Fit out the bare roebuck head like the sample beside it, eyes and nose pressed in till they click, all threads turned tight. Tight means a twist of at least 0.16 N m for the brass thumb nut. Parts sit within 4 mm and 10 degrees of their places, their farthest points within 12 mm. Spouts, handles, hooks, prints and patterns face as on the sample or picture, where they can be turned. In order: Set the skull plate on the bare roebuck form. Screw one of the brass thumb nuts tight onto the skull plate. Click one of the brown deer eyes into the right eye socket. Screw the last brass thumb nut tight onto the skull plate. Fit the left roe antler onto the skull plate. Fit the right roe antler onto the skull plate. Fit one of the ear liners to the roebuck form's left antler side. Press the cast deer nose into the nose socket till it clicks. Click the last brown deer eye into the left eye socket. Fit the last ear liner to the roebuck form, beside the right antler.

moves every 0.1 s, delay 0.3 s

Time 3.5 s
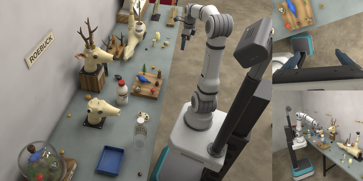C546 R582714554500600500544500590110e590628466

hold
R496503495500498500500
R489508488500495500480
R480515478499491500500
R472520470499487499500
R468524464499484499500
R466525461499483500500
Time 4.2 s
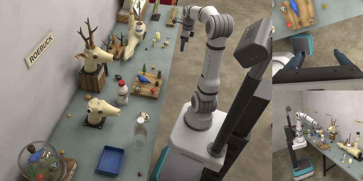C546 R579716551501600500539500592096e589628464

R467525461499483500500
R467525462499483500500
R467526461499483500500
R467526461499484501500
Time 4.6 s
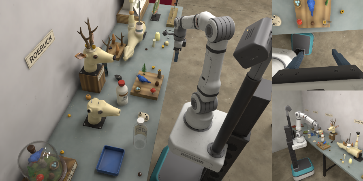C546 R565726536502600499517501598090e588627458

R468526460499483501500
R468526460499483501500
R469526460499483501500
R469526460499483501500
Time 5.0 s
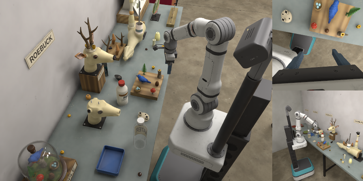C546 R551737519502600498493502600090e587626454

R469526459499482501500
R469526459499482501500
R470527459499482502500
R470528459499482502500
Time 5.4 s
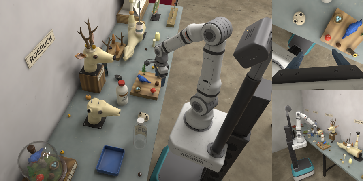C546 R538748503503600498468503595090e584626454

R471529460500481502500
R473530461500481501500
R477530466500481501500
R480530472500481501500
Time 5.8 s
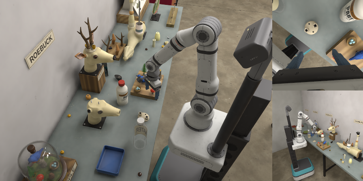C546 R526760486502600498444502583090e575628456

R486528481501485502500
R492523490501491501500
R498515497500496501500
hold
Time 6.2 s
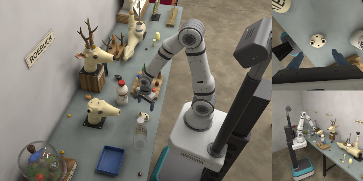C546 R517772472501600500424501564090e560632457

R500501500
hold
hold
R500506501
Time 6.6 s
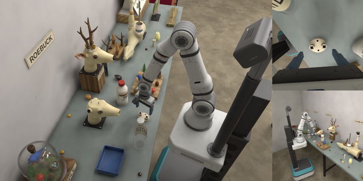C546 R516777471500600500420500560090e553635458

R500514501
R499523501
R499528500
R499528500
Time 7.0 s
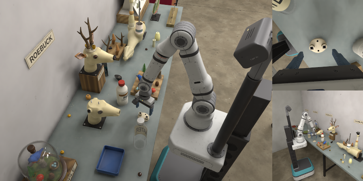C546 R516779471500600500420500560090e552635459

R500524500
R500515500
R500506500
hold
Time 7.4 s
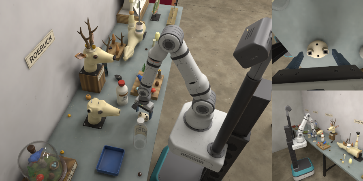C546 R515790471500600500420500560090e541641463

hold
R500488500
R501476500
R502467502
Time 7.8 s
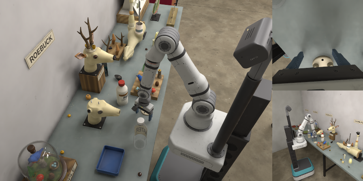C546 R515793471500600500420500560090e537644464

R503464507
R508468521
R513476534
R512493531
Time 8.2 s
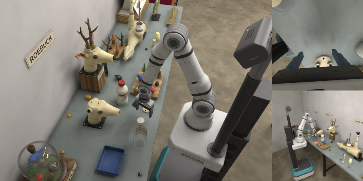C546 R516783472500600500420500560090e545639461

R507506518
R502509506
R500504502
hold
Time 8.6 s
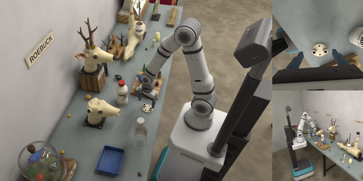C546 R520776483500600500420500560090e557634463

hold
R503493507
R506489514500501500500
R506496513
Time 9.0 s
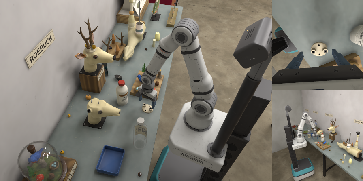C546 R520777484500600500420500560090e555635465

R503508508
R501509503
R500504501
R501500500
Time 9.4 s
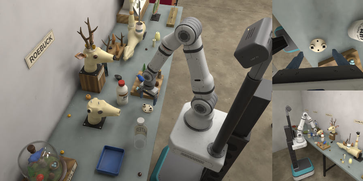C546 R522776488500600500421500561090e558634466

hold
R500501500
R500509500500501500500
R500518500
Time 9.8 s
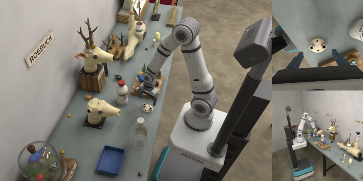C546 R522777489500600500421500561090e556635467

R500526500
R500529500
R500526500
R500521500
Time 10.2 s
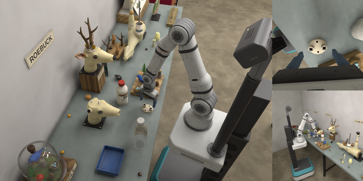C546 R522782489500600500421500562090e553637470

R501511500
R500504500
R500500500
hold
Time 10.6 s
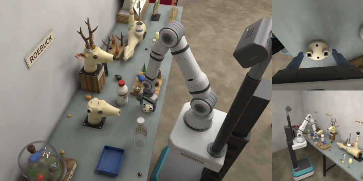C546 R522793489500600500421500562090e543644476

R500499500500500499476
hold
hold
hold
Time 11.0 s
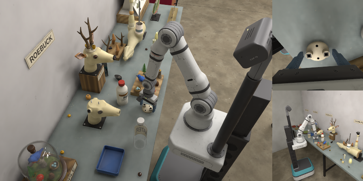C546 R522793489500600500421500562090e542645476

hold
hold
hold
R500500500500500500492
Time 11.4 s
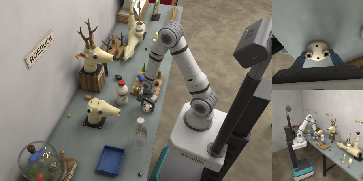C546 R522793489501600500421501562072e542645476

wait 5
R500491500
R498483499
R488482493499504499500
R476487487499508499500
R463487482499509499500
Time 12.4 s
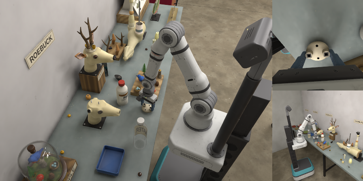C546 R522791489501600500421501562071e543644475

R457483479498509500500
R454477479497509501500
R454474481498509501500
R455471486498510501500
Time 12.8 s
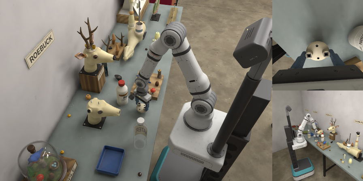C546 R511784483502600499428502569071e544641469

R456469491498510501500
R457467500499511501500
R458466508499512501500
R459466513500513501500
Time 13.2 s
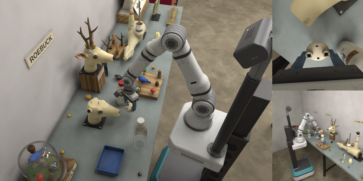C546 R492773476501600496439504579071e543640462

R459466517500514501500
R458467515501515501500
R457469511501516500500
R455472503501517500500
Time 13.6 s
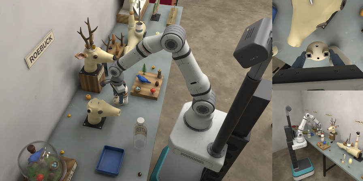C546 R474759480499600495454504588071e542640461

R452475496501517500500
R451478489501517501500
R452482484501518501500
R455487479500518500500
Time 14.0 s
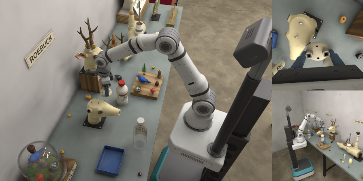C546 R456746483498600497476503597071e537644462

R460491476500518499500
R470495477500518498500
R481498480501517498500
R495501487500512499500
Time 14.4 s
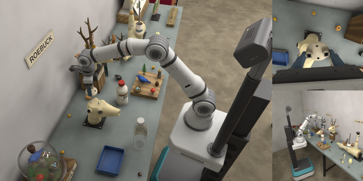C546 R436739476498600499502501600071e526652460

R505502493500506499500
R507502497
R503500499500501500500
R501500499
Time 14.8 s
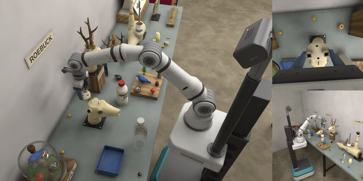C546 R430739469500600499522501597071e518658456

hold
R502500500
R508502498
R516504496
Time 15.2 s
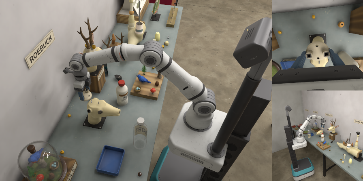C546 R431739469501600499524500597071e519657456

R523505494
R526507494
R522510495
R516512496
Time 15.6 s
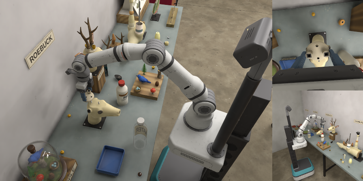C546 R435740467500600499524500597071e522655455

R508511498
R503510500
R500509500
R500511500
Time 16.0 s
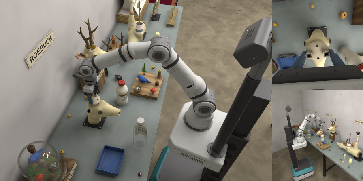C546 R444745465500600499524500597071e527649454

R500511500
R500510500
R500506500
hold
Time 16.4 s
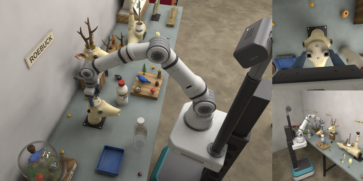C546 R444749465501600499524500597071e526650454

hold
R500501500
R501500500500500500513
hold
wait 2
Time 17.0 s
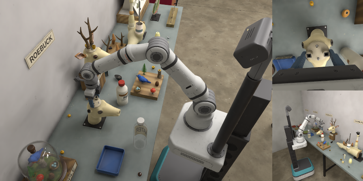C546 R444751465501600500524500597071e526651454

hold
hold
R500488500
R502477502500499500500
R510472510499494500500
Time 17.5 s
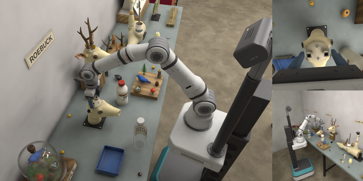C546 R444751465501600500524500597084e526651454

R520475521499488499460
R529482533498486499460
R535489540499486498460
R538495543499487498466
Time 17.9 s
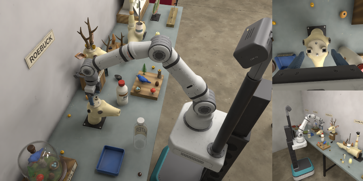C546 R445744467501600499520501598084e529648455

R538498543499488498500
R538500543499489498500
R538501544500489499500
R537502544500490499500
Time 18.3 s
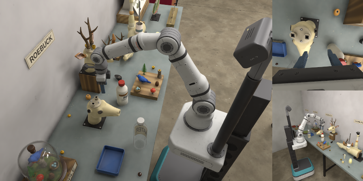C546 R459738482503600497500503600057e539642460

R537503544500490499500
R536506545500490498500
R535508545500489499500
R533510546500489499500
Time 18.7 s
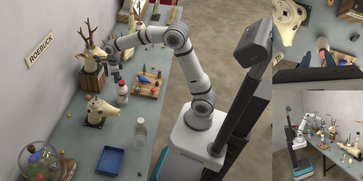C546 R475739500505600497485504599041e547639467

R532512546500490499500
R531514546500490499500
R531515547500489500500
R530515547500489500500
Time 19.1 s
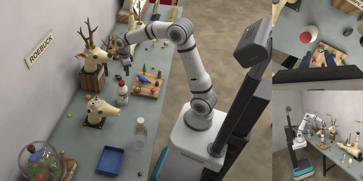C546 R490742519507600497469505595041e552639474

R529516547501489500500
R529517546501489501500
R530518546500489501500
R530518546500489501500
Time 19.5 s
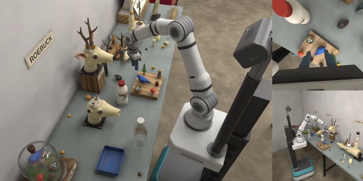C546 R503748539508600497455506589041e554642484

R529519546501488501500
R529520545501488501500
R529521544501488501500
R529523543501487502500
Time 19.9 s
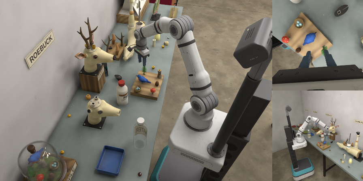C546 R516755558507600498441506581041e556647496

R528525542501486502500
R527528538501485503500
R522530533500485503500
R514527521500489502500
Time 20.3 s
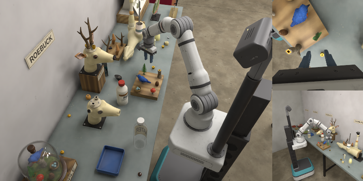C546 R528764577505600499427504569041e560655508

R506521510500493501500
R502512503
hold
hold
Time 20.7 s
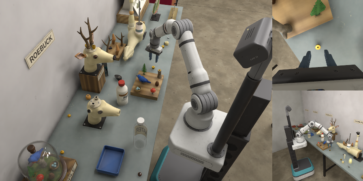C546 R537776590501600499415501553041e564665519

R499499499
hold
hold
R500507500
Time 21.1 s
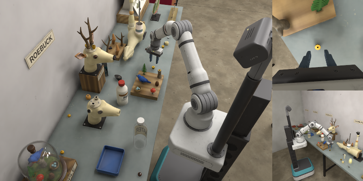C546 R538779591501600500414501551041e564667521

R500515500
R500523500
R500525500
R500522499
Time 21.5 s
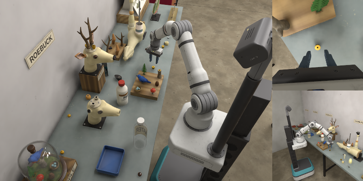C546 R537780591501600500414501551041e563667521

R500517500
R500509500
R500503500
hold
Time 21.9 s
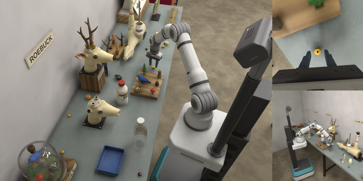C546 R537790591501600500414501551041e562672524

hold
R500500500500500500474
hold
hold
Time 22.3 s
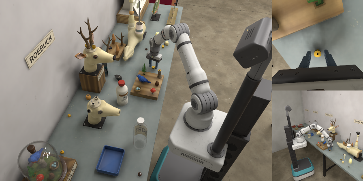C546 R537792591501600500414501551041e562673525

hold
hold
hold
hold
hold
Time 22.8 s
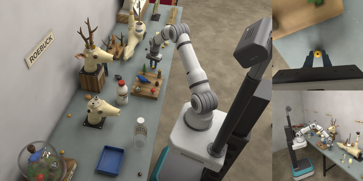C546 R537792591501600500414501551023e562673525

R500491500500500500490
R499482500500499500500
R495475499502495500500
R489473497504491501500
R479468494505486501500
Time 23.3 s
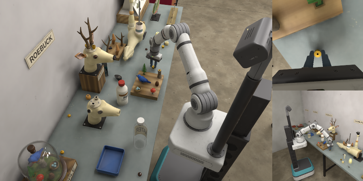C546 R537790591501600500414501551022e562673525

R471464490506484501500
R464462486506483501500
R462464482506483502500
R463466478505483502500
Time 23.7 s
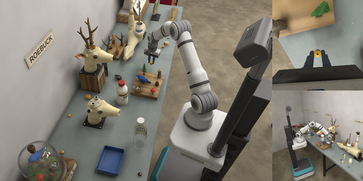C546 R531778589499600505407497537022e561665519

R464467474505484502500
R466469469504485501500
R469473464503485501500
R473476459502486501500
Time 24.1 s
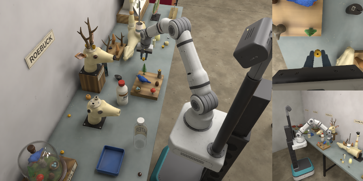C546 R515763581495599513401493513022e557656508

R475478456502486501500
R477479453502486501500
R478481453501487500500
R478482452500487500500
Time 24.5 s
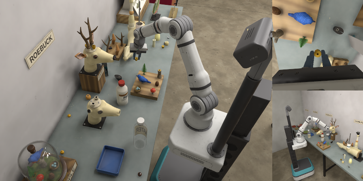C546 R503752566490598517401492491022e556647495

R478483452500487500500
R477484452500487500500
R476485452499488499500
R474487453499488499500
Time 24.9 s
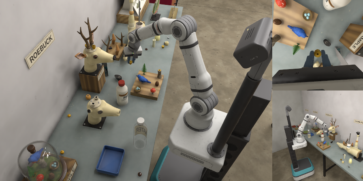C546 R493744546487598516404492472022e557640482

R472488453499488499500
R471488454498489498500
R469488455498489498500
R468489456498489498500
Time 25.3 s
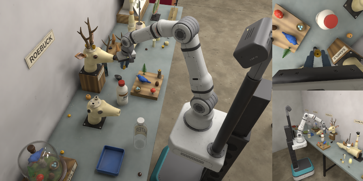C546 R482738526485598514411493455022e557636472

R468490455498489498500
R468491456498490497500
R467492457498490497500
R466493457498490497500
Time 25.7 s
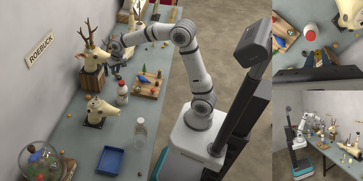C546 R469734507487599509419495442022e553636465

R467494456498489497500
R467495456498489497500
R467497457498488496500
R469502459498487495500
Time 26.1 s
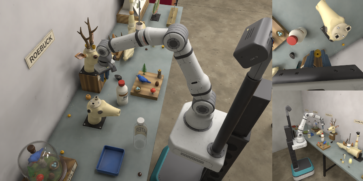C546 R455730489491599505428497430022e545639461

R472508464498487494500
R482513477498491496500
R492515489499495498500
R499509497
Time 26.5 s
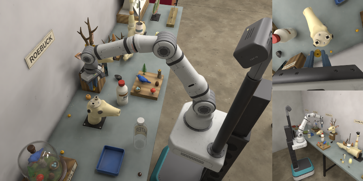C546 R442730471497600502442499419022e533645456

R500503499500499500500
hold
hold
hold
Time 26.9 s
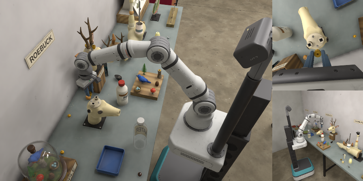C546 R438735467500600500448500415022e526650454

hold
R501510501
R501519501
R500521501
R500516500
R501512500
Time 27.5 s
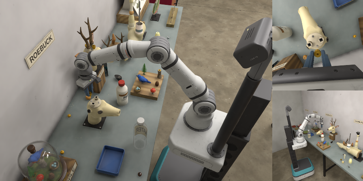C546 R438736467500600500448500415022e526651454

R500510500
R500510500
R500509499
R501507499
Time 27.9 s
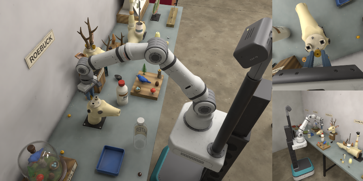C546 R438744467500600500448500415022e524652455

hold
hold
R501502499
R501497499
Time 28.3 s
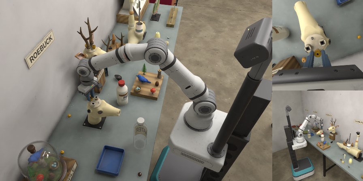C546 R438745467499600501448500415022e524653455

R500492500
R500494500
hold
hold
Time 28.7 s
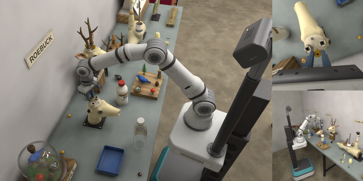C546 R438745467500600500448500415022e524653455

R501503500
R501506500
R500508500
R500507500
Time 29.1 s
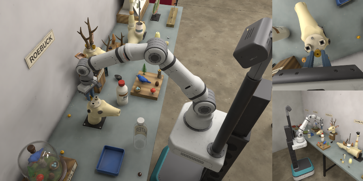C546 R438745467500600500448500415022e524653455

hold
R500503500
hold
hold
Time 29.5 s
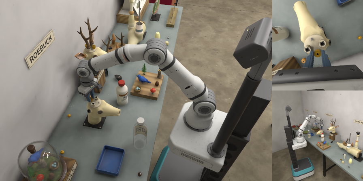C546 R438747467500600500448500415022e523653455

R500503500500522500500
R500503500500545500500
R500503500500555500500
R500503501500556500500
R500503501500557500500
R500503501500557500500
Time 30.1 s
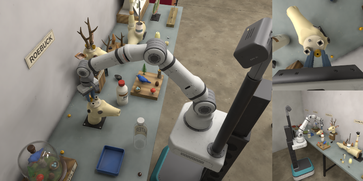C546 R438747467500600500425500434022e523653455

R501503501500556500500
R501503501500556500500
R501503501500557500500
R501503501500557500500
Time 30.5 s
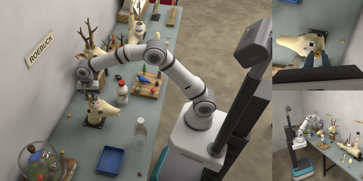C546 R438747467500600500400500509022e523654455

R501503501500557500500
R501503501500556500500
R501503501500556500500
R501503501500557500500
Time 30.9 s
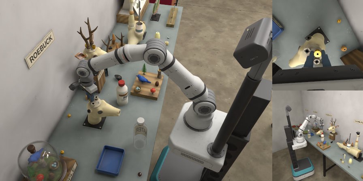C546 R438747467500600500437500578022e523654455

R501503500500557500500
R501503500500557500500
R501503500500556500500
R501503500500556500500
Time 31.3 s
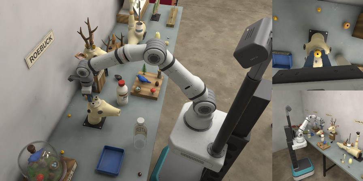C546 R438747467500600500513500599022e523654455

R501503500500557500500
R501503500500557500500
R501503499500556500500
R501503499500556500500
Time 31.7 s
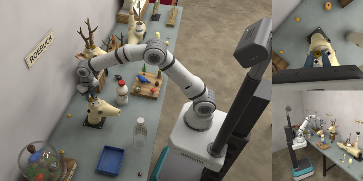C546 R438747467500600500580500560022e523654455

R501503499500557500500
R500503499500557500500
R500503499500556500500
R500503500500556500500
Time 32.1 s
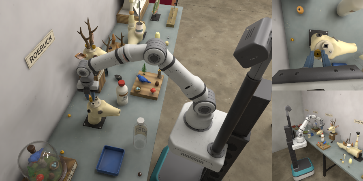C546 R438747467500600500599500483022e523653455

R500503500500557500500
R500503500500553500500
R500503500500534500500
R500503500500514500500
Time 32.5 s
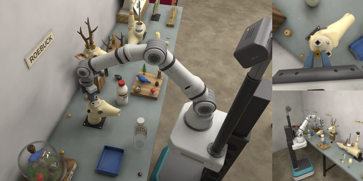C546 R438747467500600500556500417022e523654455

hold
hold
R500501500500500500510
R500500500500500500506
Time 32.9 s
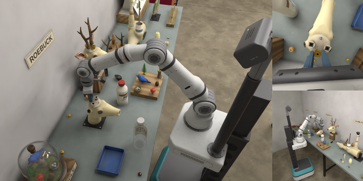C546 R438747467500600500509500400022e523653455

hold
R500499500500496500500
R500499500500478500500
R500499500500457500500
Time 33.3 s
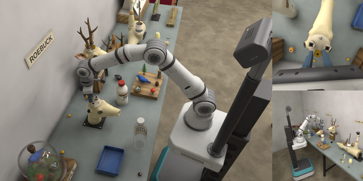C546 R438747467500600500509500400032e523653455

R500499500500446500500
R500499500500444500500
R500500500500445500500
R500500500500445500500
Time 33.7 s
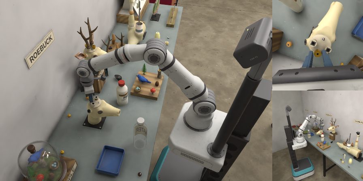C546 R438747467500600500539500408028e523653455

R500500500500444500500
R500500500500444500500
R500500500500444500500
R501500500500444500500
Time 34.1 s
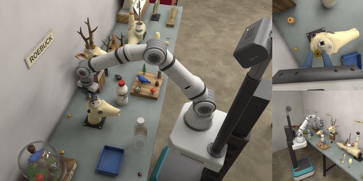C546 R438747467500600501593500464028e523653455

R501500500500444500500
R500499500500444499500
R500499500500444499500
R500500500500444500500
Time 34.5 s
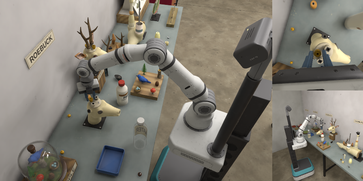C546 R438747467500600501591500543028e523653455

R501500500499445500500
R500500500500445500500
R500500500500444500500
R500500499500444500500
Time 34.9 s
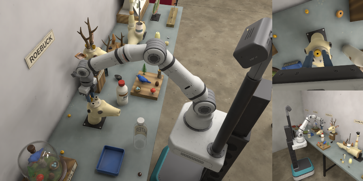C546 R438747467500600500532499595028e523653455

R500500500500444500500
R500500500500444500500
R500500500500444500500
R500499500500444500500
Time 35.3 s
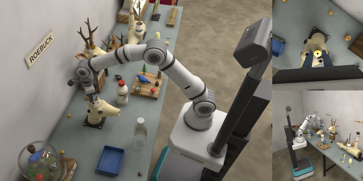C546 R438747467500600500454500589028e523653455

R500500500500444500500
R501500500500444500500
R501500500500444500500
R500499500500445500500
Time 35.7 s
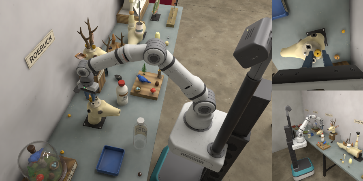C546 R438747467501600500404500527028e523654455

R500500500499445500500
R500500500499448500500
R500500500500466500500
R500500500
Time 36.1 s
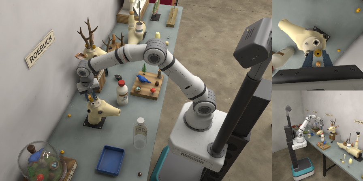C546 R438747467501600501414501450028e523654455

R500501500500498500500
hold
R501500500500500500487
hold
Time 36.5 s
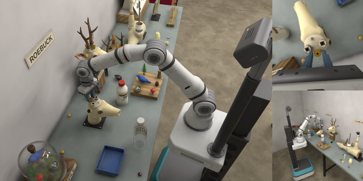C546 R438747467501600500448501414028e523654455

hold
hold
hold
hold
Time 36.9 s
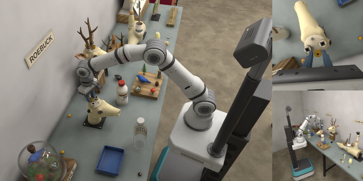C546 R438747467501600500449501414024e523654455

R500500501500512500500
R500500501500533500490
R500500501500548500500
R500500501500554500500
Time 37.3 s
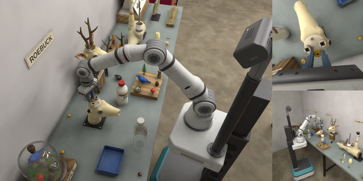C546 R438747467501600500447501415022e523654455

R500500501500555500500
R500500501501555500500
R500500501501554500500
R501500501500554500500
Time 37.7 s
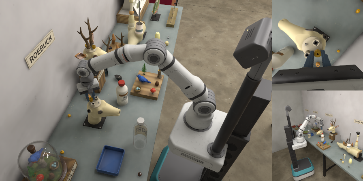C546 R438747467501600500406500467022e523654455

R501500501500554500500
R501500501501555499500
R501500501501555499500
R501500501500554500500
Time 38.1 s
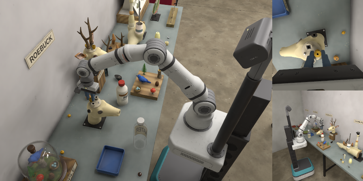C546 R438747467500600500410500543022e523654455

R501500501500554500500
R501500501500554499500
R501500500500554499500
R501500500500554499500
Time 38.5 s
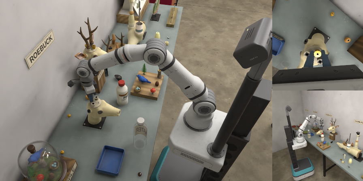C546 R438747467500600500466500594022e523653455

R501500500500554499500
R501500500500554499500
R501500500500554499500
R501500500500554499500
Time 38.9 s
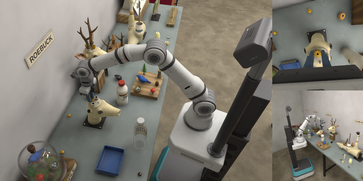C546 R438747467500600500543500591022e523654455

R501500500500555499500
R501500500500555499500
R501500500500554500500
R501500500500554500500
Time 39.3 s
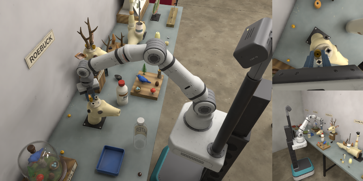C546 R438747467500600501594500534022e523654455

R501500500499554499500
R500500500500554500500
R500500500500554500500
R500500500499554500500
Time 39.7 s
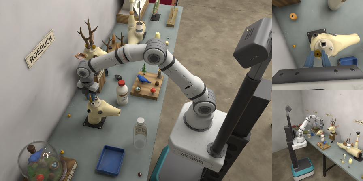C546 R438747467500600501591500458022e523653455

R500500500500543500500
R500500500500522500500
hold
hold
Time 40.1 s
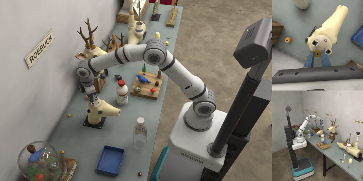C546 R438748467500600501536500407022e523654455

R500499500500500500510
R500498500500500500506
hold
R500499500499496500500
R500500500499477500500
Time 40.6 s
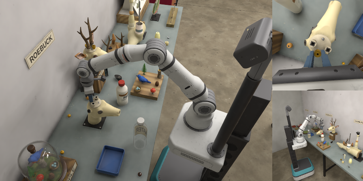C546 R438748467500600501525500403022e523654455

R500500500500457500500
R501499500500447500500
R501499500500445500500
R500500500500444500500
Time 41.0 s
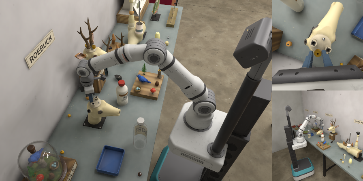C546 R438747467500600500537500407028e523654455

R500500500500444500500
R500500499500444500500
R500500500500444500500
R500500500500444500500
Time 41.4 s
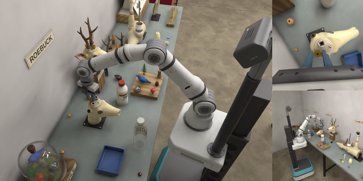C546 R438747467500600500592500461028e523654455

R500500500500444500500
R501499500499444500500
R500499500499444500500
R500500500500444500500
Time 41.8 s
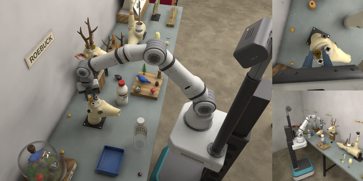C546 R438747467500600501592499540028e523654455

R500500500500444500500
R501500500500445500500
R500499500500445500500
R500500500500444500500
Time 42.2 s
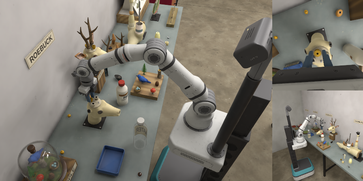C546 R438747467500600500535500594028e523654455

R500500500500444500500
R501500500500444500500
R500499500500444500500
R500500500500444500500
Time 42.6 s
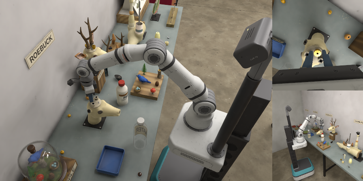C546 R438747467501600500456500590028e523654455

R500500500500444500500
R501500500500444500500
R500499500500444500500
R500500500499445500500
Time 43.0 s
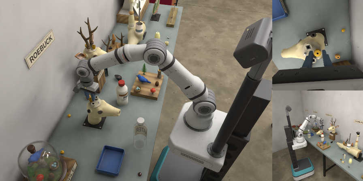C546 R438747467501600500405501531028e523654455

R500500500499445500500
R501500500500444500500
R500499500500447501500
R500500499500466501500
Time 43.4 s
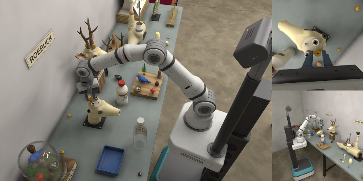C546 R438747467501600500412501452028e523654455

hold
hold
R500500500
R500500501500500500487
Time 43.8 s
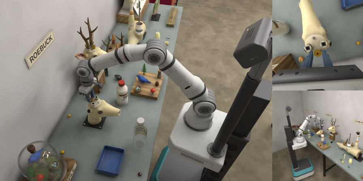C546 R438747467500600500462500407028e523653455

hold
hold
hold
hold
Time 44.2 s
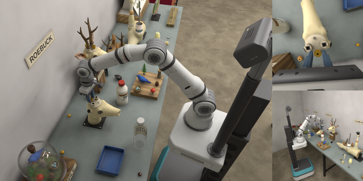C546 R438747467500600500464500407028e523653455

hold
R501500500500513500500
R501500500500535500490
R501500500500551499500
R501500500500557500500
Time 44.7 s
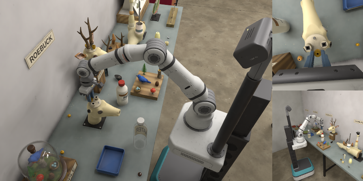C546 R438747467500600500464500407021e523653455

R501500500500557500500
R501500500500557500500
R501500500500558500500
R501500500500558500500
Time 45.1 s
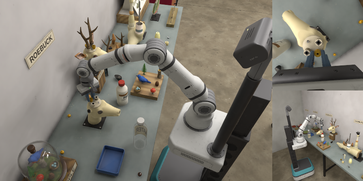C546 R438747467500600500416500446021e523653455

R501500500500557500500
R501500500500557500500
R501500500500558500500
R501500500500558500500
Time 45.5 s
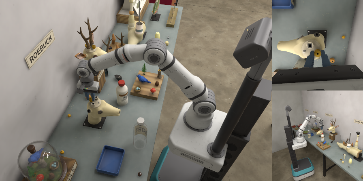C546 R438747467500600500403500526021e523653455

R501500500500557500500
R501500500500557500500
R501500500500558500500
R501500500500558500500
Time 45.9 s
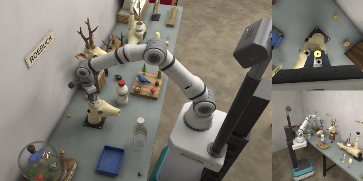C546 R438747467500600500454500589021e523653455

R501500500500558500500
R501500500500557500500
R501500500500557500500
R501500500500558500500
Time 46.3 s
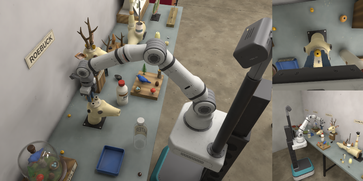C546 R438747467500600500535499594021e523653455

R501500500500558500500
R501500500500557500500
R501500500500557500500
R501500500500558500500
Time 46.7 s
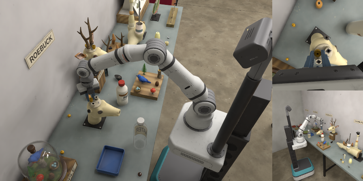C546 R438747467500600501593500537021e523654455

R501500500500558500500
R501500500500557500500
R501500500500557500500
R501500500500558500500
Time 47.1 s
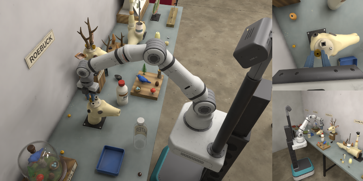C546 R438747467500600500590500457021e523654455

R501500500500546500500
R501500500500523500500
hold
hold
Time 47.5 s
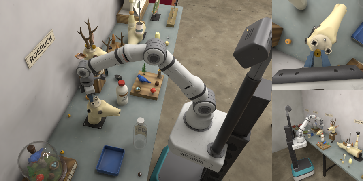C546 R438748467500600500529500404021e523654455

R501499500500500500510
R501498500500500500507
hold
R500499500500495500500
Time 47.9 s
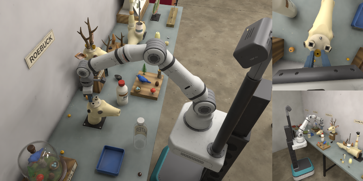C546 R438748467500600500508500400021e523654455

R499500500500477500500
R500500500500457500500
R500499500500447500500
R500499500500444500500
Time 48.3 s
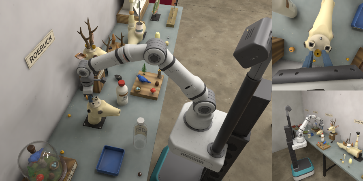C546 R438747467500600500510500401028e523653455

R500499500500444500500
R500500500500444500500
R500500500500444500500
R500500500500444500500
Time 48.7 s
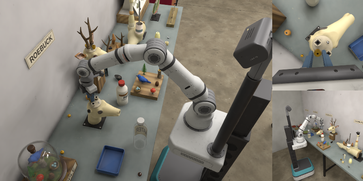C546 R438747467500600500572500430028e523653455

R500500500500444500500
R501500500500445500500
R501500500500445500500
R500499500500444500500
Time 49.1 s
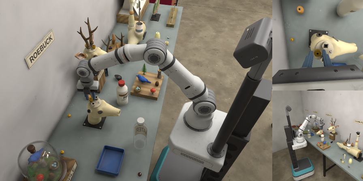C546 R438747467500600500600500504028e523653455

R500499500500444500500
R500500500500444500500
R500500500500444500500
R500500500500444500500
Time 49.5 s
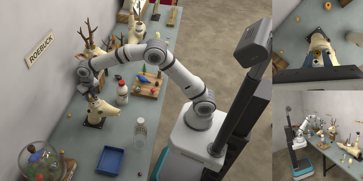C546 R438747467500600500567500575028e523653455

R500500500500444500500
R500500500500444500500
R500500500500444500500
R501500500500445500500
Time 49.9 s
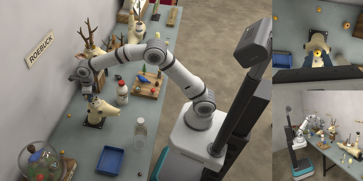C546 R438747467500600500492500600028e523653455

R501499500500445500500
R500499500500444500500
R500500500500444500500
R500500499500444500500
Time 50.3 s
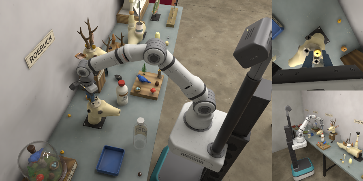C546 R438747467500600500423500563028e523654455

R500500499500444500500
R500500500500444501500
R501500500500444500500
R501499500500448500500
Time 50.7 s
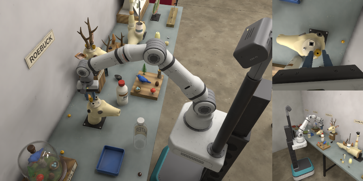C546 R438747467501600500401501488028e523654455

R500500500500467500500
R500501500500487500500
hold
R500500500
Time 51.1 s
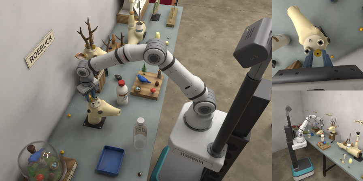C546 R438747467501600500439501421028e523654455

R500500500500501500487
hold
hold
hold
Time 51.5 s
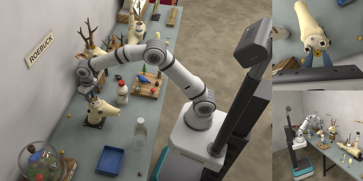C546 R438747467501600500449501414028e523654455

hold
hold
hold
hold
R500499500500503500500
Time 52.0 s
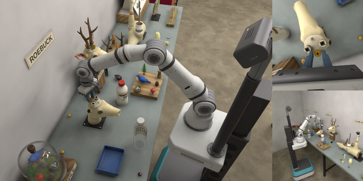C546 R438747467501600500448501415022e523654455

R500499500500521500490
R500499500500541500500
R500499500500552500500
R500499500500554500500
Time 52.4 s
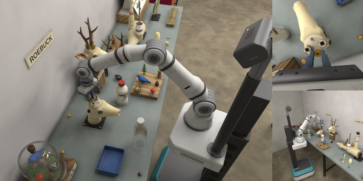C546 R438747467501600500444501417021e523654455

R500499500500554500500
R500499500500554500500
R501499500500554500500
R501499500501554500500
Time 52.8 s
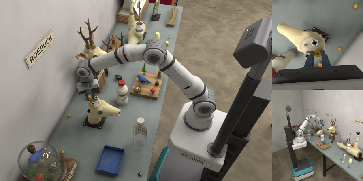C546 R438747467501600500403501476021e523654455

R501499500501554500500
R501499500500555500500
R501499500500555500500
R501499500500554500500
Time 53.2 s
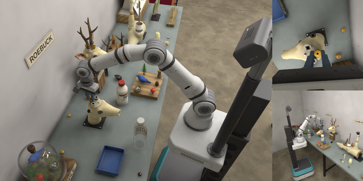C546 R438747467500600500414500551021e523654455

R501499500500554500500
R501499500500554499500
R501499500500554499500
R501499500500554499500
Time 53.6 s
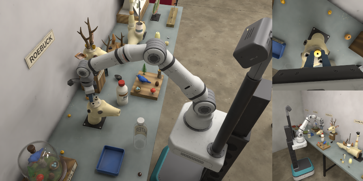C546 R438747467500600500476500597021e523653455

R501499500500554499500
R501499500500554499500
R501499500500554499500
R501499500500554500500
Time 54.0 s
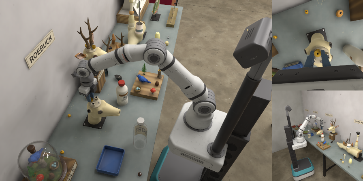C546 R438747467500600500551500586021e523654455

R501499500500554500500
R501499500500554499500
R501499500500554499500
R501499500500555499500
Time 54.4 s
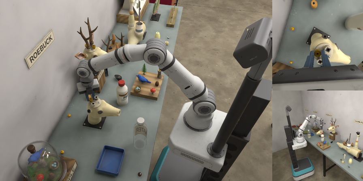C546 R438748467500600500597500525021e523653455

R501499500500555499500
R501499500500554499500
R501499500500554499500
R500499500500550500500
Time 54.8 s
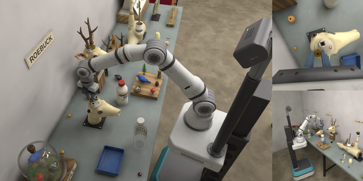C546 R438748467500600500586500449021e523653455

R500499500500532500500
R500499500500513500500
hold
hold
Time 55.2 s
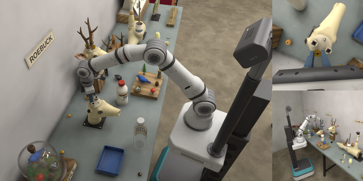C546 R438748467500600501530500405021e523653455

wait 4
R500498500
hold
hold
R500498500500500500510
R500497500500500500507
hold
R501498500500496499500
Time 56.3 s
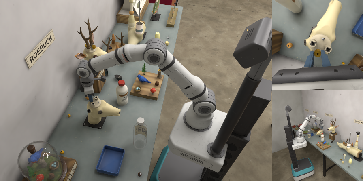C546 R438748467500600501525501403021e523653455

R501500500500478499500
R500500500500457500500
R501500500499446500500
R501500500499444500500
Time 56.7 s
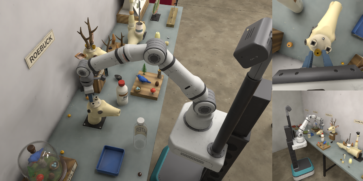C546 R438747467501600501530500405028e523653455

R500500500500444500500
R500500500500444500500
R500500500500444500500
R500500500500445500500
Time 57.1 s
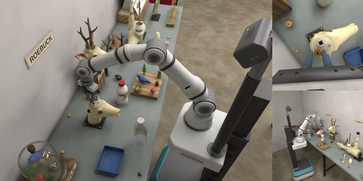C546 R438747467500600500588500452028e523653455

R500500500500445500500
R501499500500444500500
R501499500500444500500
R500500500500444500500
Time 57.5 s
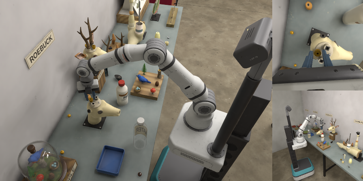C546 R438747467500600500595500530028e523653455

R500500500500444500500
R500500500500444500500
R500499500500444500500
R500499500500444500500
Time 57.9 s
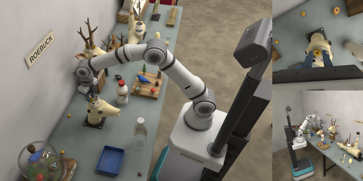C546 R438747467500600500544499590028e523653455

R500500500500444500500
R500500500500445500500
R500500500500445500500
R500500500500444500500
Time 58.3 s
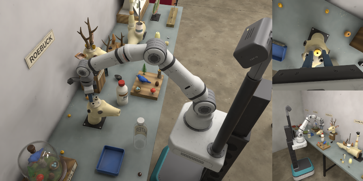C546 R438747467500600500465500594028e523653455

R501500500500444500500
R501500500500444500500
R500499500500444500500
R500499500500444500500
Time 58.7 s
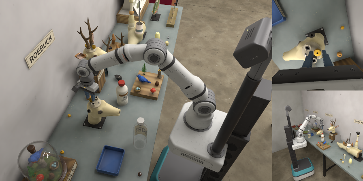C546 R438747467500600500408500540028e523653455

R500500500500444500500
R500500499500444500500
R500500499500444500500
R500500500500448500500
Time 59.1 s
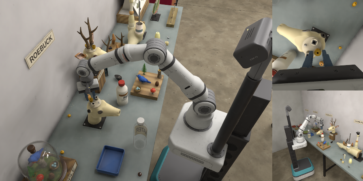C546 R438747467501600500408501461028e523653455

R501500501500467500500
hold
R500500500500498500500
hold
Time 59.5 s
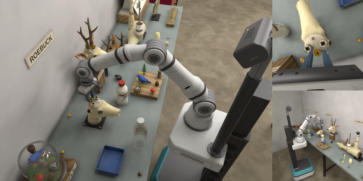C546 R438747467501600501459501409028e523654455

R500500500500500500487
hold
hold
hold
hold
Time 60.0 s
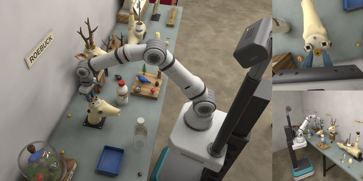C546 R438747467501600501464501407025e523654455

hold
R500500500500513500490
R500500500500535500500
R500500500500551500500
R500500500500556500500
R500500500500557500500
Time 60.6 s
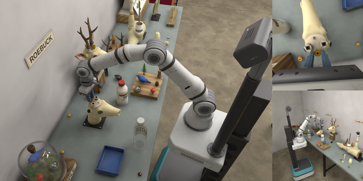C546 R438747467501600500458501409022e523654455

R500500500500558500500
R500500500500558500500
R500500500500557500500
R500500500500557500500
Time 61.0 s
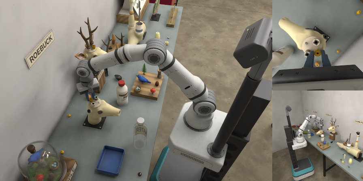C546 R438747467501600500407501464022e523654455

R500500500500558500500
R500500500500558500500
R500500500500557500500
R500500500500557500500
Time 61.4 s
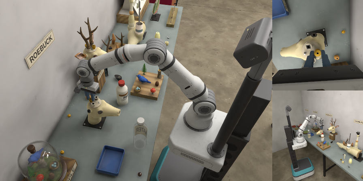C546 R438747467500600500411500545022e523654455

R500500500500558499500
R500500500500558499500
R500500501500557500500
R500500501500557500500
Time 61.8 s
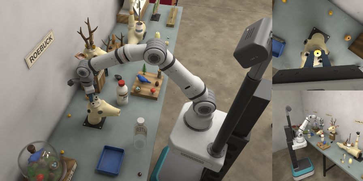C546 R438747467500600500473500596022e523653455

R500500501500558500500
R500500501500558500500
R501500501500558500500
R501500500500557500500
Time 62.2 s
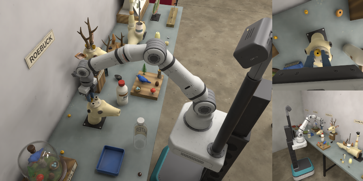C546 R438747467500600500553500585022e523654455

R501500500500557500500
R501500500500558499500
R501500500500558499500
R501500500500558499500
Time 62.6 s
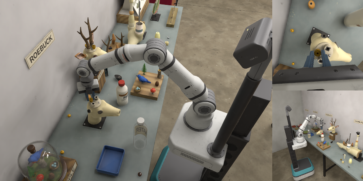C546 R438747467500600500598500518022e523653455

R501500500500557499500
R501500500500557499500
R501500500500558499500
R501500500500545499500
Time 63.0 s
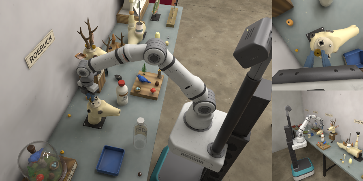C546 R438747467500600500579500439022e523653455

R501500500500523499500
hold
hold
hold
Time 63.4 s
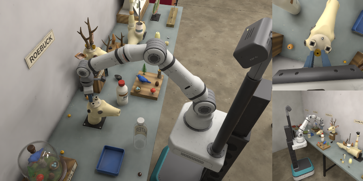C546 R438747467500600501514500401022e523653455

R501499500500500500510
R501499500500500500506
hold
R500498500500496500500
R499499500500478500500
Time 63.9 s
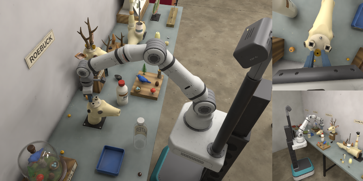C546 R438747467500600501508501400022e523653455

R500499500500459500500
R500500500500449500500
R500499500499447500500
R500500500499447500500
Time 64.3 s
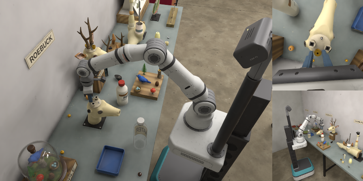C546 R438747467500600501521501402028e523653455

R500500500500447500500
R501500500500446500500
R500499500500446500500
R500500500500447500500
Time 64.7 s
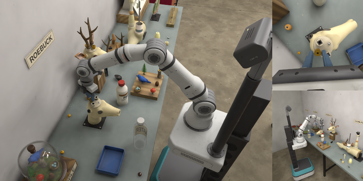C546 R438747467500600500582500443028e523653455

R500500500500447500500
R501500500500447500500
R500499500500447500500
R500499500500446500500
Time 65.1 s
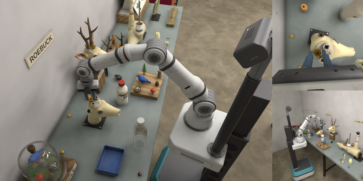C546 R438747467500600500599500516028e523653455

R500500500500446500500
R501500500500447500500
R500500500500447500500
R500500500500446500500
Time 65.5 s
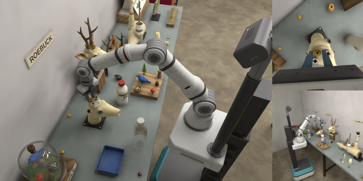C546 R438747467500600500559500581028e523653455

R500500500500446500500
R500500500500447500500
R500499500500447500500
R500500500500447500500
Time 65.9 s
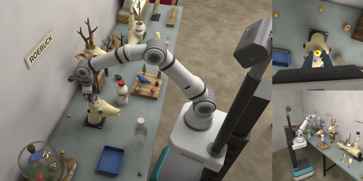C546 R438747467500600500486500599028e523653455

R501500500500446500500
R501500500500446500500
R500499500500447500500
R500499500500447500500
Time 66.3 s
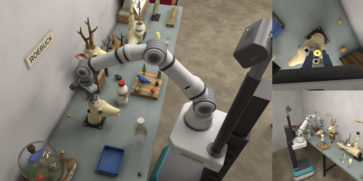C546 R438747467500600500421500561028e523653455

R500500500500450500500
R500501499500468500500
R500501500500488500500
hold
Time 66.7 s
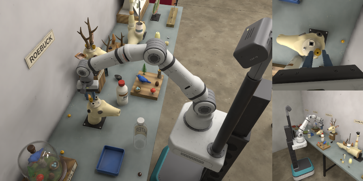C546 R438747467501600500401501489028e523653455

hold
R500500500500500500487
hold
hold
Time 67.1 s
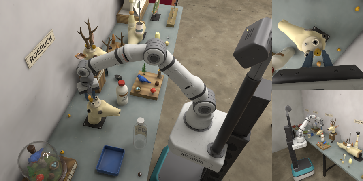C546 R438747467501600500408501461028e523654455

hold
R501500500500504500500
R501500500500523500500
R501500500500543500490
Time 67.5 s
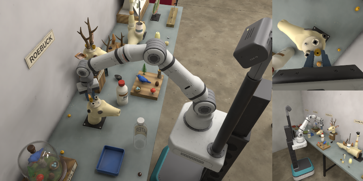C546 R438747467501600500408501461022e523654455

R501500500500553500500
R500500500500555500500
R500500500500556500500
R500500500500556500500
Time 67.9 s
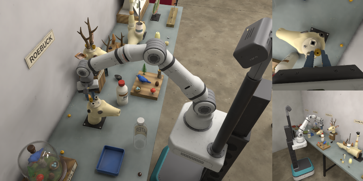C546 R438747467501600500400501491022e523654455

R500500500500556500500
R500500500500556500500
R500500500500556500500
R500500500500556500500
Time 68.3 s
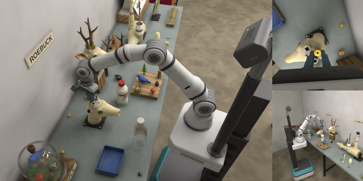C546 R438747467500600500425500566021e523654455

R500500500500556500500
R500500500500557500500
R500500501500557500500
R500500501500558500500
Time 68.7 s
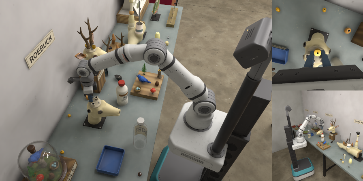C546 R438747467500600500495500600021e523653455

R500500501500559500500
R500500501500559500500
R500500501500560500500
R500500501500560500500
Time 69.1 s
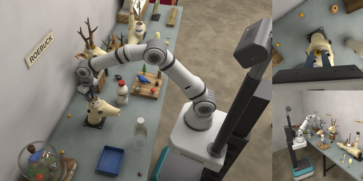C546 R438747467500600500567500574022e523653455

R500500500500560500500
R501500500500559500500
R500499499500559500500
R500499499500559500500
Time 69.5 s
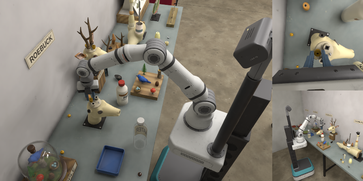C546 R438747467500600500600500503022e523654455

R500499499500561500500
R500499500500557500500
R500499500500538500500
R499499500500517500500
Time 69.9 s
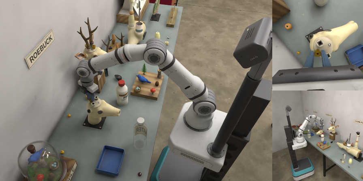C546 R438747467500600500572500430022e523654455

hold
hold
hold
hold
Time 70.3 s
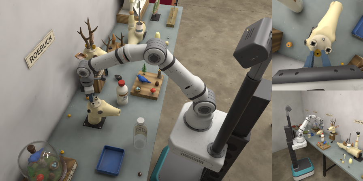C546 R438747467500600500527500404022e523653455

R499499500500500500510
R499498500500500500508
hold
hold
hold
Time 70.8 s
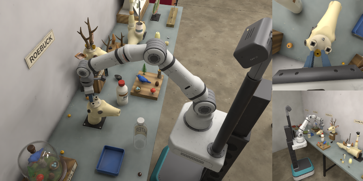C546 R438747467501600501525500403022e523654455

R501500500
hold
hold
hold
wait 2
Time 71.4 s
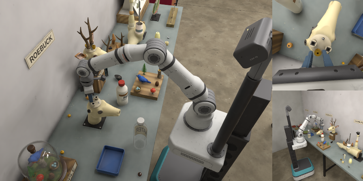C546 R438747467500600500525500403030e523653455

hold
hold
hold
hold
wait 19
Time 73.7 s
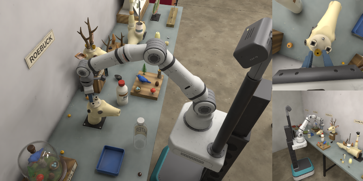C546 R438747467500600500526500403030e523653455

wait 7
R501499500
R501490499
R502481498500498500510
R507479490501491501500
R515485481501485501500
R523493470501482501500
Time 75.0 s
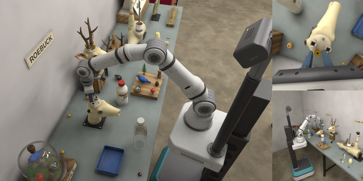C546 R438746467501600500525500403030e524653455

R528501462501481500500
R531507457501482499500
R532511456500483499500
R532513456500483499500
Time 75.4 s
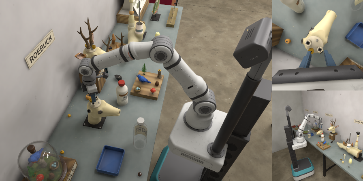C546 R444739459499600501543502410040e530647451

R533515457500484498500
R533516457499485498500
R533517457499485499500
R532516458499485499500
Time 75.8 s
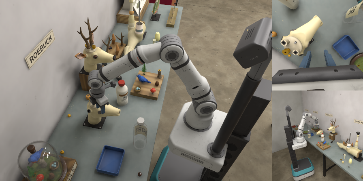C546 R457744441499600502564502424040e539641443

R533517458499485499500
R533517458499485499500
R533518458499485499500
R533518459499485499500
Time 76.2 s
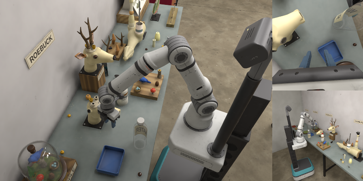C546 R471751423501600502580501440040e544638436

R533519460499485499500
R534520460499484500500
R534521459499484500500
R533522460499483500500
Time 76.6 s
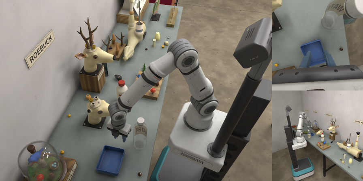C546 R484758406501600501591499459040e548637429

R532523463499482500500
R528525468499482500500
R522525474499483501500
R513523484499488501500
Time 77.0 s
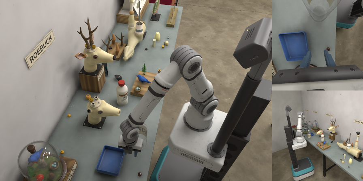C546 R498767389501600501598499482040e550639420

R506518493499493500500
R502510499
R500503500
hold
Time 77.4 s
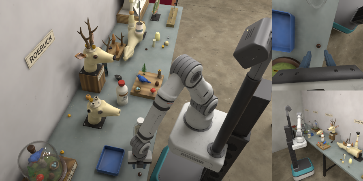C546 R508777378500600501600500505040e549642410

hold
hold
hold
R500500500
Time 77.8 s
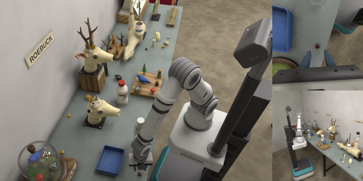C546 R508780377500600500600500507040e547644409

hold
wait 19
R500508500
R500517500
R500525500501500500500
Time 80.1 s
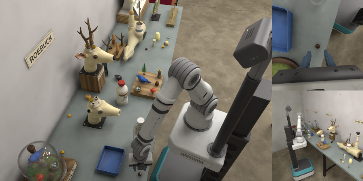C546 R508780377500600500600500507040e547644409

R500527500
R500525500
R500520500
R500511500
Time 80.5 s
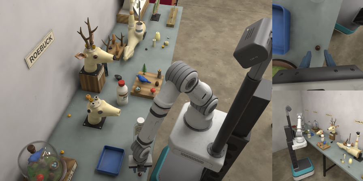C546 R508786377500600501600500507040e544647406

hold
hold
hold
hold
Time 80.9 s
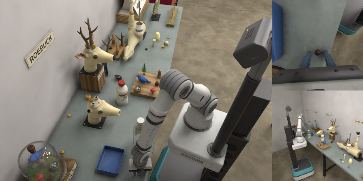C546 R508795377500600501600500507040e539652402

hold
hold
hold
hold
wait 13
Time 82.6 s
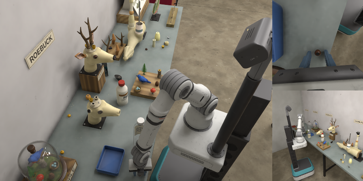C546 R508795377500600501600500507040e539652402

hold
hold
hold
hold
R500500500500500500470
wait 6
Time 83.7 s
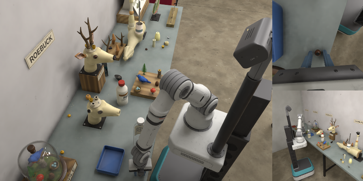C546 R508795377500600501600500507028e539652402

hold
hold
hold
hold
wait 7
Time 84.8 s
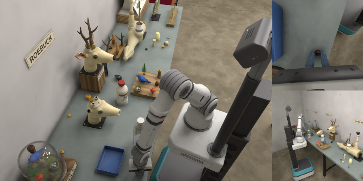C546 R508795377500600501600500507017e539652402

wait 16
R500491500
R500482501
R499478503504496499500
R496480507508492497500
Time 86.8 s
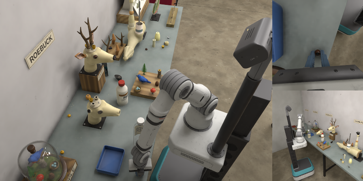C546 R508795377500600501600500507017e539652402

R492482512512490496500
R488483517514489496500
R486484520515488496500
R484486521516488496500
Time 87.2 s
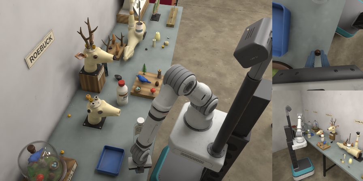C546 R507787378502600506599498513017e543648405

R483487523516488497500
R482488524516488497500
R482489525516488497500
R481489524517488497500
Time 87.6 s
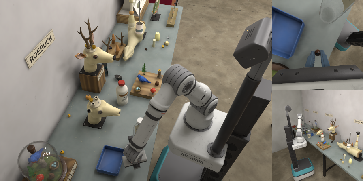C546 R502780386505596527595487527017e542649405

R480489524517488497500
R480489524516489497500
R479489524516489497500
R479488524517489497500
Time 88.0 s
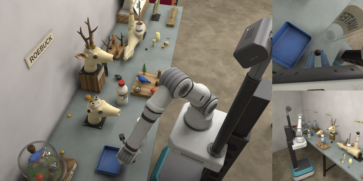C546 R494775397502587549589475539017e538652404

R479488523517489497500
R479488523517489497500
R478489523516489497500
R478489522516489497500
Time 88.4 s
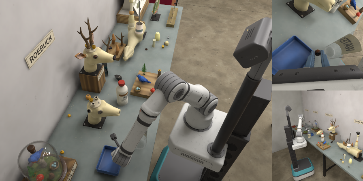C546 R485770407497573568580461545017e534656402

R478489522517489497500
R478488522517489496500
R479489522517490496500
R479489521517490497500
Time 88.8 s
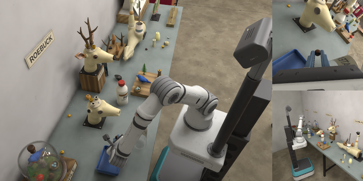C546 R476766416488556582570446546017e530660401

R479490521517490497500
R480490521517490496500
R482492522517490496500
R483494522515491496500
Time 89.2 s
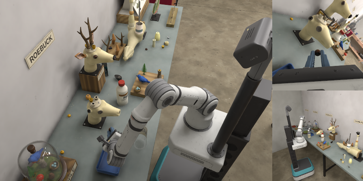C546 R467761426478535591560432541017e525665402

R487497520511494497500
R491499517506496498500
R496500509
R499500503
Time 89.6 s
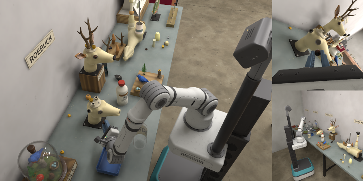C546 R459757435466515593551420531017e520669404

hold
hold
hold
hold
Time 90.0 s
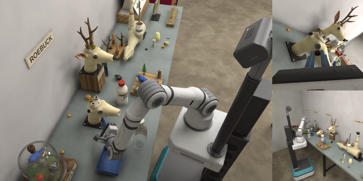C546 R457757439463511592548417529017e518670406

hold
hold
hold
hold
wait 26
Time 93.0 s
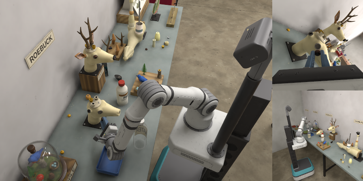C546 R457757439463511592548417529017e518670406

hold
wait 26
R499500502501500500500
R496501510
R492502519
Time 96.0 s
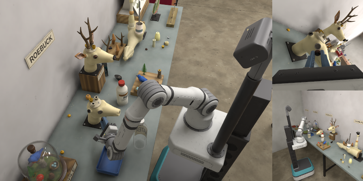C546 R457757439463511592548417529017e518670406

R491502523500500501500
R492502521
R494501516
R496501511
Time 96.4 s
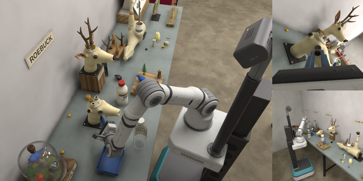C546 R454758444464510593549417528017e516671408

R497501509
R497501509
R496501509
R496501510
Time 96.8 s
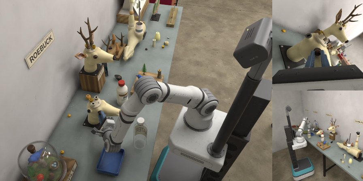C546 R452758451463509593549418528017e514671413

R494501513
R493501516
R493501517
hold
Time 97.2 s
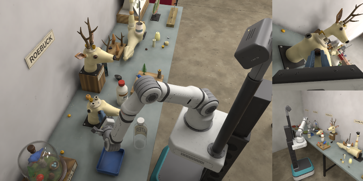C546 R452759452463510592549418528017e513671414

hold
hold
hold
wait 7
R495501512
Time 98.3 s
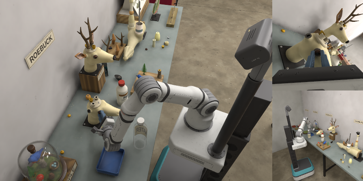C546 R452759452463510592549418528017e513671414

R497500507
R498500504
R500499501
R500499499
hold
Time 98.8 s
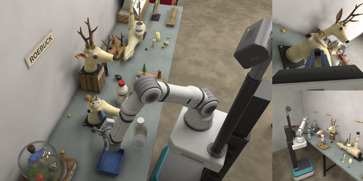C546 R452759452463510592549418528017e513671414

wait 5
R501499498
hold
hold
hold
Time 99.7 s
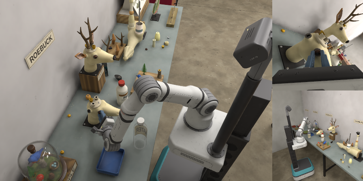C546 R452759452463510592549418528017e514671414

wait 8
R500499500
R500500501500500500512
hold
hold
hold
hold
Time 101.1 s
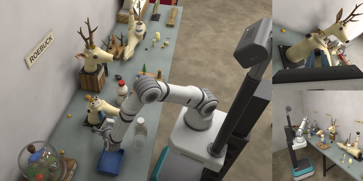C546 R452759452463510592549418528020e514671414

hold
hold
R500499500
hold
hold
R500500500
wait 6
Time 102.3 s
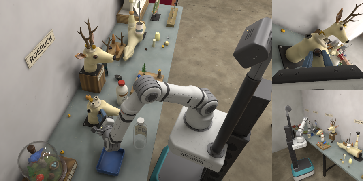C546 R452759452463510593549418528029e514671414

hold
hold
hold
hold
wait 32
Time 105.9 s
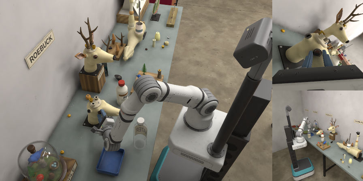C546 R452759452463510593549418528029e514671414

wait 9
R504499491
R508497482499500500500
R511496481495503497500
R513495488490506495512
R515492496487508493500
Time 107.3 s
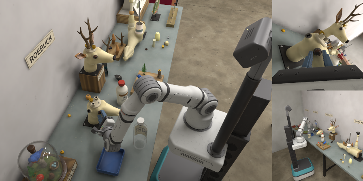C546 R453758450463510592549418528029e514671413

R517489502485509492500
R518487510484509492500
R519487516484509492500
R520486520484509492500
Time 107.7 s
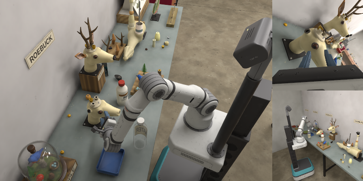C546 R458756445473526593545419536041e520665412

R522486523484509491500
R526486528483509492500
R531488531483509492500
R537490532484508493500
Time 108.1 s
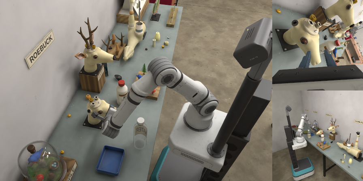C546 R467750452489549586542423549041e528652421

R543493532484507493500
R547495532485506494500
R549497532486505494500
R549499530486504495500
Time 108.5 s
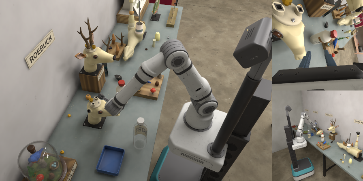C546 R481746465504569572540432562041e540641434

R549500529486504496500
R550500528487504496500
R550500527488504496500
R550501526488503496500
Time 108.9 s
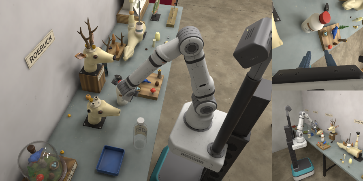C546 R501745478514582555540444573041e556632444

R551502526489503497500
R552502525489503497500
R552502524489504497500
R552502524489504498500
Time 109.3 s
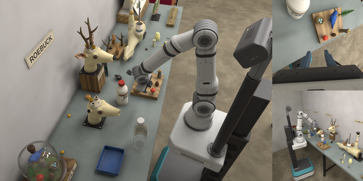C546 R522746489521590538541456580041e572628450

R553502523489503498500
R553502521490502499500
R553503520490502499500
R554503518490503499500
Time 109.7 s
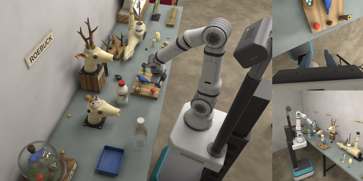C546 R544747499525594522544469584041e583626450

R555504517490503499500
R556504514491502500500
R556504512492501501500
R556504509492501501500
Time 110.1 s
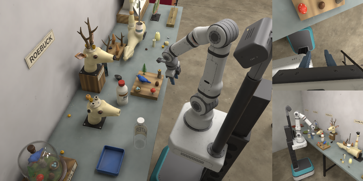C546 R567748507525597506547482586041e589626449

R557505507492501501500
R557506506493501502500
R557506504494500503500
R557506503494500503500
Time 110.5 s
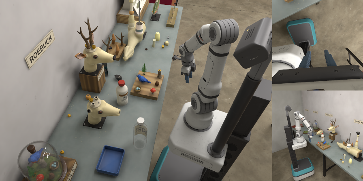C546 R590750510523597493549495587041e590626451

R557506501494500503500
R558506501494500503500
R558506500494500503500
R557506499495499504500
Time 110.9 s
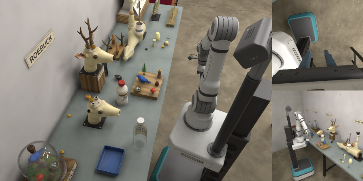C546 R614753512517597484550506586041e593627458

R557506498495499504500
R556506497496499504500
R553506498496499504500
R542505498497499503500
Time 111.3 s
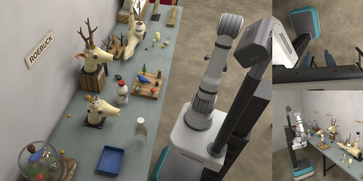C546 R637755511510597477549515586041e602629468

R530504499498500502500
R515502500499500501500
hold
R500500500
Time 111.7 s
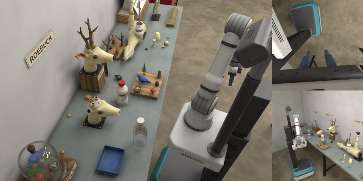C546 R657758509504596473547522585041e614633475

hold
hold
hold
hold
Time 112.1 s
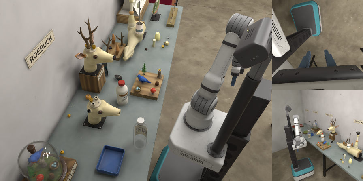C546 R659758509503596472547523585041e617634476

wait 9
R500497500
R500491500e500491500
R500483500e501483501
R500476501e500477500
R500472500e498476498
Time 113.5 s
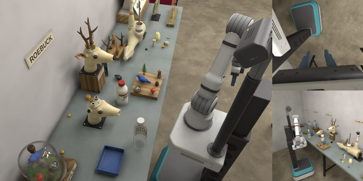C546 R659757509503596472547523585041e617634476

R500473500e498476498
R500476500e500478500
R500479500e501479501
R500480500e501479502
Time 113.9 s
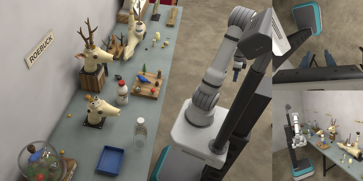C546 R659747509503596472547523585041e616625476

R500484500e503480504
R500492500e503488504
R500498500
hold
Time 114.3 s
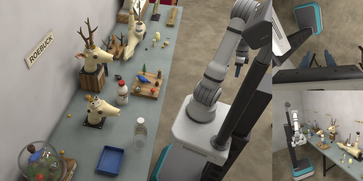C546 R659738509503596472547523585041e616616475

hold
hold
hold
hold
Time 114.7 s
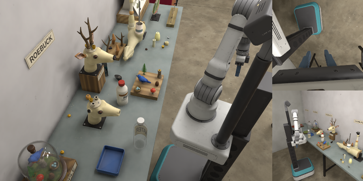C546 R659737509503596472547523585041e617613476

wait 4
B500500501
B500500507
B500500518
B500500533
R499500501 B500500547
B500499559
B500499571
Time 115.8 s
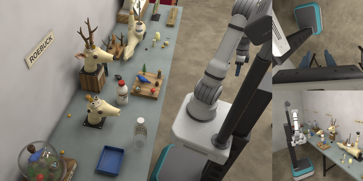C546 R658737510503596472546523585041e617613476

R499500500 B500498583
R499500500500499500500 B499497593
B499497601
B499496608
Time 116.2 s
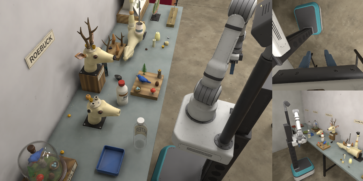C546 R650737515506596473537523590041e612613477

R500500500 B500495614
B498492615
R501500501 B498491613
B503494609
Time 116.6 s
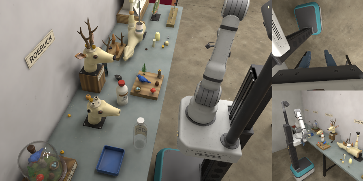C546 R634737521512596474517523596041e604613476

B502491605
B500485592
B500487587
B500489581
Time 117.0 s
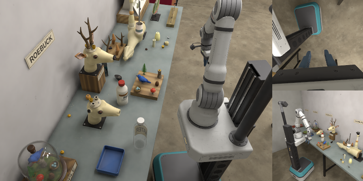C546 R611737524518596478492524597041e595613473

B496484570
B496484555
R502502504 B498487540
B498486531
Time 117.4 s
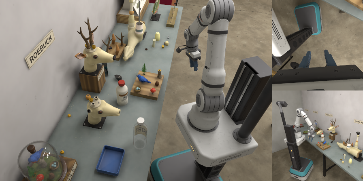C546 R592736521523596483472523593041e587613469

R501500500 B498485519
B499485515
B500485518
B501484527
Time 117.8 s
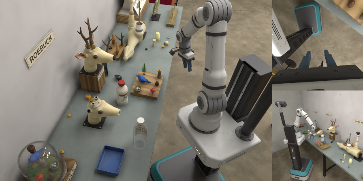C546 R584736520524596486462523590041e584613468

B502484540
R500500501 B502484555
B503484568
B503483579
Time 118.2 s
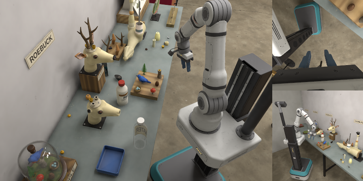C546 R582737520524596486460523589041e583613467

R499500501 B504483591
R499500499 B505483601
B505481609
B505480614
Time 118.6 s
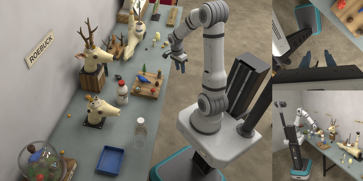C546 R571737516526596489450523583041e579613463

B507481621
R499499497 B507480624
R499499498 B505475618
B506476613
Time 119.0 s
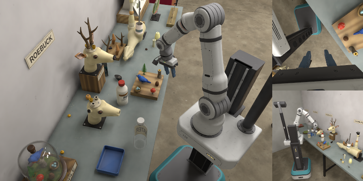C546 R555737506528596494434523571041e573613455

B509480607
R502498494501500500500 B507475602
B505471585
B507476570
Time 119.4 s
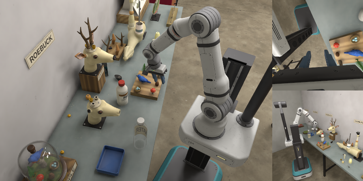C546 R537737490528596501418524552041e568613444

B507475566
B506472553
R497502506 B507472542
B506473536
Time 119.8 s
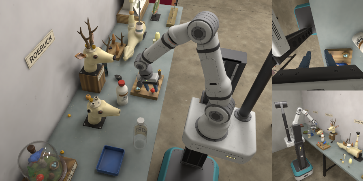C546 R527737472528596507409524533041e566613435

hold
B500471517
B495471510
B488471503
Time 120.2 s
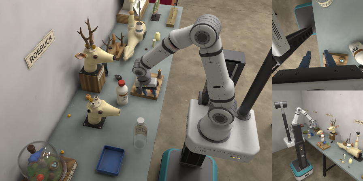C546 R524736464527596510406523525041e566613431

R501500501 B481471491
B476472483
R501500501500501500500 B473473480
R501499500 B469474480
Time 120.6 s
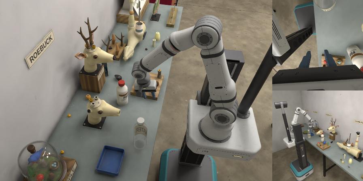C546 R522736461526596512405523520041e566613431

B464474479
B459475477
B456476476
B453476475
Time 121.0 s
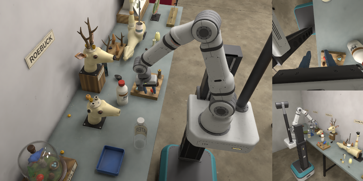C546 R524737472526596512405523521041e568613442

B450477474
B448478472
B447479471
B445481470
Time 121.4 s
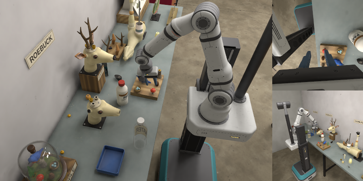C546 R527737490526596512405523521041e571613459

B445482468
B445483467
B445484466
B446486465
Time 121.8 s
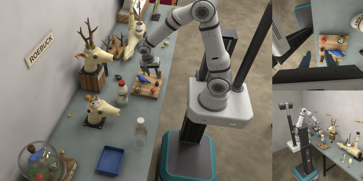C546 R530737511526596512405523521041e574613481

B448487464
B450488464
B453490465
B456491465
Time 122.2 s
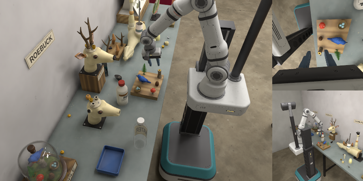C546 R534737534526596512405523521041e578613503

B459492465
B463493465
B467494466
B471495466
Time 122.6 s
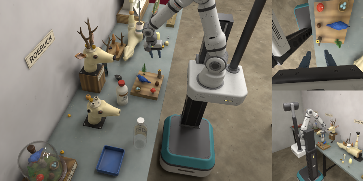C546 R537737554526596511405523522041e581613522

B476495467
B481496470
B486496474
B491497479
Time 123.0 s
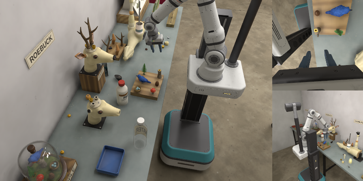C546 R540737569526596511406523523041e583613537

R500500499
hold
hold
hold
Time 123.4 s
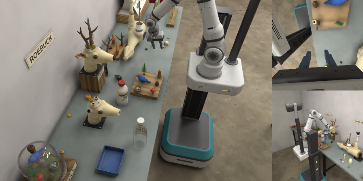C546 R542736578527596510406523526041e584613544

hold
hold
B500500500
hold
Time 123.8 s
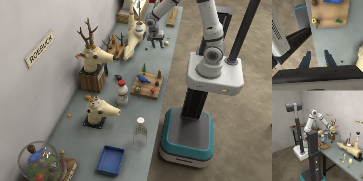C546 R542737579527596510407523527041e584613545

hold
hold
hold
hold
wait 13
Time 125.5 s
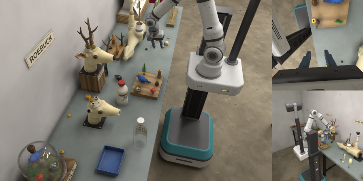C546 R542737579527596510407523527041e584613545

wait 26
B500500498
B498500488
B495500474
B493500462
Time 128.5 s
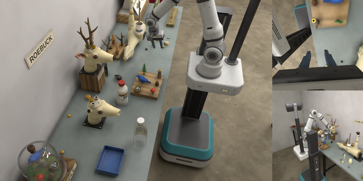C546 R542737579527596510407523527041e584613545

B494500461
R500500500
hold
hold
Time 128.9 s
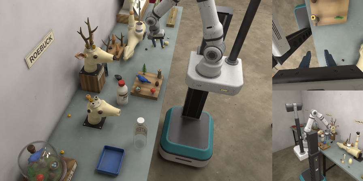C546 R544736583527596509408523531041e584613548

hold
hold
hold
hold
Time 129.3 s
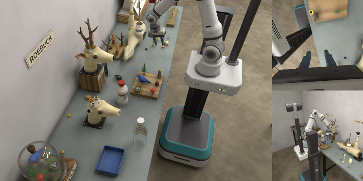C546 R545737587527596508409523534041e584613551

hold
R502504509499500501500 B500500500
R504509520
R506514534499500502500
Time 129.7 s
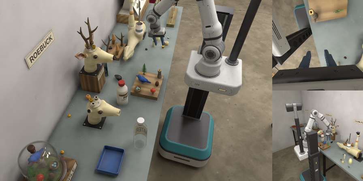C546 R545737587528596508409523535041e584613551

R508518542498500504500
R510520547498501504500
R511521549498501504500
R510522548499500504500
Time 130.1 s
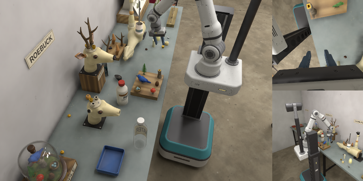C546 R547740595526596506409522534041e583615556

R511522548499500505500
R511522548499500505500
R511522548500500505500
R511523547500500505500
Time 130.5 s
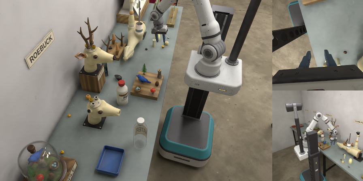C546 R551749615520598503408518534041e581621570

R512524547500500505500
R512526546500500505500
R512528545500500505500
R510530541500500506500
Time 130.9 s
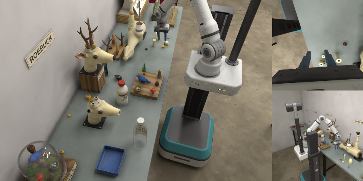C546 R556758635513599501407512534041e582629585

R509531535500500506500
R506528523500499505500
R502522511
R500511503501500501500
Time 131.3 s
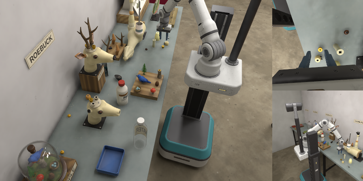C546 R561770654505600500406505534041e585641600

hold
R500500499
hold
hold
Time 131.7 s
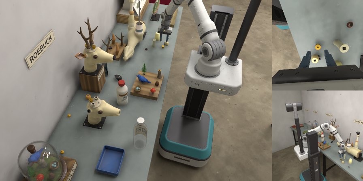C546 R563779660501600500406501534041e586649607

hold
hold
hold
hold
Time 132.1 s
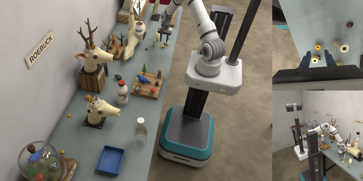C546 R563779660501600500406501534041e586649607

hold
R499507500
R499515500
R499522500
R500524499
R500522499500500501500
R500517500
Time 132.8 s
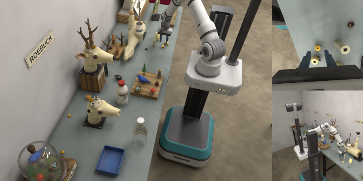C546 R562782660501600500406501534041e585651608

R500510500
hold
hold
hold
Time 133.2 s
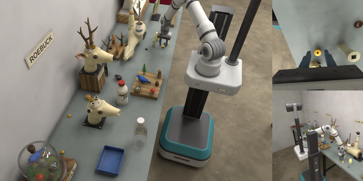C546 R562791660500600500406500534041e584657611

hold
hold
R500500500500500500474
hold
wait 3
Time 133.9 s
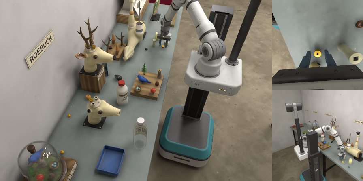C546 R562792660500600500406500534041e584658611

hold
hold
hold
R500499500500500500490
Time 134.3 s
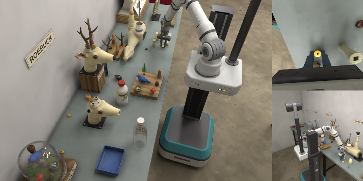C546 R562792660500600500406500534022e584658611

hold
hold
hold
hold
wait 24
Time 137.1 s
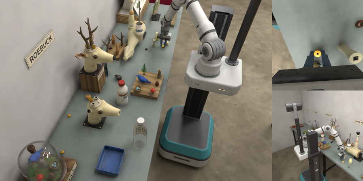C546 R562792660500600500406500534022e584658611

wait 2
R500491500
R499481499500499500500
R495474492500495499500
R489472483499490499500
R481472471498486498500
R476473462498484498500
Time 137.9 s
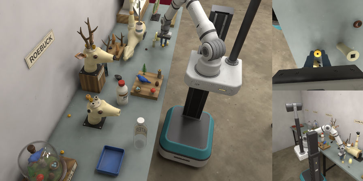C546 R562789660500600500406500533022e584655610

R472475456498484498500
R471478454498486499500
R471480454497486499500
R471481454497486499500
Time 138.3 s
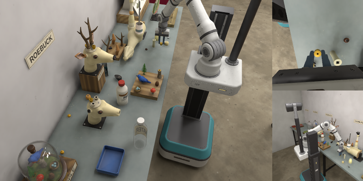C546 R555777649502600499401502516022e581645601

R471482453498487499500
R472483453498487499500
R472483452498487499500
R472483453498487500500
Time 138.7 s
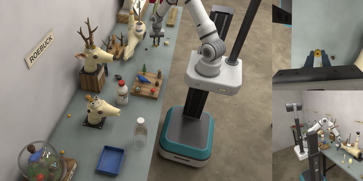C546 R543769630505600496400505494022e574636588

R472483452498487500500
R472483452498487500500
R473483452498487500500
R473484452498488500500
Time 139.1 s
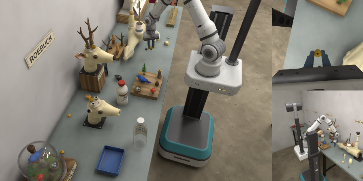C546 R531761610507600496403506476022e569630575

R473484452499488500500
R473484452499487501500
R473483452499487501500
R474484452498487501500
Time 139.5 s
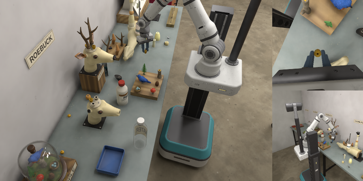C546 R520755590508600495409505458022e566626562

R474484451499487500500
R474484451499488501500
R474485451499488501500
R474485451499487501500
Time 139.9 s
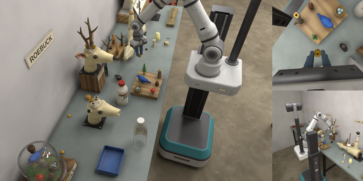C546 R508748570508600495419504441022e564623550

R474486451499487501500
R473487451499488501500
R473488451499488501500
R472488451499487501500
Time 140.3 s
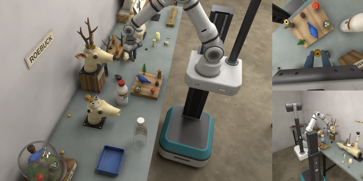C546 R497741550508600496431503427022e562623540

R472489451499487501500
R472490451499488502500
R472491451499488502500
R472491451499488502500
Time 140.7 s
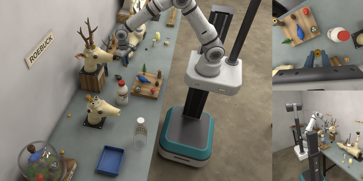C546 R485736529508600497446502416022e558625530

R472491451500488502500
R472492451500488502500
R473492450499487502500
R473494449499487503500
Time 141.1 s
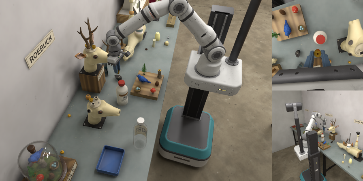C546 R473732509506600498462500408022e551631521

R473495449500486503500
R473498450500486503500
R474503452500484503500
R478509458500484502500
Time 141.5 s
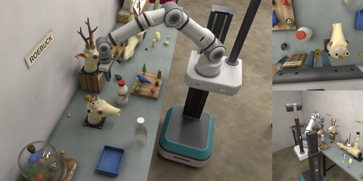C546 R462729488503600498479499402022e545640511

R485515472501488501500
R492517487500493501500
R497511497
hold
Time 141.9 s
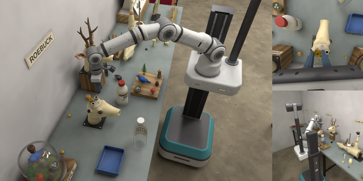C546 R451730468501600500502500400022e537656500

R500500501500500500500
hold
hold
R501499500
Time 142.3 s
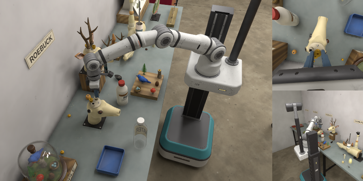C546 R449734464500600500508500400022e534661498

hold
hold
hold
hold
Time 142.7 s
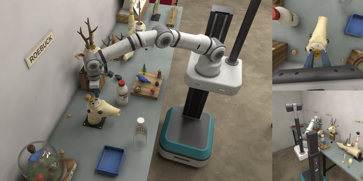C546 R449734464500600500508500400022e534661498

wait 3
R500510500
R500519500
R499522500
R499517499
R500513500
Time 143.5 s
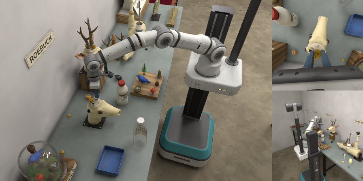C546 R449737464500600500508500400022e534661498

R501510500
R500509500
R500509500
R500506500
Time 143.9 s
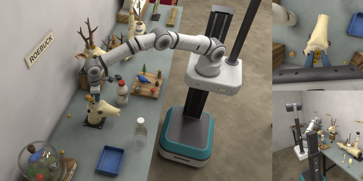C546 R449744464500600500508500400022e533664497

hold
R499501500
hold
hold
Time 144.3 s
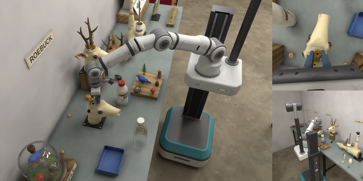C546 R449747464500600500508500400022e533665497

hold
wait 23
R499501500500504500500
R499501500500523500500
R499501500500544500500
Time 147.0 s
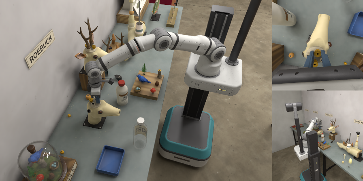C546 R449747464500600500508500400022e533665497

R499501500500555500500
R499501500500557500500
R499501500500557500500
R499501500500558500500
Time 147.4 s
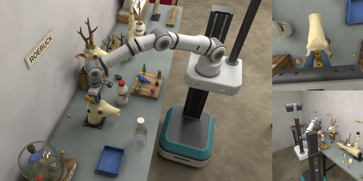C546 R449747464500600500467500406022e533665497

R499501500500558499500
R499502500500558499500
R499501500500558499500
R499501500500558499500
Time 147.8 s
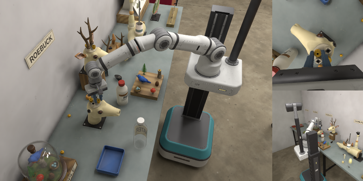C546 R449747464500600500408500460022e533665497

R499501500500557500500
R499501500500557500500
R499501500500557500500
R499501500499557500500
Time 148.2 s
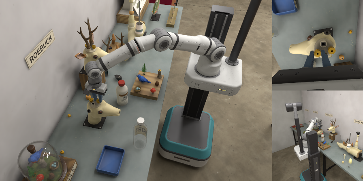C546 R449747464500600501409499540022e533666497

R499501500499557500500
R499501500500558500500
R499501500500557500500
R499501500499557500500
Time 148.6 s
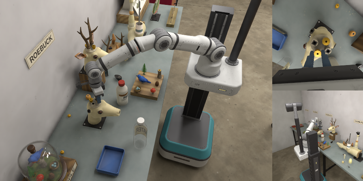C546 R449747464500600501467499594022e533666497

R499501500499557500500
R499501500500557500500
R499501500500557500500
R499501500500557501500
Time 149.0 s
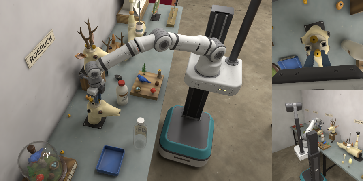C546 R449747464500600501547499588022e533666497

R499501500500557501500
R499502500500557500500
R499501500500557500500
R499501500500557500500
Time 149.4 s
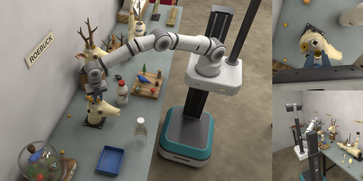C546 R449747464500600500597500525022e533666497

R499501500500557500500
R499501500500553500500
R499501500500534500500
R499501500500514500500
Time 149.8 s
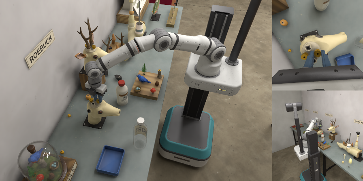C546 R449747464500600500584500446022e533666497

hold
hold
hold
hold
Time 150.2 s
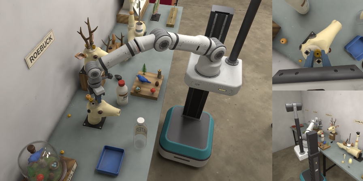C546 R449747464500600500555500416022e533666497

hold
hold
hold
hold
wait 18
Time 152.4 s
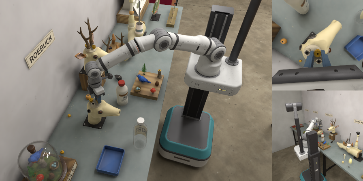C546 R449747464500600500555500416022e533666497

hold
R499501500500499500510
R499500500500499500506
hold
R500500500500496500500
R501499500500477500500
R500498500500457500500
R500499500500446500500
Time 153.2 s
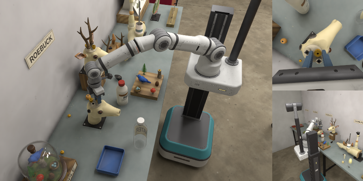C546 R449747464500600500556500417028e532666497

R500500500500444500500
R500500500500444501500
R500500500500444500500
R500500500500444500500
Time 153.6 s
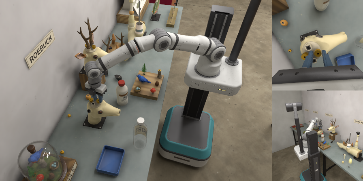C546 R449747464501600500593500464028e532666497

R500500500500444500500
R500499500500445500500
R501499500500445500500
R500500500500444500500
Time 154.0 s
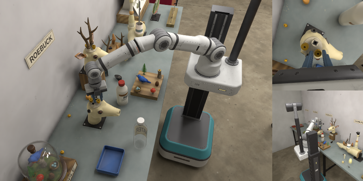C546 R449747464500600501590500543028e533666497

R500500501500444500500
R500500501500444499500
R500500500500444499500
R500500500500444500500
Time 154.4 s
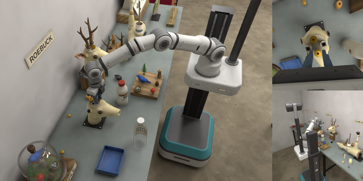C546 R449747464500600500532500595028e533665497

R500500500500444500500
R501499500500444500500
R500500500500444500500
R500500500500444500500
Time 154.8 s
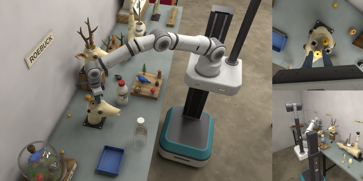C546 R449747464500600500454500589028e533666497

R500500500500445500500
R500500500500445500500
R500500500499444500500
R500500500500444500500
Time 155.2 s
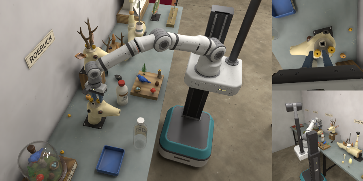C546 R449747464500600501404500527028e533666497

R500499501500444500500
R500499500500444500500
R500500500499444500500
R500500500500444500500
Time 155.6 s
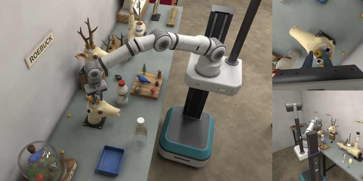C546 R449747464500600501414501450028e533666497

R500500500500448500500
R500500500500467500500
R500501500500487500500
hold
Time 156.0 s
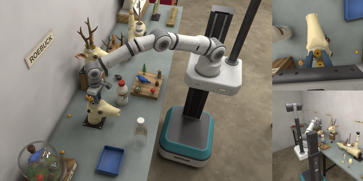C546 R449747464500600501476501403028e532666497

hold
R500499500499500500487
hold
hold
hold
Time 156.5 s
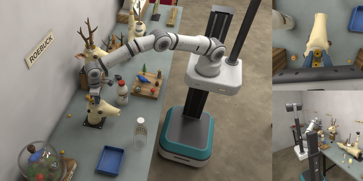C546 R449747464500600501496501400028e532666497

R500500500501504500500
R500500500501522500500
R500500500500542500500
R500500500500552500490
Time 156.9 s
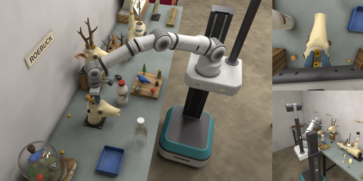C546 R449747464500600500497500400021e532666497

R500500500501554500500
R500500500500554500500
R500500499500554500500
R500500499500554500500
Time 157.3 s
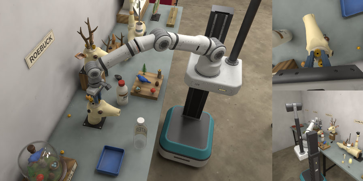C546 R449747464500600500449500414021e533666497

R500500499500554500500
R500500499500554499500
R499500499500554499500
R499500499500554500500
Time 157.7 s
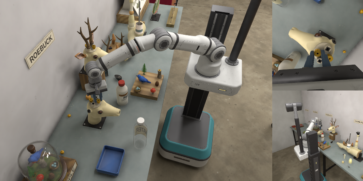C546 R449747464500600500403500475021e533665497

R499500499500555500500
R499500499500555500500
R499500499500554500500
R499500500500554500500
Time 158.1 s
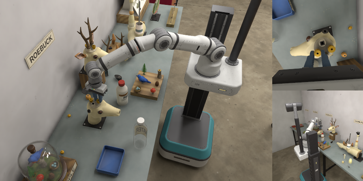C546 R449747464500600501413500550021e533665497

R498500500500554500500
R498500500500554500500
R498500500500554500500
R498500500500554500500
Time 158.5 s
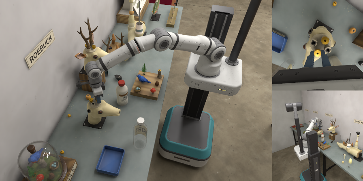C546 R449747464500600501474499597021e533665497

R498500500500554500500
R498500501500554500500
R499500501500555500500
R499500501500555500500
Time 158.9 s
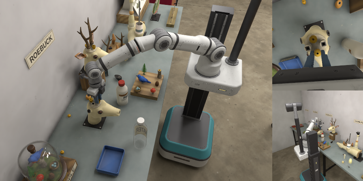C546 R449747464500600500550500587021e533666497

R499500501500554500500
R499500501500554500500
R499500501500554500500
R500500501500554500500
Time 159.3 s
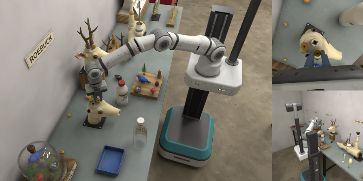C546 R449747464500600500597500526021e533666497

R500500501500551500500
R500500501500533500500
hold
hold
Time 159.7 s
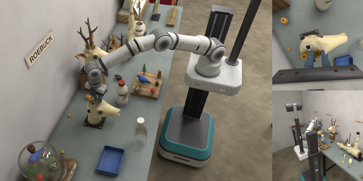C546 R449747464500600500587500450021e533666497

hold
hold
hold
hold
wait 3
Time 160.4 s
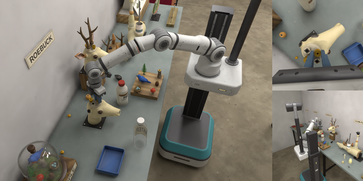C546 R449747464500600500569500428021e533665497

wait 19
R500500501500500500510
R500499501500500500507
hold
R500499500500497500500
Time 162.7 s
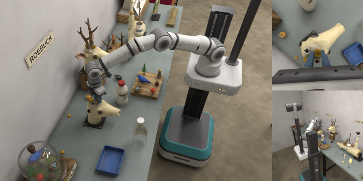C546 R449747464500600500569500428021e533665497

R500499499500478500500
R500499500500457500500
R500500500500446500500
R500500500500444500500
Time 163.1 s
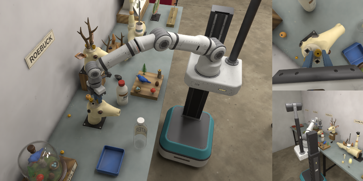C546 R449747464500600500570500429028e533665497

R500500500500444500500
R501499500500444500500
R501500500500444500500
R500500500500444500500
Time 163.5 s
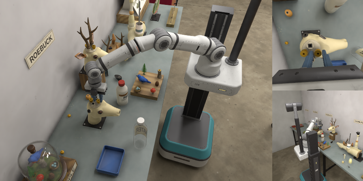C546 R449747464500600500600500490028e533666497

R500500500500445500500
R500499500500445500500
R500499500500444500500
R500500500500444500500
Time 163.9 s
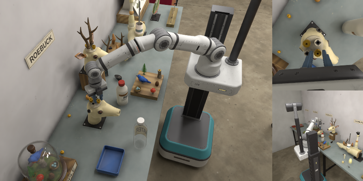C546 R449747464500600500576500565028e533665497

R500500500500444500500
R500500501500444500500
R500500501500444500500
R500500500500444500500
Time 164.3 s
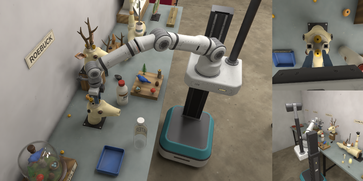C546 R449747464500600500506500600028e533666497

R500500500500444500500
R500500500500444500500
R500500500500445500500
R500499500500445500500
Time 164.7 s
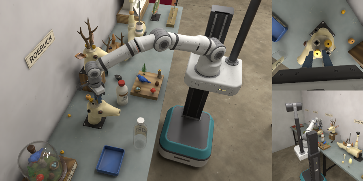C546 R449747464500600500431500573028e533666497

R500499500500444501500
R500500500500444501500
R501500500500444500500
R501500500500444500500
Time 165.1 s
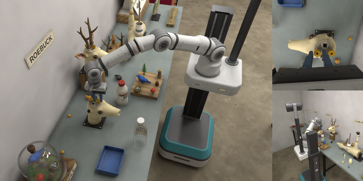C546 R449747464501600500400501501028e532666497

R500500500500444500500
R500499500500444500500
R500500500500444500500
R500500500500448500500
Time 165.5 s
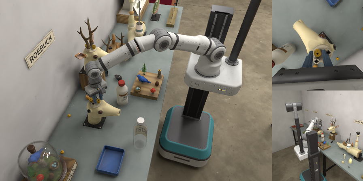C546 R449747464500600501430500428028e533665497

R500500500500467500500
R500500500500487500500
hold
hold
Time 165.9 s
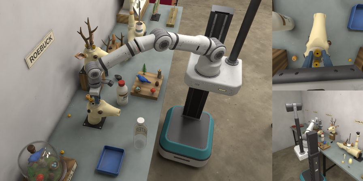C546 R449747464500600501502501400028e533666497

R500500501500501500487
hold
R500500500
hold
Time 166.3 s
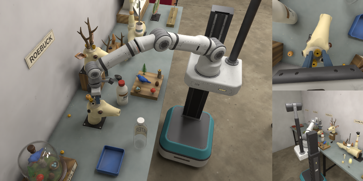C546 R449747464500600501513501401028e533666497

hold
hold
R500500500500503500500
R500500500500523500490
R500500500500544500500
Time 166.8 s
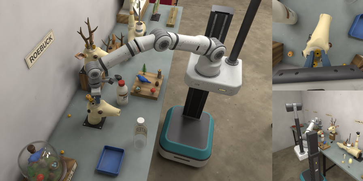C546 R449747464500600501513501401021e533666497

R500500500500555500500
R500500500500557500500
R500500500500558500500
R500500500500558500500
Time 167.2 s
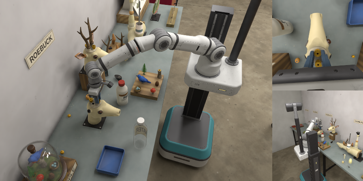C546 R449747464500600501472501404021e533666497

R500500500500557500500
R500500500500557500500
R500500500500558500500
R499500499500558500500
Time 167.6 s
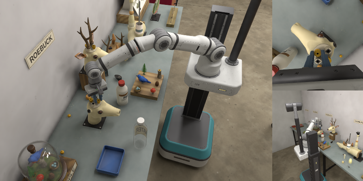C546 R449747464500600501410500457021e533666497

R499500499500557500500
R499500500500557500500
R499500500500558500500
R499500500500558500500
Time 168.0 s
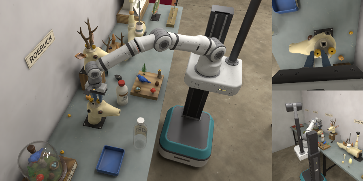C546 R449747464500600500407500537021e533666497

R499500500500558500500
R499500500500557500500
R499500500500557500500
R499500500500558500500
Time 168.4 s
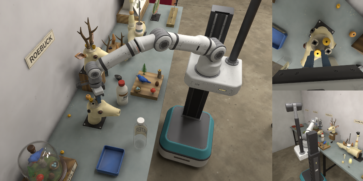C546 R449747464500600500465500594021e533666497

R499500500500558500500
R499500500500557500500
R499500501500557500500
R499500501500558500500
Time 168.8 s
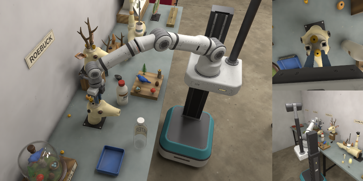C546 R449747464500600500546500589021e533666497

R499500501500558500500
R499500501500558500500
R499500501500557500500
R499500501500557500500
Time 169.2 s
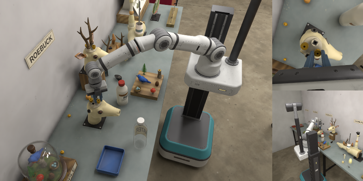C546 R449747464500600500597500526021e533665497

R500500501500558500500
R500500501500554500500
R500500501500534499500
R500500501500513499500
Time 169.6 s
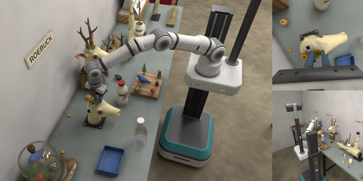C546 R449747464500600500584500446021e533665497

hold
hold
R500500500500500500500
hold
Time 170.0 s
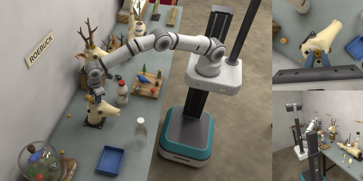C546 R449747464500600500556500417021e533666497

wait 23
R500499500500500500510
R500498500500500500507
hold
R500499501500496500500
R500500501500478499500
R500500500500458499500
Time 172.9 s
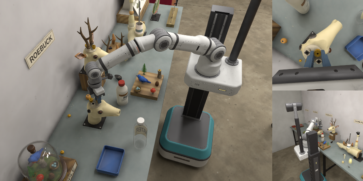C546 R449747464500600500556501417024e533665497

R500499500500446500500
R500499500500444500500
R500499500500444500500
R500501500500444500500
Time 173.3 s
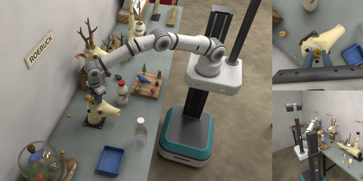C546 R449747464501600500578500437028e532666497

R500500500499444500500
R501499500500444500500
R500499500500445500500
R500500500500444500500
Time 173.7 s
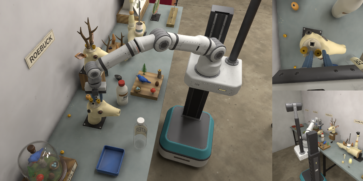C546 R449747464500600501599500514028e533666497

R500500501500444500500
R500500501500444500500
R500500500500444500500
R500500500500444500500
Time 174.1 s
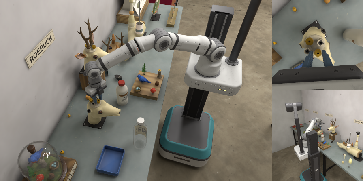C546 R449747464500600500559500581028e533666497

R500500500500445500500
R501500500500445500500
R501500500500444500500
R500499500500444500500
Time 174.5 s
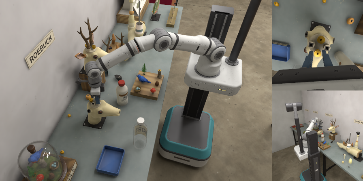C546 R449747464500600500482500598028e533666497

R500499500500444500500
R500500500500444500500
R500500500500444500500
R500500500500444500500
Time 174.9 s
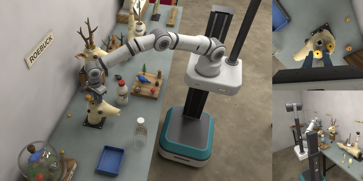C546 R449747464500600500417500555028e533665497

R500500500500444500500
R500500500500444500500
R500500500500445500500
R500500500500445500500
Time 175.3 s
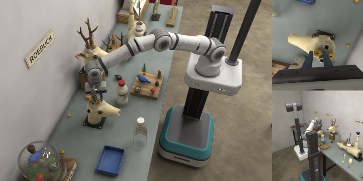C546 R449747464500600500403500478028e533666497

R500500500500444500500
R500499500499447500500
R500500500499466500500
hold
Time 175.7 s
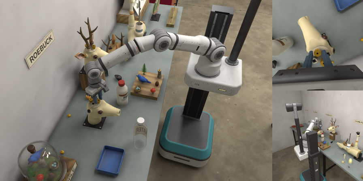C546 R449747464501600501448501414028e532666497

hold
hold
R500500501500500500487
hold
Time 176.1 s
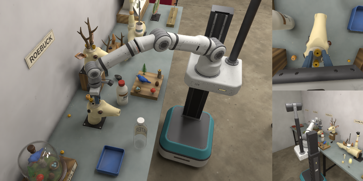C546 R449747464501600500496500400028e532666497

hold
hold
R500500500500512500500
R500500500500533500500
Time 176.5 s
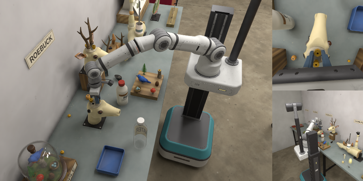C546 R449747464501600500496500400022e532666497

R500500500500548500490
R500500500501553500500
R500500500501554500500
R500500500501554500500
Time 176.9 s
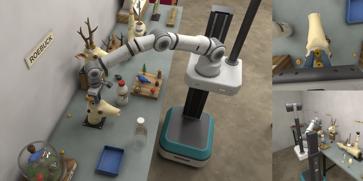C546 R449747464500600500467500406022e532666497

R500500500501554500500
R500500499501554500500
R500500499501554500500
R500500499500554499500
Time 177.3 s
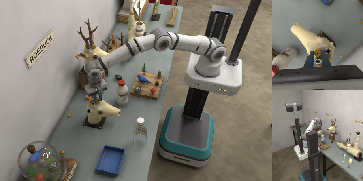C546 R449747464500600500410500456022e533666497

R499500499500554499500
R499500499500554499500
R499500499500554499500
R499500499500554500500
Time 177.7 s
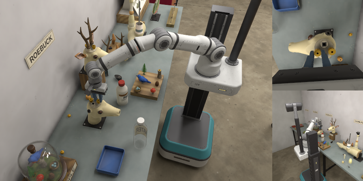C546 R449747464500600500405500532022e533665497

R499500500500555500500
R499500500499555500500
R499500500499554500500
R499500500500554500500
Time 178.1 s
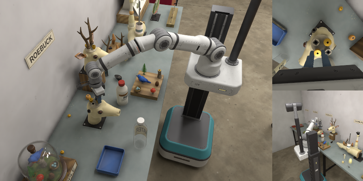C546 R449747464500600501456499590022e533665497

R499500500500554500500
R499500500500554500500
R499500500500554500500
R499500501500554500500
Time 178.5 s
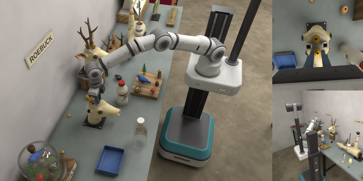C546 R449747464500600501532499595022e533666497

R499500501500554500500
R499500501500554500500
R499500501500554500500
R499500501500555500500
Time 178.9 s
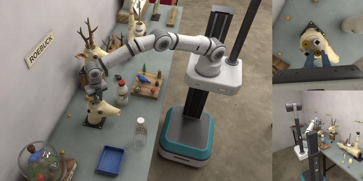C546 R449747464500600500590499544022e533666497

R499500501500555500500
R500500501500554500500
R500500501500542500500
R500500501500522500500
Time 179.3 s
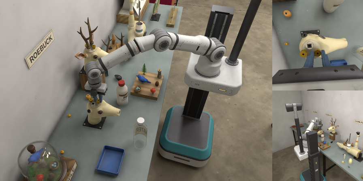C546 R449747464500600500595500468022e533666497

hold
hold
hold
hold
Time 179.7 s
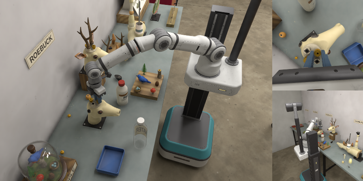C546 R449747464500600500569500427022e533666497

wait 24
R500499501501500500510
R500498501501500500506
hold
R500498500500496500500
R500500499500477500500
R500500500500457500500
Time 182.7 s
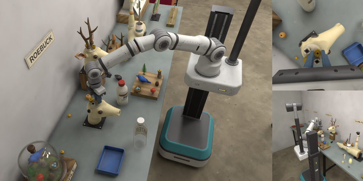C546 R449747464500600500569500427025e533666497

R500500500500447500500
R500499500500445500500
R500500500500444500500
R500500500500444500500
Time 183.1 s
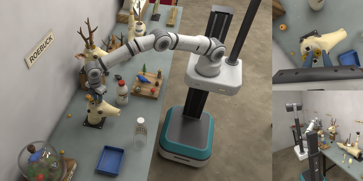C546 R449747464500600500588500452028e533666497

R501500500500444500500
R500499500500444500500
R500499500500444500500
R500500500500444500500
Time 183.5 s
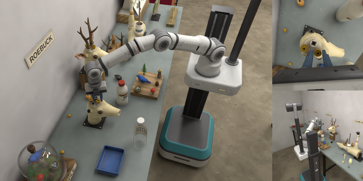C546 R449747464500600501595500530028e533666497

R500500500500444500500
R500500500500444500500
R500500501500444500500
R501500501500444500500
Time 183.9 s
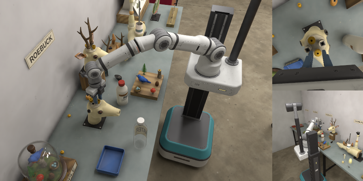C546 R449747464500600501544500590028e533666497

R500499500500444500500
R500499500500445500500
R500500500500445500500
R500500500500444500500
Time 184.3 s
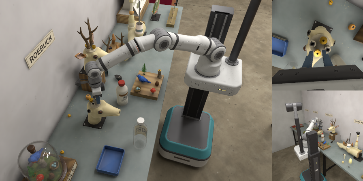C546 R449747464500600500466500594028e533665497

R500500500500444500500
R500500500500444500500
R500500500500444500500
R500500500500444500500
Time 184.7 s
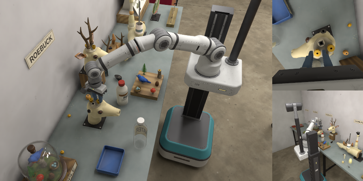C546 R449747464500600500408500540028e533666497

R500500500500444500500
R500500500500444500500
R500499500500444500500
R500499500500444500500
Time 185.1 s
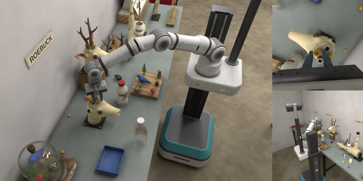C546 R449747464500600500408500461028e532666497

R500500500500445500500
R500500500499448500500
R500500500499467500500
R500500501500487501500
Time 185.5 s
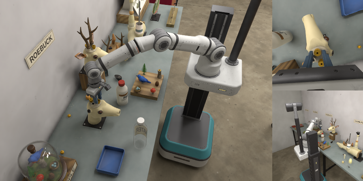C546 R449747464501600501464501407028e532666497

hold
R501500500500500500500
hold
R500500500500500500487
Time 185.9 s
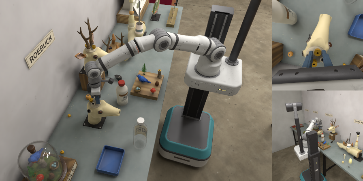C546 R449747464500600500513500401028e533666497

hold
hold
hold
hold
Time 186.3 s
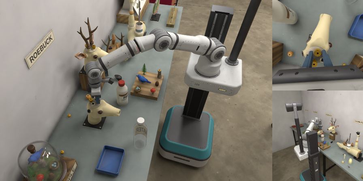C546 R449747464500600501514501401027e533666497

hold
R500500500500513500500
R500500500500535500490
R500500500500551500500
R500500500500556500500
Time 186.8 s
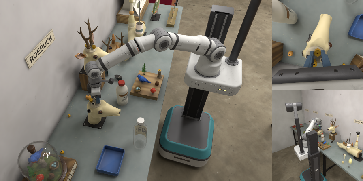C546 R449747464500600501512501401022e533666497

R500500500500557500500
R500500500500558500500
R500500500500558500500
R500500499500558500500
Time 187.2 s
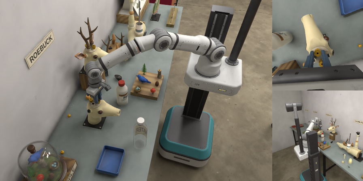C546 R449747464500600501444500417022e533666497

R500500499500557500500
R499500499500557500500
R499500499500558500500
R499500499500558500500
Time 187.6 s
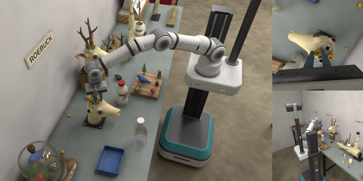C546 R449747464500600501401500487022e533666497

R499500500500557500500
R499500500500557500500
R499500500500558500500
R499500500500558500500
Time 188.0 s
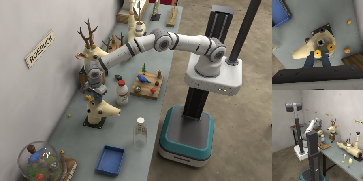C546 R449747464500600501423500564022e533666497

R499500500500558500500
R499500500500557500500
R499500500500557500500
R499500500500558500500
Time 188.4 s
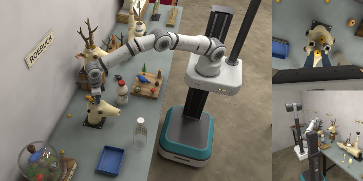C546 R449747464500600500496500600022e533666497

R499500501500558500500
R499500501500557500500
R499500501501557500500
R499500501501558500500
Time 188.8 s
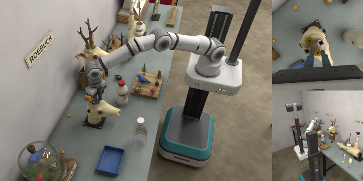C546 R449747464500600500571500570022e533666497

R499500501500558500500
R499500501500558500500
R500500501500558500500
R500500501500557500500
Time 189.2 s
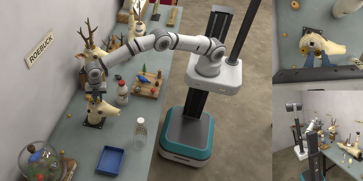C546 R449747464500600500600500495022e533666497

R500500501500545499500
R500500501500523499500
hold
hold
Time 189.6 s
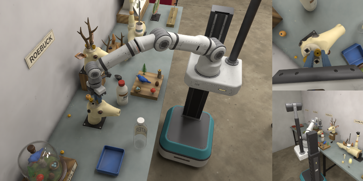C546 R449747464500600500565500424022e533665497

R500499500500500500510
R500499500500500500506
hold
R500499500500496500500
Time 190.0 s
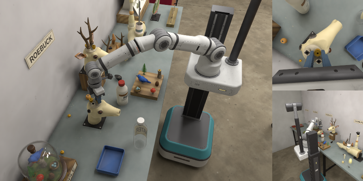C546 R449747464500600500556500417022e533666497

R500499500500479500500
R500499500500460500500
R501500500500450500500
R501500500500448500500
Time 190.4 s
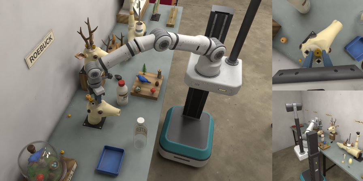C546 R449747464500600500560500420028e533666497

R500500500500448500500
R500499500500448500500
R500500500500448500500
R500500500500448500500
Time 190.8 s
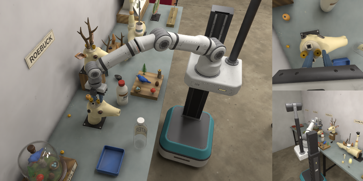C546 R449747464500600500598500478028e533665497

R500500501500448500500
R500499501500448500500
R500499500500448500500
R500500500500448500500
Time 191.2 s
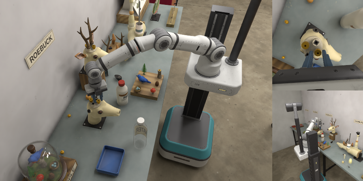C546 R449747464500600500586500551028e533665497

R500500500500448500500
R500500500500448500500
R500500500500448500500
R501500500500448500500
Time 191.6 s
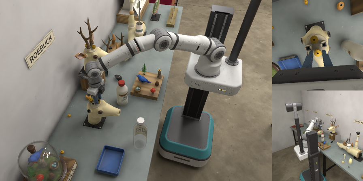C546 R449747464500600500528500596028e533665497

R500500500500448500500
R500499500500448500500
R500500500500448500500
R500500500500451500500
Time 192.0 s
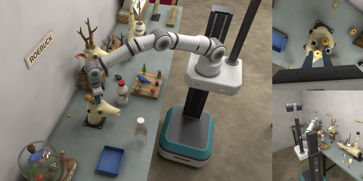C546 R449747464500600500455500589028e533666497

R500500501500469500500
R500501501500488500500
R500501500
hold
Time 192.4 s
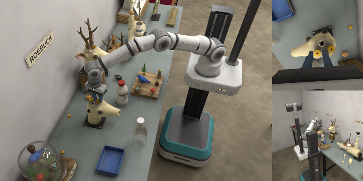C546 R449747464501600500408500539028e532666497

R500500500500500500487
hold
hold
hold
R499500501500504501500
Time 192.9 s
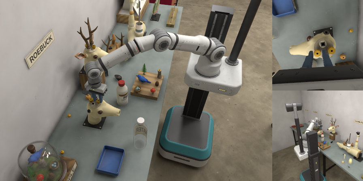C546 R449747464501600500406500534027e532666497

R499500501500522501500
R499500501501543500490
R499500500501553500500
R500500500501555500500
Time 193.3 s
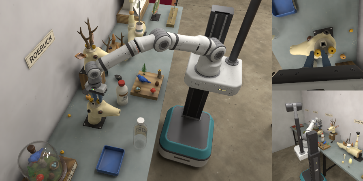C546 R449747464501600500407501536022e532666497

R500500500500556501500
R500500500501556501500
R500500500501555500500
R500500500501555500500
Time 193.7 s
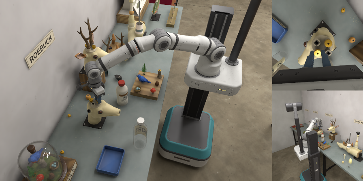C546 R449747464501600500450500587022e532666497

R500500500501555500500
R500500500501555500500
R500500500501556500500
R500500500501557499500
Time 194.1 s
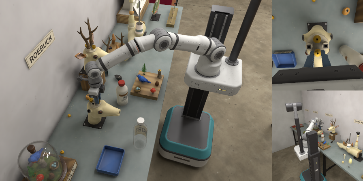C546 R449747464500600500528500596022e533666497

R500500500500557499500
R500500500500557500500
R500500500500558500500
R499500499500558500500
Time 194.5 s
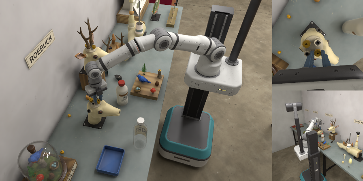C546 R449747464500600500588500548022e533665497

R499500499500559500500
R499500500500556500500
R499500500500538500500
R499500500500519500500
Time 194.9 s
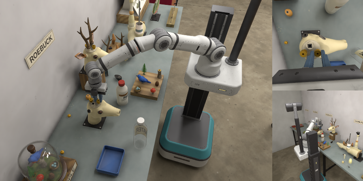C546 R449747464500600500596500473021e533666497

hold
hold
R500499501500504500510
R500498501500504500508
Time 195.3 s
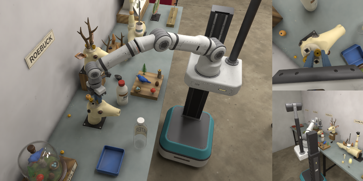C546 R449747464500600500572500431022e533666497

hold
hold
R500500500
hold
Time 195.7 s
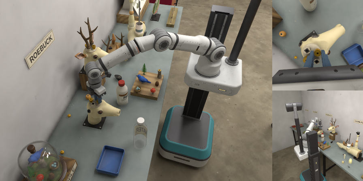C546 R449747464500600500571500430023e533666497

hold
hold
hold
hold
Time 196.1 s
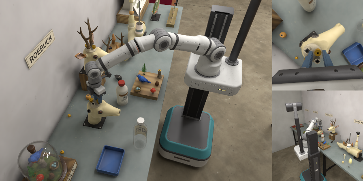C546 R449747464500600500569500428030e533666497

R501489501500501500500
R504479505500503500512
R514475519501507498500
R525479534501511496500
R530484544502513496500
R533489547502512496500
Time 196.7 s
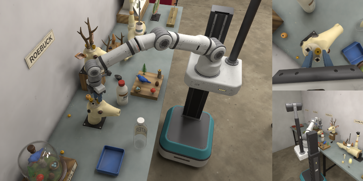C546 R449743465500600501567500426030e534663497

R534494547502511495500
R533496547502510495500
R532496548502510496500
R531496549502510496500
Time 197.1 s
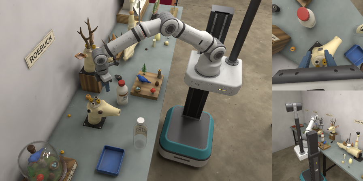C546 R461736481505600502554499416042e541646506

R530497550502509496500
R527498551503509497500
R523497552503509498500
R519497554503509498500
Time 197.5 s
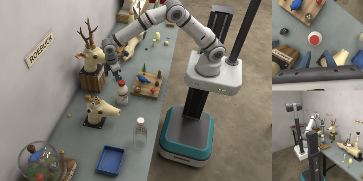C546 R475735501512599503541498409042e549634516

R512498556503509499500
R506499557503508499500
R502499557503508500500
R500499557504508500500
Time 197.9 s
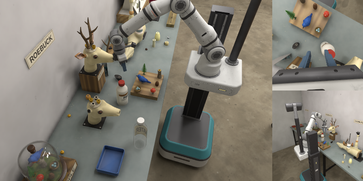C546 R485734523515599505529500404042e555627526

R497500557504508501500
R495500557504508501500
R493500557504507502500
R491500557504507502500
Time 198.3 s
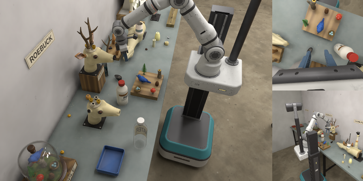C546 R487733547516598507517504401042e556627536

R490501557504508502500
R489502557504508502500
R489502556504507502500
R489502556504507502500
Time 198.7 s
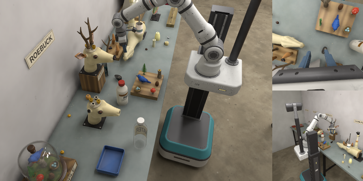C546 R485733571515598510506509401042e554630546

R490503557504507503500
R490504557504506503500
R491504557504506503500
R491504556504506504500
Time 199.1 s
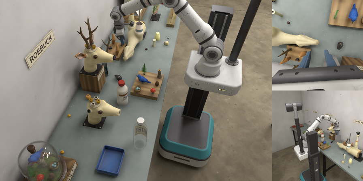C546 R480734595514598513494514401042e550637557

R492506556504506504500
R492508556504505504500
R493512554503506504500
R494515549503506504500
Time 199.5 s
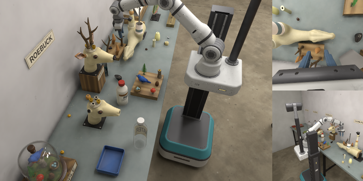C546 R476736619511598517484519403042e547646568

R497518534502505503500
R498518518
R499511506
R499504502
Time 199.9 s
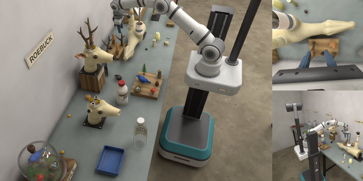C546 R474740641507598520475521406042e544660580

R500500500
hold
R500501499
R500507501
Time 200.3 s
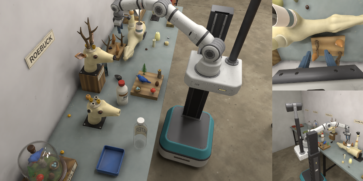C546 R473745646507598521473522406042e543665583

R501515503
R502522505
R502526506
R502527506
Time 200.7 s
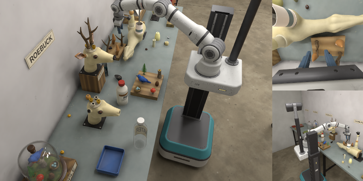C546 R473746646507598521473522406042e543665583

R502526506
R502523504
R501518503
R500510502
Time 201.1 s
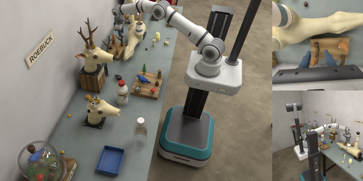C546 R474757649507598521473522406042e542671585

hold
hold
hold
hold
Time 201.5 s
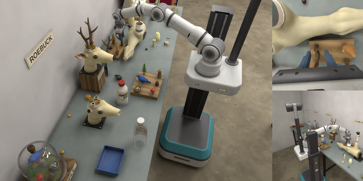C546 R474764650507598521473522406042e541676587

R500499500501500500466
hold
R500500499
hold
hold
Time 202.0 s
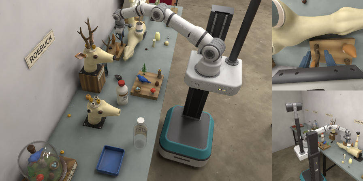C546 R475764650507597522473523407036e541675587

hold
hold
hold
R500490500
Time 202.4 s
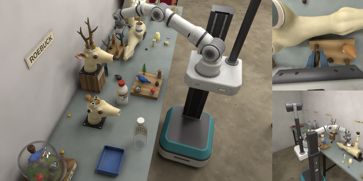C546 R475764650507597522473523407013e541675586

R500481499
R500475499500499501500
R500478499500498502500
R501483500501495506500
R503488500502491511500
R506491497502488514500
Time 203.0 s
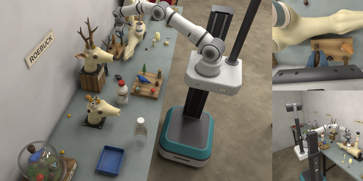C546 R475758650506597522473523406013e542671586

R507494493502487515500
R505496484502486514500
R501495475502485513500
R492492462501485510500
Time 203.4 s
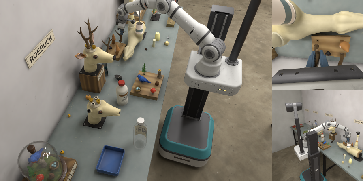C546 R476753649490597524481522404013e548658584

R483490452499485506500
R476484448497486502500
R474478451497486500500
R475472454497485498500
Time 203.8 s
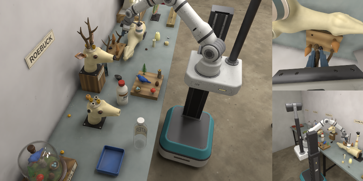C546 R476751639468592522498522402013e555645580

R477471456497484497500
R482473457497483495500
R487478459497482494500
R492482463497481494500
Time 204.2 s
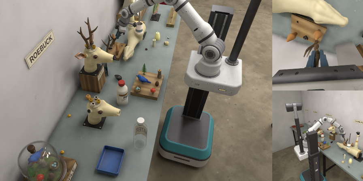C546 R466742619464592511518519403013e554640571

R496486467497481493500
R500489470497481493500
R502491472498482493500
R505492473498482493500
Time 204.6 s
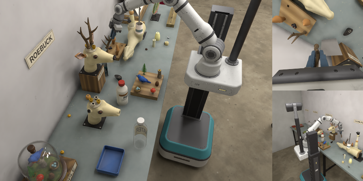C546 R459733602470595499544512411013e552638564

R507493473498481493500
R508493474498481493500
R509493474498481493500
R510494475498481494500
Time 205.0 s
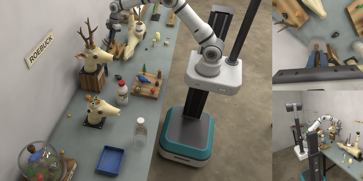C546 R460728589482598489567504426013e550638561

R511494475498481494500
R512493476498481494500
R512493475498481494500
R512493475497481494500
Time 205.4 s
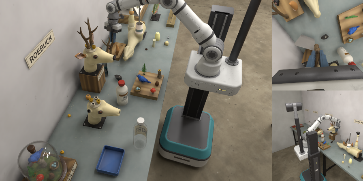C546 R464726579495598483585495447013e549638557

R513492475497481494500
R513492475498481494500
R514492474498481494500
R513492473498481495500
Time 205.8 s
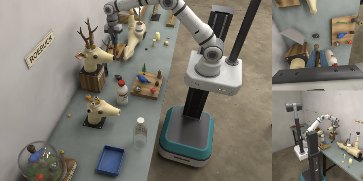C546 R469723568509598480595486473013e548638553

R513491474498481496500
R512490473498480496500
R512489471498480497500
R509489469498480498500
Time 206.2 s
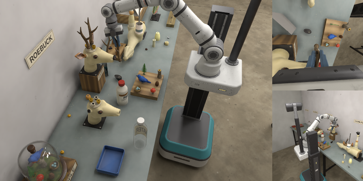C546 R474720557522596482597478500013e548636547

R505488467499481500500
R497488464498481502500
R490490460497481504500
R482492457497481506500
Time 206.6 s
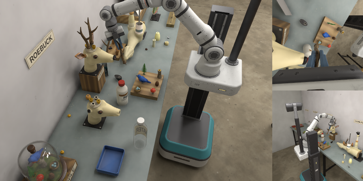C546 R479715545530594487592474529013e549634540

R478493454497482508500
R474493453496482509500
R472493452495483509500
R471495452495483510500
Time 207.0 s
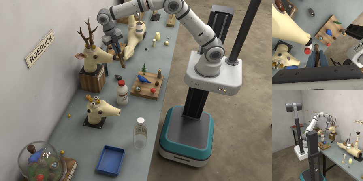C546 R475711529528596493582480554013e549633532

R471497452495483510500
R472498453495483510500
R472499455495484511500
R473501458495484511500
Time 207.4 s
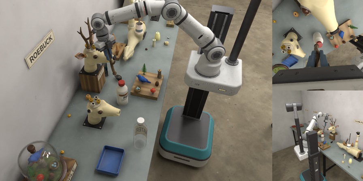C546 R464708509517598493567493574013e545638523

R475503461496484510500
R478507466496483509500
R481511472496484508500
R488513483497488506500
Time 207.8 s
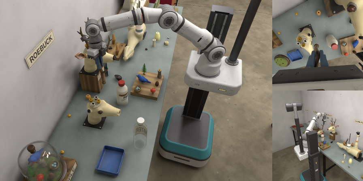C546 R452708490505599489547507588013e540645515

R494514493498494504500
R498509498
R500504500500499500500
hold
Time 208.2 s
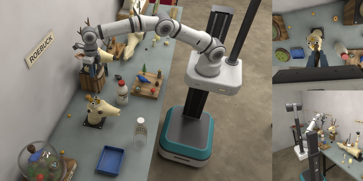C546 R444712479497599485525516595013e536652510

hold
R501505500500501500500
R501510500
R500511500
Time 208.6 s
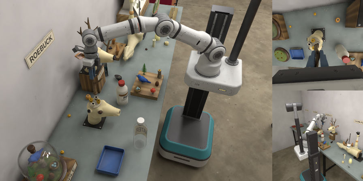C546 R443715478496599484522517596013e536652510

R500510500
R500510500
R500512500
R500514500
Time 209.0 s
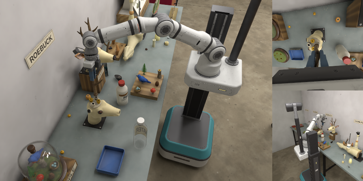C546 R443718478496599484523517596013e536653510

R499515499502500500500
R499515499
R499515499503500500500
R499513500
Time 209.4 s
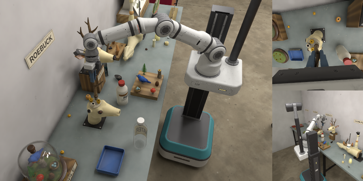C546 R444721478495598483523517596013e535653510

hold
hold
R499517500503500500500
R499520499
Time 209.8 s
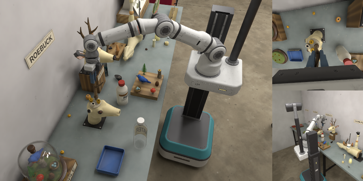C546 R444723478495599484523517596013e535654509

R499516499
R499511499502500500500
R499506500501500500500
R500502500500500500521
R500501500
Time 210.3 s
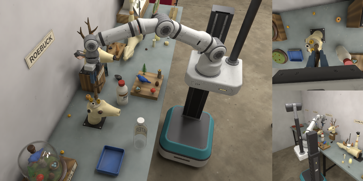C546 R444723478495599484523517596013e535654509

R500500499
hold
hold
hold
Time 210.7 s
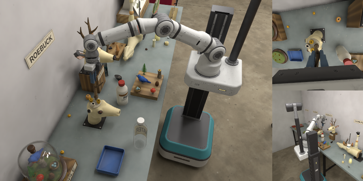C546 R444723478495599484523517596016e536653510

hold
hold
R501490502
R501480504
R501473505
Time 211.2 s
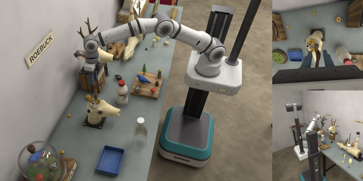C546 R444723478495599484523516596034e536653509

R501471505
R501470504
R502471505500501500500
R503477507498506500500
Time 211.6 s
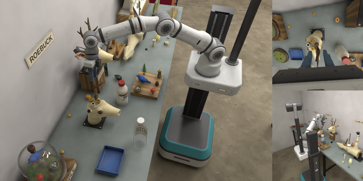C546 R444716479495599484523517596034e537651510

R504484509496512499508
R505490513495516499500
R506494517495518498500
R508498521495519498500
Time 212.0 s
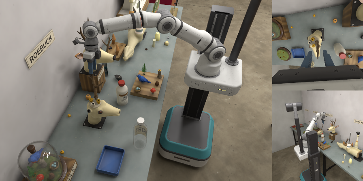C546 R445704481494598483526517595034e538648512

R508501523495519498500
R509503524496519497500
R509504524496519497500
R509506525496519497500
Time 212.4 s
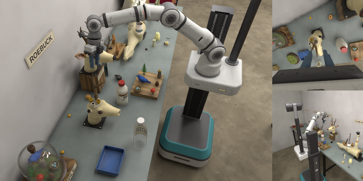C546 R447702488492597478549523584038e543640517

R510506527495518497500
R510506528496518497500
R510507527496519496500
R510507527496519496500
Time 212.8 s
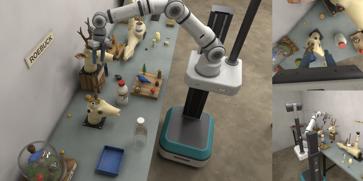C546 R451703498489596475571526565042e549633523

R509507528496519496500
R509506529497519496500
R509506529497519496500
R508505529497519496500
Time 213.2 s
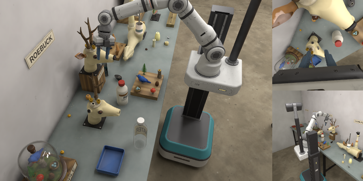C546 R455706509486595472587525542042e553629528

R507505529497519496500
R507505530497518496500
R507504530497518495500
R505503530497519495500
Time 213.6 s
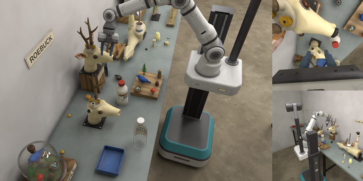C546 R459709521483594471597521515042e557626534

R504504530497519495500
R503503531498519495500
R501501531498518495500
R499501532497518495500
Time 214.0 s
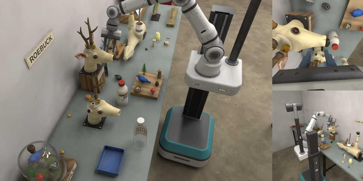C546 R462711534482594472598515487042e559625539

R497501532497519495500
R497502532498519495500
R496502531498519495500
R495505530498519495500
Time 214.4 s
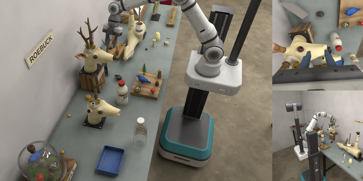C546 R463712547481594473592507461042e559626544

R493507529499519495500
R493511528499518495500
R493512527499518495500
R493514527499519495500
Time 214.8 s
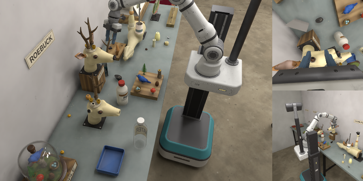C546 R461713560481595475577499437042e557629549

R493515527500519495500
R493516525500519496500
R493515524500517496500
R495512519500514497500
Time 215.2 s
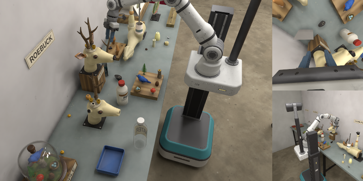C546 R458718572482596478557492418042e552634555

R497509513500510498500
R499504506500505499500
hold
hold
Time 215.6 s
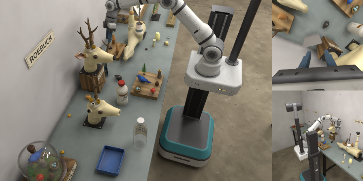C546 R455724582482597482535489407042e548640559

hold
B498500501
B491500503
B480500506
B470500511
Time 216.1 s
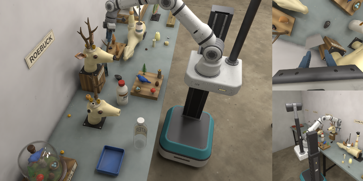C546 R455725583483597483531489405042e547641560

B463499516
B458499519
B455499520
R500501500 B454498521
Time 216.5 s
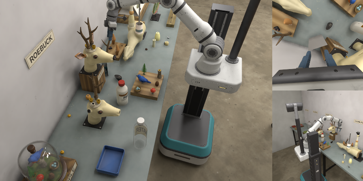C546 R457725590483597483531489406042e550641567

B457498520
B463498517
R500499500 B471497512
B481497507
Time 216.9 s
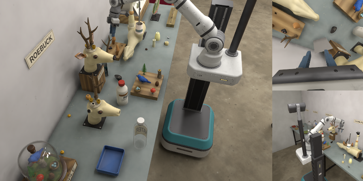C546 R461725601483597482535489407042e554641581

hold
hold
hold
R498503509499504500500 B500500500
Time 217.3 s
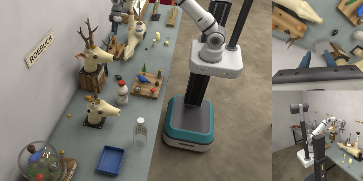C546 R464725606484597481539489408042e558641590

R495506520499508499500
R491511530498513498500
R489515536498517498500
R489517540497519498500
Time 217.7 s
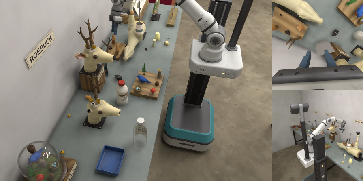C546 R464725607484597481537489408042e557641591

R489517540497519498500
R489518537497519498500
R489519533497519498500
R491520526497519498500
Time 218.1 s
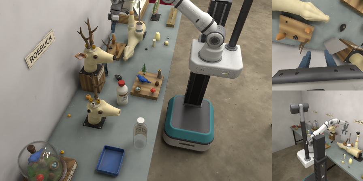C546 R459731621482597482515485402042e553651598

R492521519497518498500
R493520509498513498500
R494517502499507499500
R497510499
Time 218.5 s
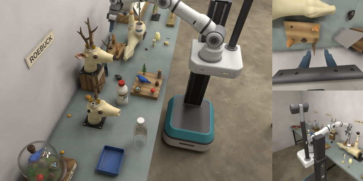C546 R455739635481597483487480403042e549664606

hold
hold
hold
R498507499
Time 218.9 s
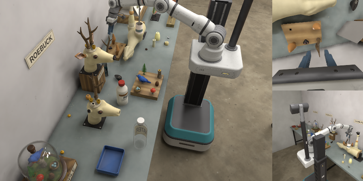C546 R453746637480597483474478406042e546671608

R497516497
R495523496
R494526496
R494527496
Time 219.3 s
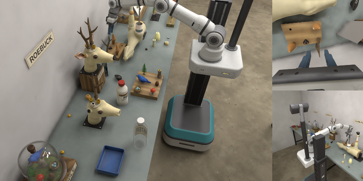C546 R453746637480597483475478406042e546671608

R495527496
R496522496
R497517497
R498510498
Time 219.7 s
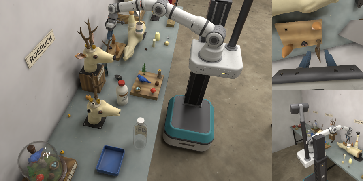C546 R450757636480597483475478406042e544678608

hold
hold
R500499500
R500499500500500500466
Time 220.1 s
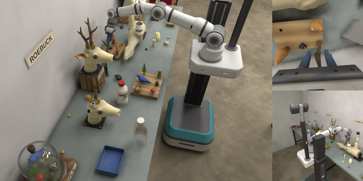C546 R449764634480597483475478406042e542684607

hold
hold
hold
hold
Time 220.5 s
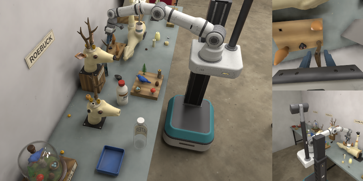C546 R449764634480597483475478406034e542683607

hold
hold
hold
R500490500
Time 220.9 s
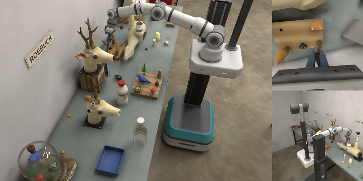C546 R449764634480597484474479406013e542683607

R500480500500500500500
R501473500501499500500
R503474498502496500500
R508472493502491500500
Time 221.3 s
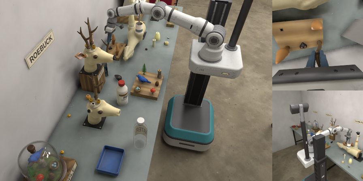C546 R449762634481597483475479406013e542683607

R515470488503486500500
R520466484504482499500
R524465480503481499500
R526465478503481498500
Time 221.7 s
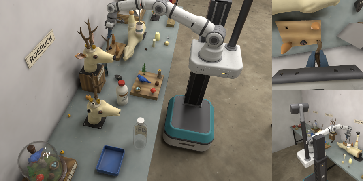C546 R451751633482597485483481403013e544674606

R528465477503481498500
R530466476502481498500
R532467476502481499500
R533468477502482499500
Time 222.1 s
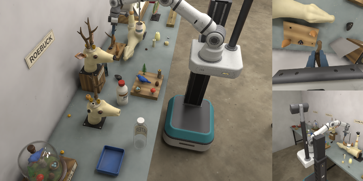C546 R461736624487598485510487401013e551656600

R534468477502482499500
R535470476502481499500
R537471476502481499500
R538472477502481500500
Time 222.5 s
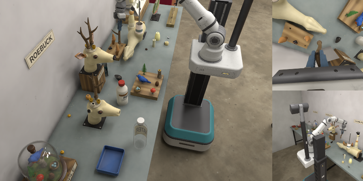C546 R475723614492599486536490407013e561639593

R539473478502481500500
R540475478502481500500
R540476478502481500500
R540478478501482501500
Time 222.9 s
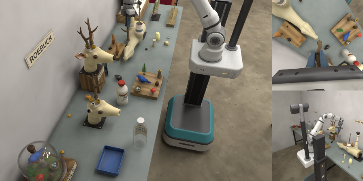C546 R490711604496599488560493420013e574625586

R538480480501483501500
R530484485501487501500
R520489490501491500500
R510495495501495500500
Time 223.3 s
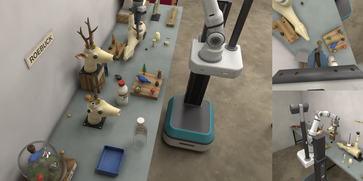C546 R507701595498599490579495439013e591614578

R503498498500498500500
hold
hold
hold
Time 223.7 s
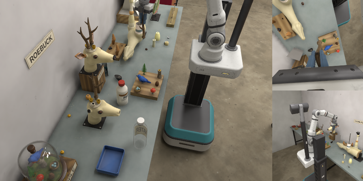C546 R515697591498600491586497449013e601610575

B503500500
B507500500
B513500499
R500500499 B518500498
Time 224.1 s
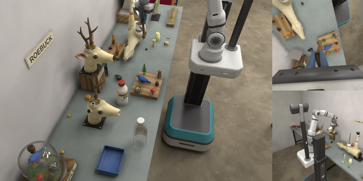C546 R515697591498600490586497449013e601610575

B524500498
B529500497
B534500496
B538500495
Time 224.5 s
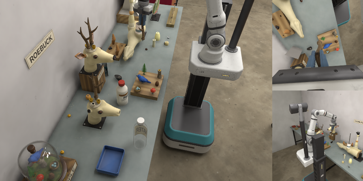C546 R513697585498600490586497449013e600610570

B543500494
B547500494
B550500494
B553500494
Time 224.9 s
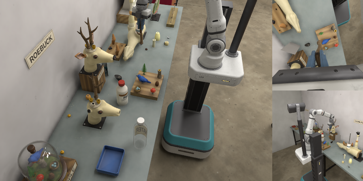C546 R510697572498600490586497448013e596610557

B555500493
B557500493
B559500492
B560500492
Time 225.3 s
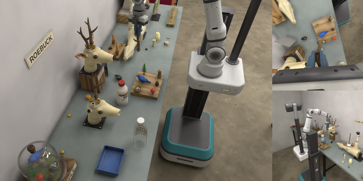C546 R505697552498600490585497448013e591610537

B560500491
B559500491
B559500490
B558500490
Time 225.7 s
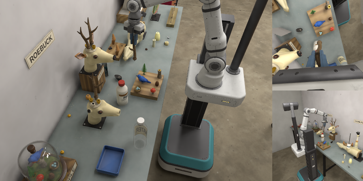C546 R499697529498600490585497447013e585610513

B556500490
B553500490
B550499490
B547499490
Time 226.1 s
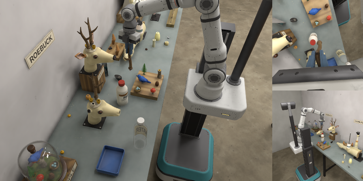C546 R492697507498600491584497446013e579610490

B543499491
B539499493
B535499493
B530499494
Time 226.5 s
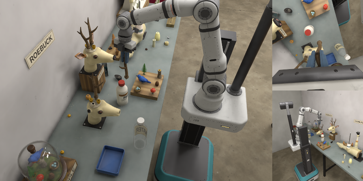C546 R487697488498600491583497445013e573610470

B525499495
B520498497
B514498498
B508498499
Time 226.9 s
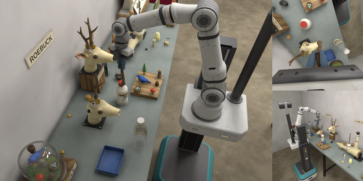C546 R484697476498600491583497444013e569610456

hold
hold
R497500499500496500500 B500500500
R493501498500492500500
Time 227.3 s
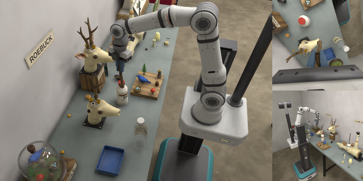C546 R482697472497600491582497443013e567610450

R488502497501487499500
R485502497501483499500
R483503496501481499500
R483503495500481500500
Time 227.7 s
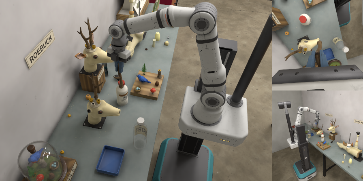C546 R480698471498600491587497450013e566610450

R482503495501481500500
R483502496501481500500
R483503496501480499500
R483503495500480499500
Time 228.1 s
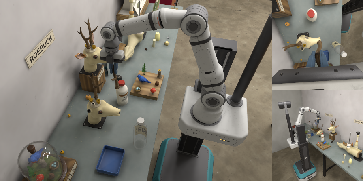C546 R473699470502600492597496475013e558613451

R483503495500481499500
R483503495501481500500
R483503495501481500500
R483503495501481499500
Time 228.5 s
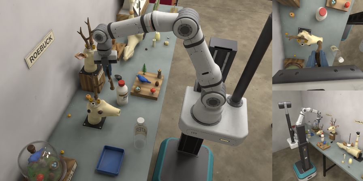C546 R466700468506600494600495504013e551617451

R483503494501481499500
R483503493501480499500
R483503492501480499500
R483504492500481499500
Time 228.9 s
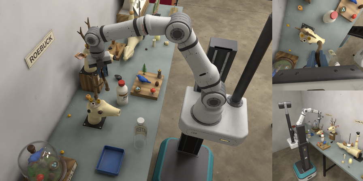C546 R459701466508600497595493531013e544621451

R483504491500481498500
R484504490501481498500
R485505490501481498500
R485505490501481499500
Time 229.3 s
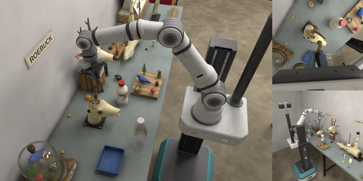C546 R452703463510599500582491556013e537625449

R485506491501481498500
R486507490501481497500
R486509491500481497500
R488509493500481497500
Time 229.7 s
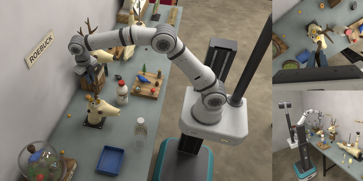C546 R445705459512599505563488577013e530631447

R491511494500481496500
R493513495500483496500
R495515497500488497500
R498515499500493498500
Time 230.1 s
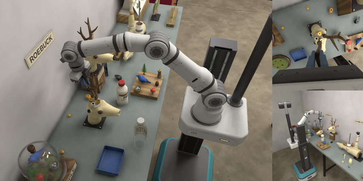C546 R440708455515598509539486591013e523637445

R500509500
R500503500
hold
hold
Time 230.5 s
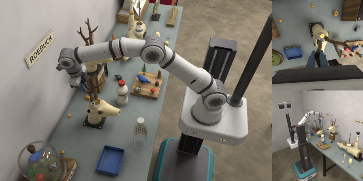C546 R438714454518598512523484596013e519642443

R500505500
R501511499500499500500
R501512499
R500510500
R500510500
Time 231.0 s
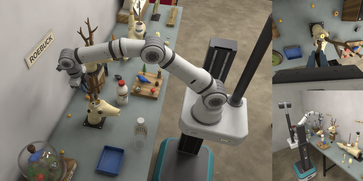C546 R438715454518598512523484596013e519642443

R500512500
R500512500
R500512501499500501500
R500511501
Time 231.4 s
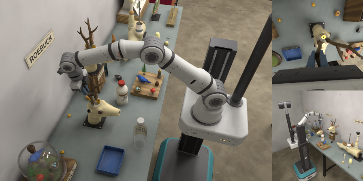C546 R438720454518598512522485596013e518643443

R500513501499500502500
R500513500499500501500
hold
hold
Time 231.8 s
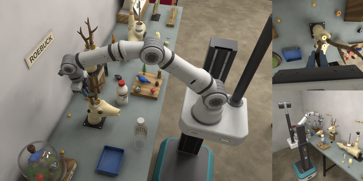C546 R438722454517598511523485596013e518643443

R499517501498500501500
R500520501497500502500
R500517501498500501500
R499512500
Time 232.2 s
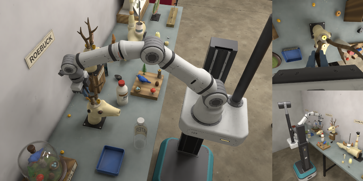C546 R438722454516598512523485596013e518643443

R499507500500500499500
R500502500500500500521
R501501501
hold
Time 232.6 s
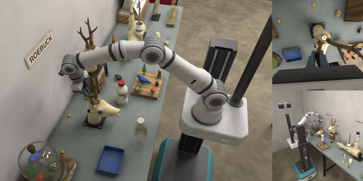C546 R438722454516598512523485596013e518643443

hold
hold
hold
hold
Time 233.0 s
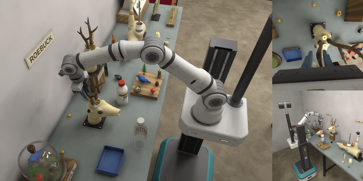C546 R439723454516598511523485596034e519643443

hold
R498490499
R496479497
R496472496
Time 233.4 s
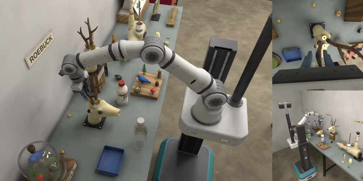C546 R439723454516598512523485596034e519642443

R496471496
R495471497
R496473497500499500525
R500479496499493502500
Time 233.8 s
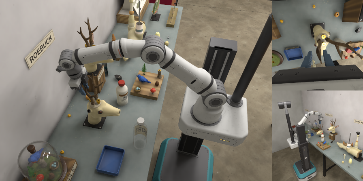C546 R437714453516598512523485596034e519642443

R504487494497487504500
R511492491496483504500
R515496490496482502500
R520499488496481501500
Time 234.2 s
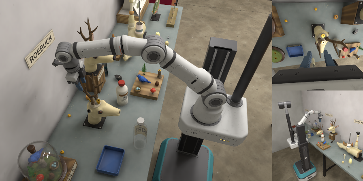C546 R436704451513598511517486598042e520641442

R524501486495481500500
R528501485495480498500
R529502484495480497500
R529504484495481497500
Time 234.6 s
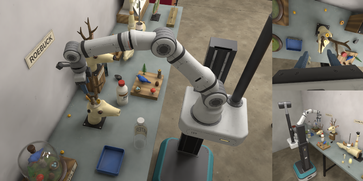C546 R443703447508599508490493599059e529632441

R531505484496481497500
R532505484496481497500
R533505484495481497500
R533506484495481497500
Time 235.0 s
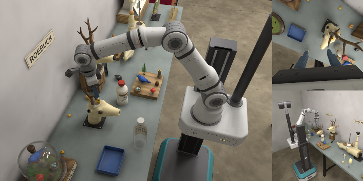C546 R455704440510599504463500593059e538624439

R534506485495481497500
R534506484495481496500
R534505484495481496500
R534506484496481497500
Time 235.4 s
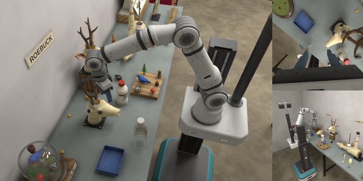C546 R469707433513599500438508578059e547618438

R534506484496481497500
R535506484495481497500
R534506485495481497500
R535506485495481497500
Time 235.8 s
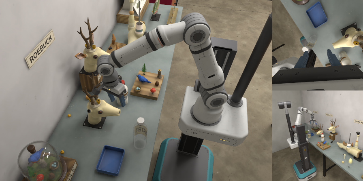C546 R483709427518598498420516557059e556614436

R535506485495481496500
R535507485495481496500
R534507486495481497500
R535506486495481497500
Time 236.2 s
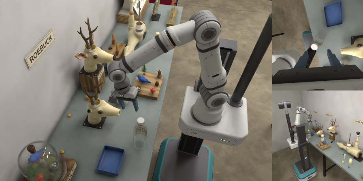C546 R498712420523597497408523532059e564610435

R535506486495482497500
R534506486495482497500
R532506487495482497500
R525504490496486498500
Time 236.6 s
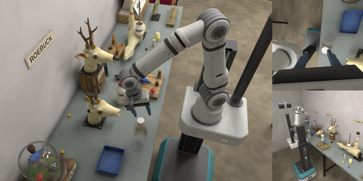C546 R513715414528596497404528503059e571608434

R517503493497491498500
R508501497498495499500
hold
R500500500
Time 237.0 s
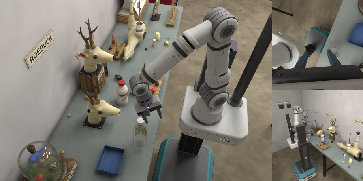C546 R525717409532595498407531480059e577607433

hold
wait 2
B499500500
B496500500
B491500500
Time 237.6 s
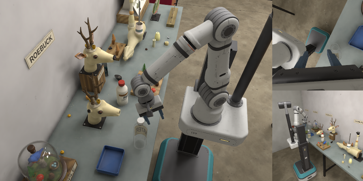C546 R526717408532595498408531477059e577607433

B486500500
B481500500
B477500500
B473500500
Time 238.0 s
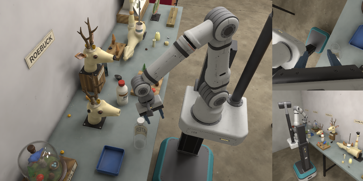C546 R526718410532595498408531477059e578607435

B468500500
B464500500
B460500500
B456500500
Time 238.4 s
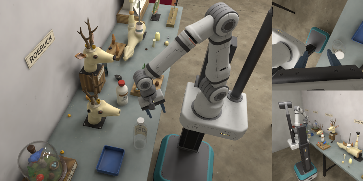C546 R529718419532595498408531477059e581607444

B453500500
B450500500
B448500500
B446500500
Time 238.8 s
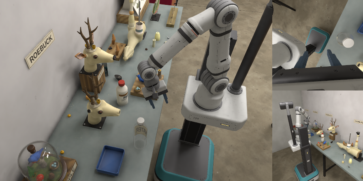C546 R534718435532595498408531477059e585607460

B444500500
B443500500
B442500500
B441500500
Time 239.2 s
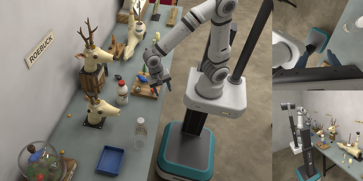C546 R540717456532595498408531477059e592607480

B441500500
B442500500
B442500500
B443500500
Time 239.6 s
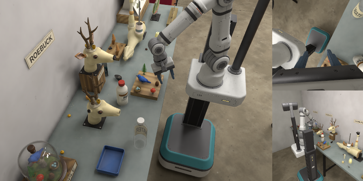C546 R547718479532595498408531477059e599607504

B445500500
B448500500
B450500500
B452500500
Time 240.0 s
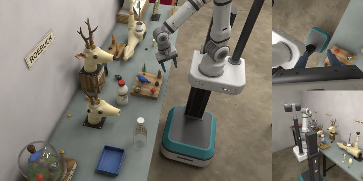C546 R554717502532595498408531477059e606607527

B455500500
B459500500
B462500500
B466500500
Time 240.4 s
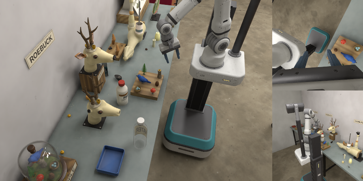C546 R560717523532595498408531477059e612607547

B471500500
B475500500
B479500500
B484500500
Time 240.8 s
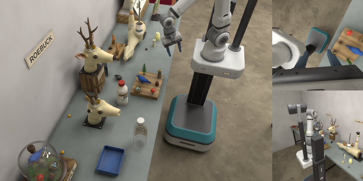C546 R565717538532595498408531477059e616607563

B490500500
B495500500
B498500497
B500500491
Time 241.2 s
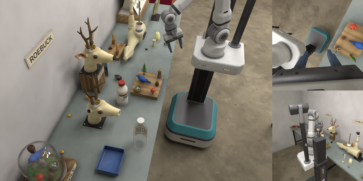C546 R567717547532595498408531477059e619607571

B502500481
R500500500 B503500467
B504500454
R500500501 B504500441
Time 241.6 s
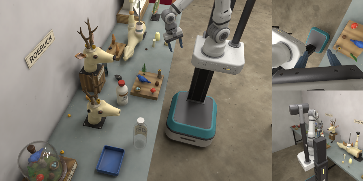C546 R568717548532595498408531477059e619607573

B505500430
B506500419
R500500501 B507500409
R499500501500501500500 B507500401
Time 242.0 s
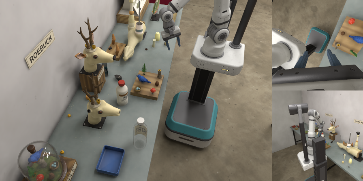C546 R564717553532595495406531484059e617607573

B507499392
B508498384
B508498381
B507499381
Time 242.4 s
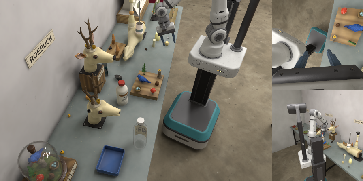C546 R557718565531595490405531501059e613607576

B507498378
B509495382
B507497387
B504500393
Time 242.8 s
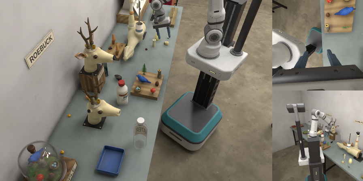C546 R552718583528595483408531523059e609607580

B507495404
B508493416
B504498430
R507497496 B503498435
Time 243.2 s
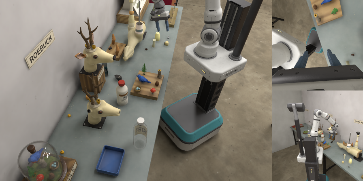C546 R553717603522595476417531547059e606607586

B504494447
R494503503 B502495456
B500496465
B500495476
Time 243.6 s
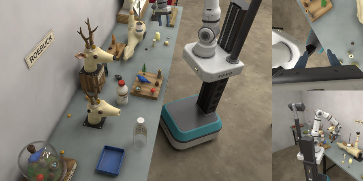C546 R556717617517595473427530561059e605607591

R498500501500499500500
R497501501
R502499498
hold
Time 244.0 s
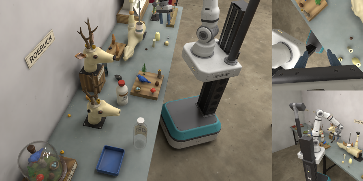C546 R557717624514595471433531567059e604607593

hold
hold
hold
hold
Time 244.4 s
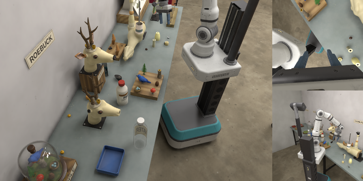C546 R556717624515595471432531567059e604607593

hold
hold
R490497502500497501500 B500500500
R478494505500493501500
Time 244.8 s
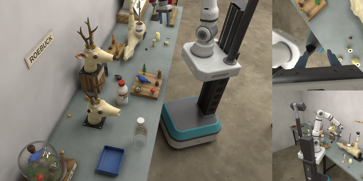C546 R556717625515595471432531567059e604607593

R462492508500488501500
R454490510500485502500
R449489511499484503500
R446491510499483504500
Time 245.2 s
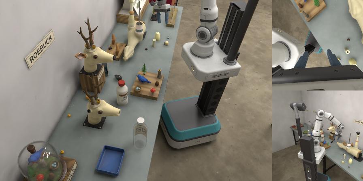C546 R551716625515595472429530564059e601607594

R445494510499483504500
R445496510499483504500
R445500509499483504500
R446507508498483504500
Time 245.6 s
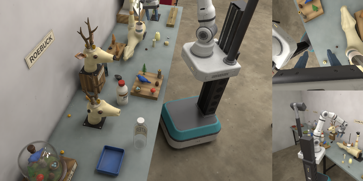C546 R531712630518595475415528545059e588612600

R448516506496483504500
R451524505495484504500
R454532503494485504500
R457536501493486505500
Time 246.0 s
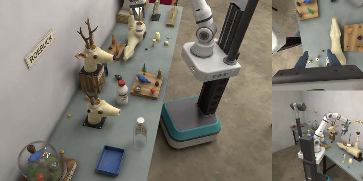C546 R508712634519596478406524522059e572621606

R460540500492486505500
R463542500492486505500
R466544499492486505500
R467545498492486505500
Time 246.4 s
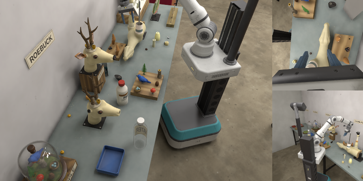C546 R488724636520595474402520498059e554636612

R470547496492485506500
R472547495491485506500
R478543494491485506500
R485538493491487505500
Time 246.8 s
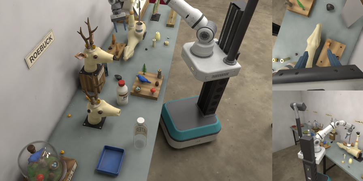C546 R473742635520592467404512476059e540656617

R493529493493491504500
R498520493496495502500
R501510496
hold
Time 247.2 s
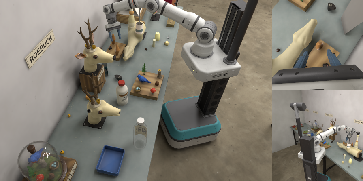C546 R463760633521589460411501455059e531678620

hold
hold
R501507497
R503515493
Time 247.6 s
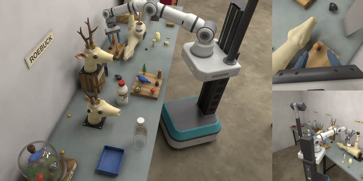C546 R463766631522588458413498451059e530683620

R505521490
R505522489
R505521489500500501500
R504517491
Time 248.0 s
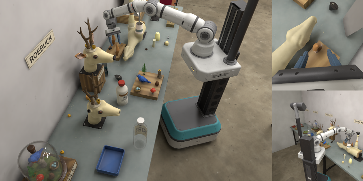C546 R464769630522588458413498451059e530683620

R503509496
R501503499
hold
hold
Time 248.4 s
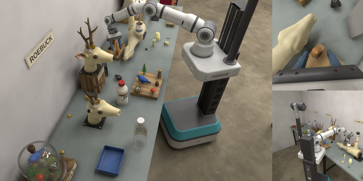C546 R466777625521588458413497451059e529683618

R500499500500500500474
hold
hold
hold
hold
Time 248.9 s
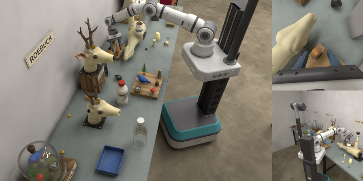C546 R466778625521588458413497451059e529683618

hold
hold
R500500500500500500493
hold
hold
R501500500500500500504
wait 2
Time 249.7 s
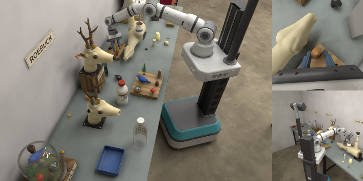C546 R466778625521588458413497451037e529683618

R500491500
R500482500
R500475500500501500500
R501476499500502500500
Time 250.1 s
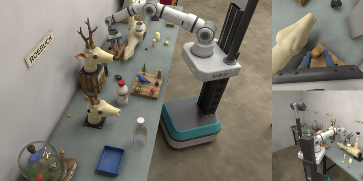C546 R466778625521588458413497451037e529683618

R499476496500507498500
R496476492500512495500
R494474486501516494500
R492474482501518494500
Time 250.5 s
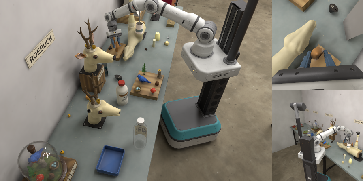C546 R466768625520588457412497453037e531677618

R491473479500519494500
R489473477500519494500
R488474475500519494500
R487474474500519494500
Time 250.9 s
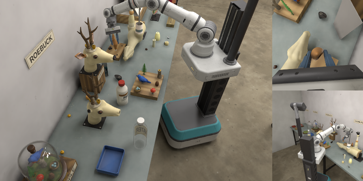C546 R463758619516587454403505475037e532670615

R487474474500519495500
R487474474500518495500
R488474473499519494500
R488475473499519494500
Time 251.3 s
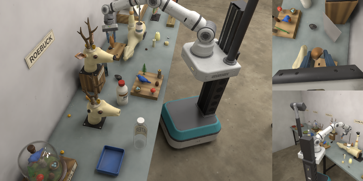C546 R458747608511586450401514503037e533664610

R487475474499519495500
R488475474500519495500
R489474473499519495500
R490475473499518495500
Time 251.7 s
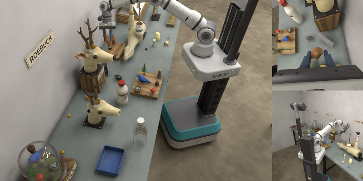C546 R452736597503585448407522530037e535657605

R491475473498518495500
R492474472498519494500
R495475471497519494500
R498475470497519494500
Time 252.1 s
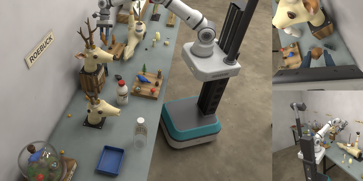C546 R448726586495585448420528553037e537651599

R502474469496518494500
R507472467495518494500
R512471466495518495500
R515470466494518496500
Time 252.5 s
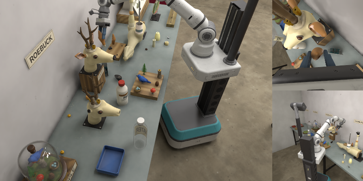C546 R446715574488584447441537571037e541644592

R513473463494518497500
R508478461493518498500
R504485463494518499500
R502491466494519500500
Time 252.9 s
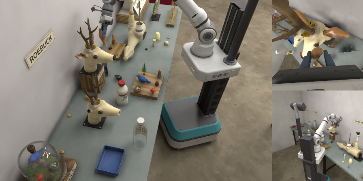C546 R450703559479580444464547581037e550632586

R503497469495519499500
R505503471495519498500
R502509470495518497500
R497513468494518496500
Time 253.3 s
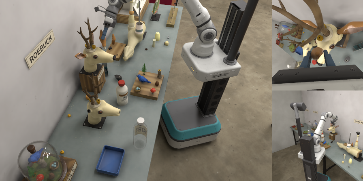C546 R452698544464576445487554583037e560624579

R487515465493517496500
R479517463491517495500
R476520462490516494500
R477523462490515493500
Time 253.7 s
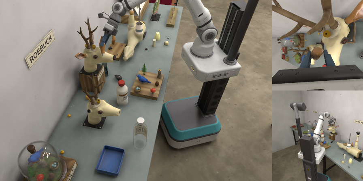C546 R452702531454574450512560579037e563622573

R484529464490514492500
R492537466491514490500
R500542469492513488500
R504544472493512487500
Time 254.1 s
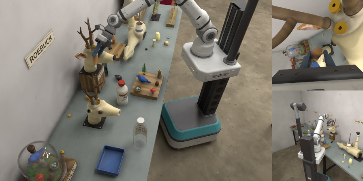C546 R442711515450572452535568565037e555630565

R506545477494512485500
R505545483494511485500
R502541489494509485500
R499535494494508485500
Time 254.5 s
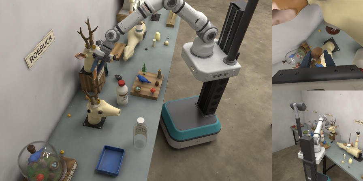C546 R442729502454575453557566548037e547639557

R498525494496506489500
R499516492497503494500
R500506494
hold
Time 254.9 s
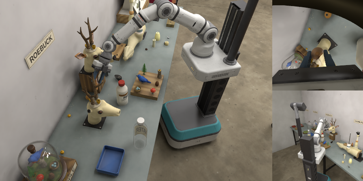C546 R442745498464580452576555534037e540650552

R500499500
hold
hold
hold
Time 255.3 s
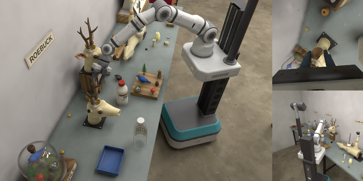C546 R442748496466580451579553532037e537655551

R500502496500499501500
R500504492
R500505490499499501500
R500504492
R500505492
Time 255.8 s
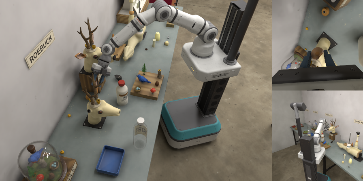C546 R442748495466580451578553532037e537655551

R500505491
R500507489
R499510486
R498512484499499500500
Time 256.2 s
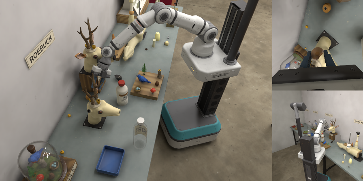C546 R442750492466579450577554533037e537657549

R498514482
R498515481
hold
hold
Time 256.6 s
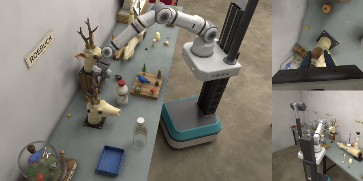C546 R442750492465580450577554533037e536658548

R499510486498499499500
R499506492498500498500
R500503497497500498500
R500499502
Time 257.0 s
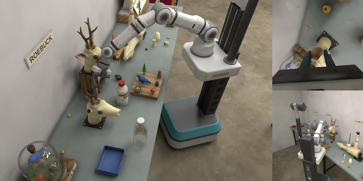C546 R441750492465580451577554533037e536658548

R501498502499501499500
hold
R501499501
hold
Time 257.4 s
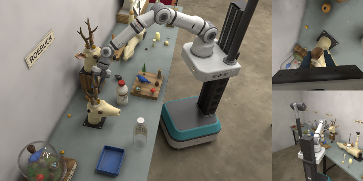C546 R441751492467579449578554532037e536658550

hold
hold
R501499500
R501499499501500501500
R501499498
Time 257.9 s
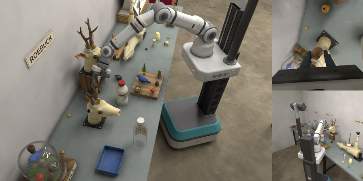C546 R441750493467580449579553531037e536657550

R501501497501500501500
R500502496
R500504495
hold
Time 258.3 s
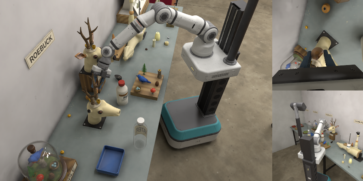C546 R442750492466580450578553532037e537657549

hold
R500502497
R500500499501501500500
R500500500
hold
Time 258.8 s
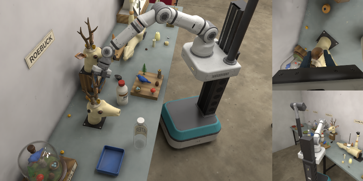C546 R442750492465580451578554532037e537657549

hold
R500500500
R500501498
R500501498
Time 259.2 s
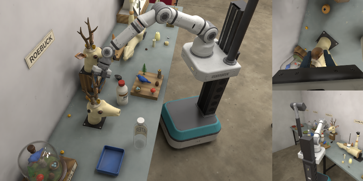C546 R442750492465580452578553532037e537656549

R500501497
R500502496
hold
hold
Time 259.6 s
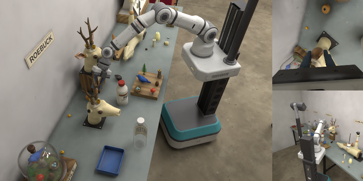C546 R442750492465580452578553532037e537657549

R500501497
R500500499
R501499499
hold
R501499498
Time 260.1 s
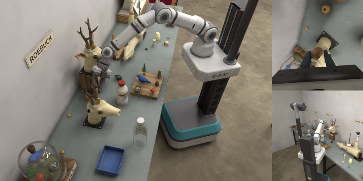C546 R442750492465580452578553532037e537657549

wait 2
R500500497
R500501496
R500502495
hold
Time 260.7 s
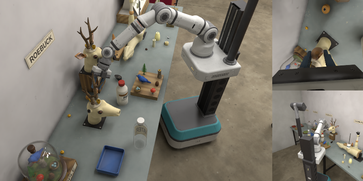C546 R442750492465580452578553532037e537656549

hold
R500504493
R499506492
R498507491499499500500
R498509490
R498510489
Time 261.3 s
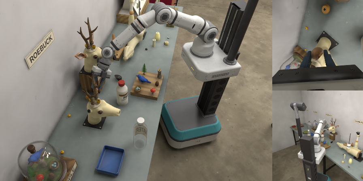C546 R442750492465581452578553532037e537657548

R498510489498500500500
R497510489
hold
hold
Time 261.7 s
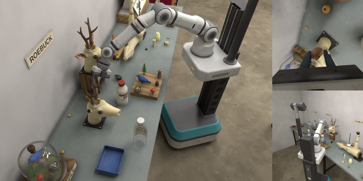C546 R441751492465580452578553533037e536658548

R500508488
hold
hold
R500505491
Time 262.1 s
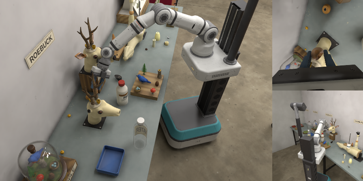C546 R441751492465580451578553532037e536658548

R500503494499500500500
R500501497
R500500499
R500499500
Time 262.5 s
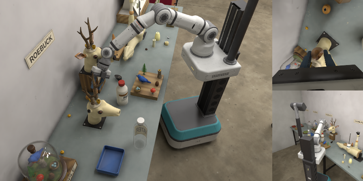C546 R441751492465580451578553532037e536658548

R500498501500500500500
hold
hold
R500500499
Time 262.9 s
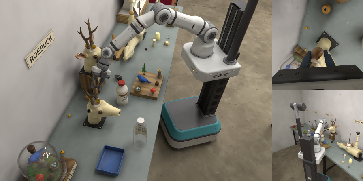C546 R441751492465580451578554532037e536658549

R500501497501501501500
R501502494501502502500
R501503492502502502500
R501504491502502502500
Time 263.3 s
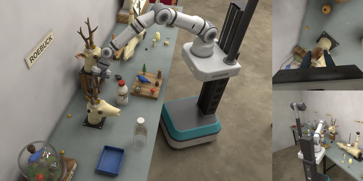C546 R441751492465580452578553532037e536658549

R501504489502501502500
R502505489501502502500
R502506488501501502500
R501507487499500501500
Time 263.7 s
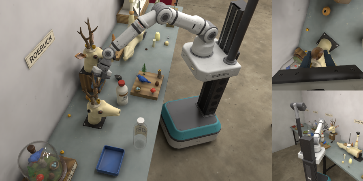C546 R441751492462581456578554532037e538657547

R500508486
R499509485497498499500
R499510485497498498500
hold
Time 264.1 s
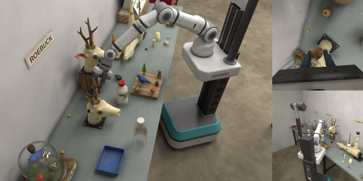C546 R442751492459581459577555532037e539656546

hold
hold
R500508488
R500506491499500499500
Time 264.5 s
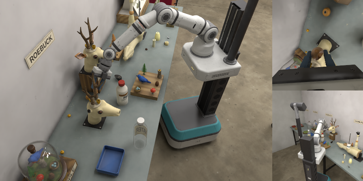C546 R441751492460581458578554532037e538657546

R500504493500501498500
R500503495500502498500
R500503495499502498500
R500503495499502498500
R500504494499502499500
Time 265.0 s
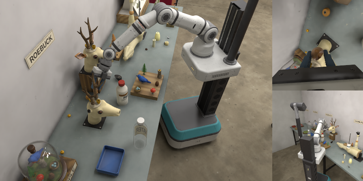C546 R441751492461582459578553532037e538656546

R500505492
R500506490
R500507489
R500509487
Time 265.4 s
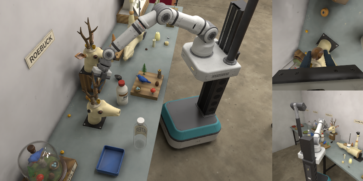C546 R441751492462583460580552530037e538657546

R500510486
hold
hold
R500507489
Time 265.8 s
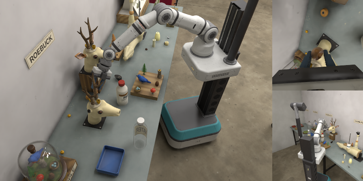C546 R441751492461583460580552529037e538657546

R500505492
R500502496499500500500
R501499500500500500500
R501498502
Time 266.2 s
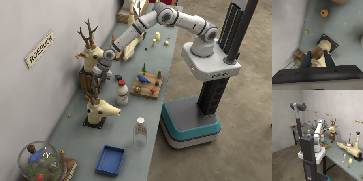C546 R441751492461583460580552529037e538657546

R501496504
R501494507
R501493509
R501492511
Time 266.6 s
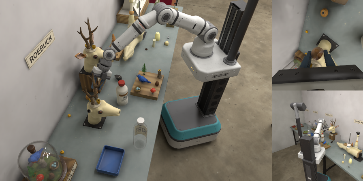C546 R441751492461583460580552529037e539656546

R501490512
R501490513
R501491512501501501500
hold
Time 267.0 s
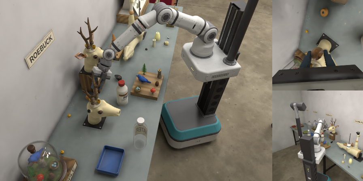C546 R441751492461583460580552529037e539655547

hold
hold
hold
R502500498
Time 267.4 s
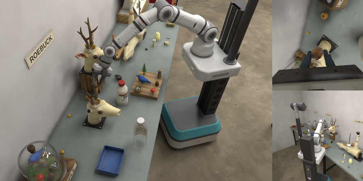C546 R442748495460583461580552529037e539653548

R501503495
R501504495
R500503496
R500502496
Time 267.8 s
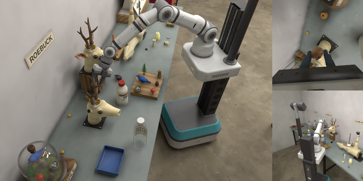C546 R442749494460583461580552529037e539653548

R500502496
hold
R500500500
hold
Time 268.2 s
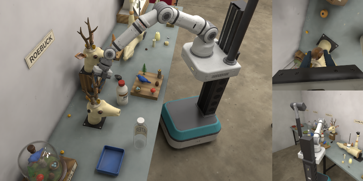C546 R442750492460583461580552529037e539655547

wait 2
R500500500
R500501499
R500502497
R500503495
R500505493
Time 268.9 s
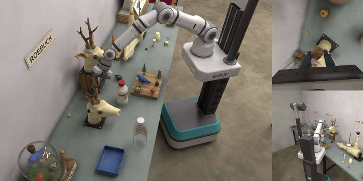C546 R442750492460583461580552529037e539655546

R500507490
R500508487
R500509487
hold
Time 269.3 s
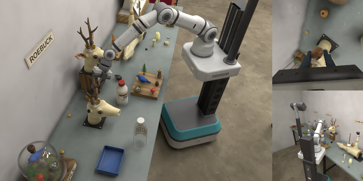C546 R442750492460583461580552529037e539656546

hold
R500510484
R500512482
R500513480
R500513479
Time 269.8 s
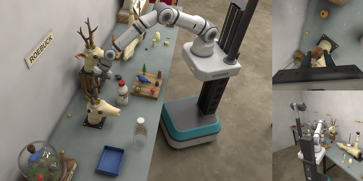C546 R442750492460583462580552529037e539656545

R500513480
R501512481
hold
hold
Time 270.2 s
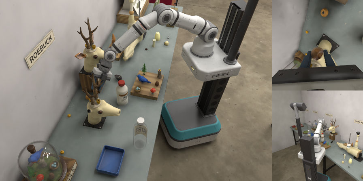C546 R441751490460583462580552529037e538657544

hold
hold
R500510483
R500512481
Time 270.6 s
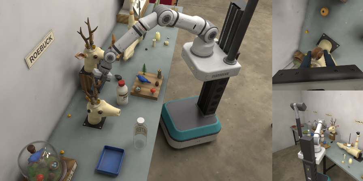C546 R441752489459583463580552529037e538658544

R501512480
R501513479
hold
hold
R501510484
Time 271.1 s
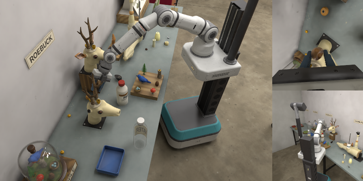C546 R441752489459584463580552529037e538659543

R501507489498499500500
R500503494499500500500
R500501498499500500516
R500500499
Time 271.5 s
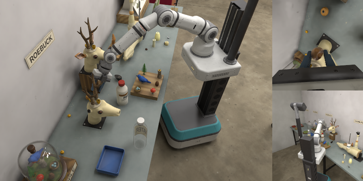C546 R441752489459584463580552529037e538658543

hold
R500500500500500500500
hold
hold
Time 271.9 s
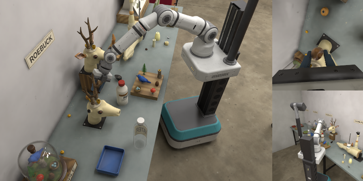C546 R441752489459583463580552529041e539657544

hold
hold
R505490504
R510480509
R514470514500498501500
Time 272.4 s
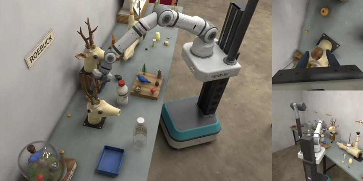C546 R441752489459584463580552529053e539657544

R515466518501496501500
R515460523502494502500
R516456529503492504500
R515455533503491504500
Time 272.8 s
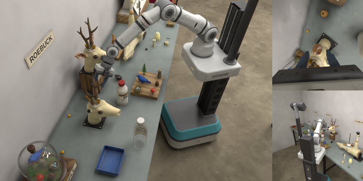C546 R446743493459583463579553531053e542650546

R514457535503491503500
R512460538504492503500
R512462541504492502500
R511467545504492502500
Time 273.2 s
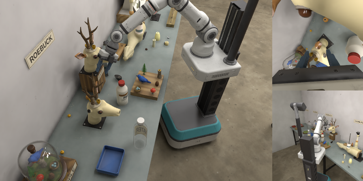C546 R452725505459582461572556541053e552635555

R508475550505492501500
R505489554506492500500
R501500556507492499500
R498510557507493498500
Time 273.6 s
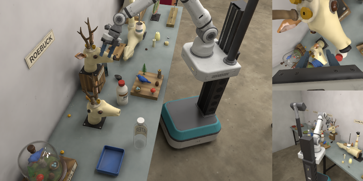C546 R457711523460583461565555553053e561624565

R497515556507494497500
R496520555507494497500
R495522554507494497500
R494524554507494497500
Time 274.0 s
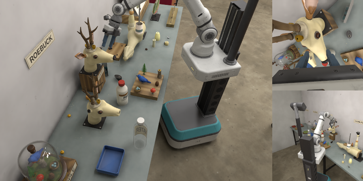C546 R457711547466587465559549564053e563622574

R493525553507495496500
R493526552507495496500
R493527552507494496500
R493528552506494496500
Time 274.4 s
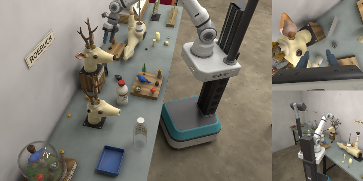C546 R456721570473592471555540574053e556627582

R493528551506495496500
R494528551506495497500
R495529550506494497500
R496529551506494497500
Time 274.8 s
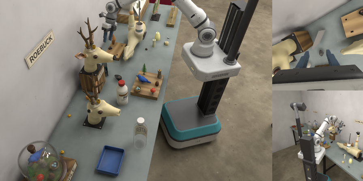C546 R453732591481596477550529581053e548635590

R496530550506494496500
R496530550506494496500
R496531550507494497500
R497532549507493497500
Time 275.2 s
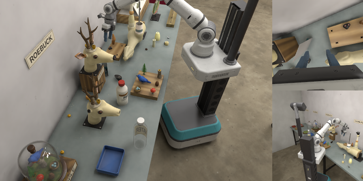C546 R451744613488598484544520587053e540647600

R498533548507493497500
R499535544507493496500
R499536538506492496500
R499532525505494497500
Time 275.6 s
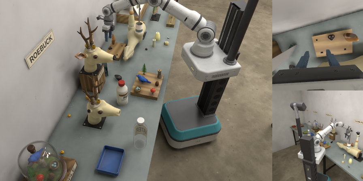C546 R449757633494600492536510593053e534661609

R499526512503497498500
R500514503
R500505500501499500500
R500499500
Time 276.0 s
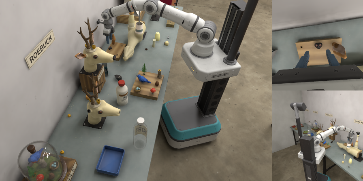C546 R449771647500600499528501596053e530678616

hold
hold
hold
R500508500
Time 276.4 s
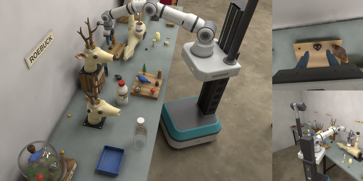C546 R449774647500600500527500596053e529681616

R500518500
R500526500
R500527500
R501525499
R500519500
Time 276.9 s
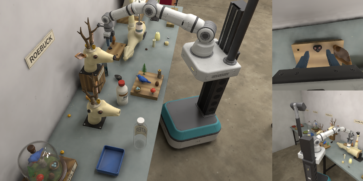C546 R449779647500600500527500596053e528683616

R500511500
hold
hold
hold
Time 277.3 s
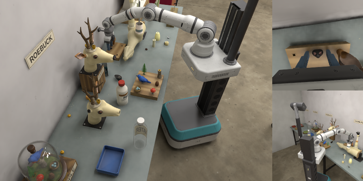C546 R449788647500600500527500596053e527690616

R500499500500500500471
hold
hold
R500500500
hold
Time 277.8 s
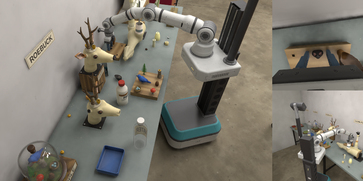C546 R449788647500600500527500596052e527691616

hold
hold
hold
R500491500
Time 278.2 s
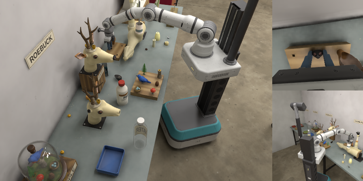C546 R449788647500600500527500596032e527691616

R500482500
R501475498501500500500
R503474493504500500500
R507472481507499499500
R512470469509498499500
R516472460510498499500
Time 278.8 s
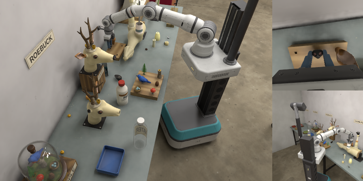C546 R449782647500600501527499596032e528686616

R519475455509498499500
R519479453508498500500
R519480452507498500500
R520482452507498501500
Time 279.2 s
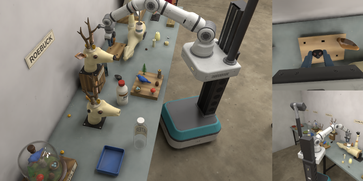C546 R453771636501599513525488596032e530667606

R521483452507498501500
R521483452506497502500
R521483452506497502500
R521484452506497503500
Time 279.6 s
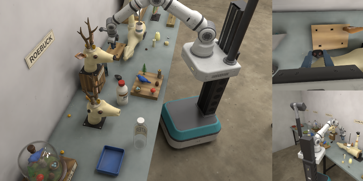C546 R461762616499597524522477595032e536651591

R521484452505497504500
R520484452505497505500
R519484451505497505500
R517485450505497506500
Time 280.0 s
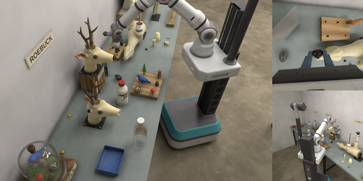C546 R470756595494594533519469593032e543640578

R515485449505497507500
R512486449504497508500
R508486447504497509500
R501488446503497510500
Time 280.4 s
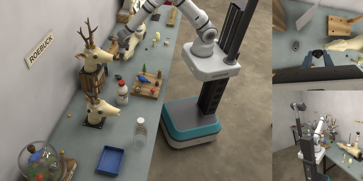C546 R478749575485591540518463591032e552632565

R495489445503497511500
R489492446503497512500
R484494446502497513500
R480496447501497514500
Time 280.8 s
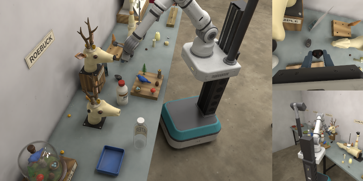C546 R481743552472585544519460590032e559629553

R479496447501497515500
R479497447501497515500
R481498446501497515500
R486501446500497516500
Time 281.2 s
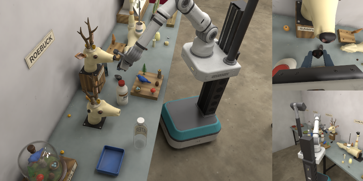C546 R474740530455577546523461589032e559634541

R494505445500498517500
R506509447500498516500
R516514450499497515500
R524516455499497515500
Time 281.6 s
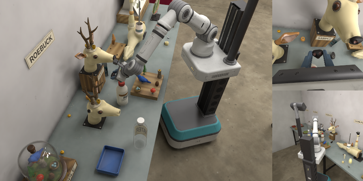C546 R466740507438564545528465589032e558644528

R529518458499497515500
R532520460498497515500
R534520462498496515500
R535520464497495515500
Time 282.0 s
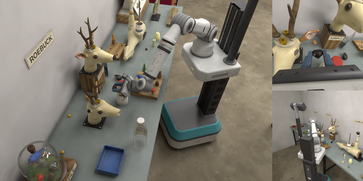C546 R472745486423549542532472591032e562655514

R535521465497495516500
R532520467497495517500
R528519469496494518500
R518515474495494518500
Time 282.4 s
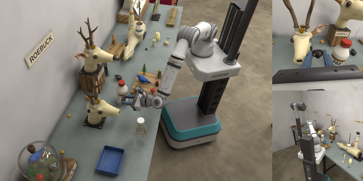C546 R485753469412532536532482593032e570666501

R507511480496495516500
R496506490497496511500
R490502497498498506500
R491499501499499503500
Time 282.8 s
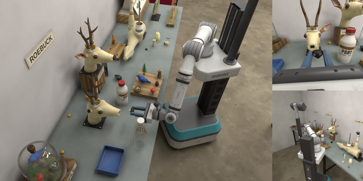C546 R497761456404510528527495596032e577682491

hold
hold
hold
R490500502
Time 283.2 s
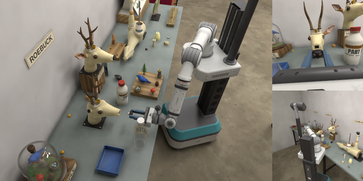C546 R494763454403500524524501597032e576689490

R480500503501500500500
R477500504
R480500503
R485500503
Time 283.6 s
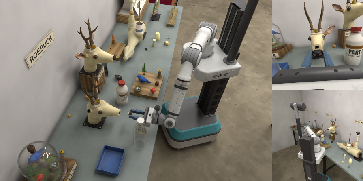C546 R493763454403500524524501597032e575690491

R489500503
R491499502
R490499502
R490500503
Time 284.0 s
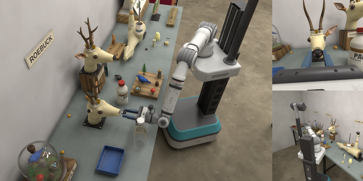C546 R484763455403500524524500597032e570692493

R489499503500500500500
R490499502
R489499503
R486499504
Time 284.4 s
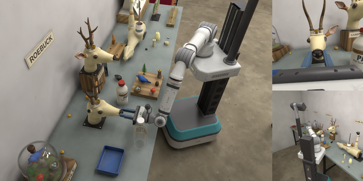C546 R480763456403500524524500597032e568693494

R483499505
R482499505
hold
hold
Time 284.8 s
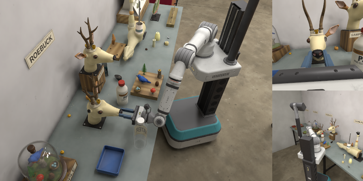C546 R479763456403500524524500597032e568693495

R480499505
hold
R486499504
R492499503
R496499501
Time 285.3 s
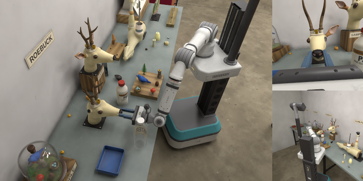C546 R479763456403500524524500597032e567694495

R499500501
R501500500
hold
R502500500
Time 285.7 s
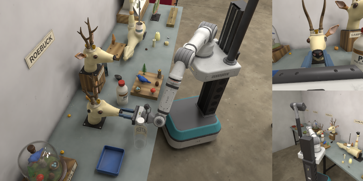C546 R479763456403500524524500597032e568693494

hold
hold
R500500500
R499500500500500500513
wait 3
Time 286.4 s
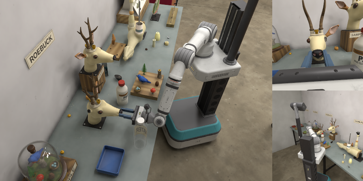C546 R480763456403499524524500597032e568693494

hold
hold
R510499499
R520499498500500499500
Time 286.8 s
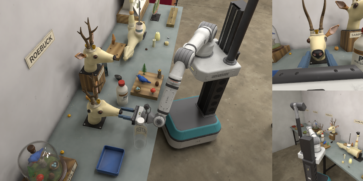C546 R479763456403499523523500597045e568693494

R525498500498501494500
R523497505496503489523
R518494510495505485500
R513491512494506483500
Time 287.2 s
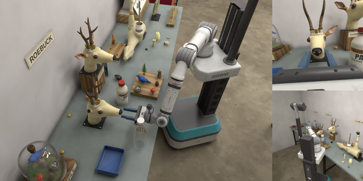C546 R485763456403501523523500597045e570692493

R508488514494506483500
R503487517494507483500
R499486519493507483500
R497484520493507483500
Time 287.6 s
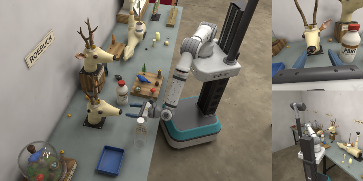C546 R491760460407524529530502595068e574677495

R495484522493507484500
R494484522492507484500
R492483522492506484500
R492482523492506484500
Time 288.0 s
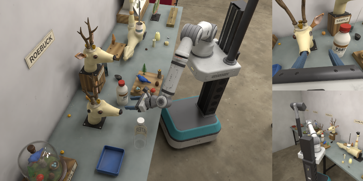C546 R491754468419548534540503592068e573662502

R492483525492506484500
R491483525491507484500
R491483525491507484500
R491483525491506484500
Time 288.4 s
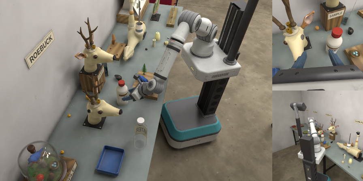C546 R488747478435569534549503587068e570649513

R492484525490506485500
R492485524490506485500
R492487524490505485500
R492489523490505485500
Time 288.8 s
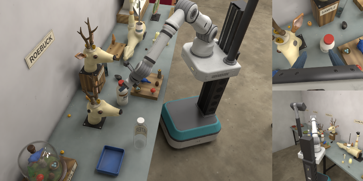C546 R485740488456585528557502582068e566640525

R493492521489505485500
R495495519489505485500
R497501515489504486500
R498507511490504487500
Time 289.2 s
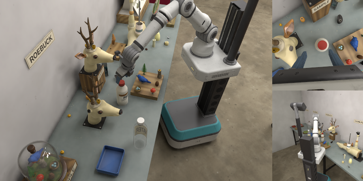C546 R481735498478596517564501577068e561636536

R499512505493503491500
R500514502496501495500
R501510500
hold
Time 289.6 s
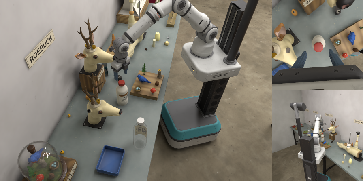C546 R480736504497600503568500573068e555637543

hold
hold
R501507500
R501515500
R501522500
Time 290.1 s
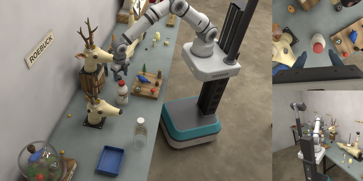C546 R480740504500600500568500573068e553639543

R501524500
R501521500
R501517500
R501509500
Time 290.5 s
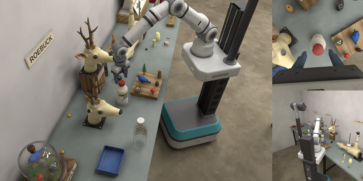C546 R480745504500600501568500573068e551641543

R501503501
hold
hold
R500500500500501500495
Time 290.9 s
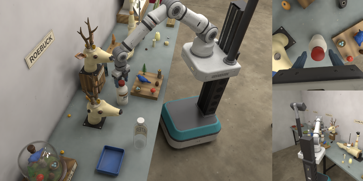C546 R481753504500600501568500573068e549644541

hold
hold
hold
R500499500500500500495
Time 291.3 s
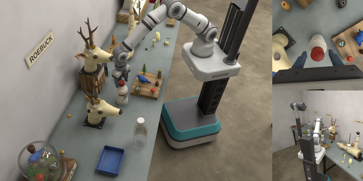C546 R481753504500600501569500572068e549644541

hold
R500500500500500500495
hold
R500500500500500500495
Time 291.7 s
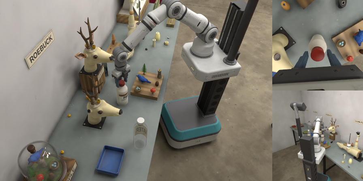C546 R481753504500600501569500572058e549644541

hold
R500499500500500500495
hold
R501500500500500500495
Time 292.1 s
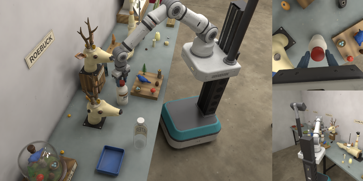C546 R481753504500600501569500572048e549644541

hold
R500500500500500500495
R500500500
hold
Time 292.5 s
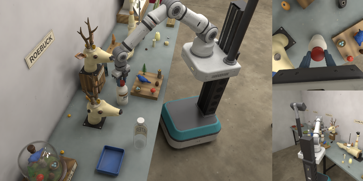C546 R481753504500600501569500572040e549644541

hold
R498497505
R494494510
R489493518
R486496523
R489501518
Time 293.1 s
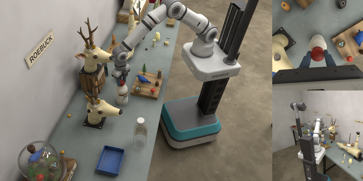C546 R480752505500600501569500572040e549644542

R494505509
R499504502
hold
hold
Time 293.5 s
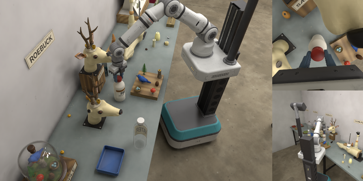C546 R475752513500600500569500572040e547644546

R500500500500499500528
hold
R500500500500500500500
hold
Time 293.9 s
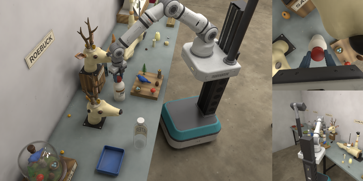C546 R475753513500600500569500572040e547645546

hold
hold
hold
hold
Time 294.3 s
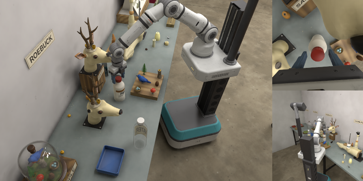C546 R475753513500600500569500573068e547645546

R500490500
R500478500
R501468501
R502466504499498500472
R508473516498493501500
R516484531497489502500
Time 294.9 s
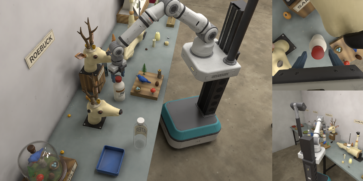C546 R475749513500600500569500573068e548643547

R521494543497488502500
R522502548497488502500
R521508549498490501500
R520510550499491501500
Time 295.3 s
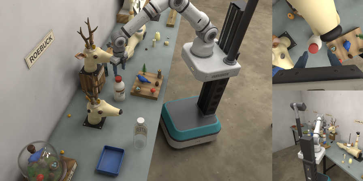C546 R478738519498600498562503578056e554634552

R519510550499492501500
R518511551499492501500
R517512551500493501500
R517512550500493502500
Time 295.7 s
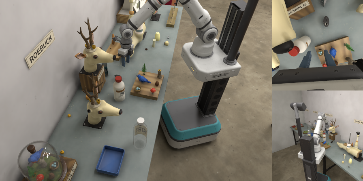C546 R488740540496600494549507587040e560625563

R518513550500493502500
R517513550500493502500
R517513551501494501500
R517513550501494501500
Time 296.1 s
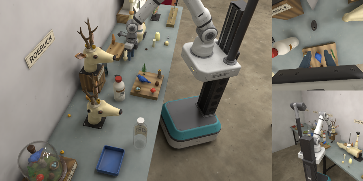C546 R495745561495600492539509592040e564622573

R518513550501494502500
R518513550501494502500
R518514550502494502500
R518514550502494502500
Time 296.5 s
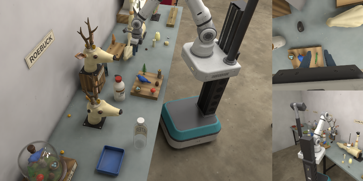C546 R503751582494599491530510595040e565621583

R518514550502494502500
R519514550502494503500
R519514550502493503500
R519515549503493502500
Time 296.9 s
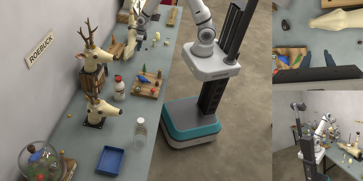C546 R510757603491599492521510597040e566621594

R519515549503494502500
R519516549503494503500
R519518549504493503500
R518520547504493502500
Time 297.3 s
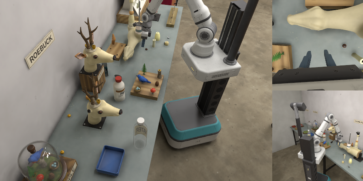C546 R518763624488599493511508599040e566624607

R514522541504492502500
R510523533504492502500
R506522520503494501500
R501518509502497501500
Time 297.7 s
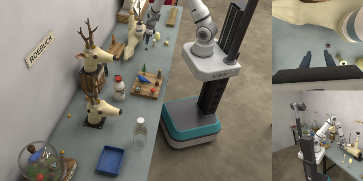C546 R526770644485599496502504600040e568629621

R499511502
hold
hold
hold
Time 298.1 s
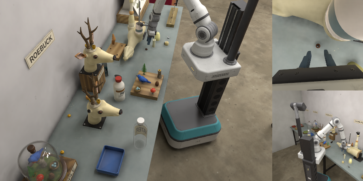C546 R529779653483598498493501600040e566636630

hold
R498509500
R497519500
R496526500
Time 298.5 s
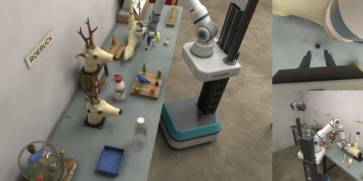C546 R529780653482598499493500600040e565637630

R495526500
R496522500
R497517500
R498510501
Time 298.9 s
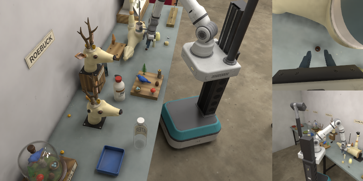C546 R527788653483598499493500600040e562642633

hold
hold
hold
R500499499500500500470
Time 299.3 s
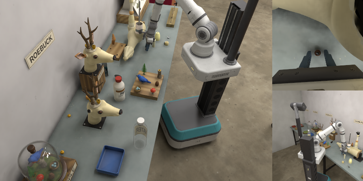C546 R526795653482598499493500600040e558648635

hold
hold
hold
hold
hold
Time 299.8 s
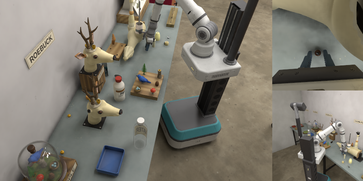C546 R526794653482598499493500600031e558648635

hold
hold
R500494500
R500488500
R500483498500502500500
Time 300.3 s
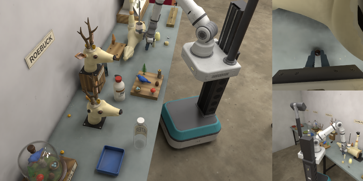C546 R526794653482598499493500600016e558648635

R500481495501504500500
R498476484503507500500
R496473472504510500500
R492472462504511501500
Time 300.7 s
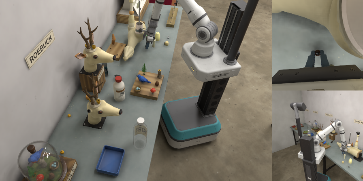C546 R526790653482598499494500600016e559645633

R489474457503510503500
R486476453502509504500
R485477452501509505500
R484478451500508506500
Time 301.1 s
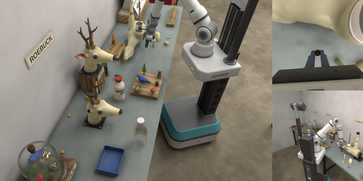C546 R524779643482598506507495600016e561635621

R484479451500507507500
R484480450499507509500
R483480449497506510500
R483480449496505511500
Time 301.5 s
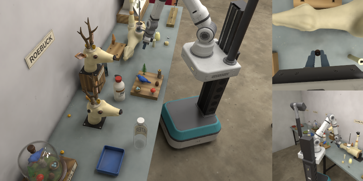C546 R518770623476596511520493598016e562626604

R484481449495505511500
R483481447494505512500
R483481447493504512500
R484481447491503512500
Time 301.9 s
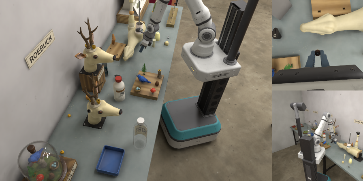C546 R512762602465593512529499596016e565621589

R484481447490503512500
R484481447489502512500
R484481447488502512500
R484480446487501512500
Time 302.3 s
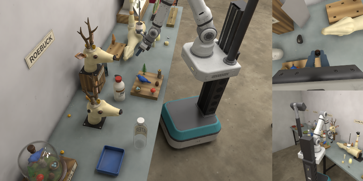C546 R505754580450586506534513593016e569618578

R484480446486501513500
R484481447485500512500
R484481447484499512500
R483482447484499511500
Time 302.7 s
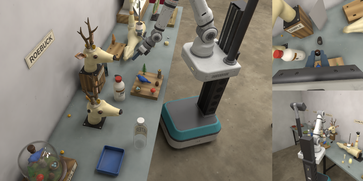C546 R498746558436577495533534588016e573617569

R484484448484499511500
R484487449483498510500
R484490450483498510500
R483496451483498509500
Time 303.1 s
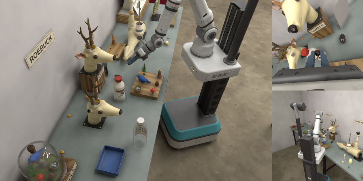C546 R491739535424562479525557578016e572618561

R483503451483498509500
R484515454483497508500
R484526458483497507500
R484534463483498505500
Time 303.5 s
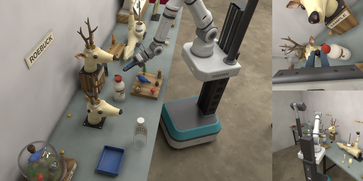C546 R484734514417544465514577562016e567624552

R484538466484498505500
R483537471484498505500
R482533475485497505500
R483522481489498504500
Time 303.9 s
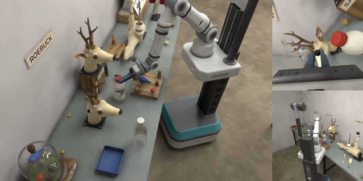C546 R477744495415525453504591541016e553641539

R486511487494499503500
R492502494
R497500499
hold
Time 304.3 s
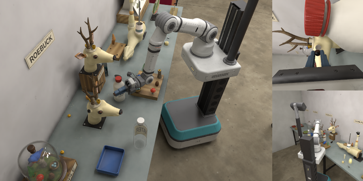C546 R470757484416509447497598522016e543663530

hold
R492501493500499499500
R484502486
R481503483500499499500
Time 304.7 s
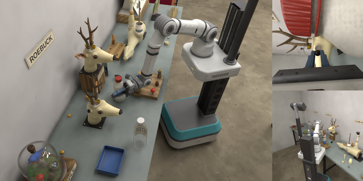C546 R468757483416507446496598520016e542665530

R484503485
R488501489500499500500
R491501493
R492501494
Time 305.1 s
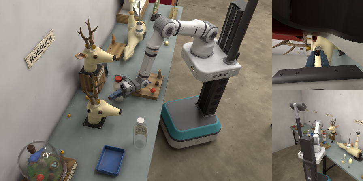C546 R463758478417508445497598520016e541668529

R493501494
R493500494
R491501493
R488501491
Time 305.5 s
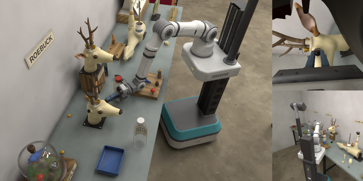C546 R458759474417508445496598520016e540671528

R486501489501499500500
R486501489
hold
hold
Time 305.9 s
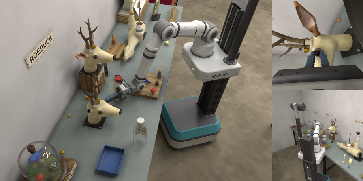C546 R458759473417508445496598520016e540672528

R490501492
R494500495500500500500
R497500498
R499500500
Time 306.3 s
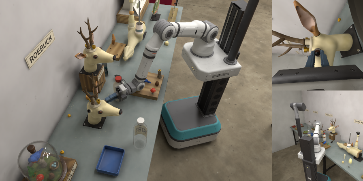C546 R458759473417508445496598520016e540672528

R500499500
R501499501
hold
hold
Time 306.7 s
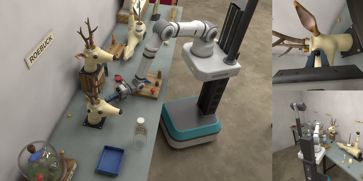C546 R458759473417508445496598520016e540671528

R500500500
R499500500500500500513
hold
hold
hold
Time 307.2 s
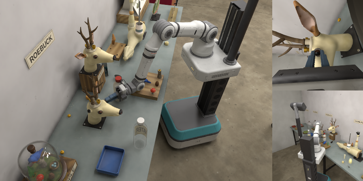C546 R458759473417508445496598520016e540671528

hold
hold
hold
hold
R509498506
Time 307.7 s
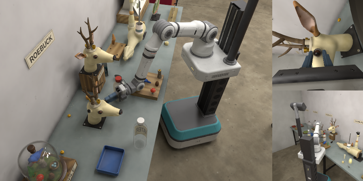C546 R457759473417508445496598520029e540671528

R517495511501501500500
R519484512506503500500
R514472510512506500531
R508460515515508501500
R503455523515508501500
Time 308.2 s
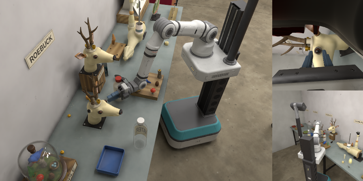C546 R462758476417509446497598522029e541668529

R497456532515508501500
R493461539514507502500
R490472545513506503500
R487484551513506503500
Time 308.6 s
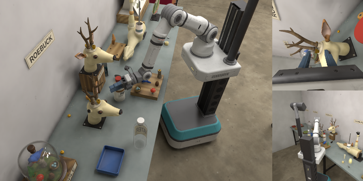C546 R465741484411518458499591542047e550650532

R489499553513505503500
R494512553512505503500
R499524550510505502500
R502530548509505501500
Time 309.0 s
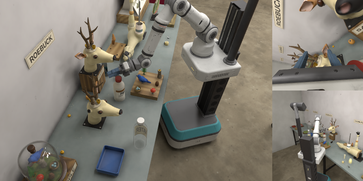C546 R460731504407522470500581559060e555638542

R501532547509505501500
R499532548509506500500
R496529549508506497500
R494524551506506495500
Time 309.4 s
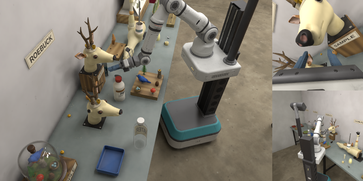C546 R460741525405524479502571570060e549640549

R496520554505507494500
R500517555505507492500
R506514555505507490500
R509511556504506490500
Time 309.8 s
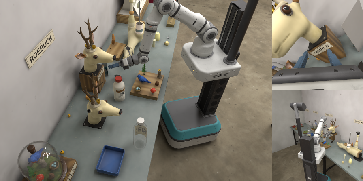C546 R458753546405529490511563576060e541646557

R509510556503507489500
R505509556502507487500
R499506556501507486500
R493503556500506486500
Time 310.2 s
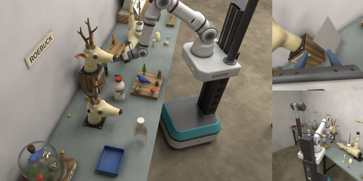C546 R461759569409542501527556579060e539645570

R492501556500505486500
R493499555500505486500
R495496555500505486500
R497496556500505486500
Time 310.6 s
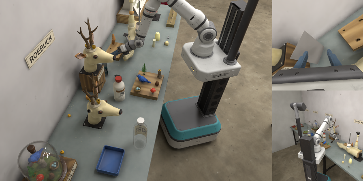C546 R460761592420559509544548576060e542641583

R498496556501504486500
R498495556501504485500
R499495556501505485500
R500496556501505485500
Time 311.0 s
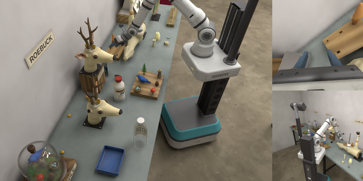C546 R458760616434574514558537573060e546639595

R501498556501505485500
R501500557501505484500
R501505551501505483500
R500511543501504484500
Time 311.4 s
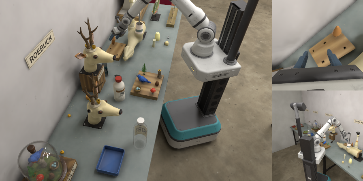C546 R458758639453586519569523569060e547641605

R499515528501503488500
R499516514501502493500
R499510504
hold
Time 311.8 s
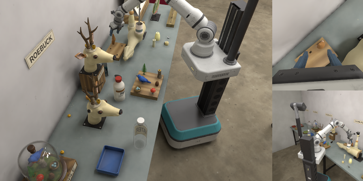C546 R458761659475594522576506565060e543650614

hold
R500499500
R500501500
R498508502
R496516504
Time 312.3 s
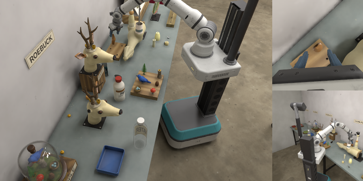C546 R458765661479595523577502564060e540656616

R494523505
R494526505
R495523505
R496518505
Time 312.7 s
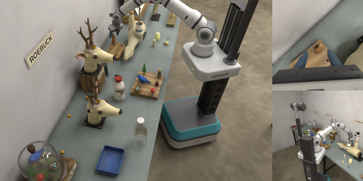C546 R457769662479595523577502564060e538659617

R498510503
hold
hold
hold
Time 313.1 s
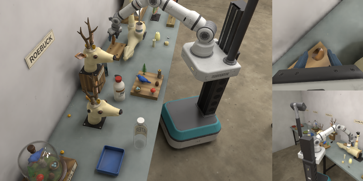C546 R455778664479595523577502564060e535667619

R500500499500500500473
hold
hold
hold
hold
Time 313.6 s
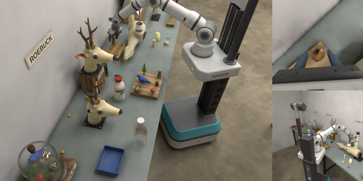C546 R455778664479595523577502564058e535668619

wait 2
R500499501500500500492
hold
R501500500
hold
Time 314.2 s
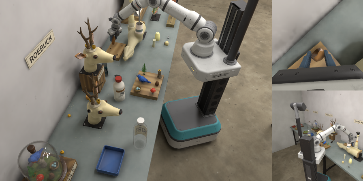C546 R455778664479595523577502564038e535668619

R500500500
hold
hold
R500490500
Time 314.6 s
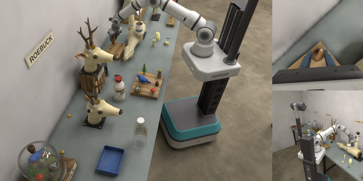C546 R455778664479595523577502564038e535668619

R501479500
R502470500500499500500
R504468500501496498500
R509460500501493496500
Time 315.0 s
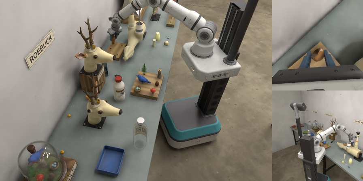C546 R454776664479595523577502564038e535667619

R515453499502491494500
R519448499502490494500
R521448499502490494500
R521448500502490494500
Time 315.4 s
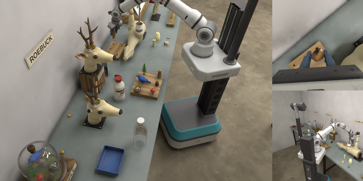C546 R457761664481596522573499569038e539658618

R523448501502490494500
R524448501502491494500
R524448502501492495500
R525449502501492495500
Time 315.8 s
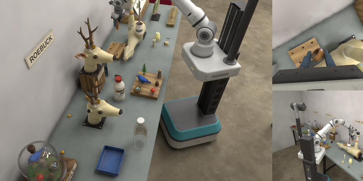C546 R466739664485596523561491579038e548643614

R526450502502491495500
R526450503503491494500
R527450505502491494500
R529452508502491494500
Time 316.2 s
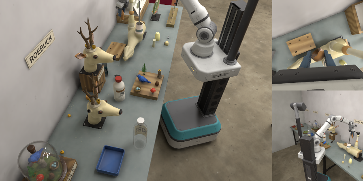C546 R476717665489597523550485585038e559631611

R531454511502490494500
R534458516503490493500
R537464521503489492500
R543476522501488490500
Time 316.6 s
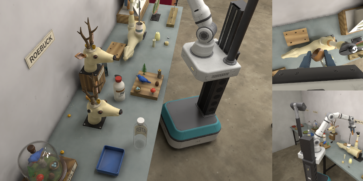C546 R488697667494596526536478591038e570622608

R549489519500487488500
R552506512499488487500
R552519504497488486500
R550528497495489485500
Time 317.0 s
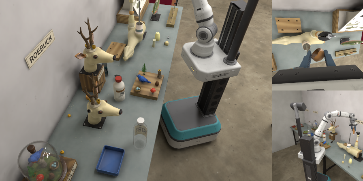C546 R505684675501596527517473595038e579617607

R548532494495489485500
R546534492495489486500
R546535491494490487500
R545536491494491486500
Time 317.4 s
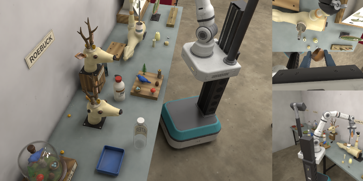C546 R526693676516596524495477597038e587614606

R544535491494491486500
R542534490493490487500
R540532490493491488500
R532526492495493490500
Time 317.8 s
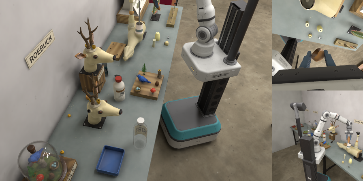C546 R546708672532593519477487597038e590613606

R522518495497495493500
R511508497
R504502499499499499500
hold
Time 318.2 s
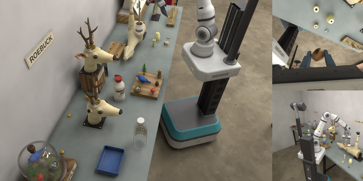C546 R561720669544588516465500594038e590613608

R499500500
hold
hold
B500500502
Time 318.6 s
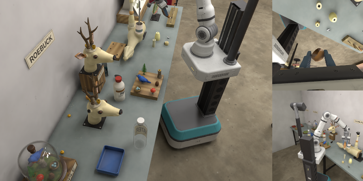C546 R563721668545588516464502593038e589613608

B499500508
B498500519
B498500532
B497500545
R499500499 B496500558
B495500570
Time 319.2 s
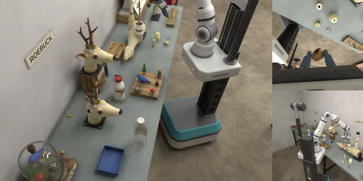C546 R562721667545588516463502593038e589613608

R500500499 B494500581
B493500591
R500500500 B493500600
B494501607
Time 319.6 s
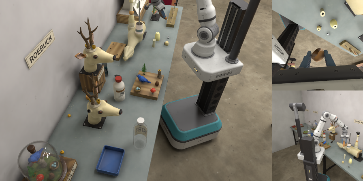C546 R555721660543588521454502589038e588613604

B493500613
R499500499 B491499617
B492500619
B494503618
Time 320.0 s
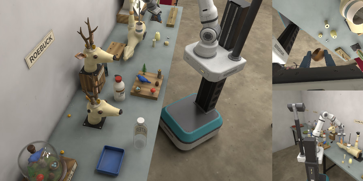C546 R544721644538588528438502578038e588613595

R500498494501499500500 B492500616
R500500503 B491499615
B494504606
B494503601
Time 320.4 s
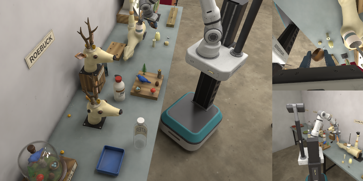C546 R535721621530588537421502561038e589614585

B492500595
B495504585
R501500498 B496506575
B494502564
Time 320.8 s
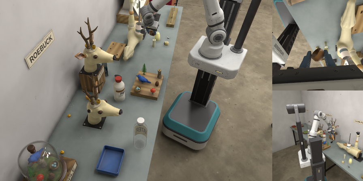C546 R531721596520587544408501539038e592613576

B495503557
B496506545
R502499496 B497505535
B497505525
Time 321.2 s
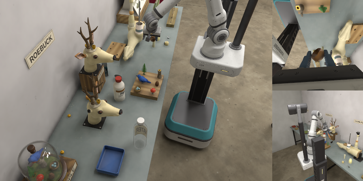C546 R532721580512588547402502522038e596613569

R498501504500501500500 B500505515
B503506510
B507505506
B510505502
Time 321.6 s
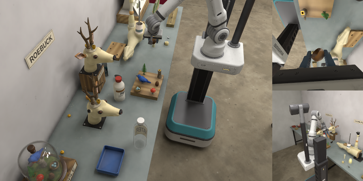C546 R532721574509588547401502515038e598613567

B514505498
B518505495
B521504493
B524504490
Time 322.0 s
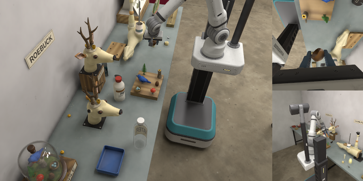C546 R532721569508588547401502514038e598613563

B528504489
B531503488
B534503487
B537503486
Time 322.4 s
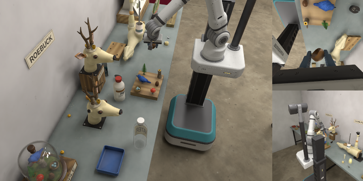C546 R531721559508588548401502513038e596613554

B539502485
B542502484
B545501483
B547500482
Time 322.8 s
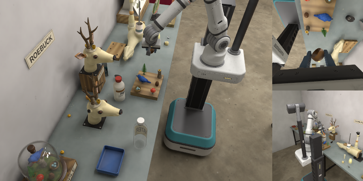C546 R527721546508588548401502513038e593613541

B548500481
B550499480
R500500501 B553498480
B554498481
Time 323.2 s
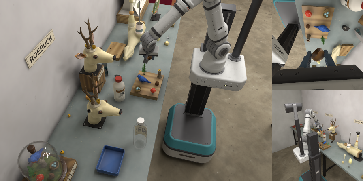C546 R523721528508588548401502513038e588613523

B555497483
B556497484
R500499501 B558496486
B558496489
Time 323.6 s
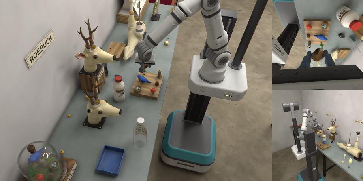C546 R517721508508588547401502514038e582613502

B559496491
B559496493
B559496496
B558497498
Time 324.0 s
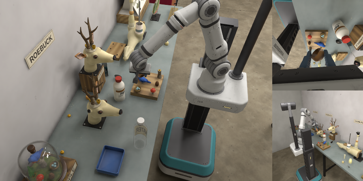C546 R510721488510588547401502517038e575613480

B558497501
B557497502
B556497503
R500500500 B555497504
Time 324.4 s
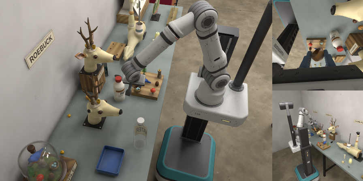C546 R502721467511588547402502519038e567613458

B554497504
B553498505
B551498506
B549498506
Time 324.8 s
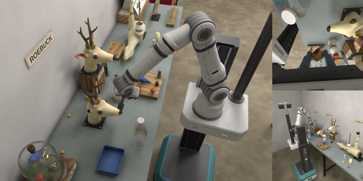C546 R495721446511588547402502521038e560613436

B547498505
B545498505
B542498506
B540498506
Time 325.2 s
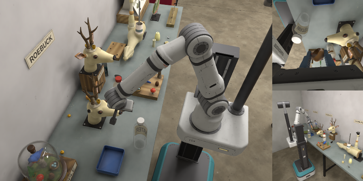C546 R488721426512588547402502521038e552613416

B537498506
B535499506
B532499506
B528499506
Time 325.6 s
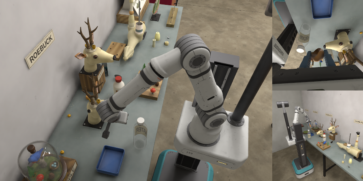C546 R482721410512588547402502522038e547613399

B525499505
B522499505
B519499504
B515499504
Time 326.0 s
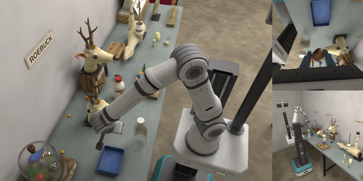C546 R477721397512588547402502522038e542613386

B512499504
B508499504
B504499504
hold
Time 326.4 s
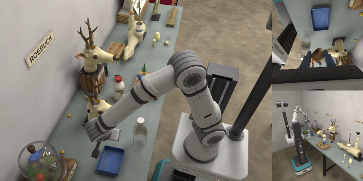C546 R475721390512588547402502522038e539613379

hold
hold
hold
R493503506500499497500 B500500500
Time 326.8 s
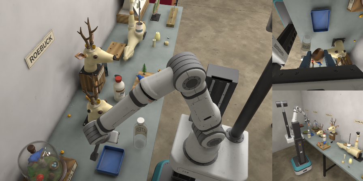C546 R474721388512588547402502522038e539613377

R485506513500497494500
R475511521500495490500
R469513527499493488500
R466515531499492486500
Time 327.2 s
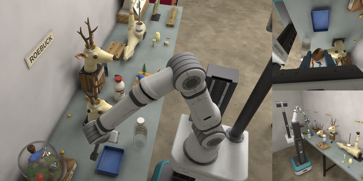C546 R473721389513587547402503521038e537614377

R465516533499491486500
R465516533499491486500
R465516533499491486500
R466517534499491486500
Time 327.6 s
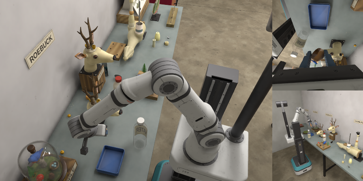C546 R461727399524585547403520513038e522623380

R466517535499491485500
R468517535499491485500
R470517534498491485500
R474517533498490485500
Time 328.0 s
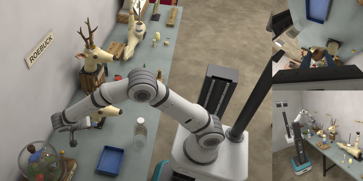C546 R447733413535580549409541500038e504638385

R477516531498490485500
R483515527499491486500
R489513524499492487500
R496511519500495490500
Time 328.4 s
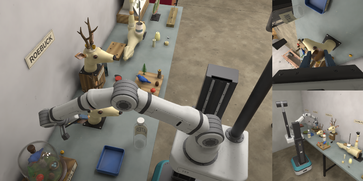C546 R434741428546572552421560487038e490658392

R501508514500497495500
R502505508500499498500
hold
hold
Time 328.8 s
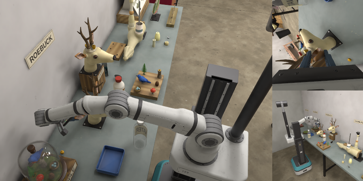C546 R429746438553564556435573478038e484675396

hold
hold
hold
R501503504500499501500
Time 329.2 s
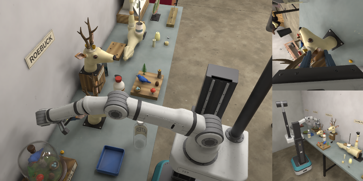C546 R429748440554563556437574478038e483677397

R503506507
R504506509
R503506508
R503506508
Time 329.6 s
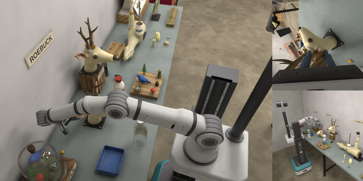C546 R430748441553563557436574477038e484676397

R504507509
R506509512
R507511515501500500500
R508513517
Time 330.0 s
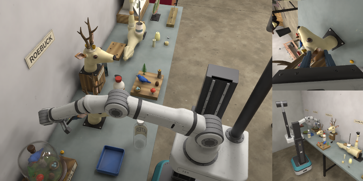C546 R431750443553563557436574477038e484676399

R510515519
hold
hold
hold
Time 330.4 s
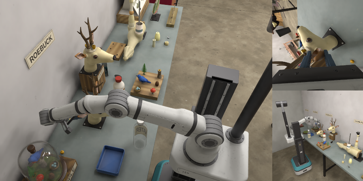C546 R431751444552563557436573478038e484676399

R508511515
R509512517
R509513517
R509513517
hold
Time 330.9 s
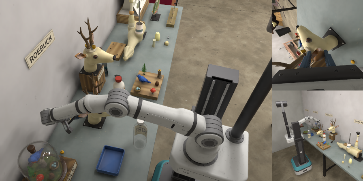C546 R432752445552563558436573478038e484675400

hold
R507510513500500500500
R505507509
R503503505
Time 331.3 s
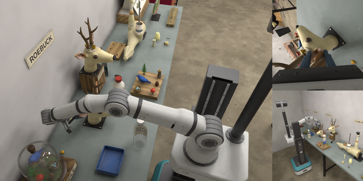C546 R432752445552563557436573478038e484675400

R501501501500500500516
R500500501
hold
hold
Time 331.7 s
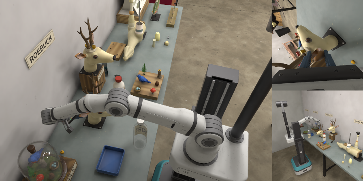C546 R432752445552563557436573478038e484675400

hold
R500500499
hold
hold
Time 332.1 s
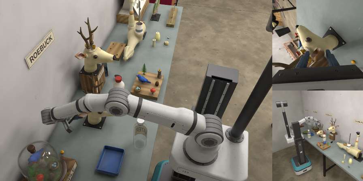C546 R432752446552563557436573478054e484675400

hold
R495493494
R489485488
R484477483
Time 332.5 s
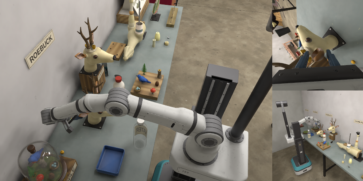C546 R432752445552563557436573478054e484675400

R484471481500500500540
R485466482500500500540
R487464486500500500540
R490469490500500500540
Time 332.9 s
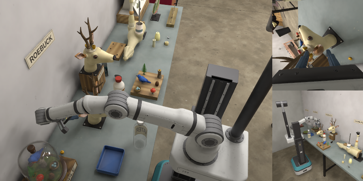C546 R427745440552563557435573478054e483676397

R493477492500500500535
R497487495
hold
hold
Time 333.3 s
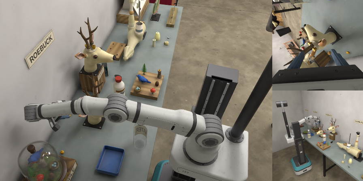C546 R422731435552564557435573477089e483678394

hold
hold
hold
hold
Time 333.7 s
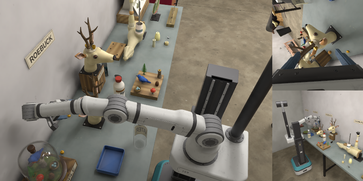C546 R421729434552564557435573477110e483678393

hold
hold
hold
hold
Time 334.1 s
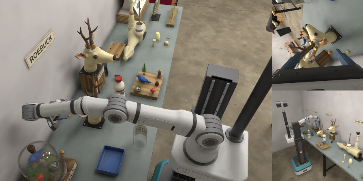C546 R421729434552564557435573477110e483678393

hold
hold
hold
hold
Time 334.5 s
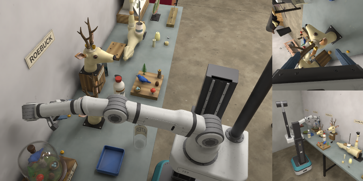C546 R421729434552564557435573477110e483678393

done
